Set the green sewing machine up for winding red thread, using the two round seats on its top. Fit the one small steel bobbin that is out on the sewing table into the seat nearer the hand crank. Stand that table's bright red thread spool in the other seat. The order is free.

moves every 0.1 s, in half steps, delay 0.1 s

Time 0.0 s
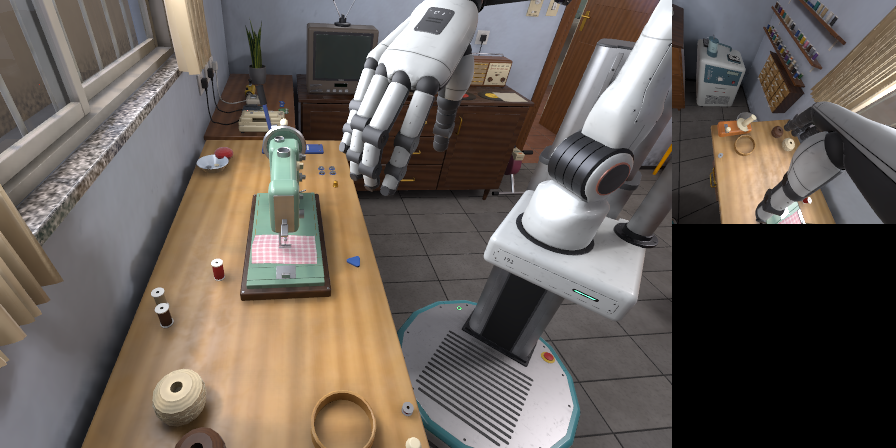C537 R529556365500600500437500422136t521485675i530648677m506649678r482650673l460647646e645494423

hold
Ri499500500m500498500
Ri497500500m500473498r500485502l500497502
Ri494500500m501437479r501441491l502469509
Ri493500499m502423446r502416458l509424494
Rm503444439r503429424l510414454
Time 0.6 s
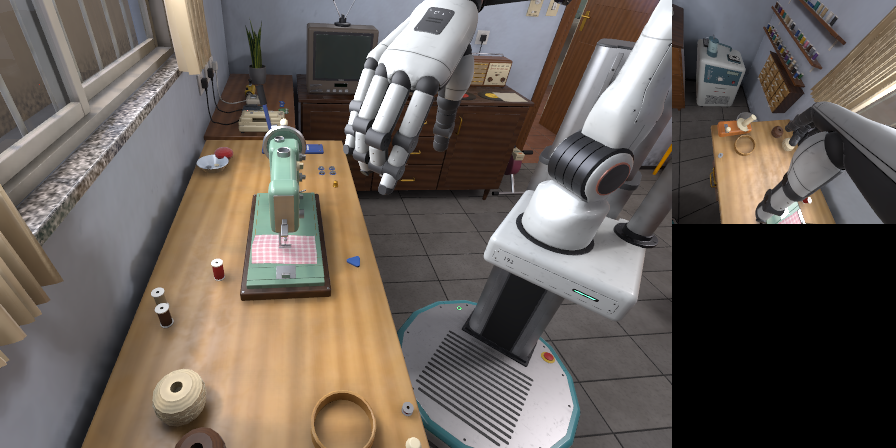C537 R529556365500600500437501422104t521484675i523646677m507573640r484573647l466589650e645494423

Rm502477456r501467434l505446433
Rm501495483r501494465l502484452
R500500500m500498491l500501479
Ri499501500m500500494r501501497l501501493
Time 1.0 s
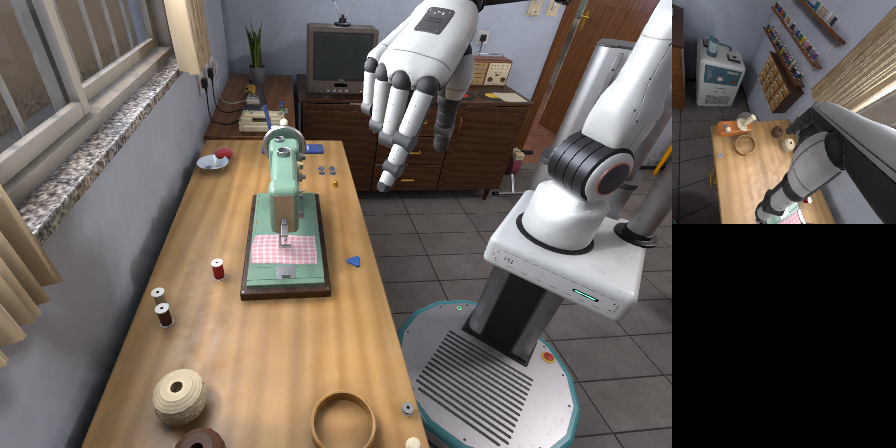C537 R529556364500600500437500422097t521484675i522643678m509562610r485556595l469554590e645494423

R502502499501502497500t500506501i499496500l501501495
R501508494501506494500t500511501i500490500
R502516489501510490500t500513501i500488500
R503524483501516487500t500513500i500489500
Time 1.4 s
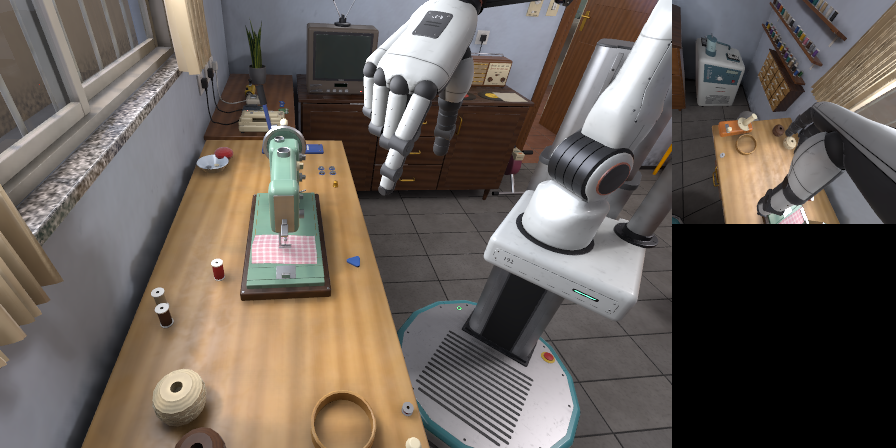C537 R530558363505600501434504425081t522495677i521633678m509562606r486557594l470555585e643494423

R506530479502520484500t500512500i500488500
R506536477504524481500t500513500i500488500
R507540474504528481500t500513500i500489500
R507544471505530482500t500512500i500488495
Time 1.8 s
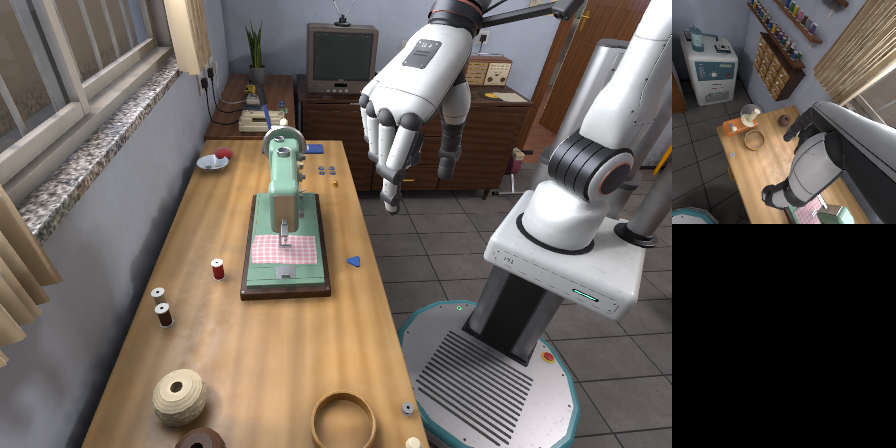C537 R532567357521598501421517441055t522513677i521617678m509562606r486557594l470555585e638493421

R509544470506530484500t500510499i500488489
R509544470506530484500t500509494i501488482
R509544470507530486500t500510486i502489484
R511546469509532489500t500509484i502490490
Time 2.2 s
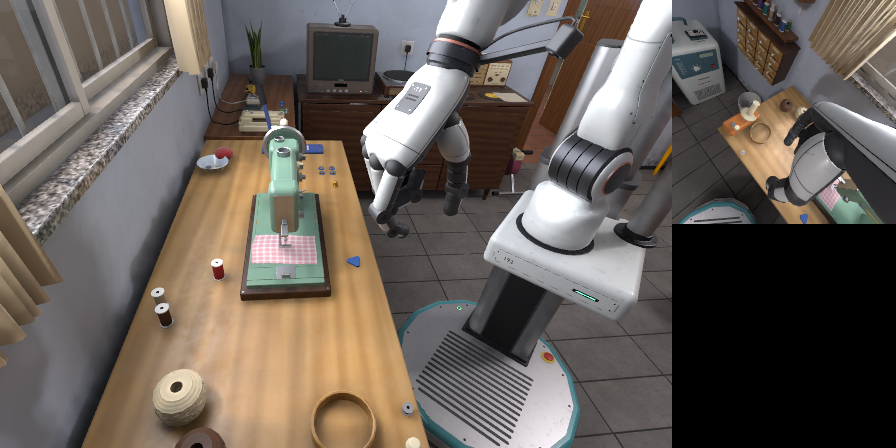C537 R534576351532595500413529460036t522525670i523601660m509562606r486557594l470555585e631494418

R512548468509532492500t500503491i502492496
R513548470507534493500t501505491i500498499
R513550470508534494500t502510494i500497500
R514552467511534498500t500502500i500498499m500500499
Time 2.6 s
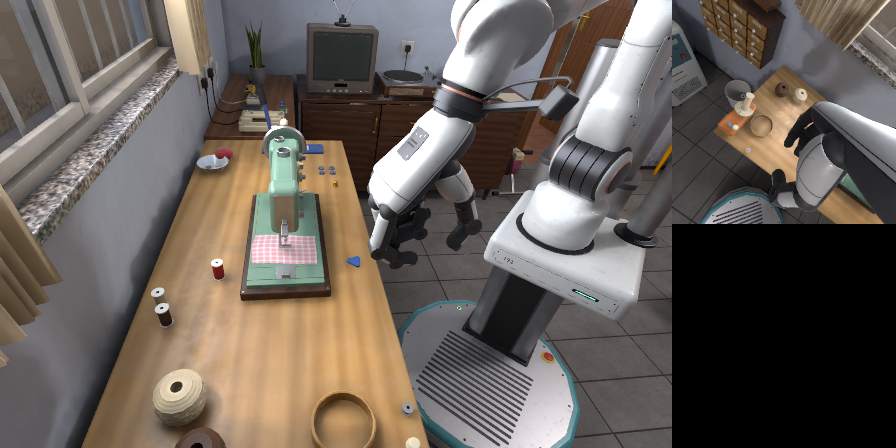C537 R537588343537593498408537489022t523535656i524595657m509562606r486557594l470555585e626494414

R514554467510534501500t500505501i501491497m500500496r500500497l501501497
R514554471508534502500t500500499i500499500m501500500r500500501l501500500
R514556474508534504500t501501496m500500501r500500501
R515560476509534506500l500500501
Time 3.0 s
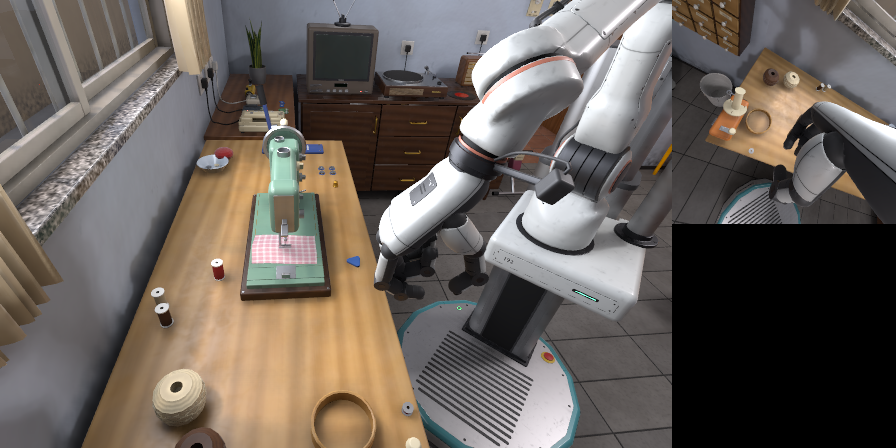C537 R540600337535594495407535513019t523536656i524592656m509562604r486557594l470555585e622495408

R514560478508534509500t501503499
R513564479508534512500t501507498i501495498m500500499r500500498l500500498
R514566481509532513500t501504500i500501500m500500501r499500500l501500500
R514566486508530516500i500501500m500500501r500500501l500500501
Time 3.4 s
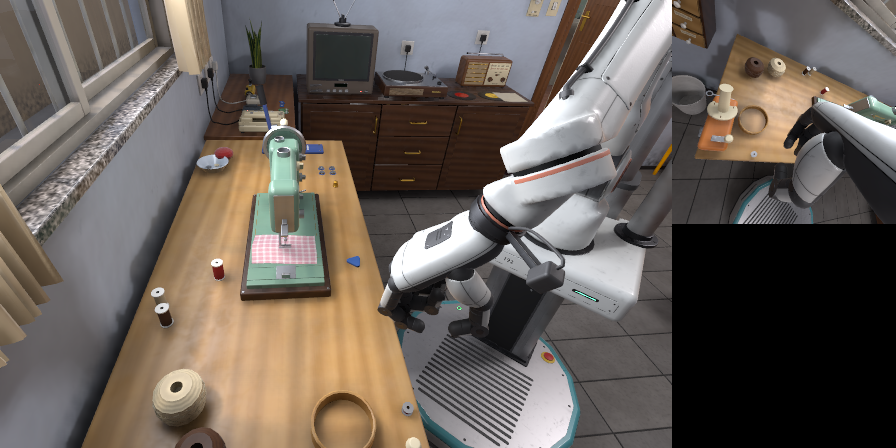C537 R543616332524597494412524541015t524541654i525592656m509562605r485557593l470556584e618498399

R514568488505530518500t500499501r500500501l500500501
R513570491504530521500
R514572496504528521500
R512568497503526522500
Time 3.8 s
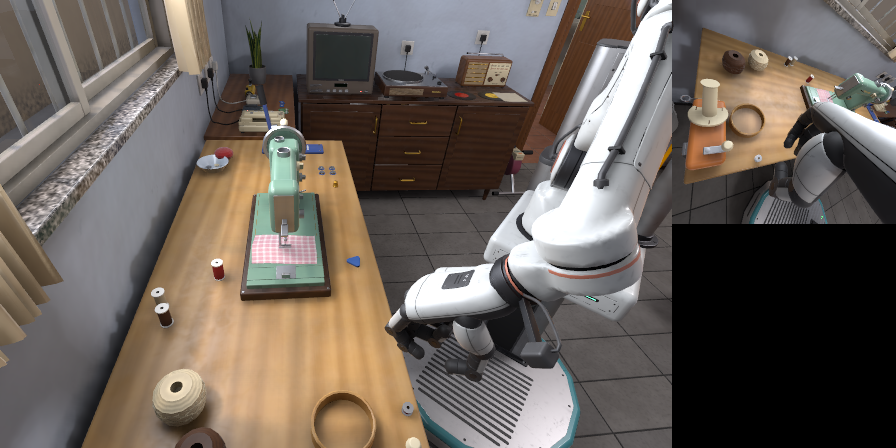C537 R544632330507600494420509560016t524540655i524593656m509562606r486557594l469556585e615502389

R509566499503520519500
R507562500503514515500
R506556501504508507500
R504548499504502499500
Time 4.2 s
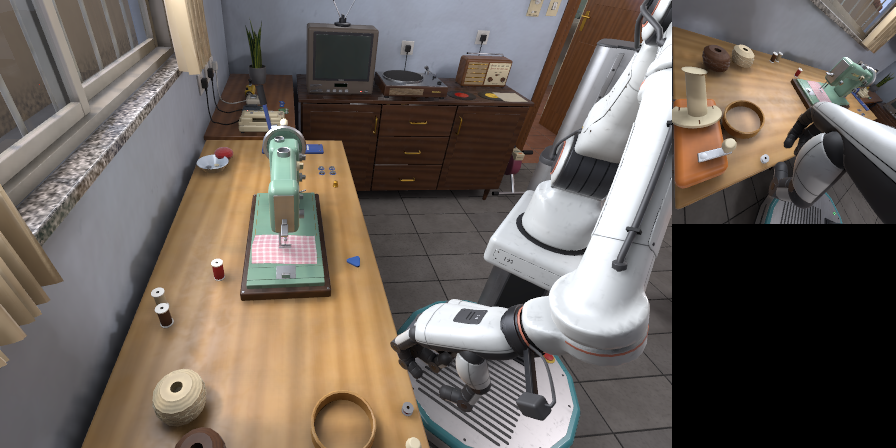C537 R545644330498600497426501567016t524540655i524593656m509562606r486557594l469556585e612508379

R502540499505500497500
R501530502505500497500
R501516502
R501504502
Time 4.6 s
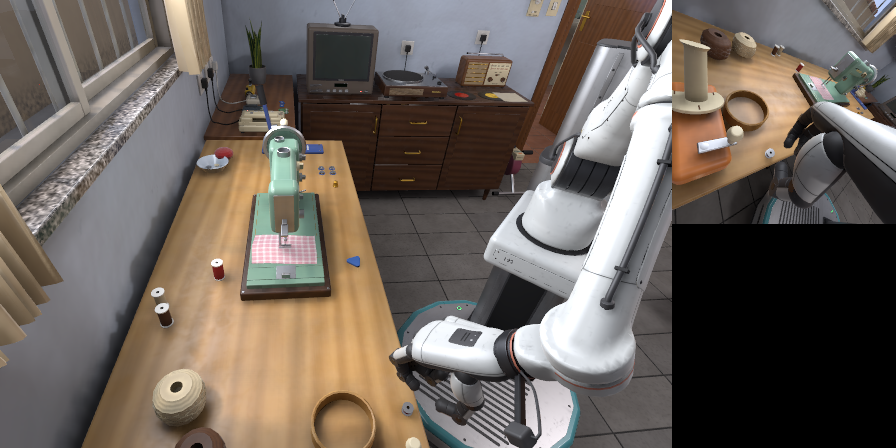C537 R546651329500600500426500567016t524540655i524593656m509562606r486557594l469556585e609512374

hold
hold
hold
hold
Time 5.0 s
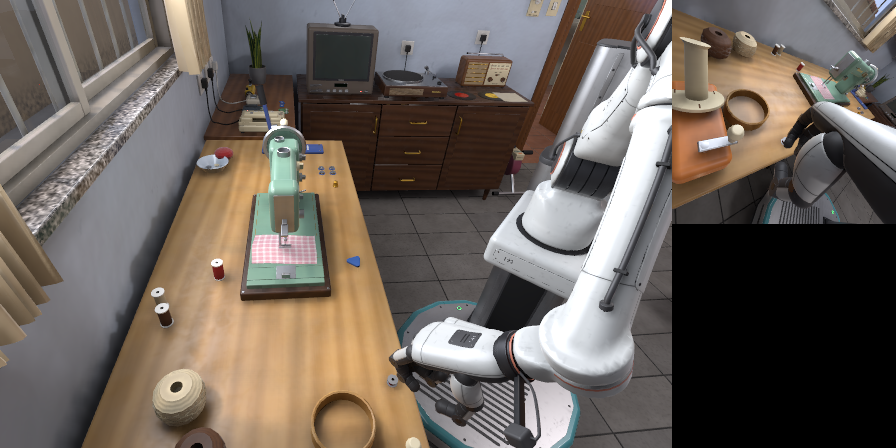C537 R546651330500600500426500567016t524540655i524593656m509562606r486557594l469556585e609512374

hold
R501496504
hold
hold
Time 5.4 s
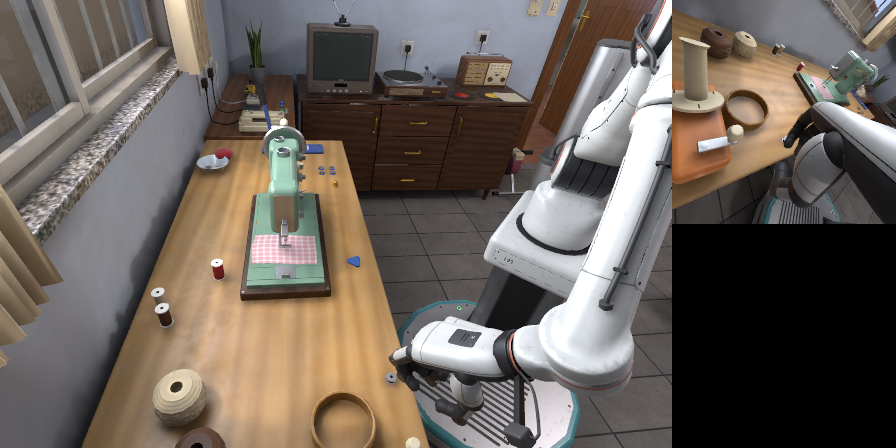C537 R546651330500600500426500567016t524540655i524593656m509562606r486557594l469556585e609511374

hold
R496496512
R490496528500502500500
R483496540
R482496545500504500500
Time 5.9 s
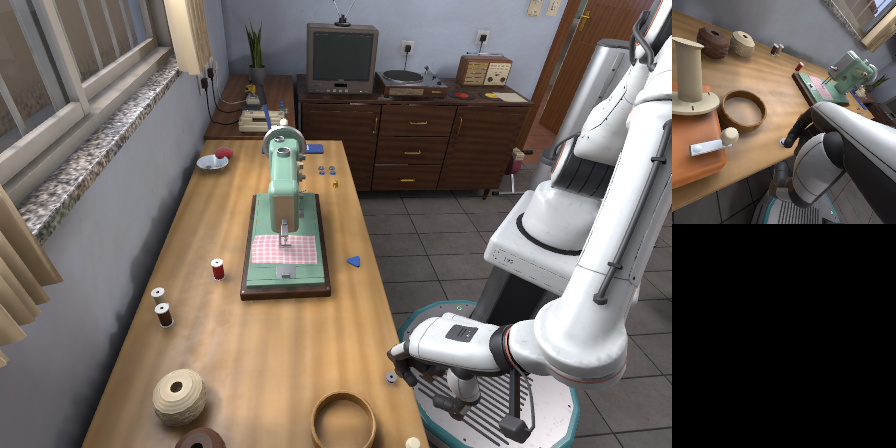C537 R544650335500600500426500567016t524540655i524593656m509562606r486557594l469556585e609510376

R482498545
R485500539
R488502529500502500500
R493502522
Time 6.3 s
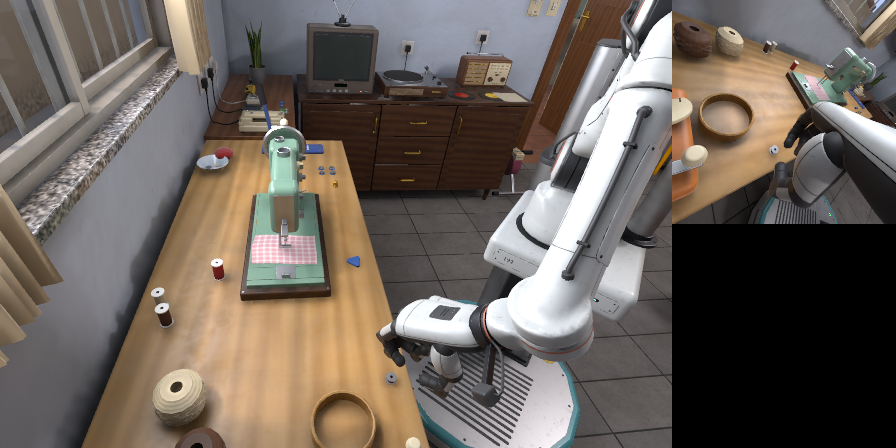C537 R540651343501600500427501569016t524540655i524593656m509562606r486557594l469556585e607509380

R496500512
R501498504501500502500
R501498502
hold
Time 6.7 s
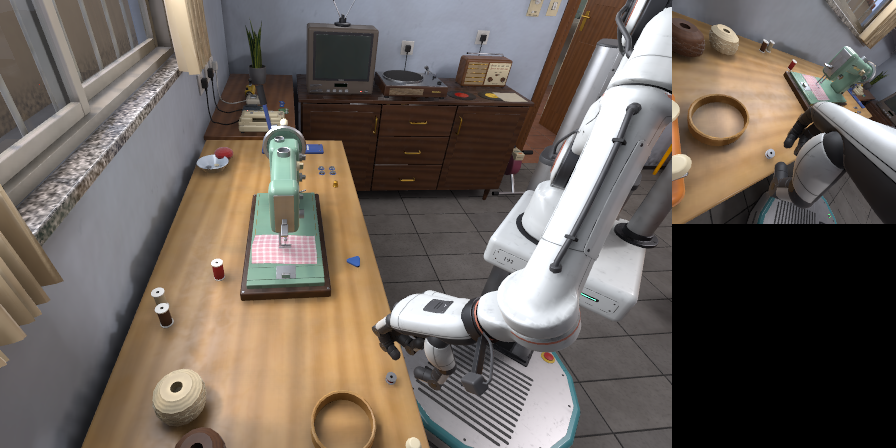C537 R540651344500600500428500569016t524540655i524593656m509562606r486557594l469556585e607508380

hold
R496508498
R489518495
R485526496
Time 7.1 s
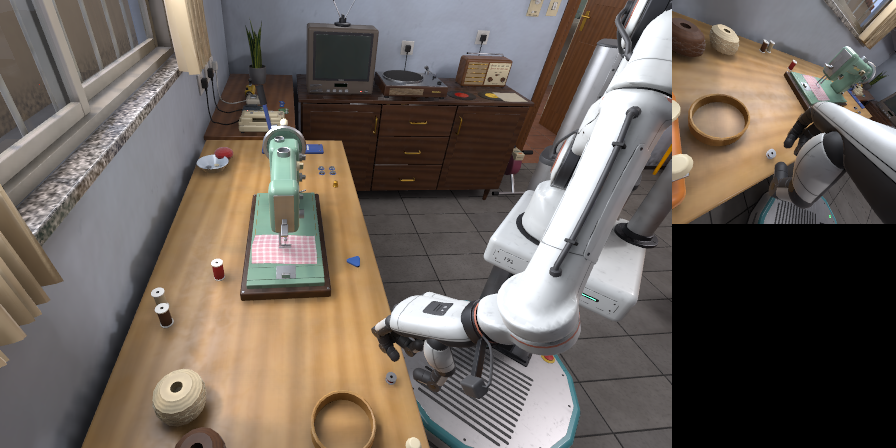C537 R539653344500600500428500569016t524540655i524593656m509562606r486557594l469556585e606510379

R485530496
R487532502
R489528509
R494520513498500501500
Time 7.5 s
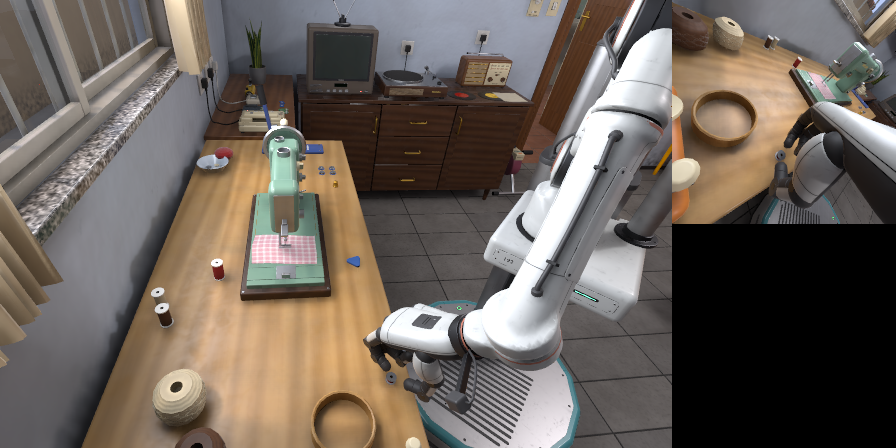C537 R535660344500600500428500569016t524540655i524593656m509562606r486557594l469556585e602514375

R499514510
R502506506
hold
R499498503
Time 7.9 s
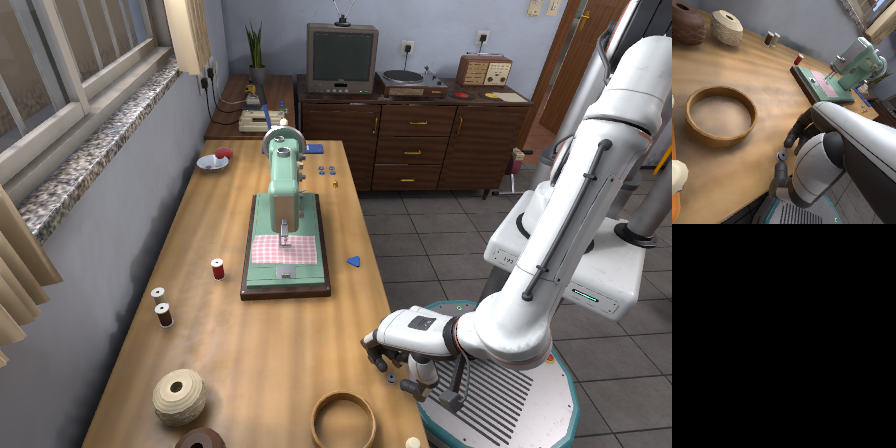C537 R535662345500600500428500569016t524540655i524593656m509562606r486557594l469556585e601515375

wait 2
R501502504
R499506506
R500508507
R500506507
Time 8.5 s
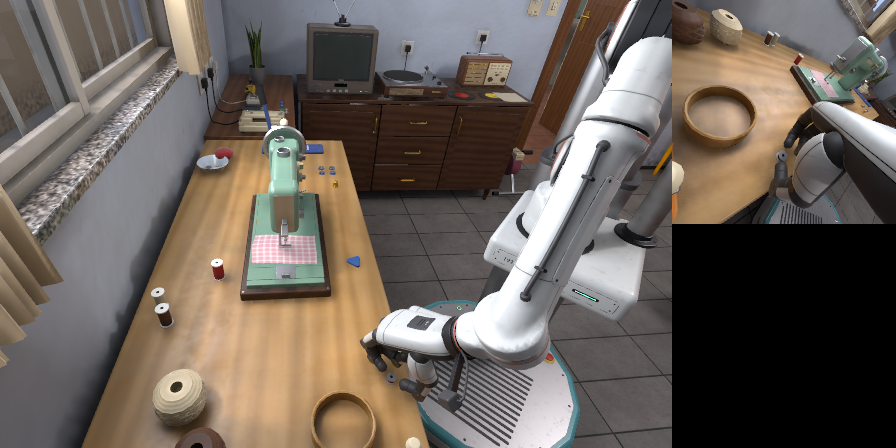C537 R535663345500600500428500569016t524540655i524593656m509562606r486557594l469556585e600515375

R500508507
R498508508
R498508508
R500506507
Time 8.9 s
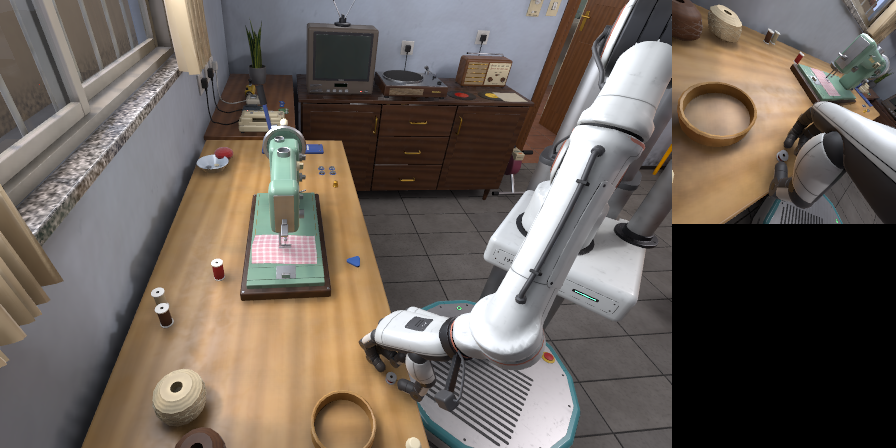C537 R535665347500600500428500569016t524540655i524593656m509562606r486557594l469556585e599516374

R500508507
R503498501
R502496499i499502502
hold
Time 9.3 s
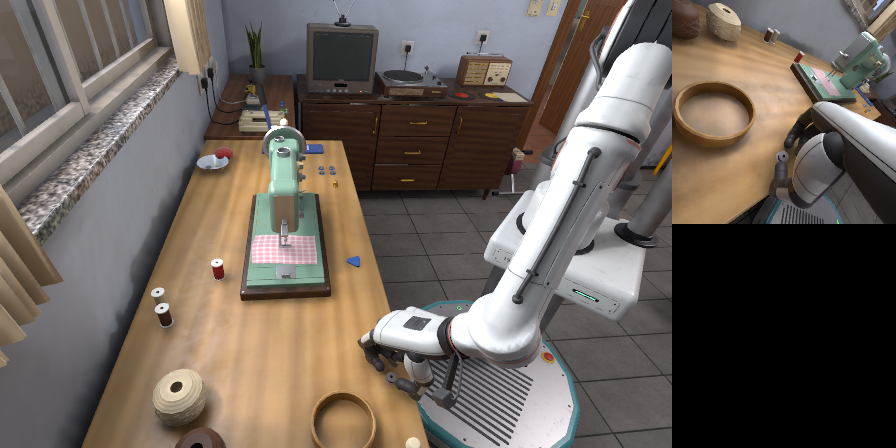C537 R535665347500600500428500569016t524540654i524593656m509562606r486557594l469556585e599516374

hold
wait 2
R500492500
R502486499t500503500i500498500
R502488499t500505500i501495500
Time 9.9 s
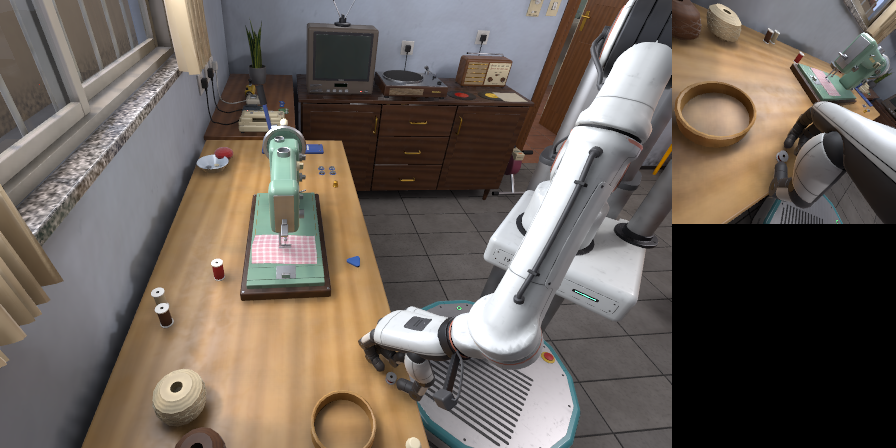C537 R534664347500600500428500569017t524540655i524594657m509562606r486557594l469556585e600515375

Rt500505500i501494500
Ri501495500
Ri501494500
Rt500501500i500494500
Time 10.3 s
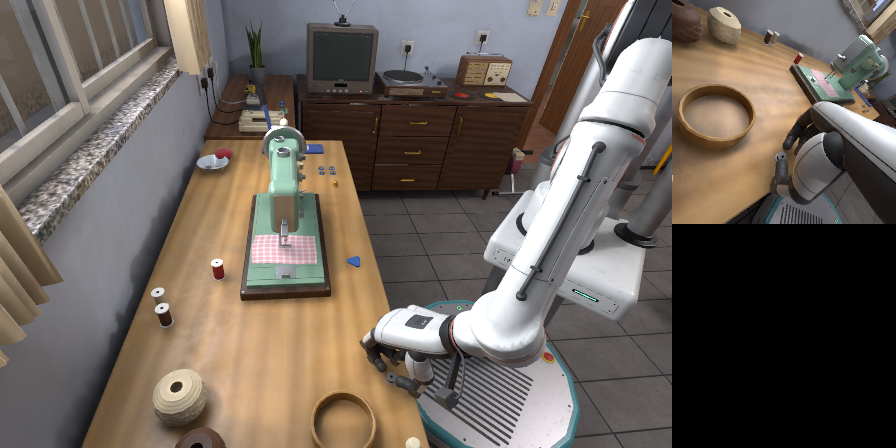C537 R535663347500600500428500569008t525545655i525588657m509562606r486557594l469556585e600515375

Rt500502500i500495500
Rt500503500i500494500
Rt500504500i501494500
Rt500499500i500499499
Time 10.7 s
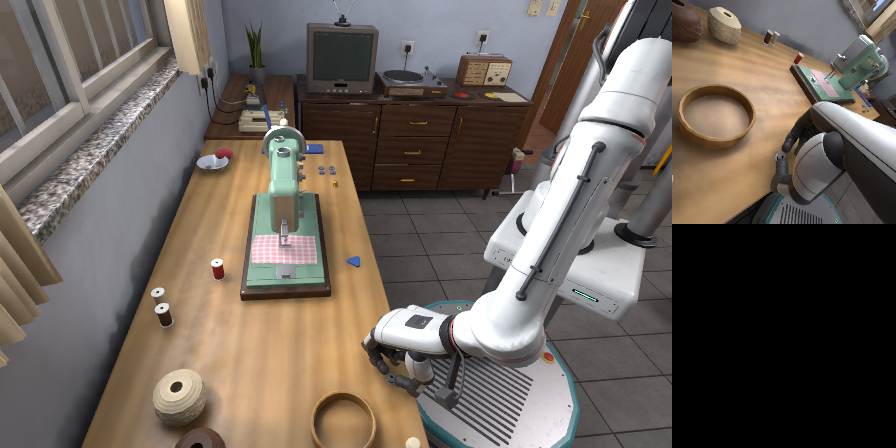C537 R535663346500600500428500569003t524547655i526581658m509562605r486557594l469556585e600515375

Rt500503498i501497497m500500499r500500499l501500499
Rm500500496r500501496l501501497
Rt501505498i501496498m500500495r500500496l501500496
Rm500500495r500500496l501500496
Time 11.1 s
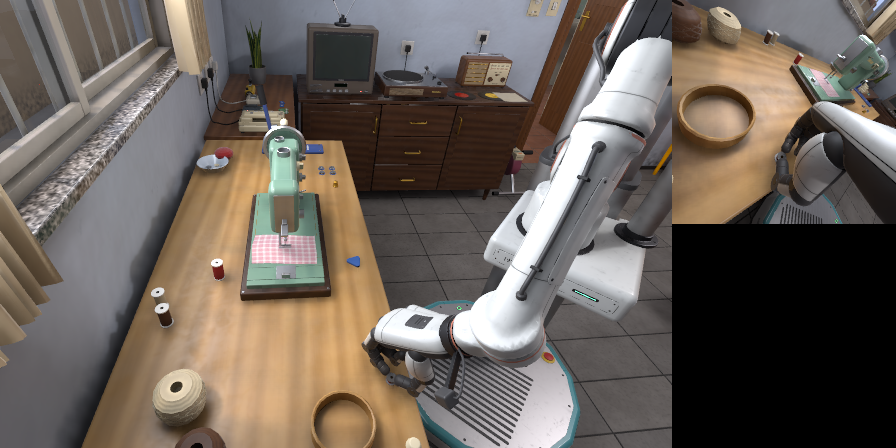C537 R535663347500600500428500569003t524547654i526581656m509562602r486557591l470556582e600515375

Rt501506498i501495498m500500495r500500496l500500497
Rt501507498i501494498m500500496r500501496l500501497
Rm500500496r500501496l500501497
R501496502t501508497i501493497m500501496r500501497l501501497
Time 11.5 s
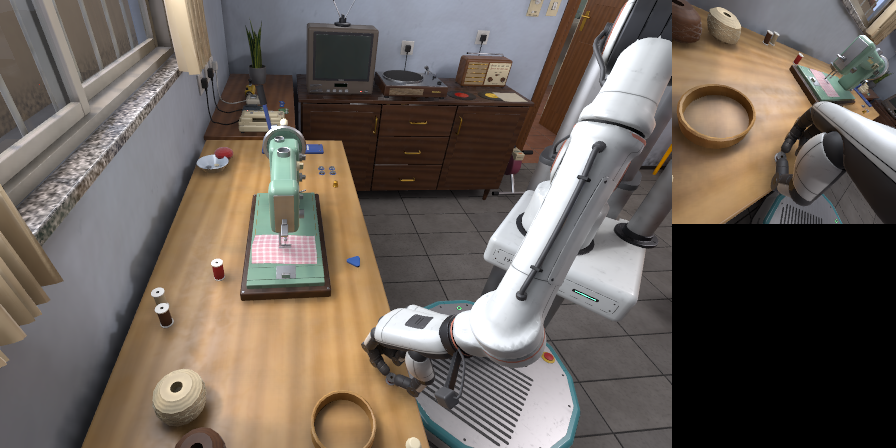C537 R535663347500600500428500569003t525547655i526581657m509562597r486557587l470557578e600515375

R499484503i501492496r500501497l501501497
R499466503t501509496i501491496m500501497r500501497l500501497
R498446508t501510496i501490496m500501497r499501497
R498432516i501490495m500501497r499501497l500501498
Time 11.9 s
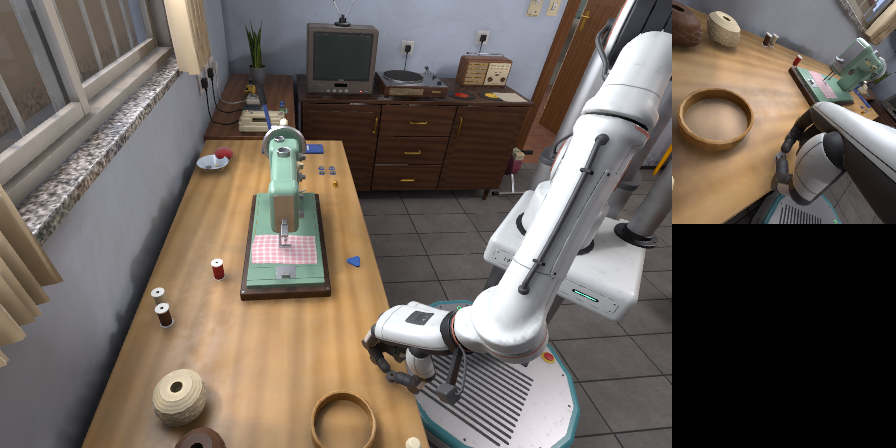C537 R534658347500600500428500569003t525547655i526581657m509563593r486558583l469558575e603511379

R494418528
R489410541m500500498r500502498l500501499
R482410555
R478418565500502500500
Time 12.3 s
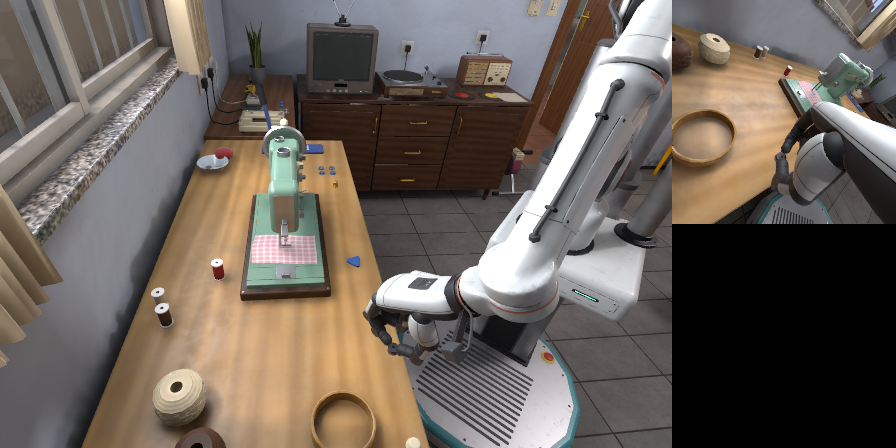C537 R532638355500600499428500569004t524547655i526581658m509564589r486560580l469559573e610502392

R475426574
R472432581
R471438587
R469440588503502501500
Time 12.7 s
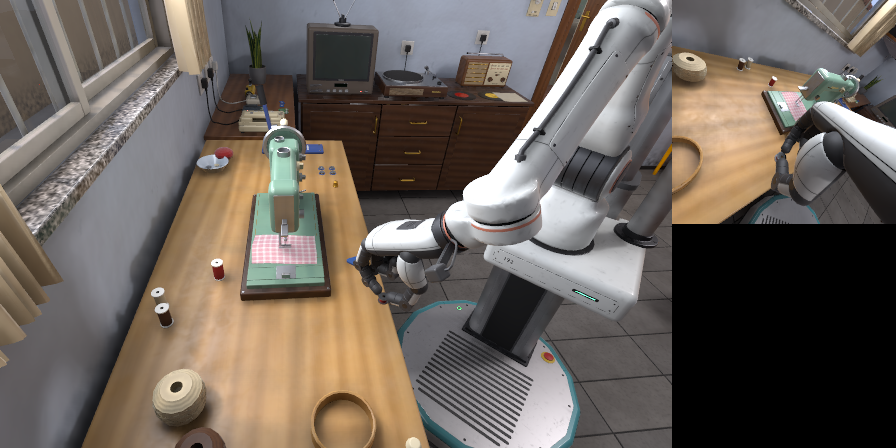C537 R525622372500600498428501570004t524547655i526581658m509564589r486561580l469559573e618496406

R469440588
R468440586
R466442585
R464444587
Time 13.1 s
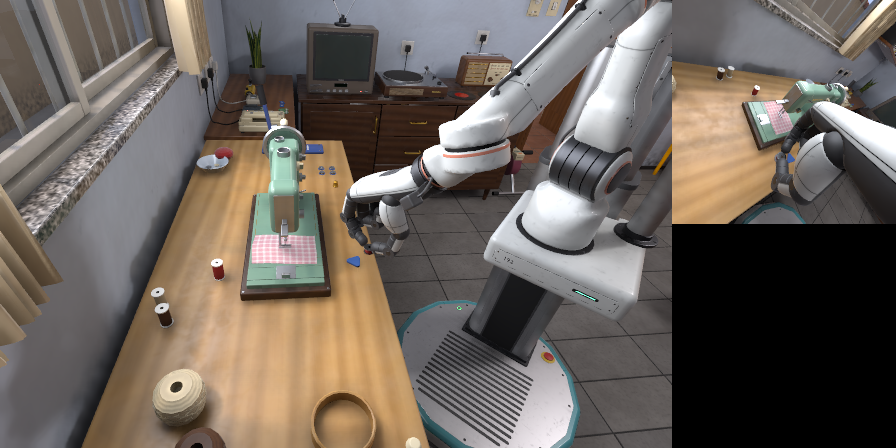C537 R518610391500600499429501570004t524547655i526581658m509564589r486561580l469559573e625494415

R463450589
R461456593
R459462594
R458470595
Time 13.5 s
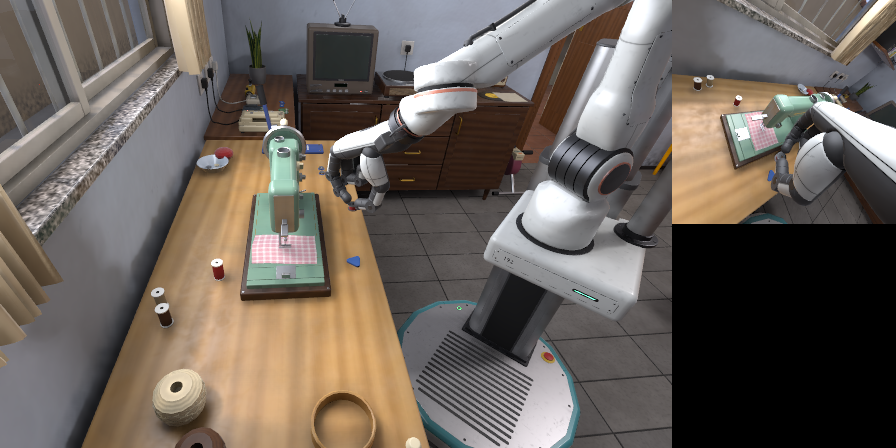C537 R510600411501600499429501570004t524547655i526581658m509564589r486561580l469559573e628494418

R456476596
R456482599
R453488599
R453494599
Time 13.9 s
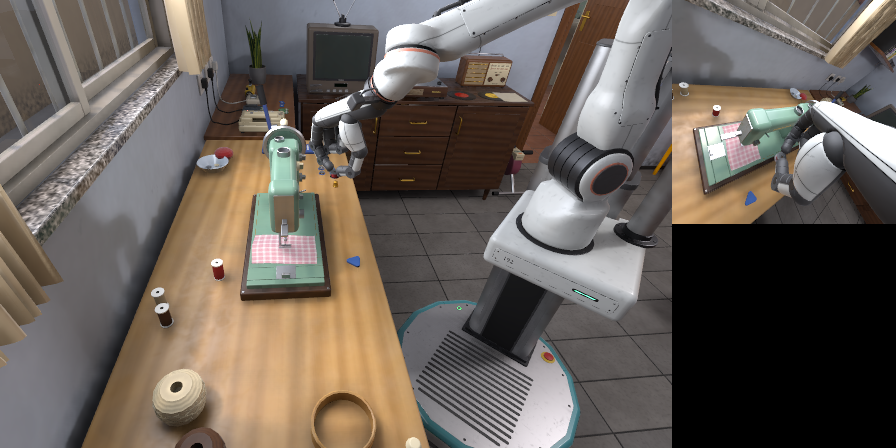C537 R501596430501600499429502570004t524547655i526581658m509564589r486561580l469559573e624494420

R451498600
R453500599
R453500599
R454502598
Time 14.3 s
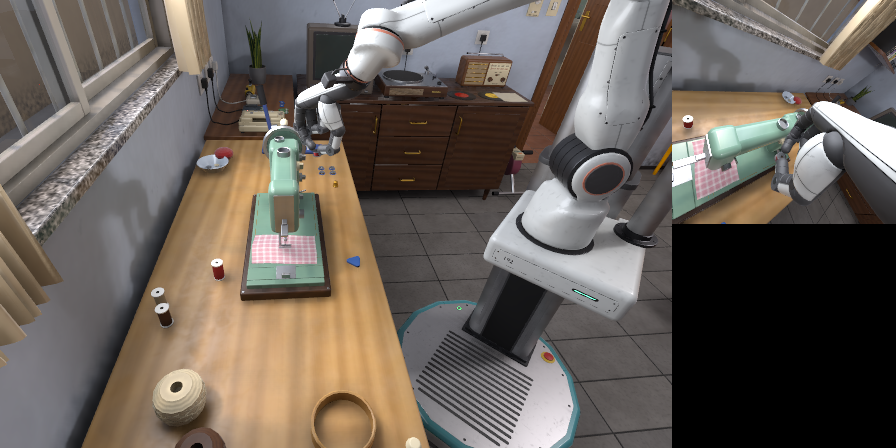C537 R491595452501600499429502570004t524547655i526581658m509564589r486561580l469559573e613496424

R454504593
R456506589504498502500
R462506580
R469508569
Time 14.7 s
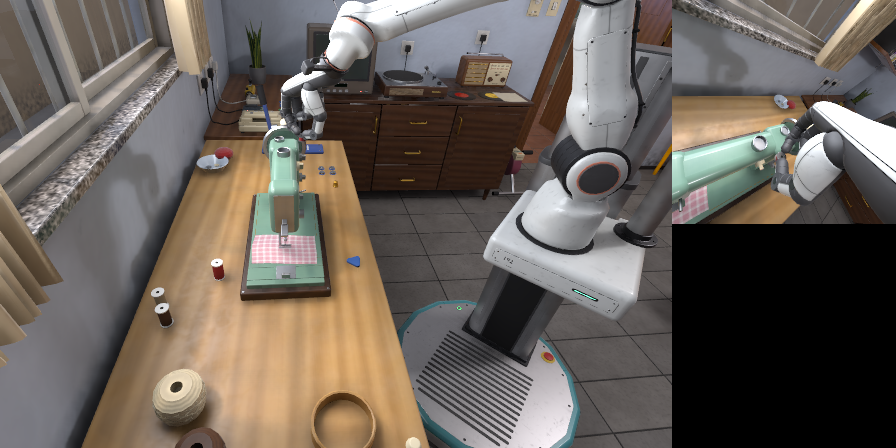C537 R481596472501600499428501569004t524547655i526581658m509564589r486561580l469559573e603500430

R473508557
R477510544
R483508533
R490506521
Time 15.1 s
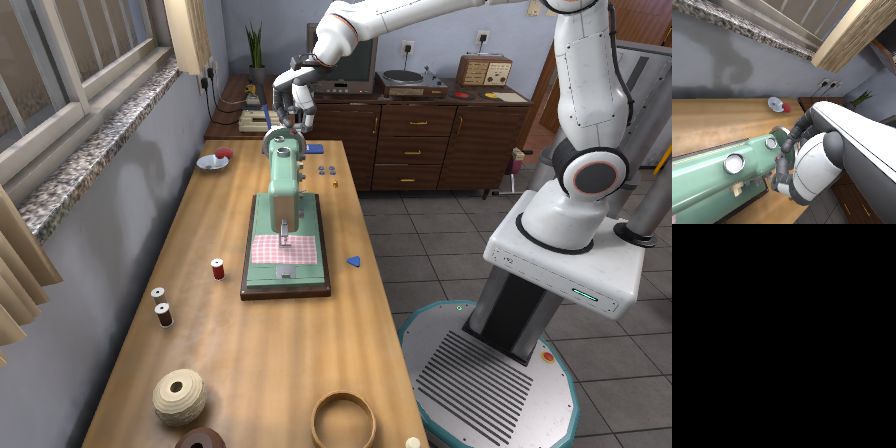C537 R475598484501600499428501569004t524547655i526581658m509564589r486561580l469559573e596504434

R497502509
hold
hold
hold
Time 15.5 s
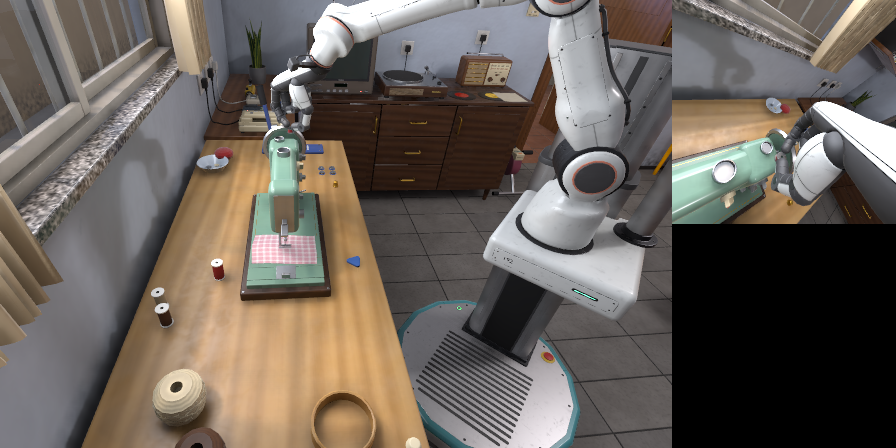C537 R474599486500600500428500569004t524547655i526581658m509564589r486561580l469559573e596504435

hold
hold
R502500496
hold
hold
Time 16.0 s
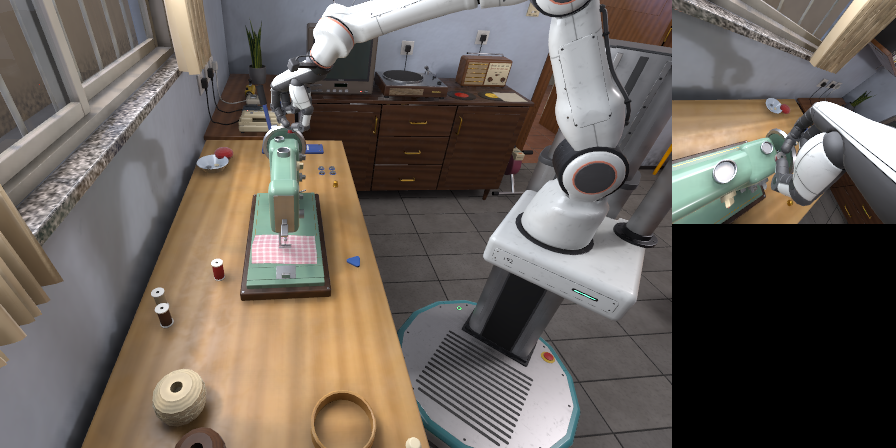C537 R474599486500600500428500569004t524547655i526581658m509564589r486561580l469559573e596504434

hold
R489498495494502494500
R479500490488502489500
R472504490487500487500
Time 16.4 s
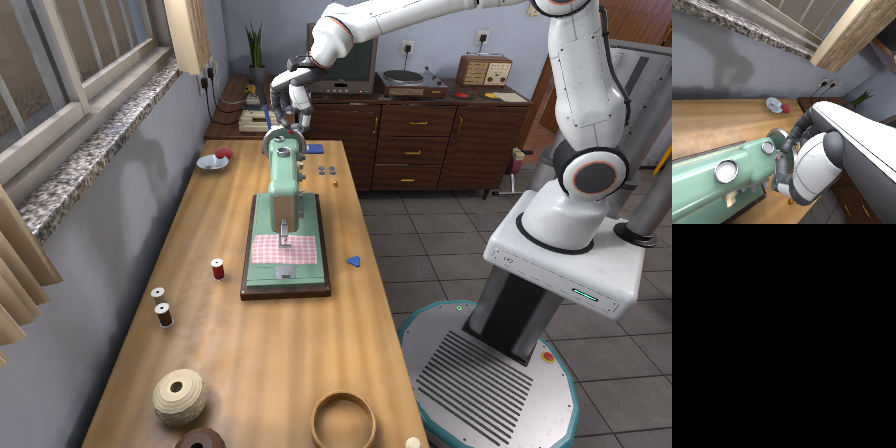C537 R473599485503600497429504570004t524547655i526581658m509564589r486561580l469559573e592507436

R474504493487500487500
R479504497487500487500
R484504498488500489500t502511495i502491495l501500499
R493504497
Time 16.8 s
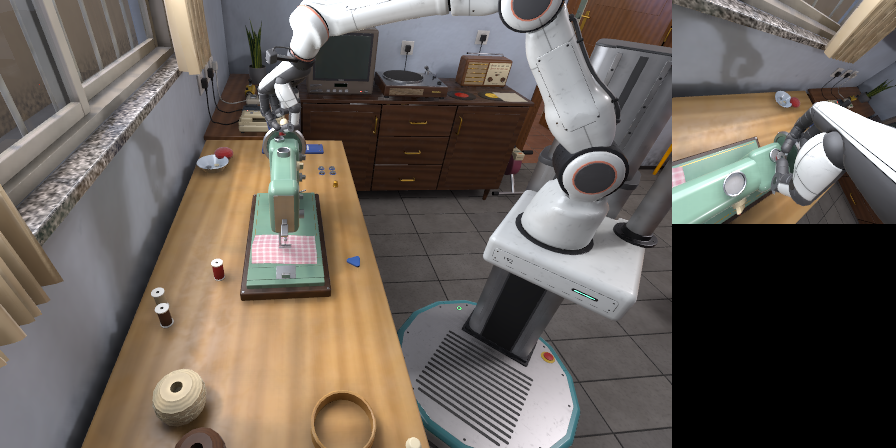C537 R467601483514598486430520569004t524547655i526581658m509564589r486561580l469559573e582514439

R499500498497500499500
hold
hold
hold
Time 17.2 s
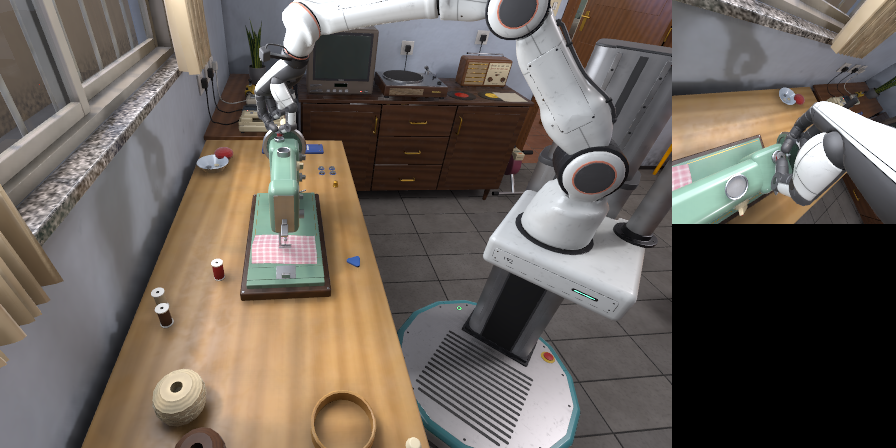C537 R467601483515598485430521568004t525547655i526581658m509564589r486561580l469559572e581515440

hold
R503498498
R503502498
R502504499
R500504500
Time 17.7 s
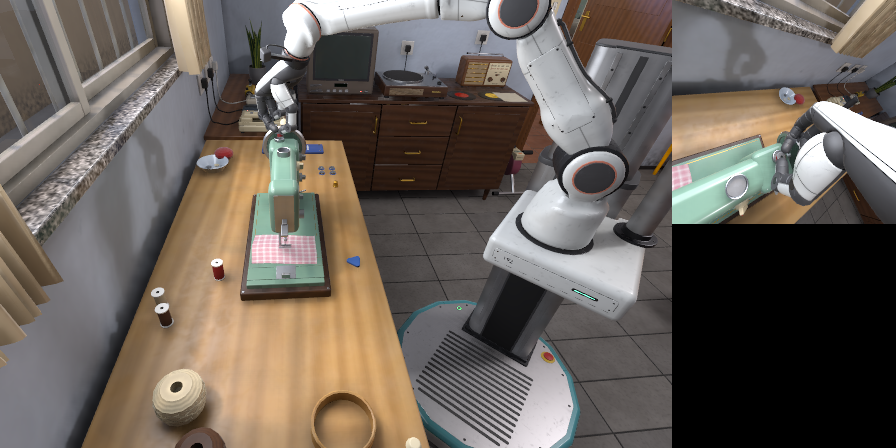C537 R467602483515598485430521568004t525547655i526581658m509564589r486561580l469559572e581515440

R501504502
R502504503
R501504504
R499504503
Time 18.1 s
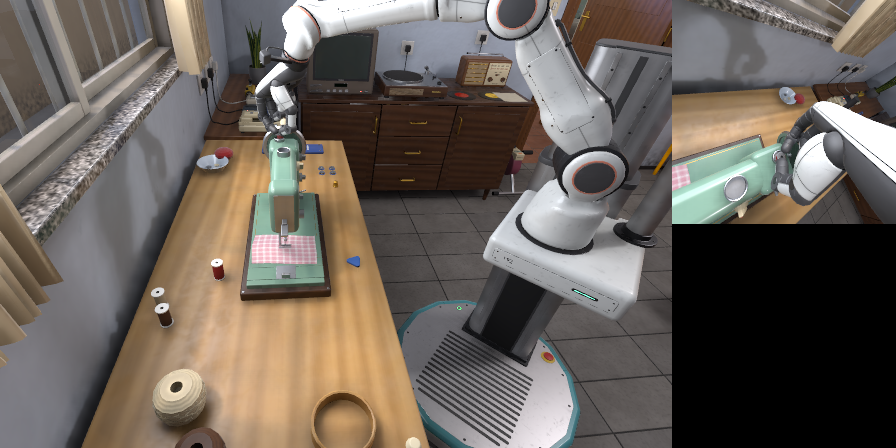C537 R467603484515598485430521568004t525547655i526581658m509564589r486561580l469559572e581515440

R501504502
R503498498
hold
hold
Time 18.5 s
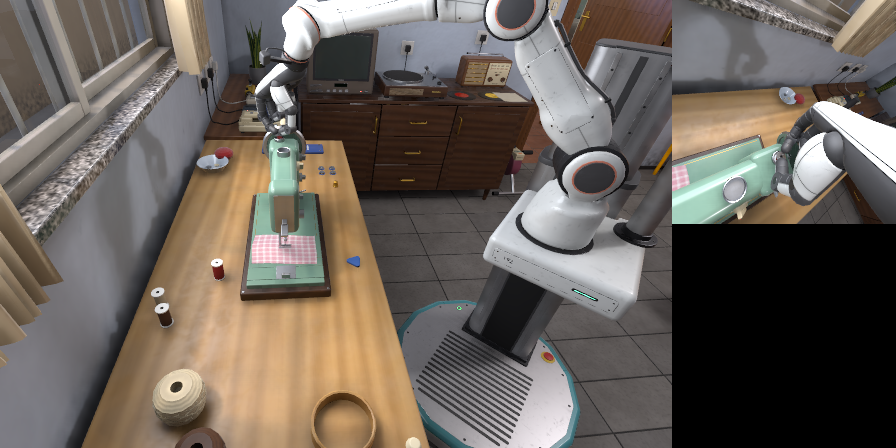C537 R467603484515598485430521568004t525547655i526581657m509564589r486561580l469559572e581515440

hold
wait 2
R500498500500494500500
R497498499500486500500
R497498499501482502500
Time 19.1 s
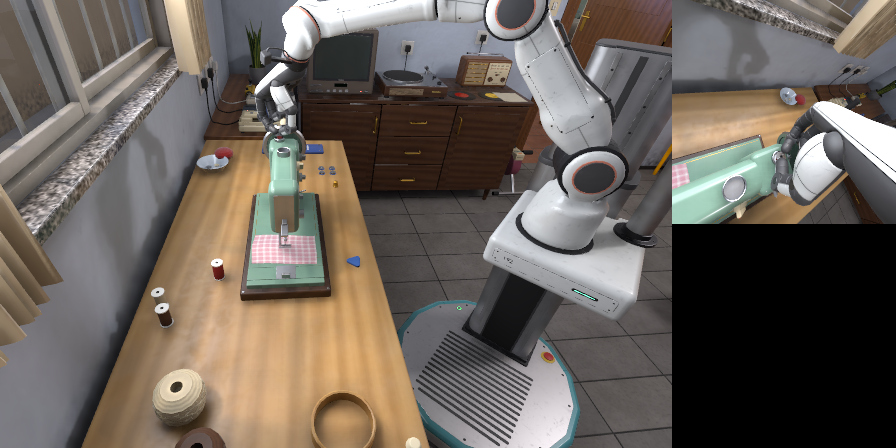C537 R467603484516598486426521563004t525547655i526581657m509564589r486561580l469559572e581516441

R497500499502480503500
R499500498504478507500
R499502498506478508500
R501502497506478508500
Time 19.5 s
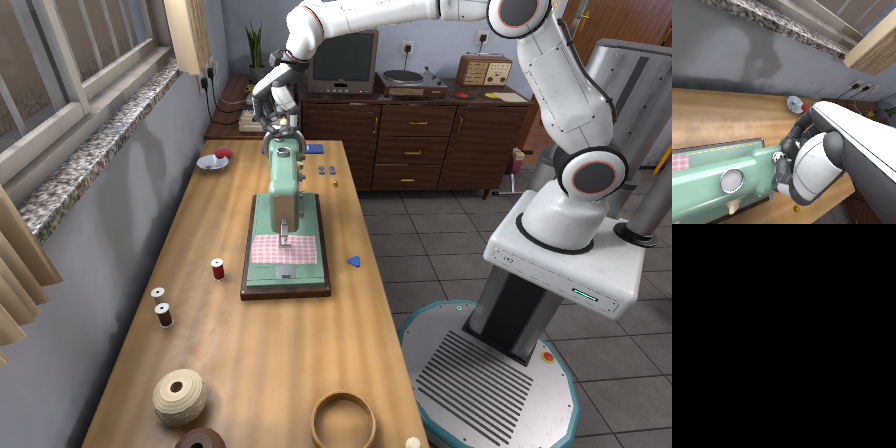C537 R466603484514599491416516552003t525548654i526581658m509564589r486561580l469559572e583514441

R501502497504478509500
R502502499504476509500
R502504499504478509500
R501502497502488506500
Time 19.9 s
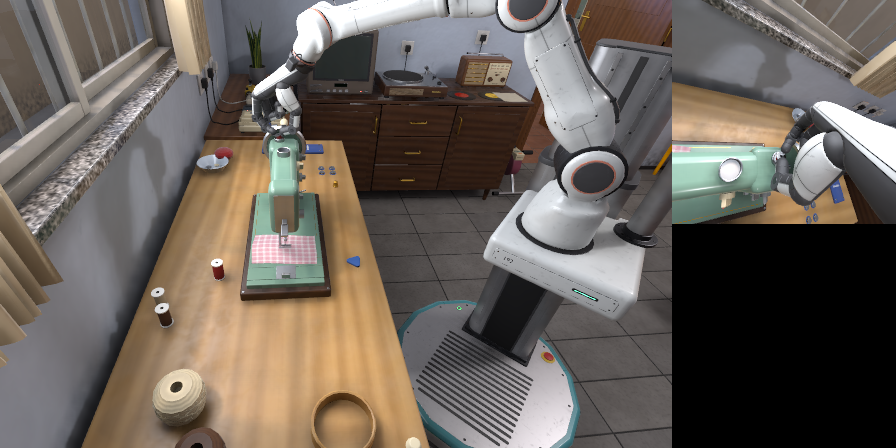C537 R466603484508600497407509537003t525548654i526581658m509564589r486561580l469559572e586511441

hold
hold
R503504498501508502500
R504504499502514503500
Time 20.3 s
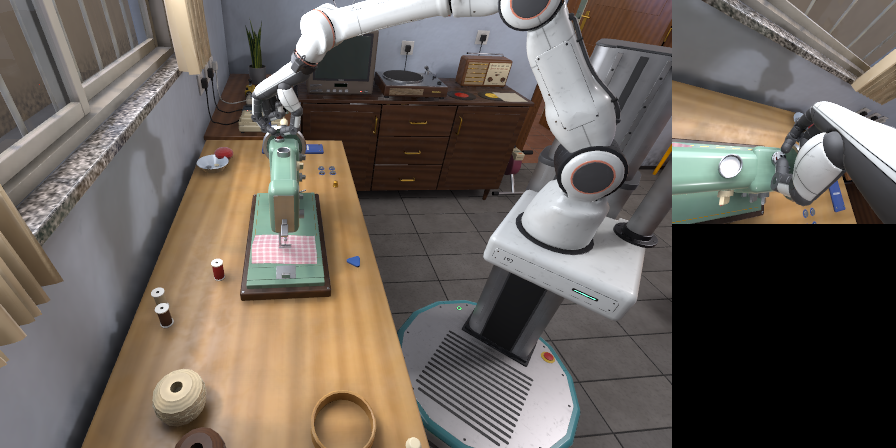C537 R466603484507600496408508538003t525548654i526581658m509564589r486561580l469559572e587511441

R506504501502518506500
R507506500503520508500
R506506498504518507500
R502506496505518504500
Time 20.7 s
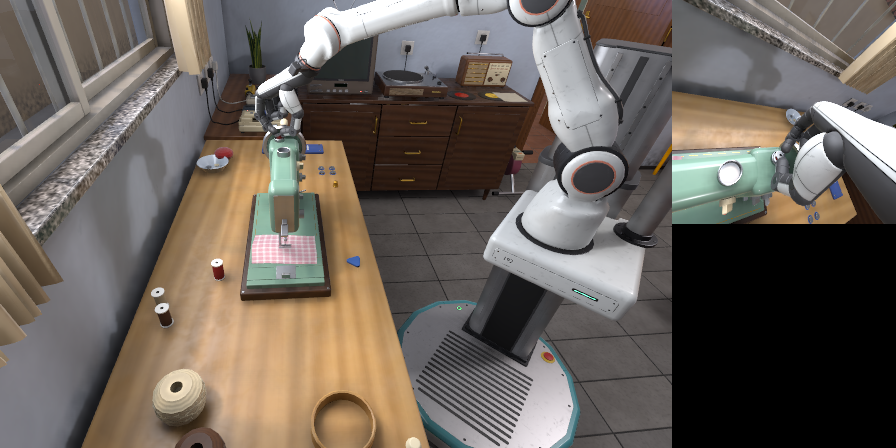C537 R467603485502600498414503550003t525548654i526581658m509564589r486561580l469559572e590509438

R502506496504518502500
R502506496502514503500
R502506496501508502500
hold
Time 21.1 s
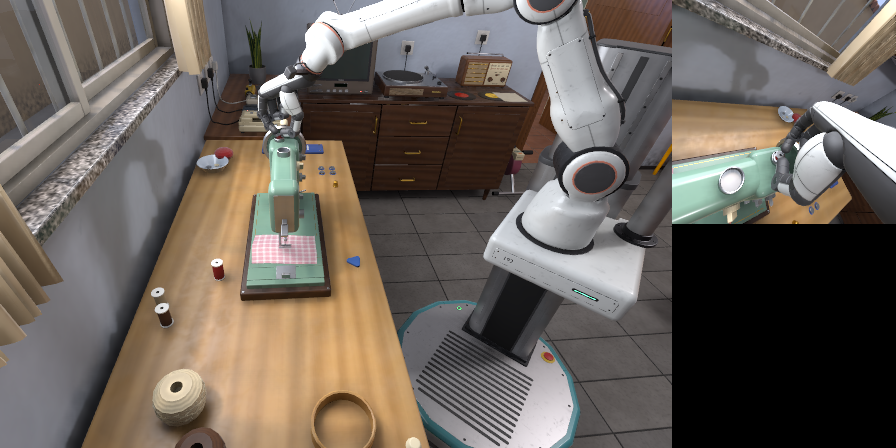C537 R467603484499600499419500559003t524548654i526581658m509564589r486561580l469559572e590508437

hold
R502502499502494499500
R502500499502490499500t502507498i501492496
R503498498500492500500t500502499i500497499
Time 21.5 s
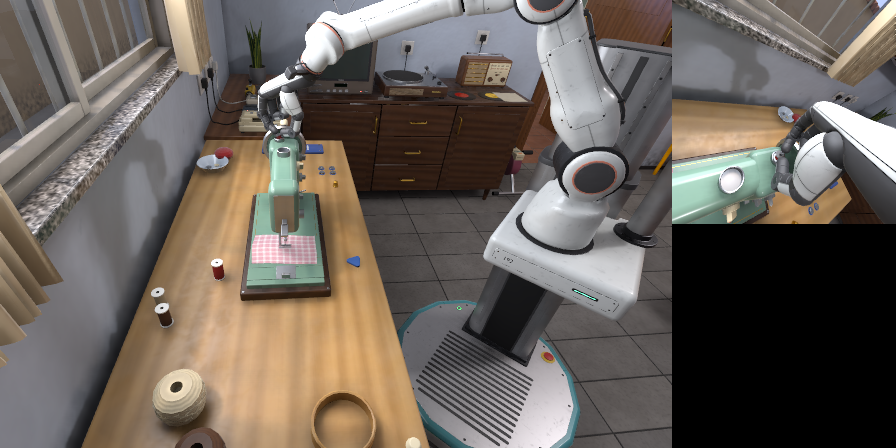C537 R467603484500600500417500555003t525548654i526581658m509564589r486561580l469559572e590508437

Rt500499500i500501500
hold
Rt500497500i500502500
Rt500496500i500503500
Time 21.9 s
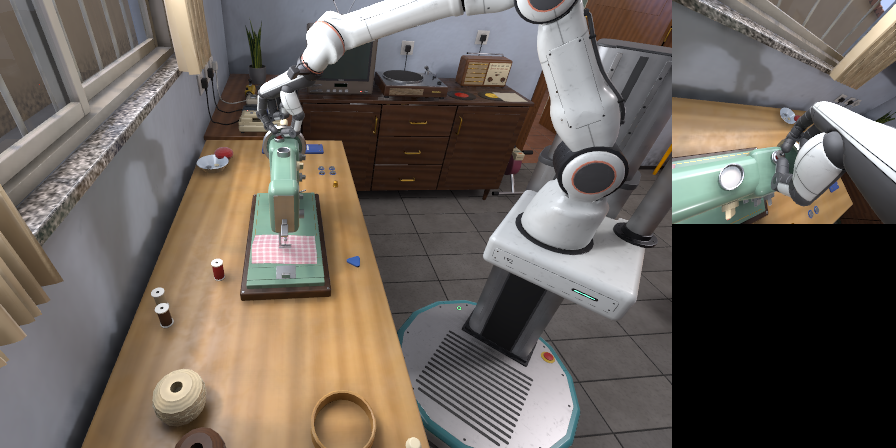C537 R467603484500600499416500555005t525547654i526583658m509564589r486561580l469559572e591508437

Rt499494500i499508499m500499502r500499502l500499502
Rt500495500i499508499m500499508r500496505
Rt500498500i499505499m500499508r500498508l501497507
Rt500501501m500500509r500499506l501498504
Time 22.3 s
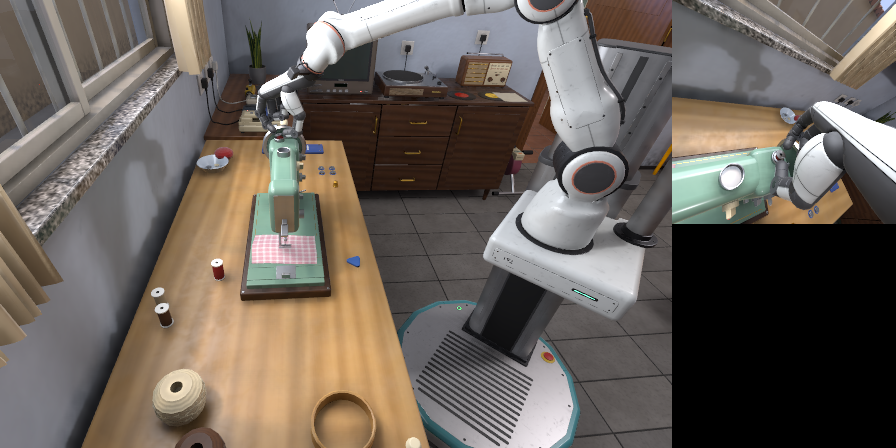C537 R467603484500600499416500555014t524542654i524591657m509562597r486558586l469557577e591508437

Rt500501501m500500508r500500504l501498508
R500490500m500500507r500500503
R500482500m500500503r500500503l501499505
R488484501m500500502r500500503
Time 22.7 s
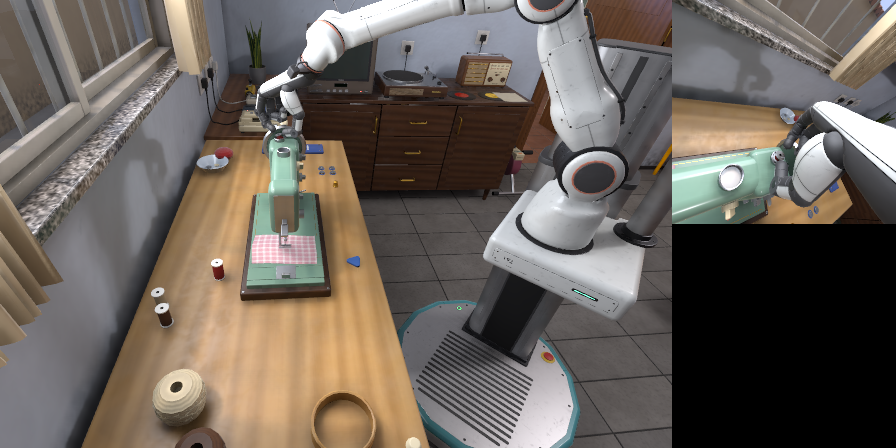C537 R466601484500600499416500555013t524542655i524591657m509562604r486558590l470555583e591507437

R478494503r500500503
R479504504r500500503l500500501
R486506504
R495508503
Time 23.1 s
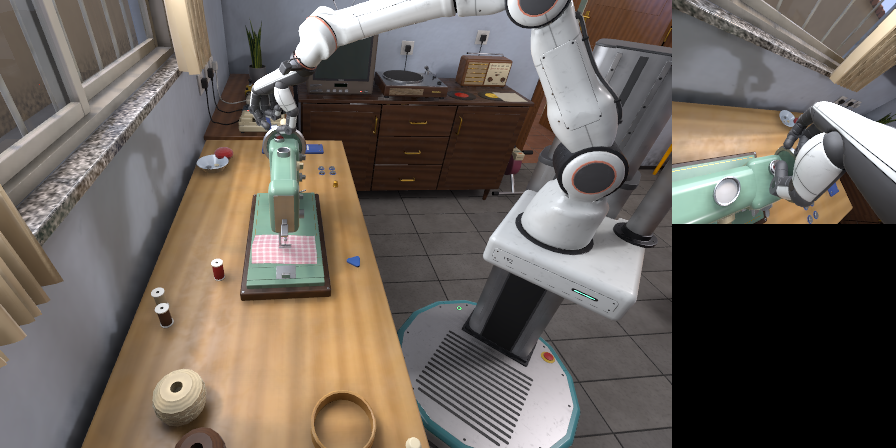C537 R462602486500600499416500555013t524542655i524591657m509562605r486557594l470555585e587510438

R500510500
R503514498
R503516498
R502520499
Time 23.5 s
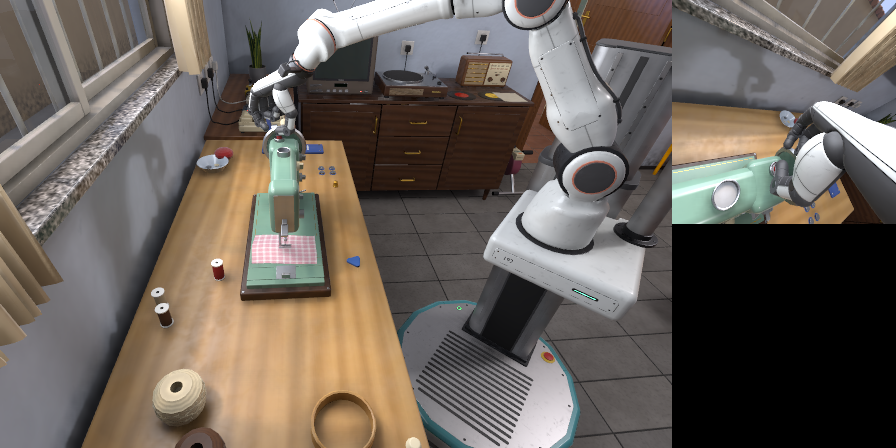C537 R462603486500600499416500555011t524544653i524591657m509562605r486557594l470555585e587510439

R502524499
R503522498
Rt501498504
Rt501497504
hold
Rt501496505
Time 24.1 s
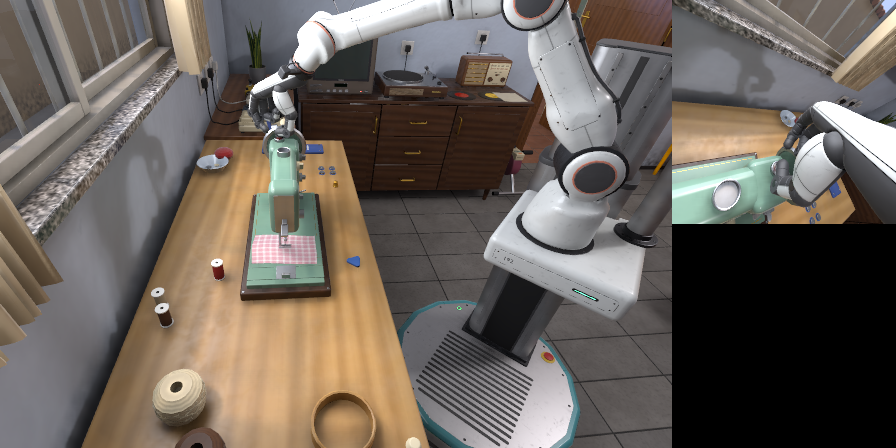C537 R462604486500600499416500555011t524544653i524591657m509562605r486557594l470555585e586511439

R503506498
R504494499
R513482501t500495504
R524468503
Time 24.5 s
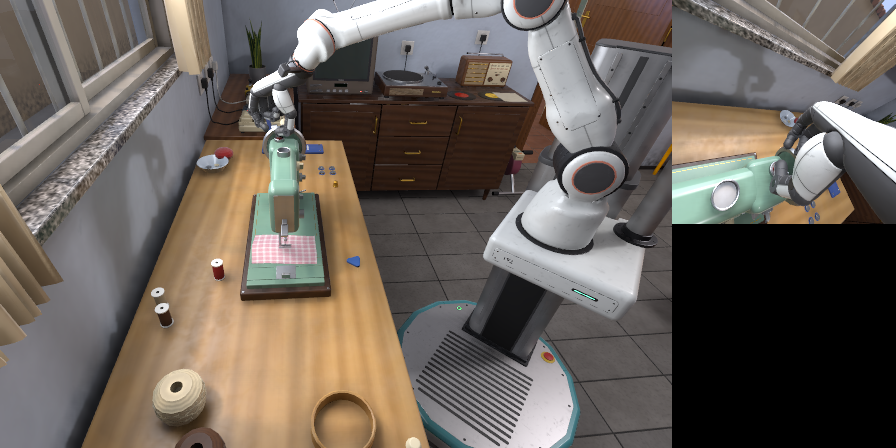C537 R463601486500600499416501555014t525541658i524591657m509562605r486557594l470555585e587510438

R535458498t500500499
R540458492t500502497
R539470491
R533480492
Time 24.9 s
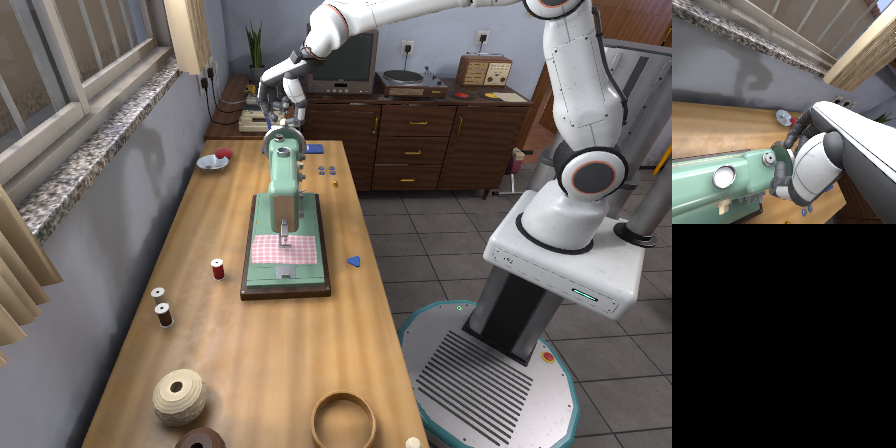C537 R471594485499600500416499555013t525542655i524591657m509562605r486557594l470555585e596505436

R522490493
R511494495
hold
hold
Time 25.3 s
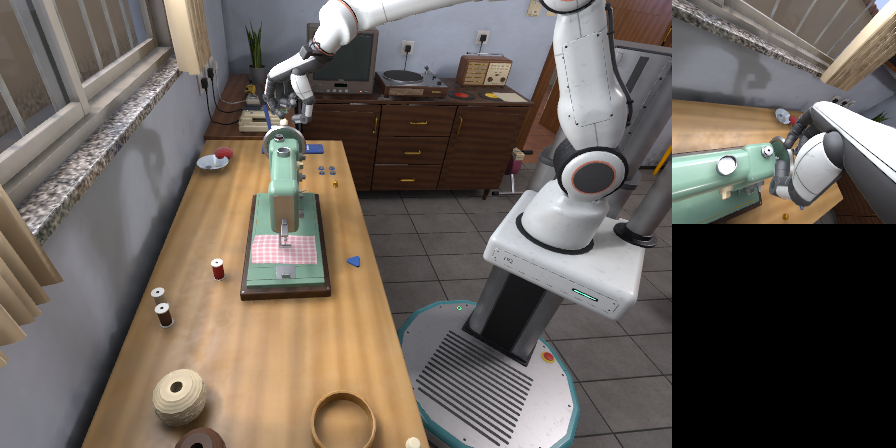C537 R473593484500600499416500555013t525542655i524591657m509562605r486557594l470555585e598503435

hold
Rt500499502i500502503
Rt500491511i498513514
Rt499473521i496534521
Rt500455519i497548515
Rt498454509i500540505
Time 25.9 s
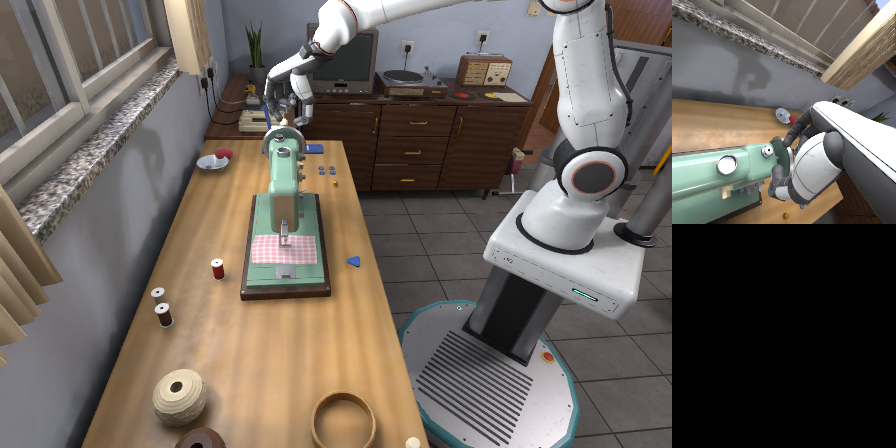C537 R473593484500600499416500555044t524524672i521617676m509562605r486557594l470555585e598503435

Rt497469500
Ri501508498
hold
hold
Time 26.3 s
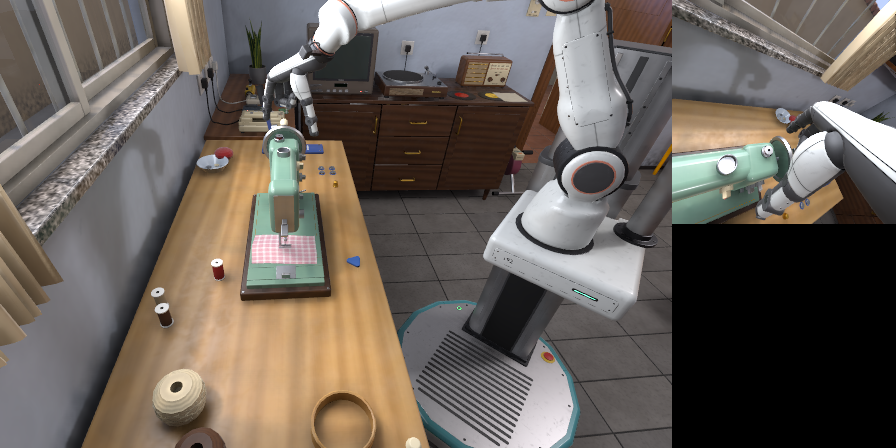C537 R473593484500600499416500555098t522485675i522648676m509562605r486557594l470555585e598503435

R498494487t500509501i500488502
R493488471500502500500t500515501i500482502
R487484456501508502500t500515501i500483502
R483486446501516504500t500512500i500487500
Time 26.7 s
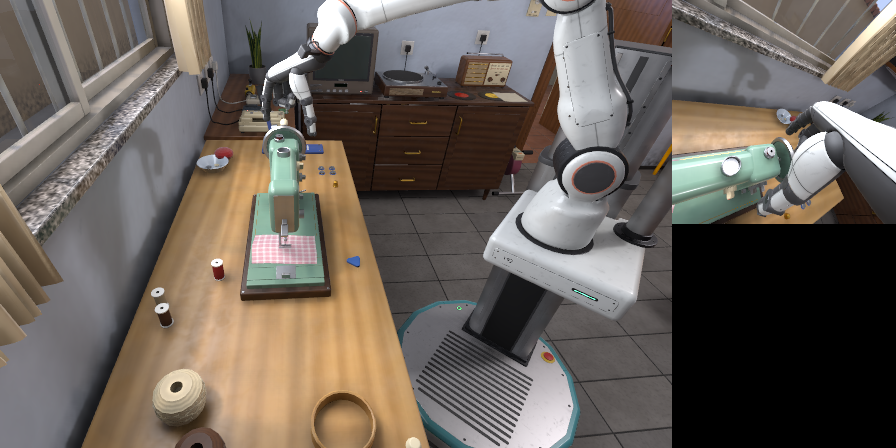C537 R471591479499600499418500557077t522499677i522632678m509562605r486557594l470555585e598503433

R478486435499524506500t500512500i500488500
R472484425497530507500t500513500i500489500
R466486417497532507500t500512500i500488500
R466490412498532508500t500511500i500488500
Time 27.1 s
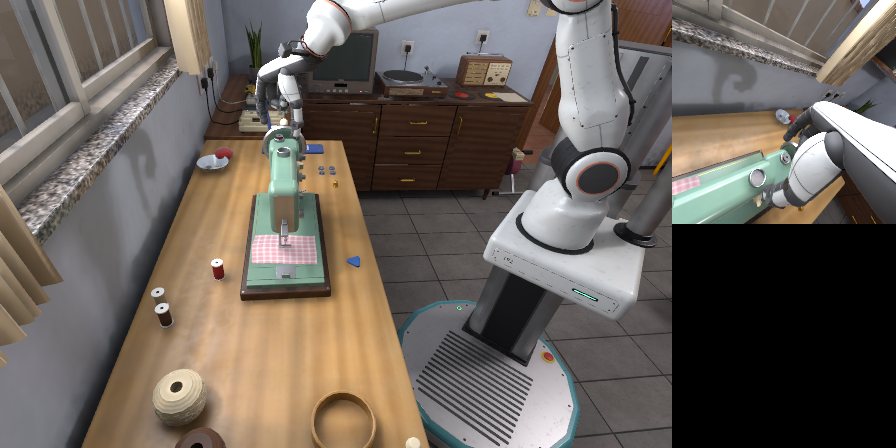C537 R465588463494600498432497573055t522514677i522617678m509562605r486557594l470555585e596503427

R465494411498532508500t500510500i500488500
R462494410497532509500t500510500i500488500
R459500410496532508500t500509500i500489500
R457502406496532508500t500510500i500495500
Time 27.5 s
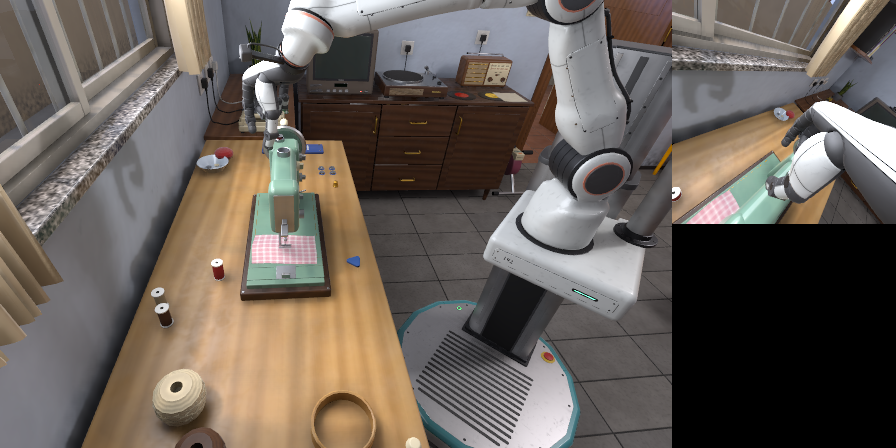C537 R457587446487599499450494586037t521525677i522603678m509562605r486557594l470555585e587508420

R458502408498530508500t500499500
R456504409498530508500t500506499i500491498m500500499r500500498l501501499
R456510409497530509500t500502500i500498500m499500500r500499500l501500500
R457518413497528509500t500505500i499500500r500500501
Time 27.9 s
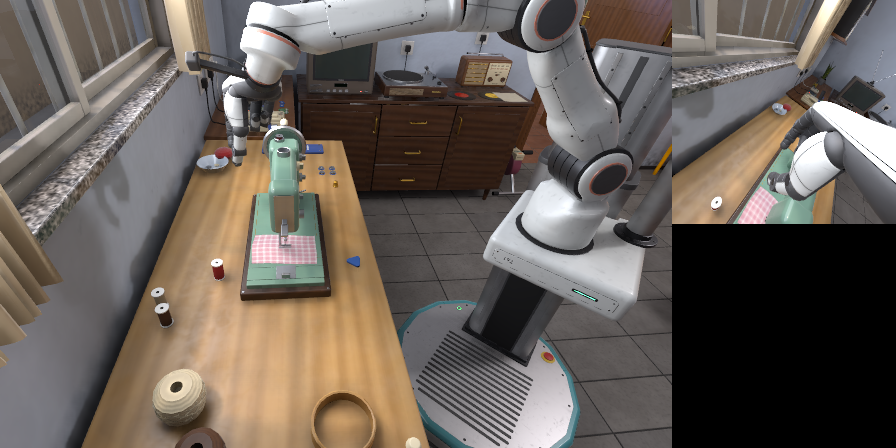C537 R447588426481598501473493596027t521530676i522596677m509562605r486557593l470556584e573520410

R462532422497528509500t500501500i500501500m500500501r500500501
R468548430496526508500t501510498i501490498m500500497r500501497l500501498
R478568445497526509500t499500500i500501500m500500501r499500500l500501500
R489586462497530509500t500505499i500497499m500500499r500500499l500500499
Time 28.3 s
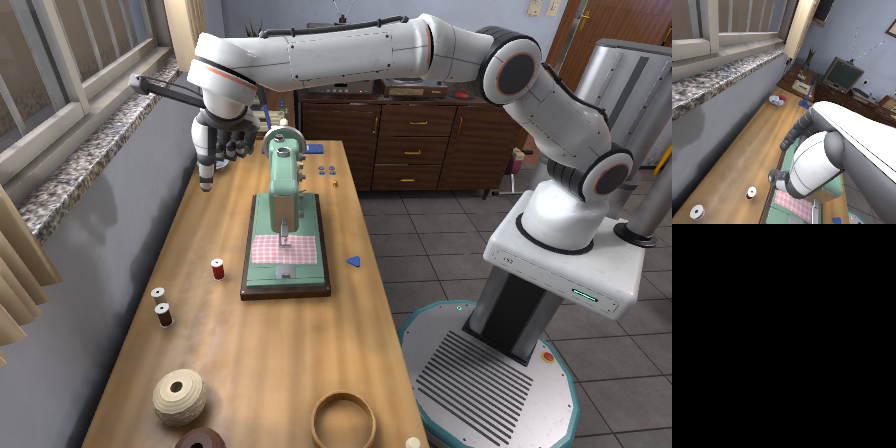C537 R438597409474597504495494600019t522537676i523592677m509562603r486558592l470556583e561540400

R498596479495530511500t499497501i499506501m500500502r500500502l500499501
R504600492496530512500r500500501
R511596498498528511500
R512590499497526509500
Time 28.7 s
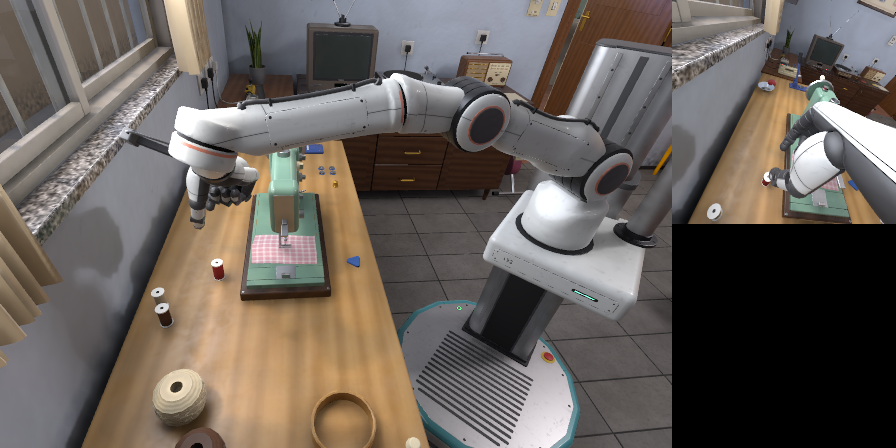C537 R438618405468594509519497598023t521535676i522597678m509562605r486557593l470555584e555555396

R513576501496520508500
R515568504499514506500
R515552504499506503500
R514544503
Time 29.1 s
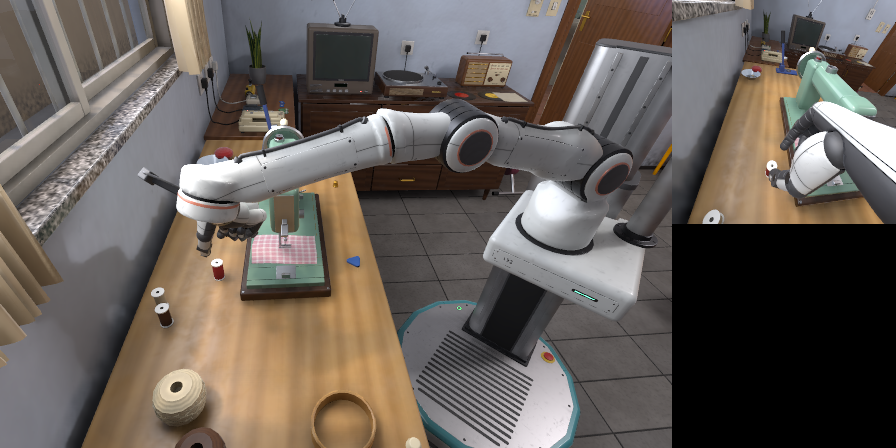C537 R440636406464592513533500595024t521535676i522598678m509562605r486557594l470555584e554559395

R511530505
R509522503
R507510503
hold
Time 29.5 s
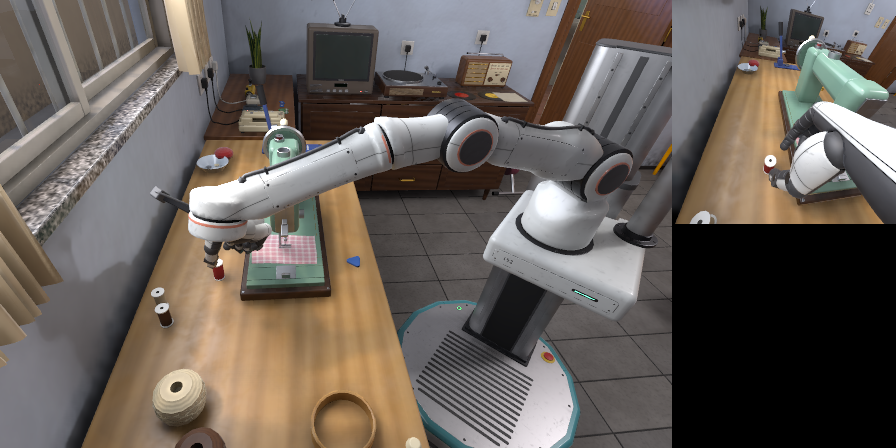C537 R442642406464593512532500595024t521535676i522598678m509562605r486557594l470555584e554559395

hold
hold
hold
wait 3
R504496502
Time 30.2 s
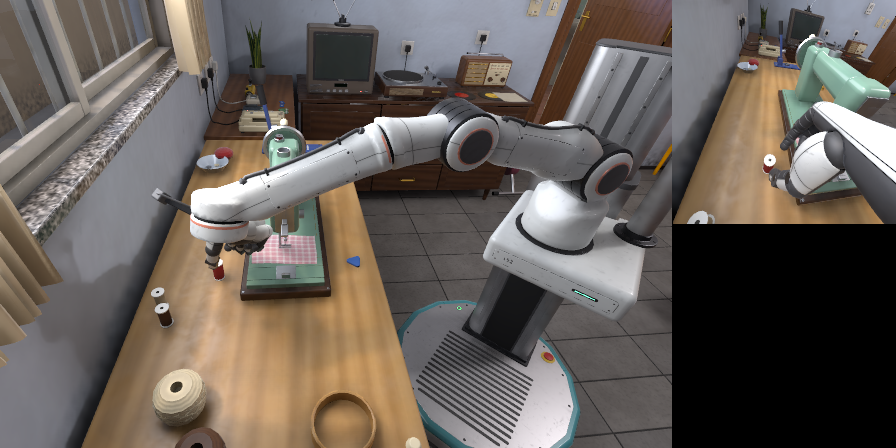C537 R442642406464593512532500595024t521535676i522598678m509562605r486557594l470555584e554559395

hold
hold
hold
R498510504
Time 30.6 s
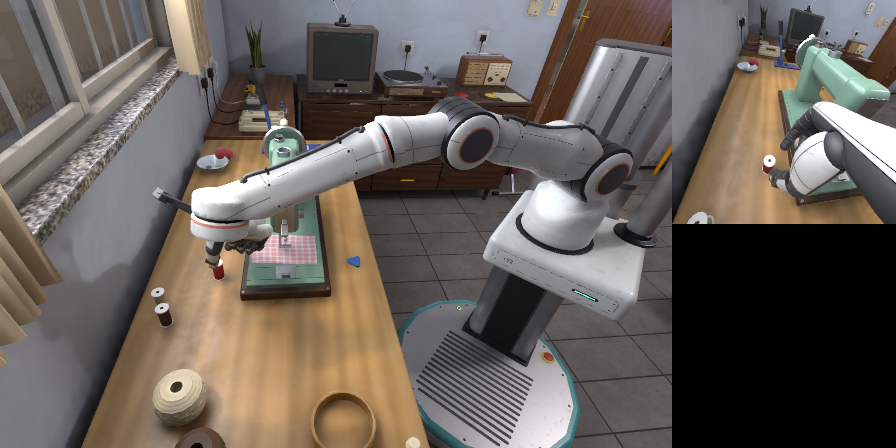C537 R442642407464593512532500595024t521535676i522598678m509562605r486557594l470555584e554558396

R493524507
R491536511
R489538509
R488538508500500500500
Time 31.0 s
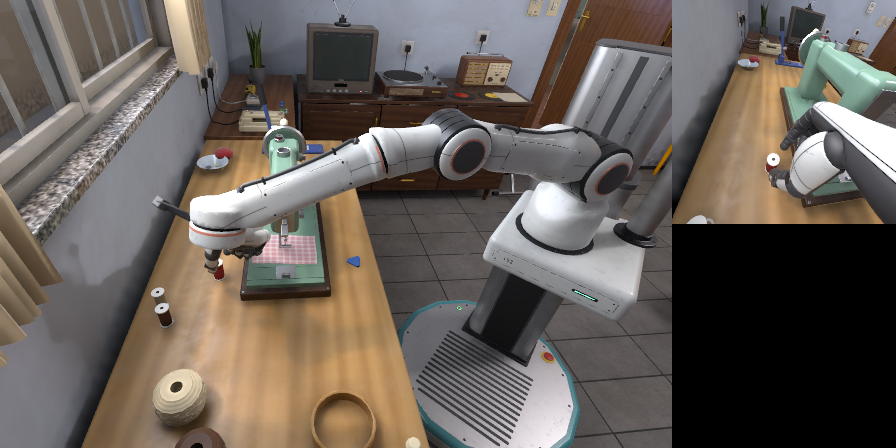C537 R439650409465593512533500595024t521535676i522598678m509562605r486557594l470555584e552566396

R492534506
R495526503
R497518502
R498508501
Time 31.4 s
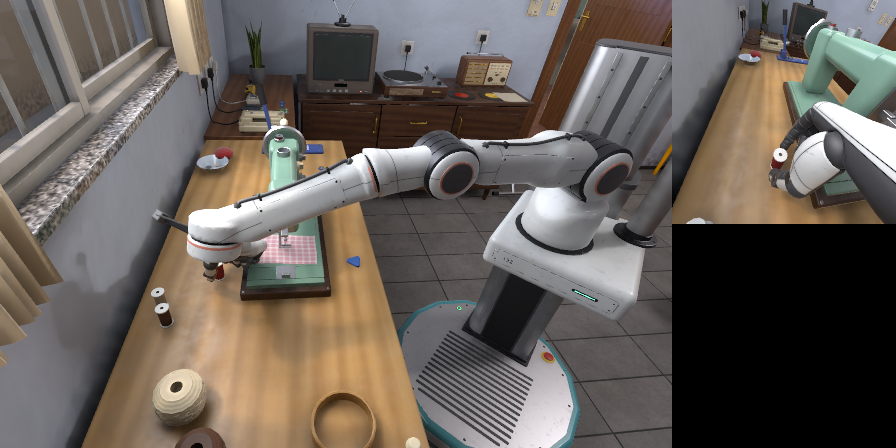C537 R437656409465593512533500595024t521535676i522598678m509562605r486557594l470555584e551575396

hold
hold
hold
Rt500503500i499499500
Rt500505500i499496500
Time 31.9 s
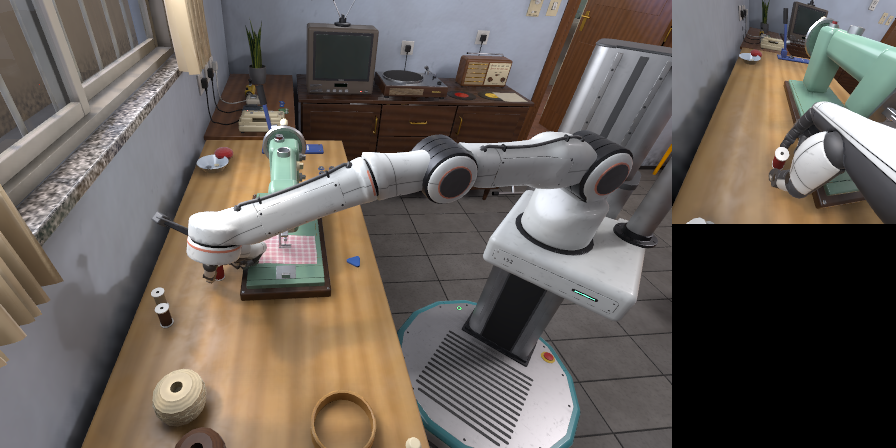C537 R437656409465593512533500595023t521535677i522598678m509562605r486557594l470555584e551576396

Rt500505500
Rt500504500i500496500
Rt500504500i500495500
Rt500504500
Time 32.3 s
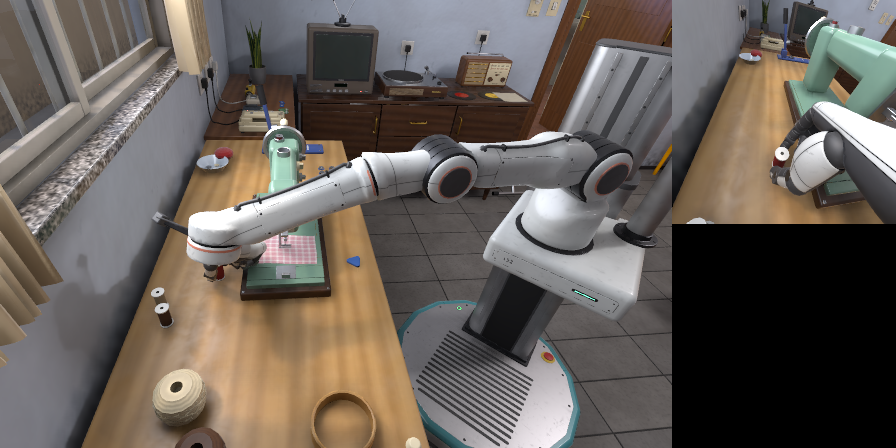C537 R437656409465593512533500595016t521541677i521594678m509562605r486557594l470555584e551576396

Rt500504500i500495500
Rt500504500i501495500
Rt500504500i501495500
Rt500504499i500495499
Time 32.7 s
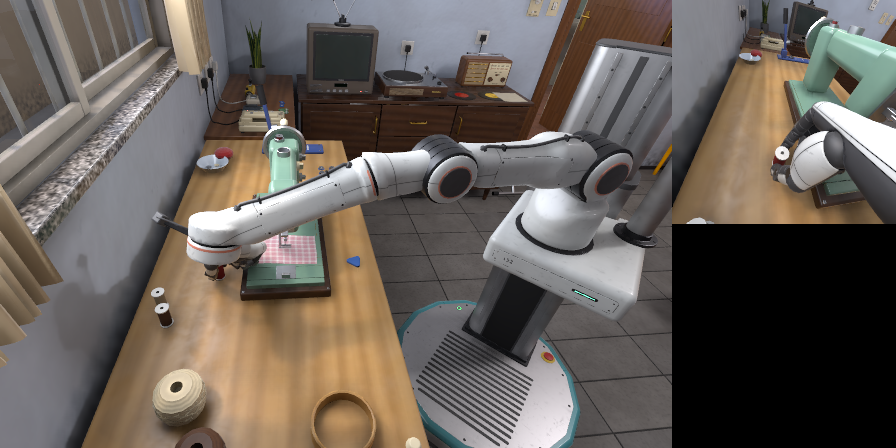C537 R437656409465593512533500595010t522545677i522589679m509562605r486557594l470555584e551576396

Rt501514495i502485495m500500497r500500497l501501497
Rt503525492i504476491m500499495r500500496l501501496
Rt503527490i505474490r500500496
Rt503528490i504474490m500500495r500500496l501501496
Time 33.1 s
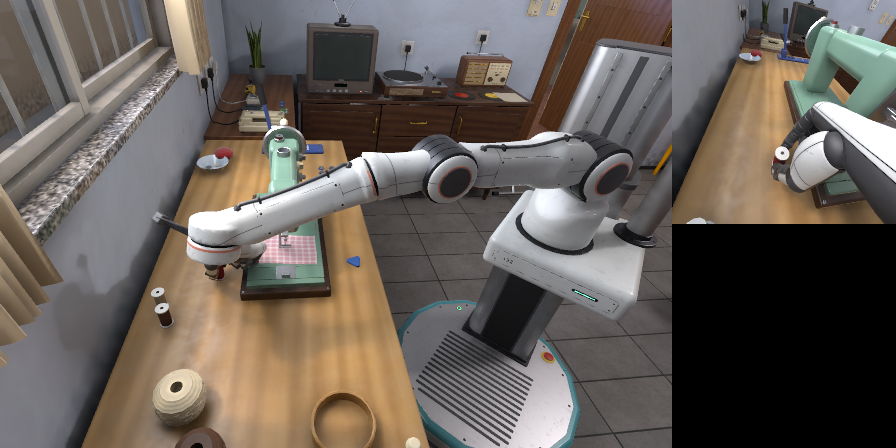C537 R437656409465593512533500595007t521546676i523587678m509561602r486557590l470556581e551576396

Rm500500495r500500496
Rr500501496l501501497
Rt504527491m500500496r500501496l500501497
R503494501m500500496r500501496l500501497
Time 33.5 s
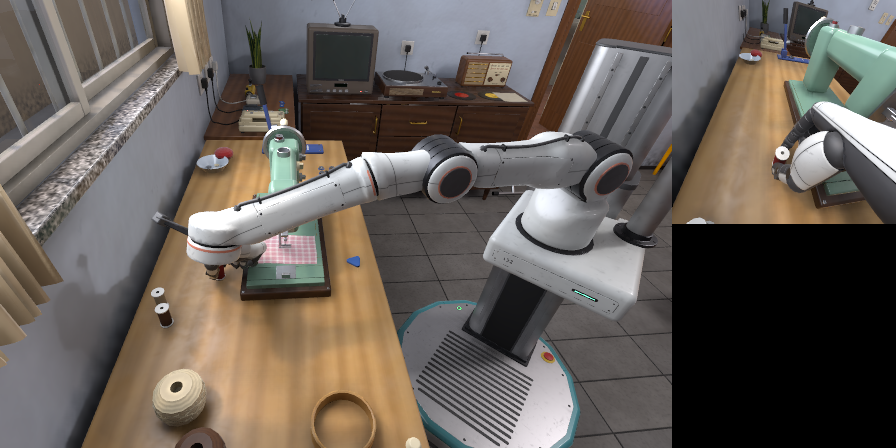C537 R437656409465593512533500595006t521546676i522587678m509561596r486558585l470557577e551576396

R504482499
R505466497m500501496r499501497l500501497
R507448496
R508434494m500501497r499502498
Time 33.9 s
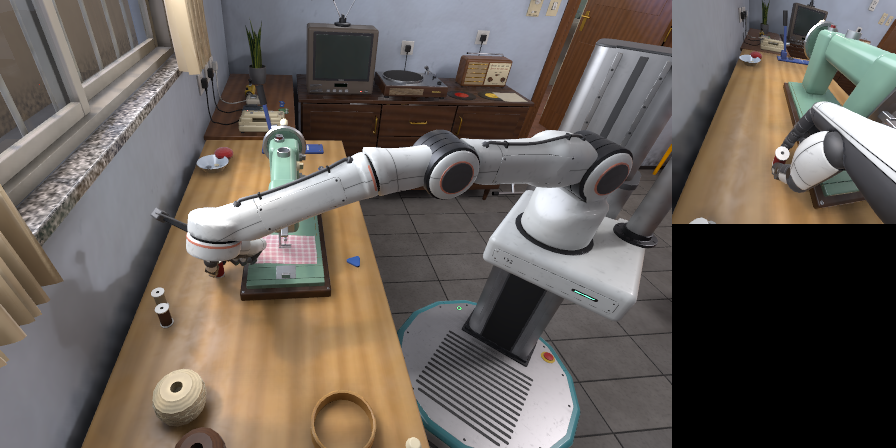C537 R438650409464593512532500595007t521546676i522587678m509563591r486559581l469559573e551570396

R508416494t505527491m500502498r500502498l500501499
R511404495
R512398497
R512394499
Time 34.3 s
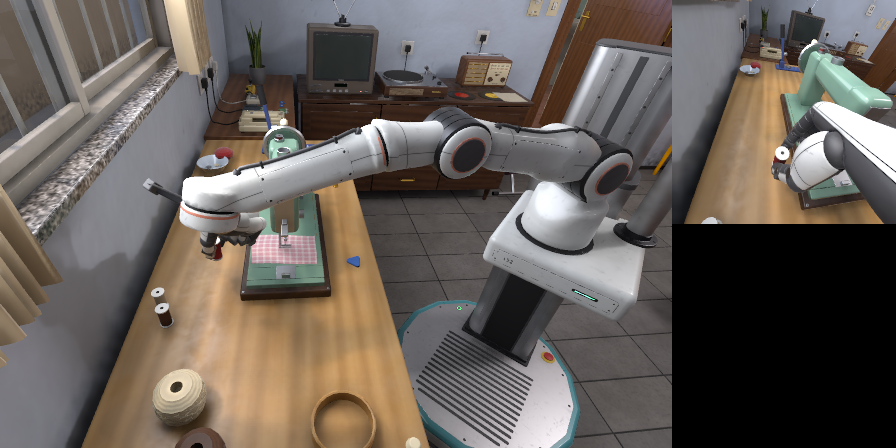C537 R439633408464593512532500595008t521546676i522587678m509564589r486560580l469560572e554558396

R511394502
R513396506
R516396509
R520398516
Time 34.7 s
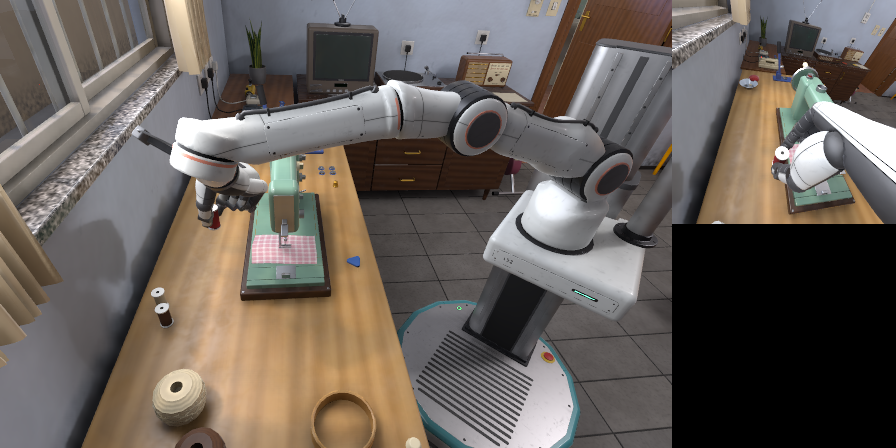C537 R441607409464593512532500595008t521546676i522587678m509564589r486560580l469560572e557549397

R532404527501502497500
R545416539498504494500
R559434552498504494500
R572454561498504494500
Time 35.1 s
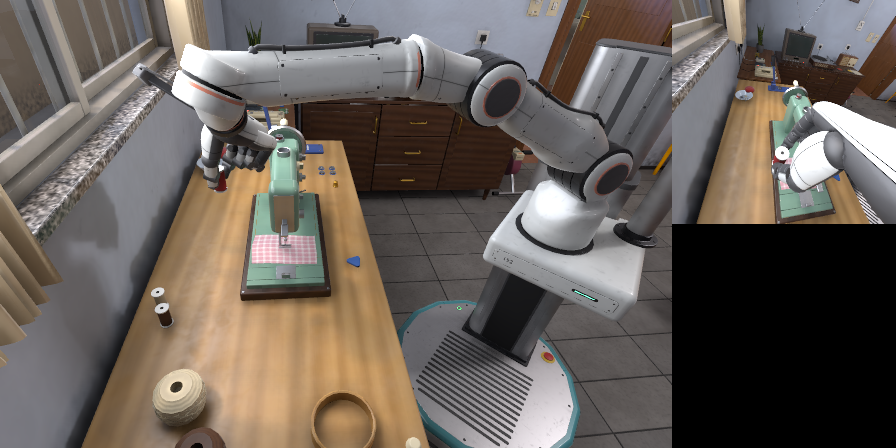C537 R450589417467594512534500594008t521546676i522587678m509564589r486560580l469560572e565533402

R579472565498504494500
R579486568497504492500
R580498569499504491500
R579502572499504491500
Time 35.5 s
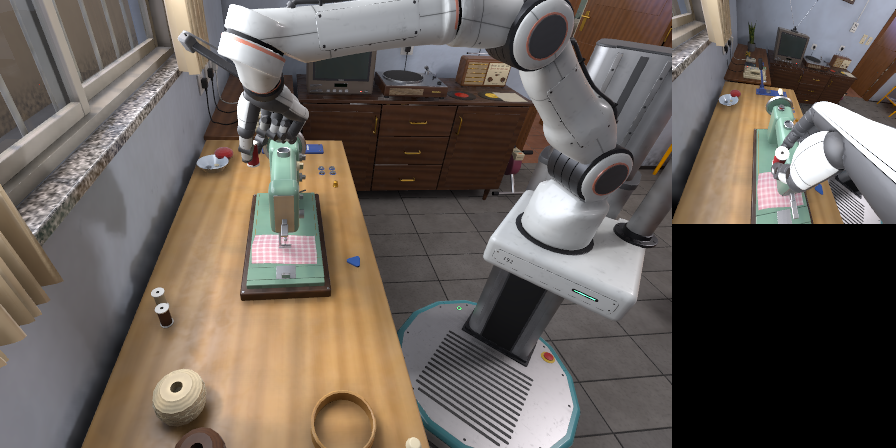C537 R464586429471595510535501594008t521546676i522587678m509564589r486560580l469560572e579515410

R571506571
R562508572498504494500
R549508566500504493500
R537508559500502493500
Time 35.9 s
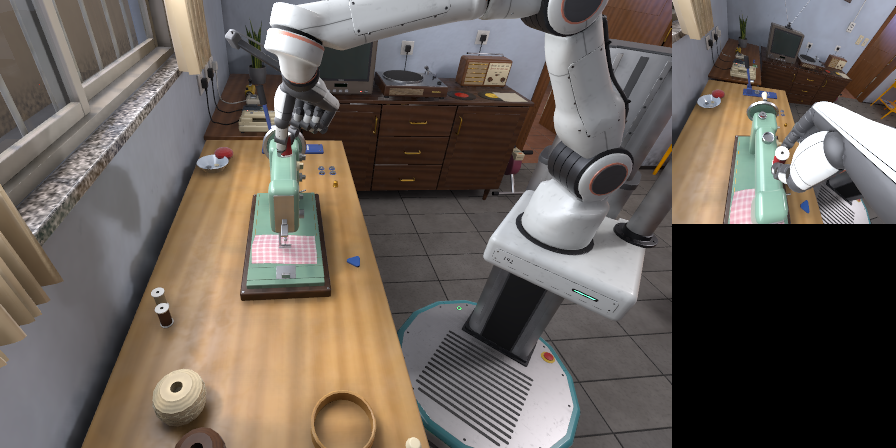C537 R479588445475596509537501593008t521546676i522587678m509564589r486560580l469560572e589507417

R524510551499502496500
R515508545
R508508533
R503506522
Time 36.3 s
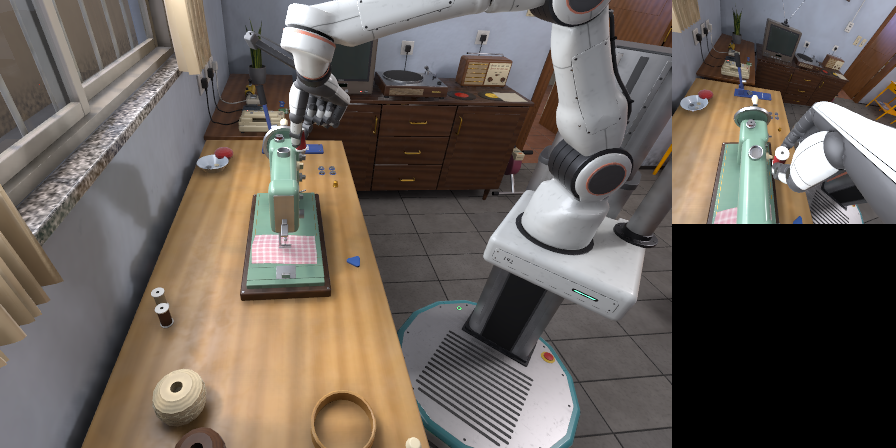C537 R483590456477597509538500593008t521546676i522587678m509564589r486560580l469560572e591506420

R502502511
hold
hold
hold
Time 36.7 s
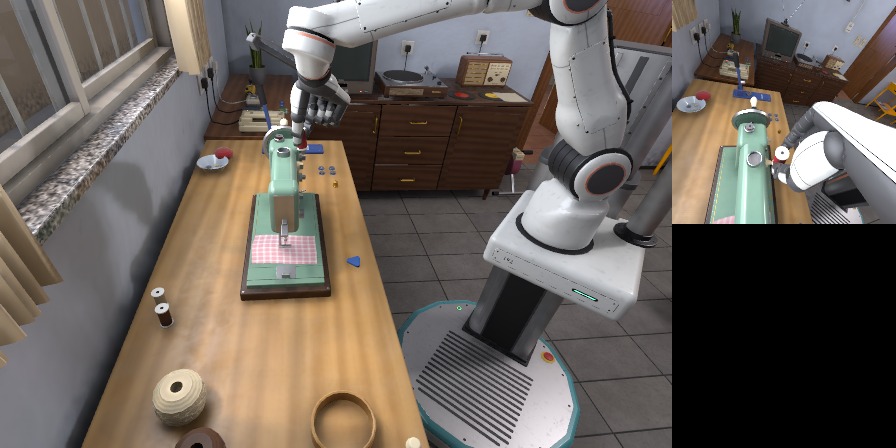C537 R484591458477597509538500592008t521546676i522587678m509564589r486560580l469560572e591506420

hold
R480500506496500491500
R460502512493500483500
R452508518491500479500
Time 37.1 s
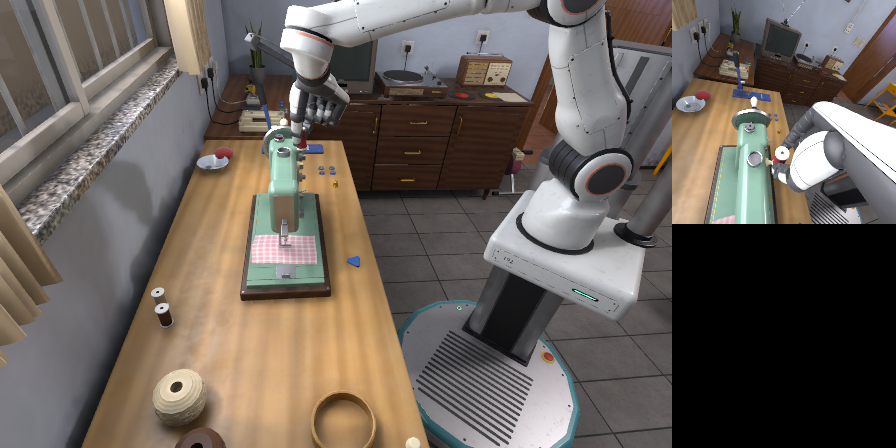C537 R479591459484598507538500592008t521546676i522587678m509564589r486560580l469560572e584510421

R456508517493498483500
R465508516493498486500
R476510511495500489500
R486508507
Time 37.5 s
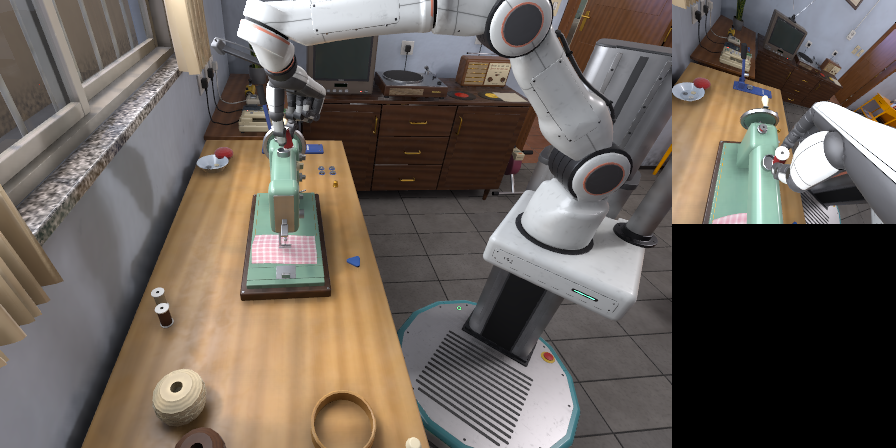C537 R472593462496600502538500593008t521546676i522587678m509564589r486560580l469560572e570523423

R491504504500500500500
R497502502
R498502501501500504500
hold
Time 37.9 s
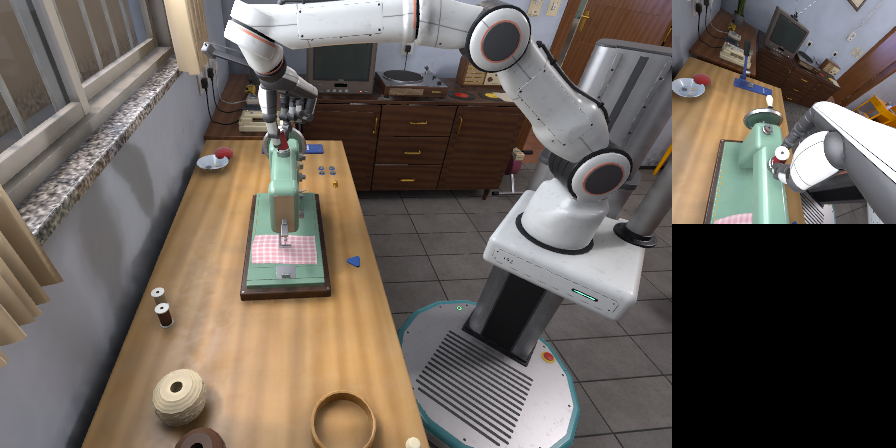C537 R470595462497600502538500592008t521546676i522587678m509564589r486560580l469560572e568525424

R501500502
hold
Rt506527491r499501499
hold
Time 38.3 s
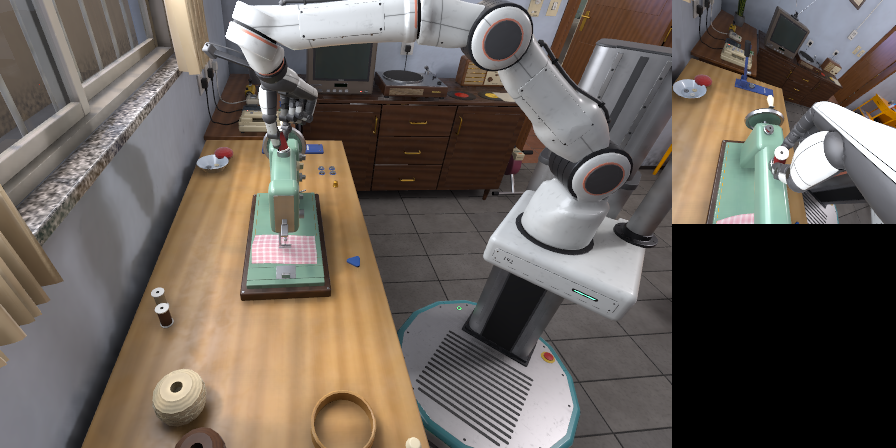C537 R470595463496600502538500592008t521546676i522587678m509564589r486560580l469560572e568525424

R502498499
R501500497
R499500496
hold
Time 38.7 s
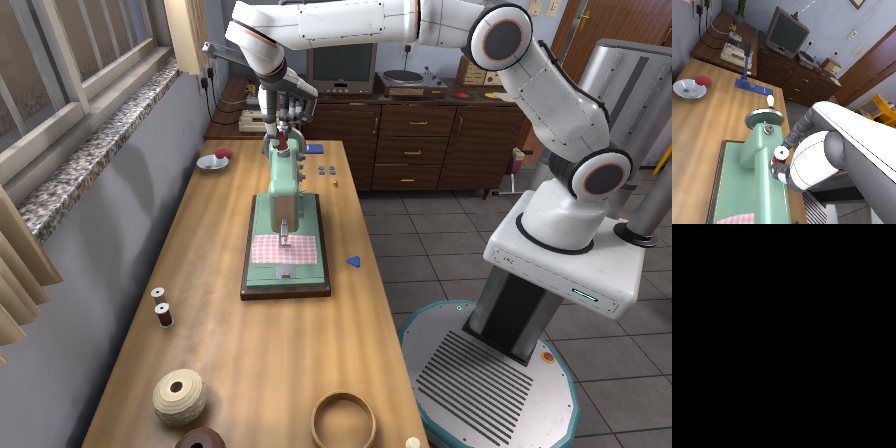C537 R470595462496600502538500592008t522547676i522587678m509564589r485561579l469560572e568525424

R499500496
hold
hold
hold
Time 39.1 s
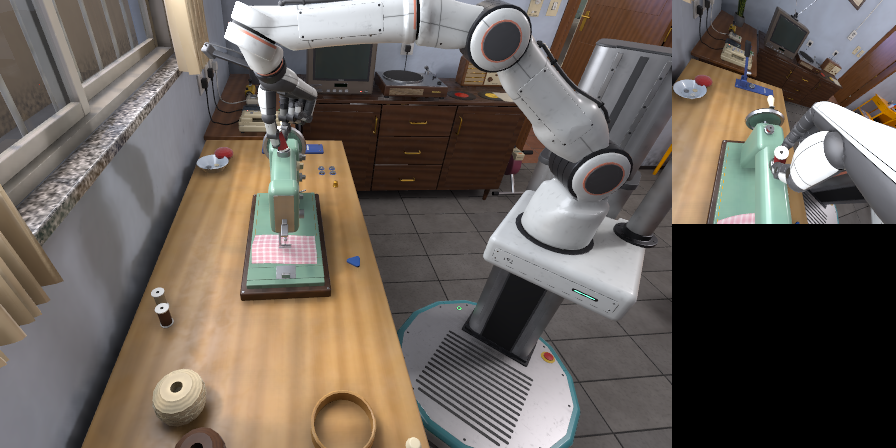C537 R470595462496600502538500592008t522547676i522588678m509564589r485561579l469560572e568525424

R508498497505500511500
R513500498510500522500
R517500496511500527500
R514500496511500527500
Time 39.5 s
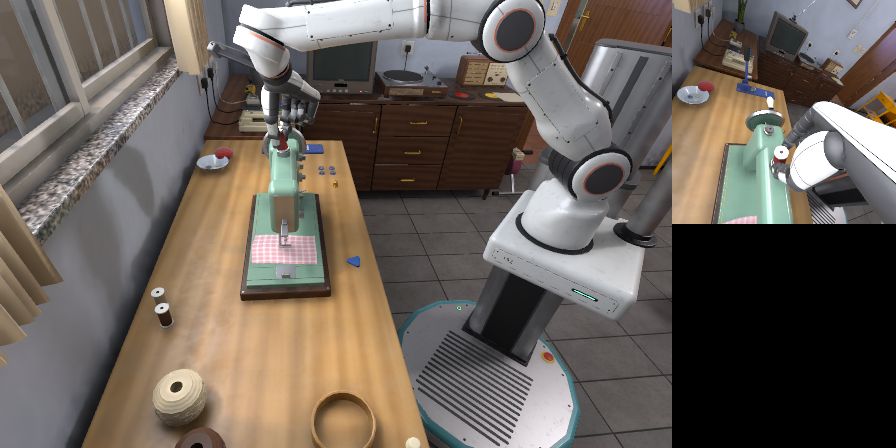C537 R471595462485599507538499593008t522547676i522587678m509564589r485561579l469560572e576516422

R513502494509500525500
R513502494509500521500
R508504497505500511500
hold
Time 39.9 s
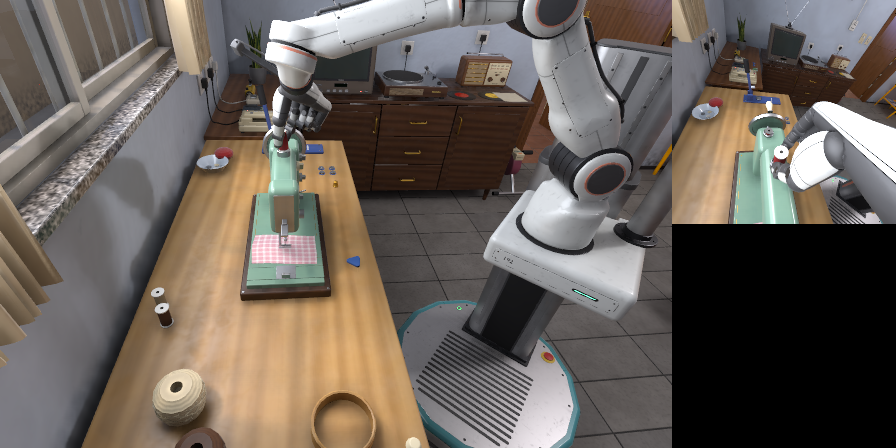C537 R472594461468594513538500593008t523547676i522587678m509564589r485561579l469560572e585510421

R500502500500500500500
hold
hold
hold
R501502502500494500500
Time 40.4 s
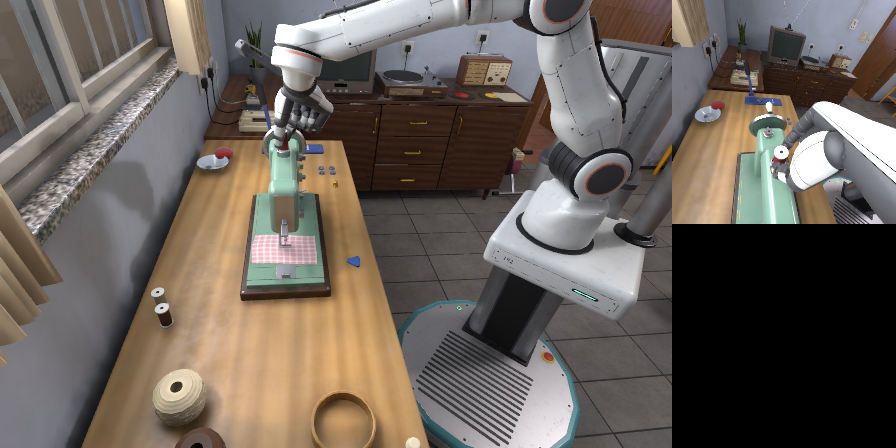C537 R472594461468594513537500593008t523547676i522587678m509564589r485561579l469560572e585510421

R501502502500486500500
R501502502500482500500
R499502503500482500500
R499500503500480500500t502527491
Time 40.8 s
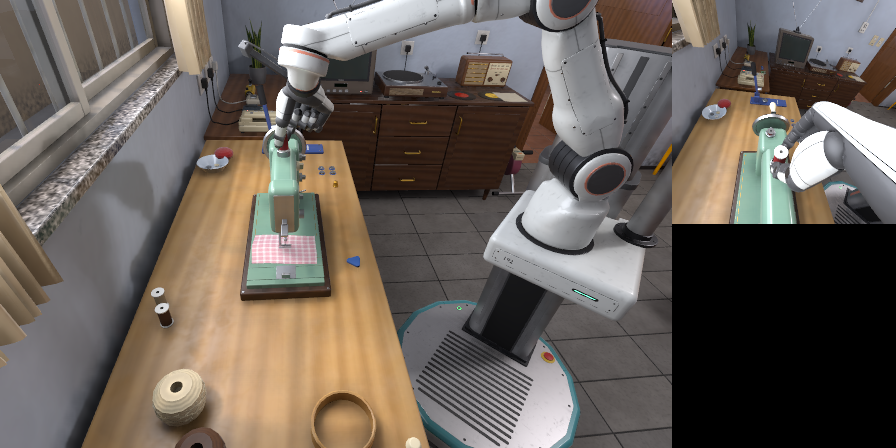C537 R472595462467594509526500596008t524547676i522587678m509564589r485561579l469560572e589507421

R499500503500480500500
R500500500501482502500
R500500500501482502500
R500500500500480500500
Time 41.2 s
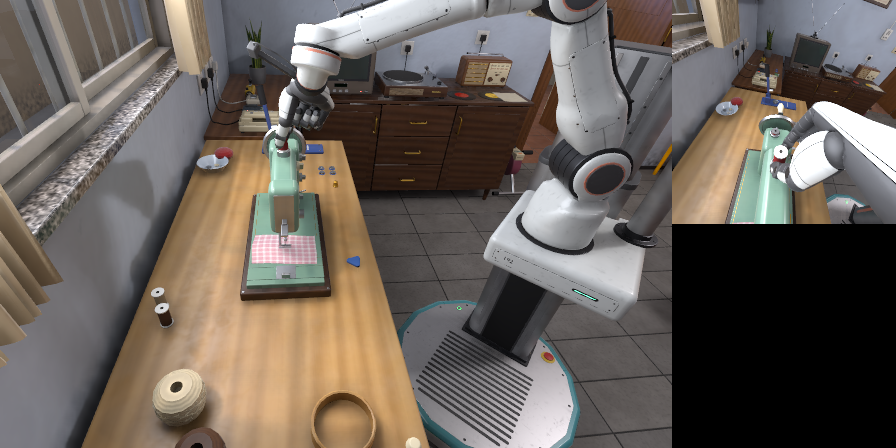C537 R472595462466594505513500599008t524547676i522588678m509564589r485561579l469560572e593504422

R498502501500480500500
R499500503501482502500
R501498502501482502500
R500498500500482500500
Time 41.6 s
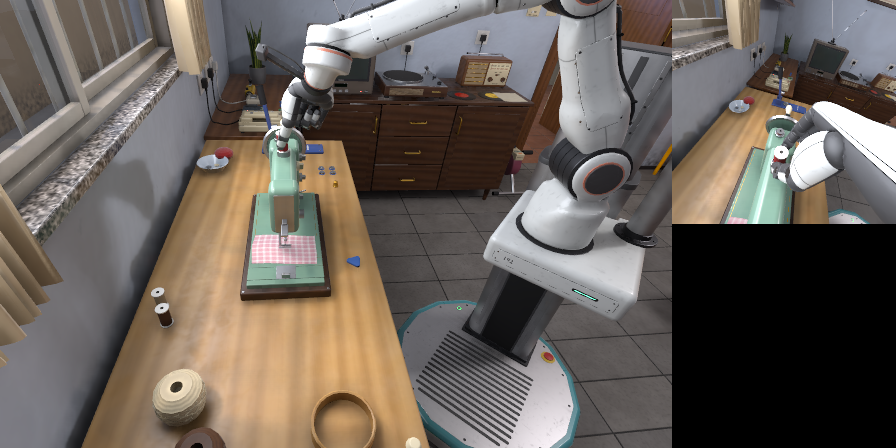C537 R472595462466594500500500600008t524547676i522587678m509564589r485561579l469560572e597502423

R500500500500482500500t501527490
R498500501501480502500
R498500501499480503500
R497500499498486501500t498527490
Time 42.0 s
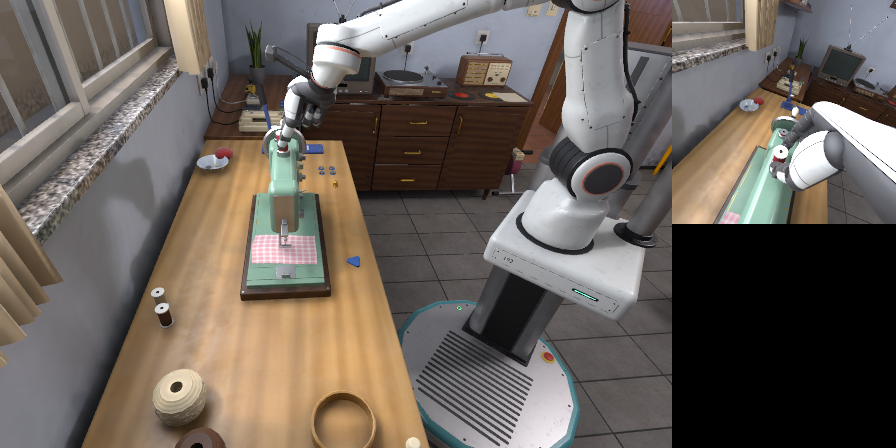C537 R472595462466594495485499599008t527546676i522587678m509564589r485561579l469560572e601501424

R501498497500506500500
hold
Rt496527490i505473490
hold
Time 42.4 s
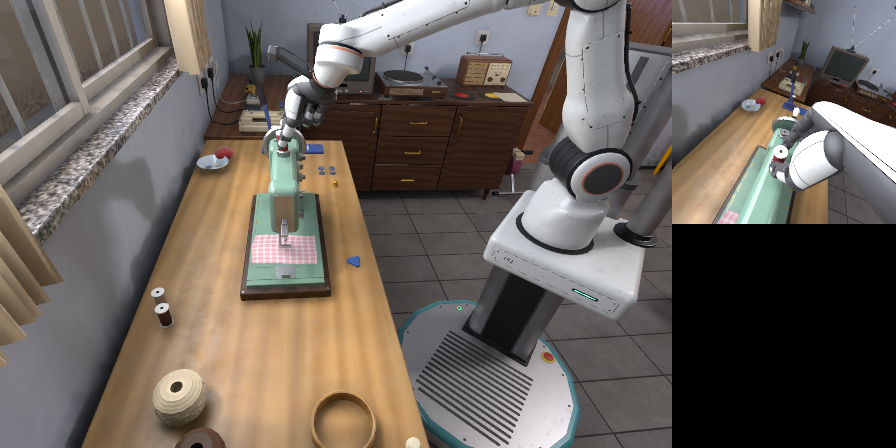C537 R472595462466594497488499599008t526546676i522587678m509564589r485561579l469560572e600501424

hold
R502500499499502506500
R507504500498510516500
R509506499499514520500
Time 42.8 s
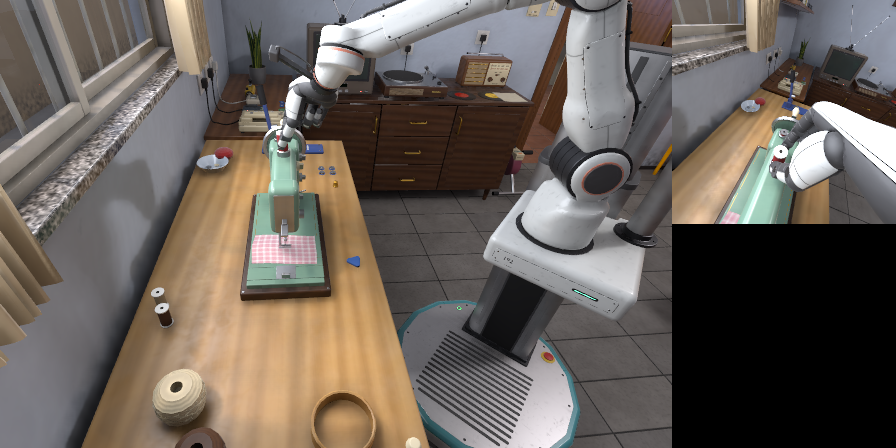C537 R473595462459591498493500600008t525546676i522587678m509564589r485561579l469560572e601500423

R506506498499514513500t495527490
R502506499499512503500
R499508498500510500500
R501508497500508500500
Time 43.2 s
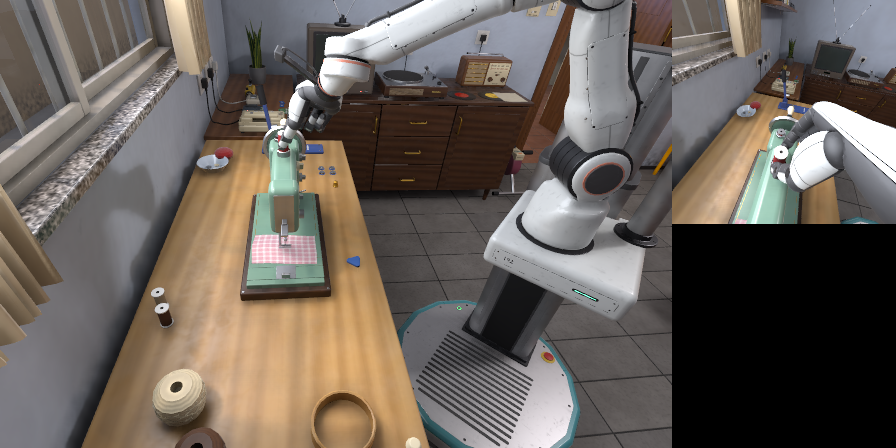C537 R473595462456590501501500600008t523547676i523587678m509564589r485561579l469560572e601501423

R501506497499506498500
hold
R499510498502502499500
R501512497502502499500
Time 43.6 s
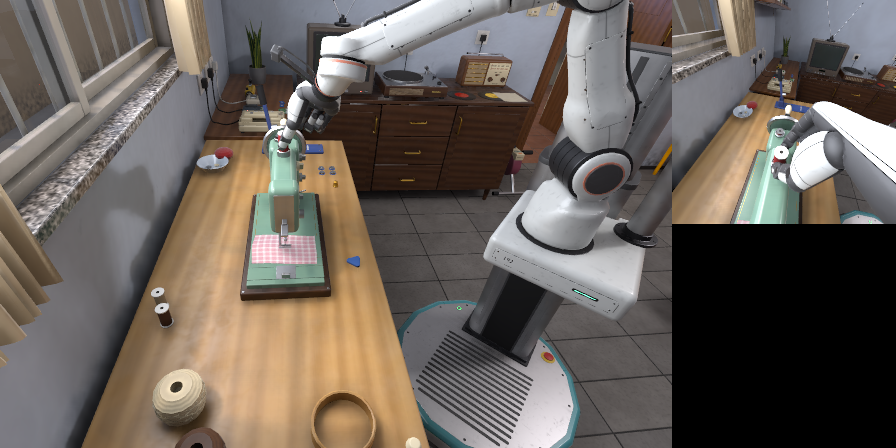C537 R473596461456590502505500600008t522547676i523588678m509564589r485561579l469560572e600501422

R502512499
Rt500526491
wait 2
R502512499499504498500
R502512499499508498500
R502512499500510500500
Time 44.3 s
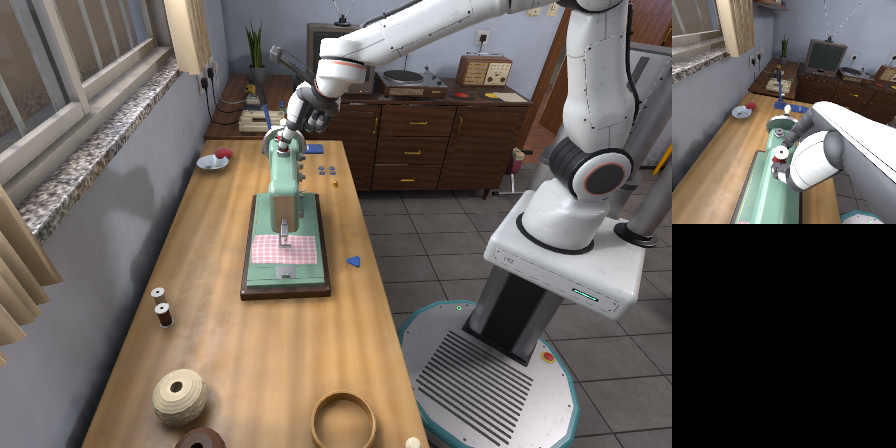C537 R473596461456590503508500600008t522547676i523587678m509564589r485561579l469560572e599502422

R501512497500510500500
R502508499499510498500
R502508499499508498500
hold
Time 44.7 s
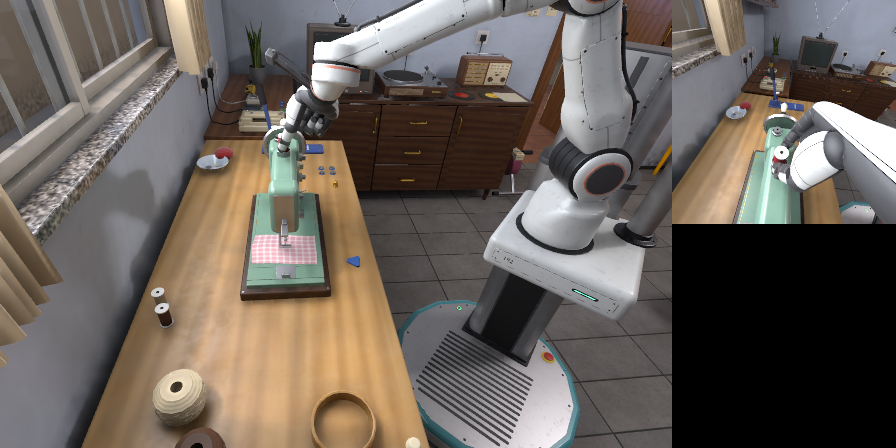C537 R473597461456590506514500599008t521547676i523587678m509564589r485561579l469560572e597503422

R503504498502502499500
hold
Rt503526491
R503506501
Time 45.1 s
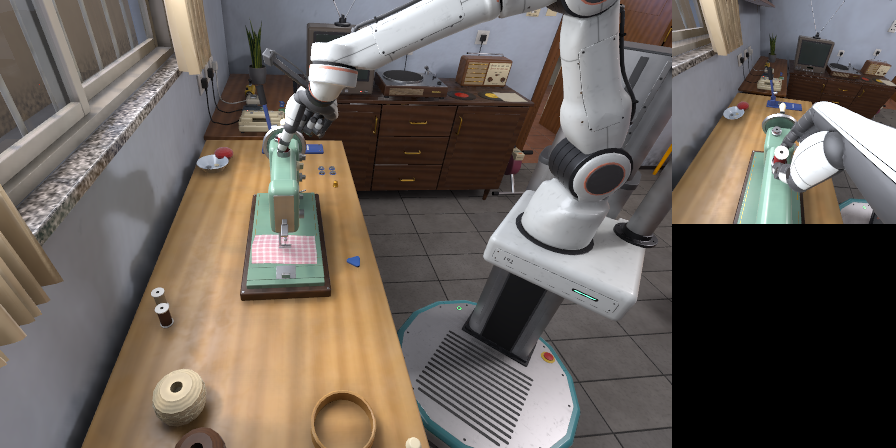C537 R473597461457590507515500599008t521547676i523588678m509564589r485561579l469560572e596503421

R503508501500502500500
R501508502500504500500
R500510500499504498500
R502510499499504498500
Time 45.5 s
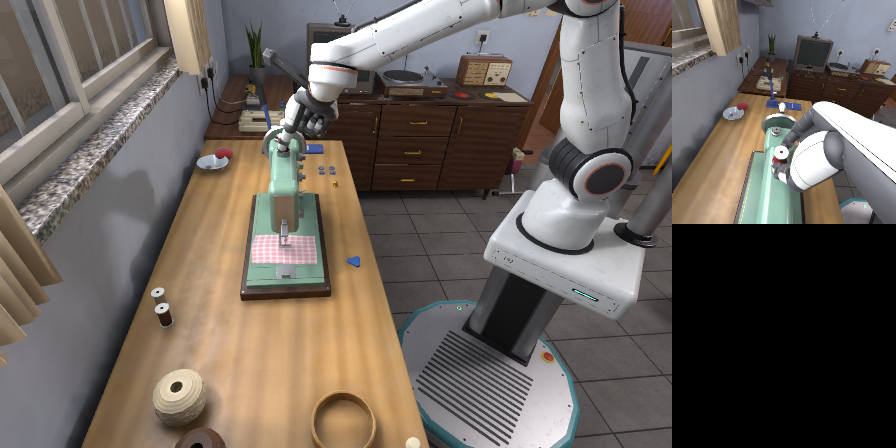C537 R473597461456590507517500599008t521547676i523588678m509564589r485561579l469560572e596503421

hold
hold
R502506499t501513496i501486496
R503502501t499500500i500499500
R509496499t500499500i500501500
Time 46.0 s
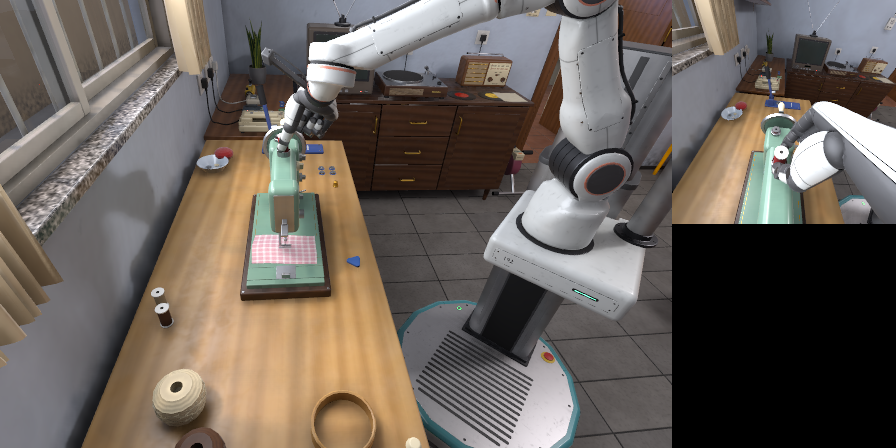C537 R473597461457590507518501598008t521547676i523588678m509564589r485561579l469560572e596503421

R518490498t500499500i500501500
R530482494t500499500i500502500
R539470493t500498500i500502500
R548462492t500491500i500508500m500497504r500498505l501497503
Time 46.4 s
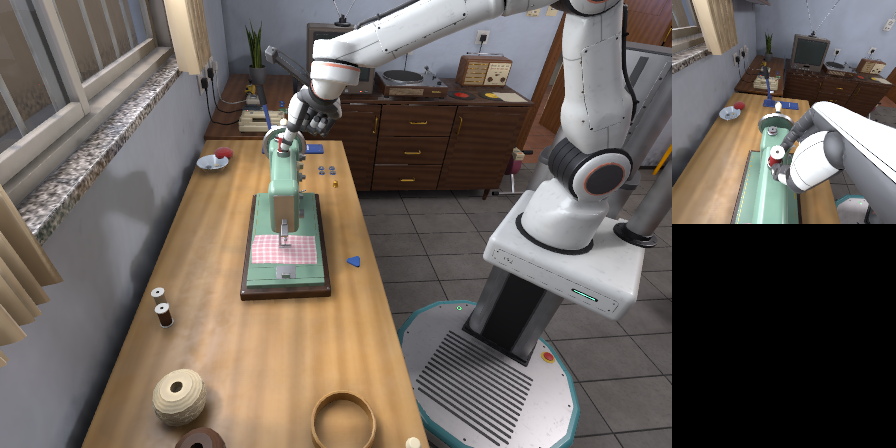C537 R478594460457590507518500598012t521544676i523591678m509564589r485561579l469560572e601501421

R554458491t500488500i499510500m500499508l500498504
R554460491m500499508r501496506l501497508
R549464491i499504500m500500509r500499507l501499505
R542468491m499500508
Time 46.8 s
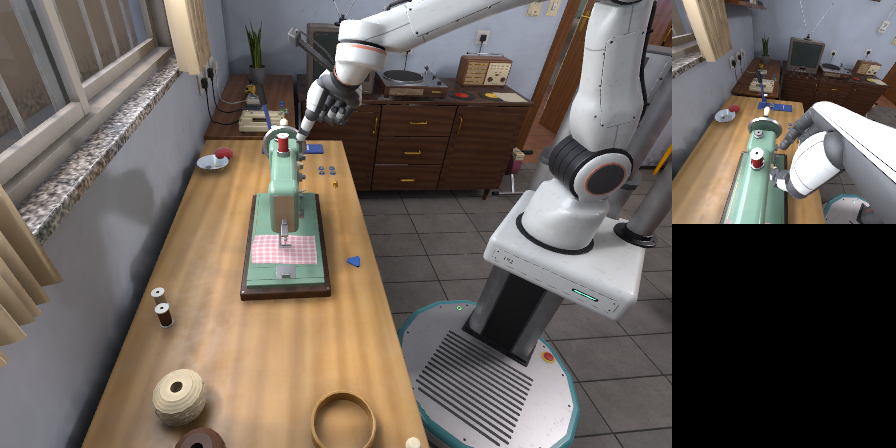C537 R489585459456590508518500598027t521533676i522601678m509562598r486557587l469556579e614496421

R538472492m499500503r500500506l501500502
R530480494m500500503r500500503l500500502
R521484496m500500503r500500503l500500502
R512492497m500500503r500500502l500500502
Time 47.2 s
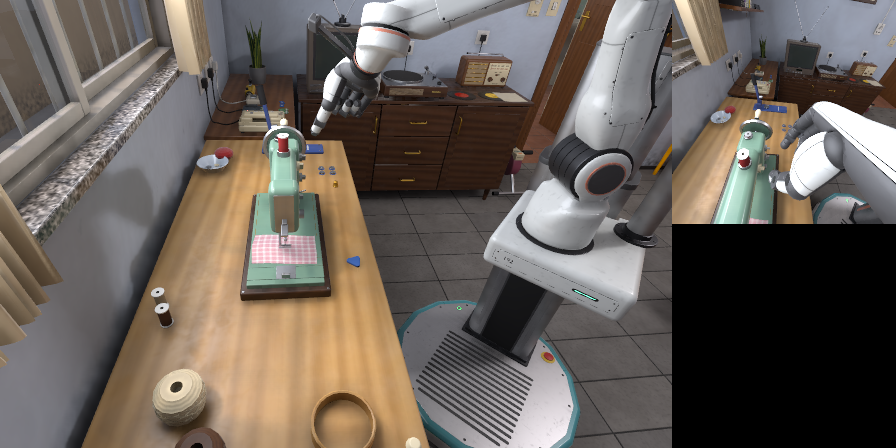C537 R496580457457590507518500598028t521532676i522601678m509562604r486557592l469556582e621495420

R504496499m500500502l501500502
hold
Rl501499501
hold
hold
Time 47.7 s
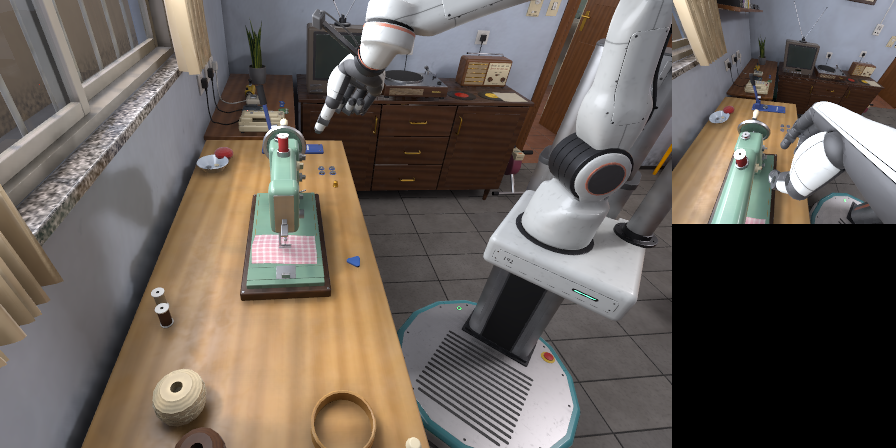C537 R496580457457590507518500598028t521532676i522601678m509562605r486557594l470555584e622495420

Rl500500501
R499500498
hold
hold
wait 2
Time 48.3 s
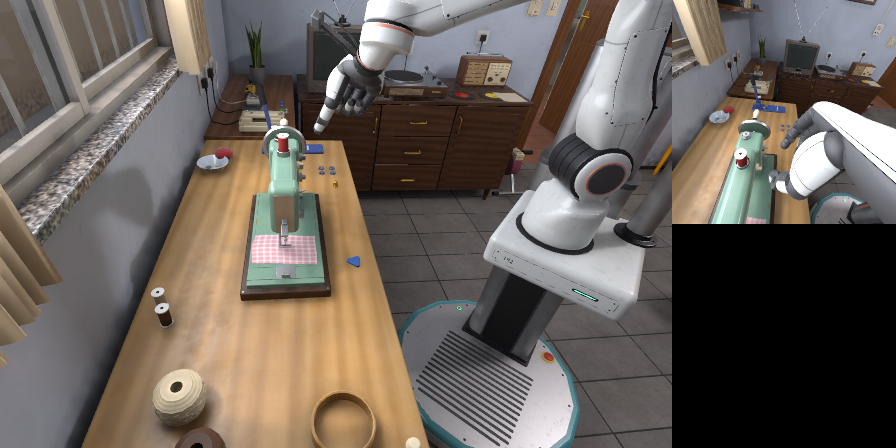C537 R496580457457590507518500598028t521532676i522601678m509562605r486557594l469555585e621495420

hold
hold
hold
hold
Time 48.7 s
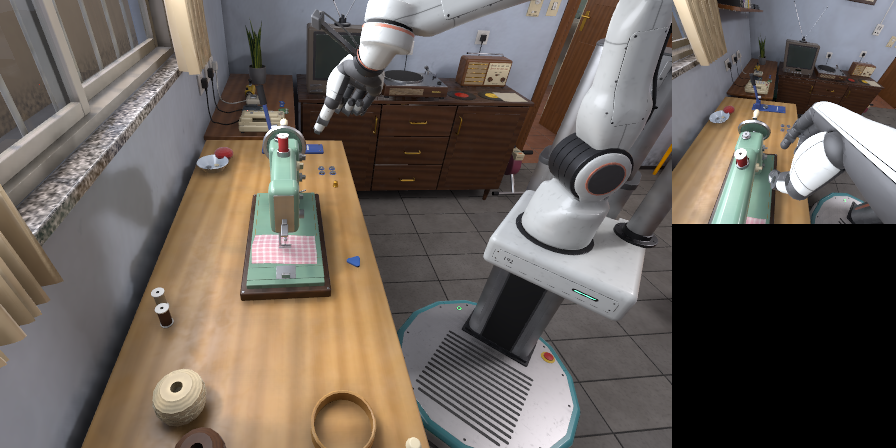C537 R496580457457590507518500598028t521532676i522601678m509562605r486557594l469555585e621495420

hold
hold
hold
hold
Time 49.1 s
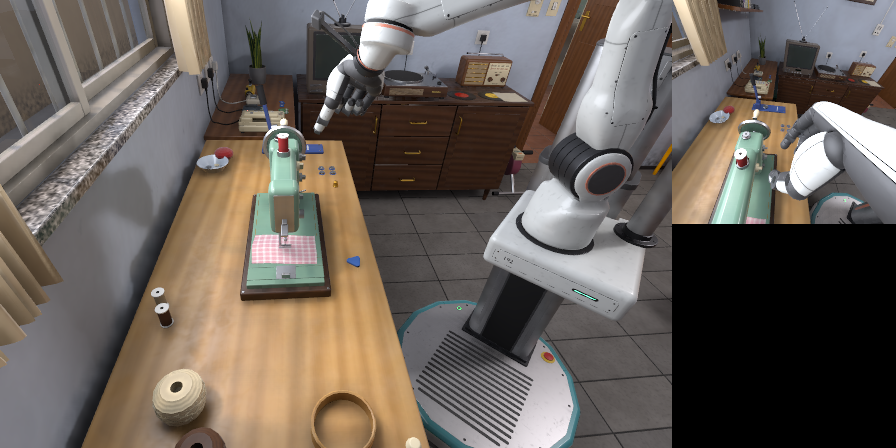C537 R496580457457590507518500598028t521532676i522601678m509562605r486557594l469555585e621495420

done
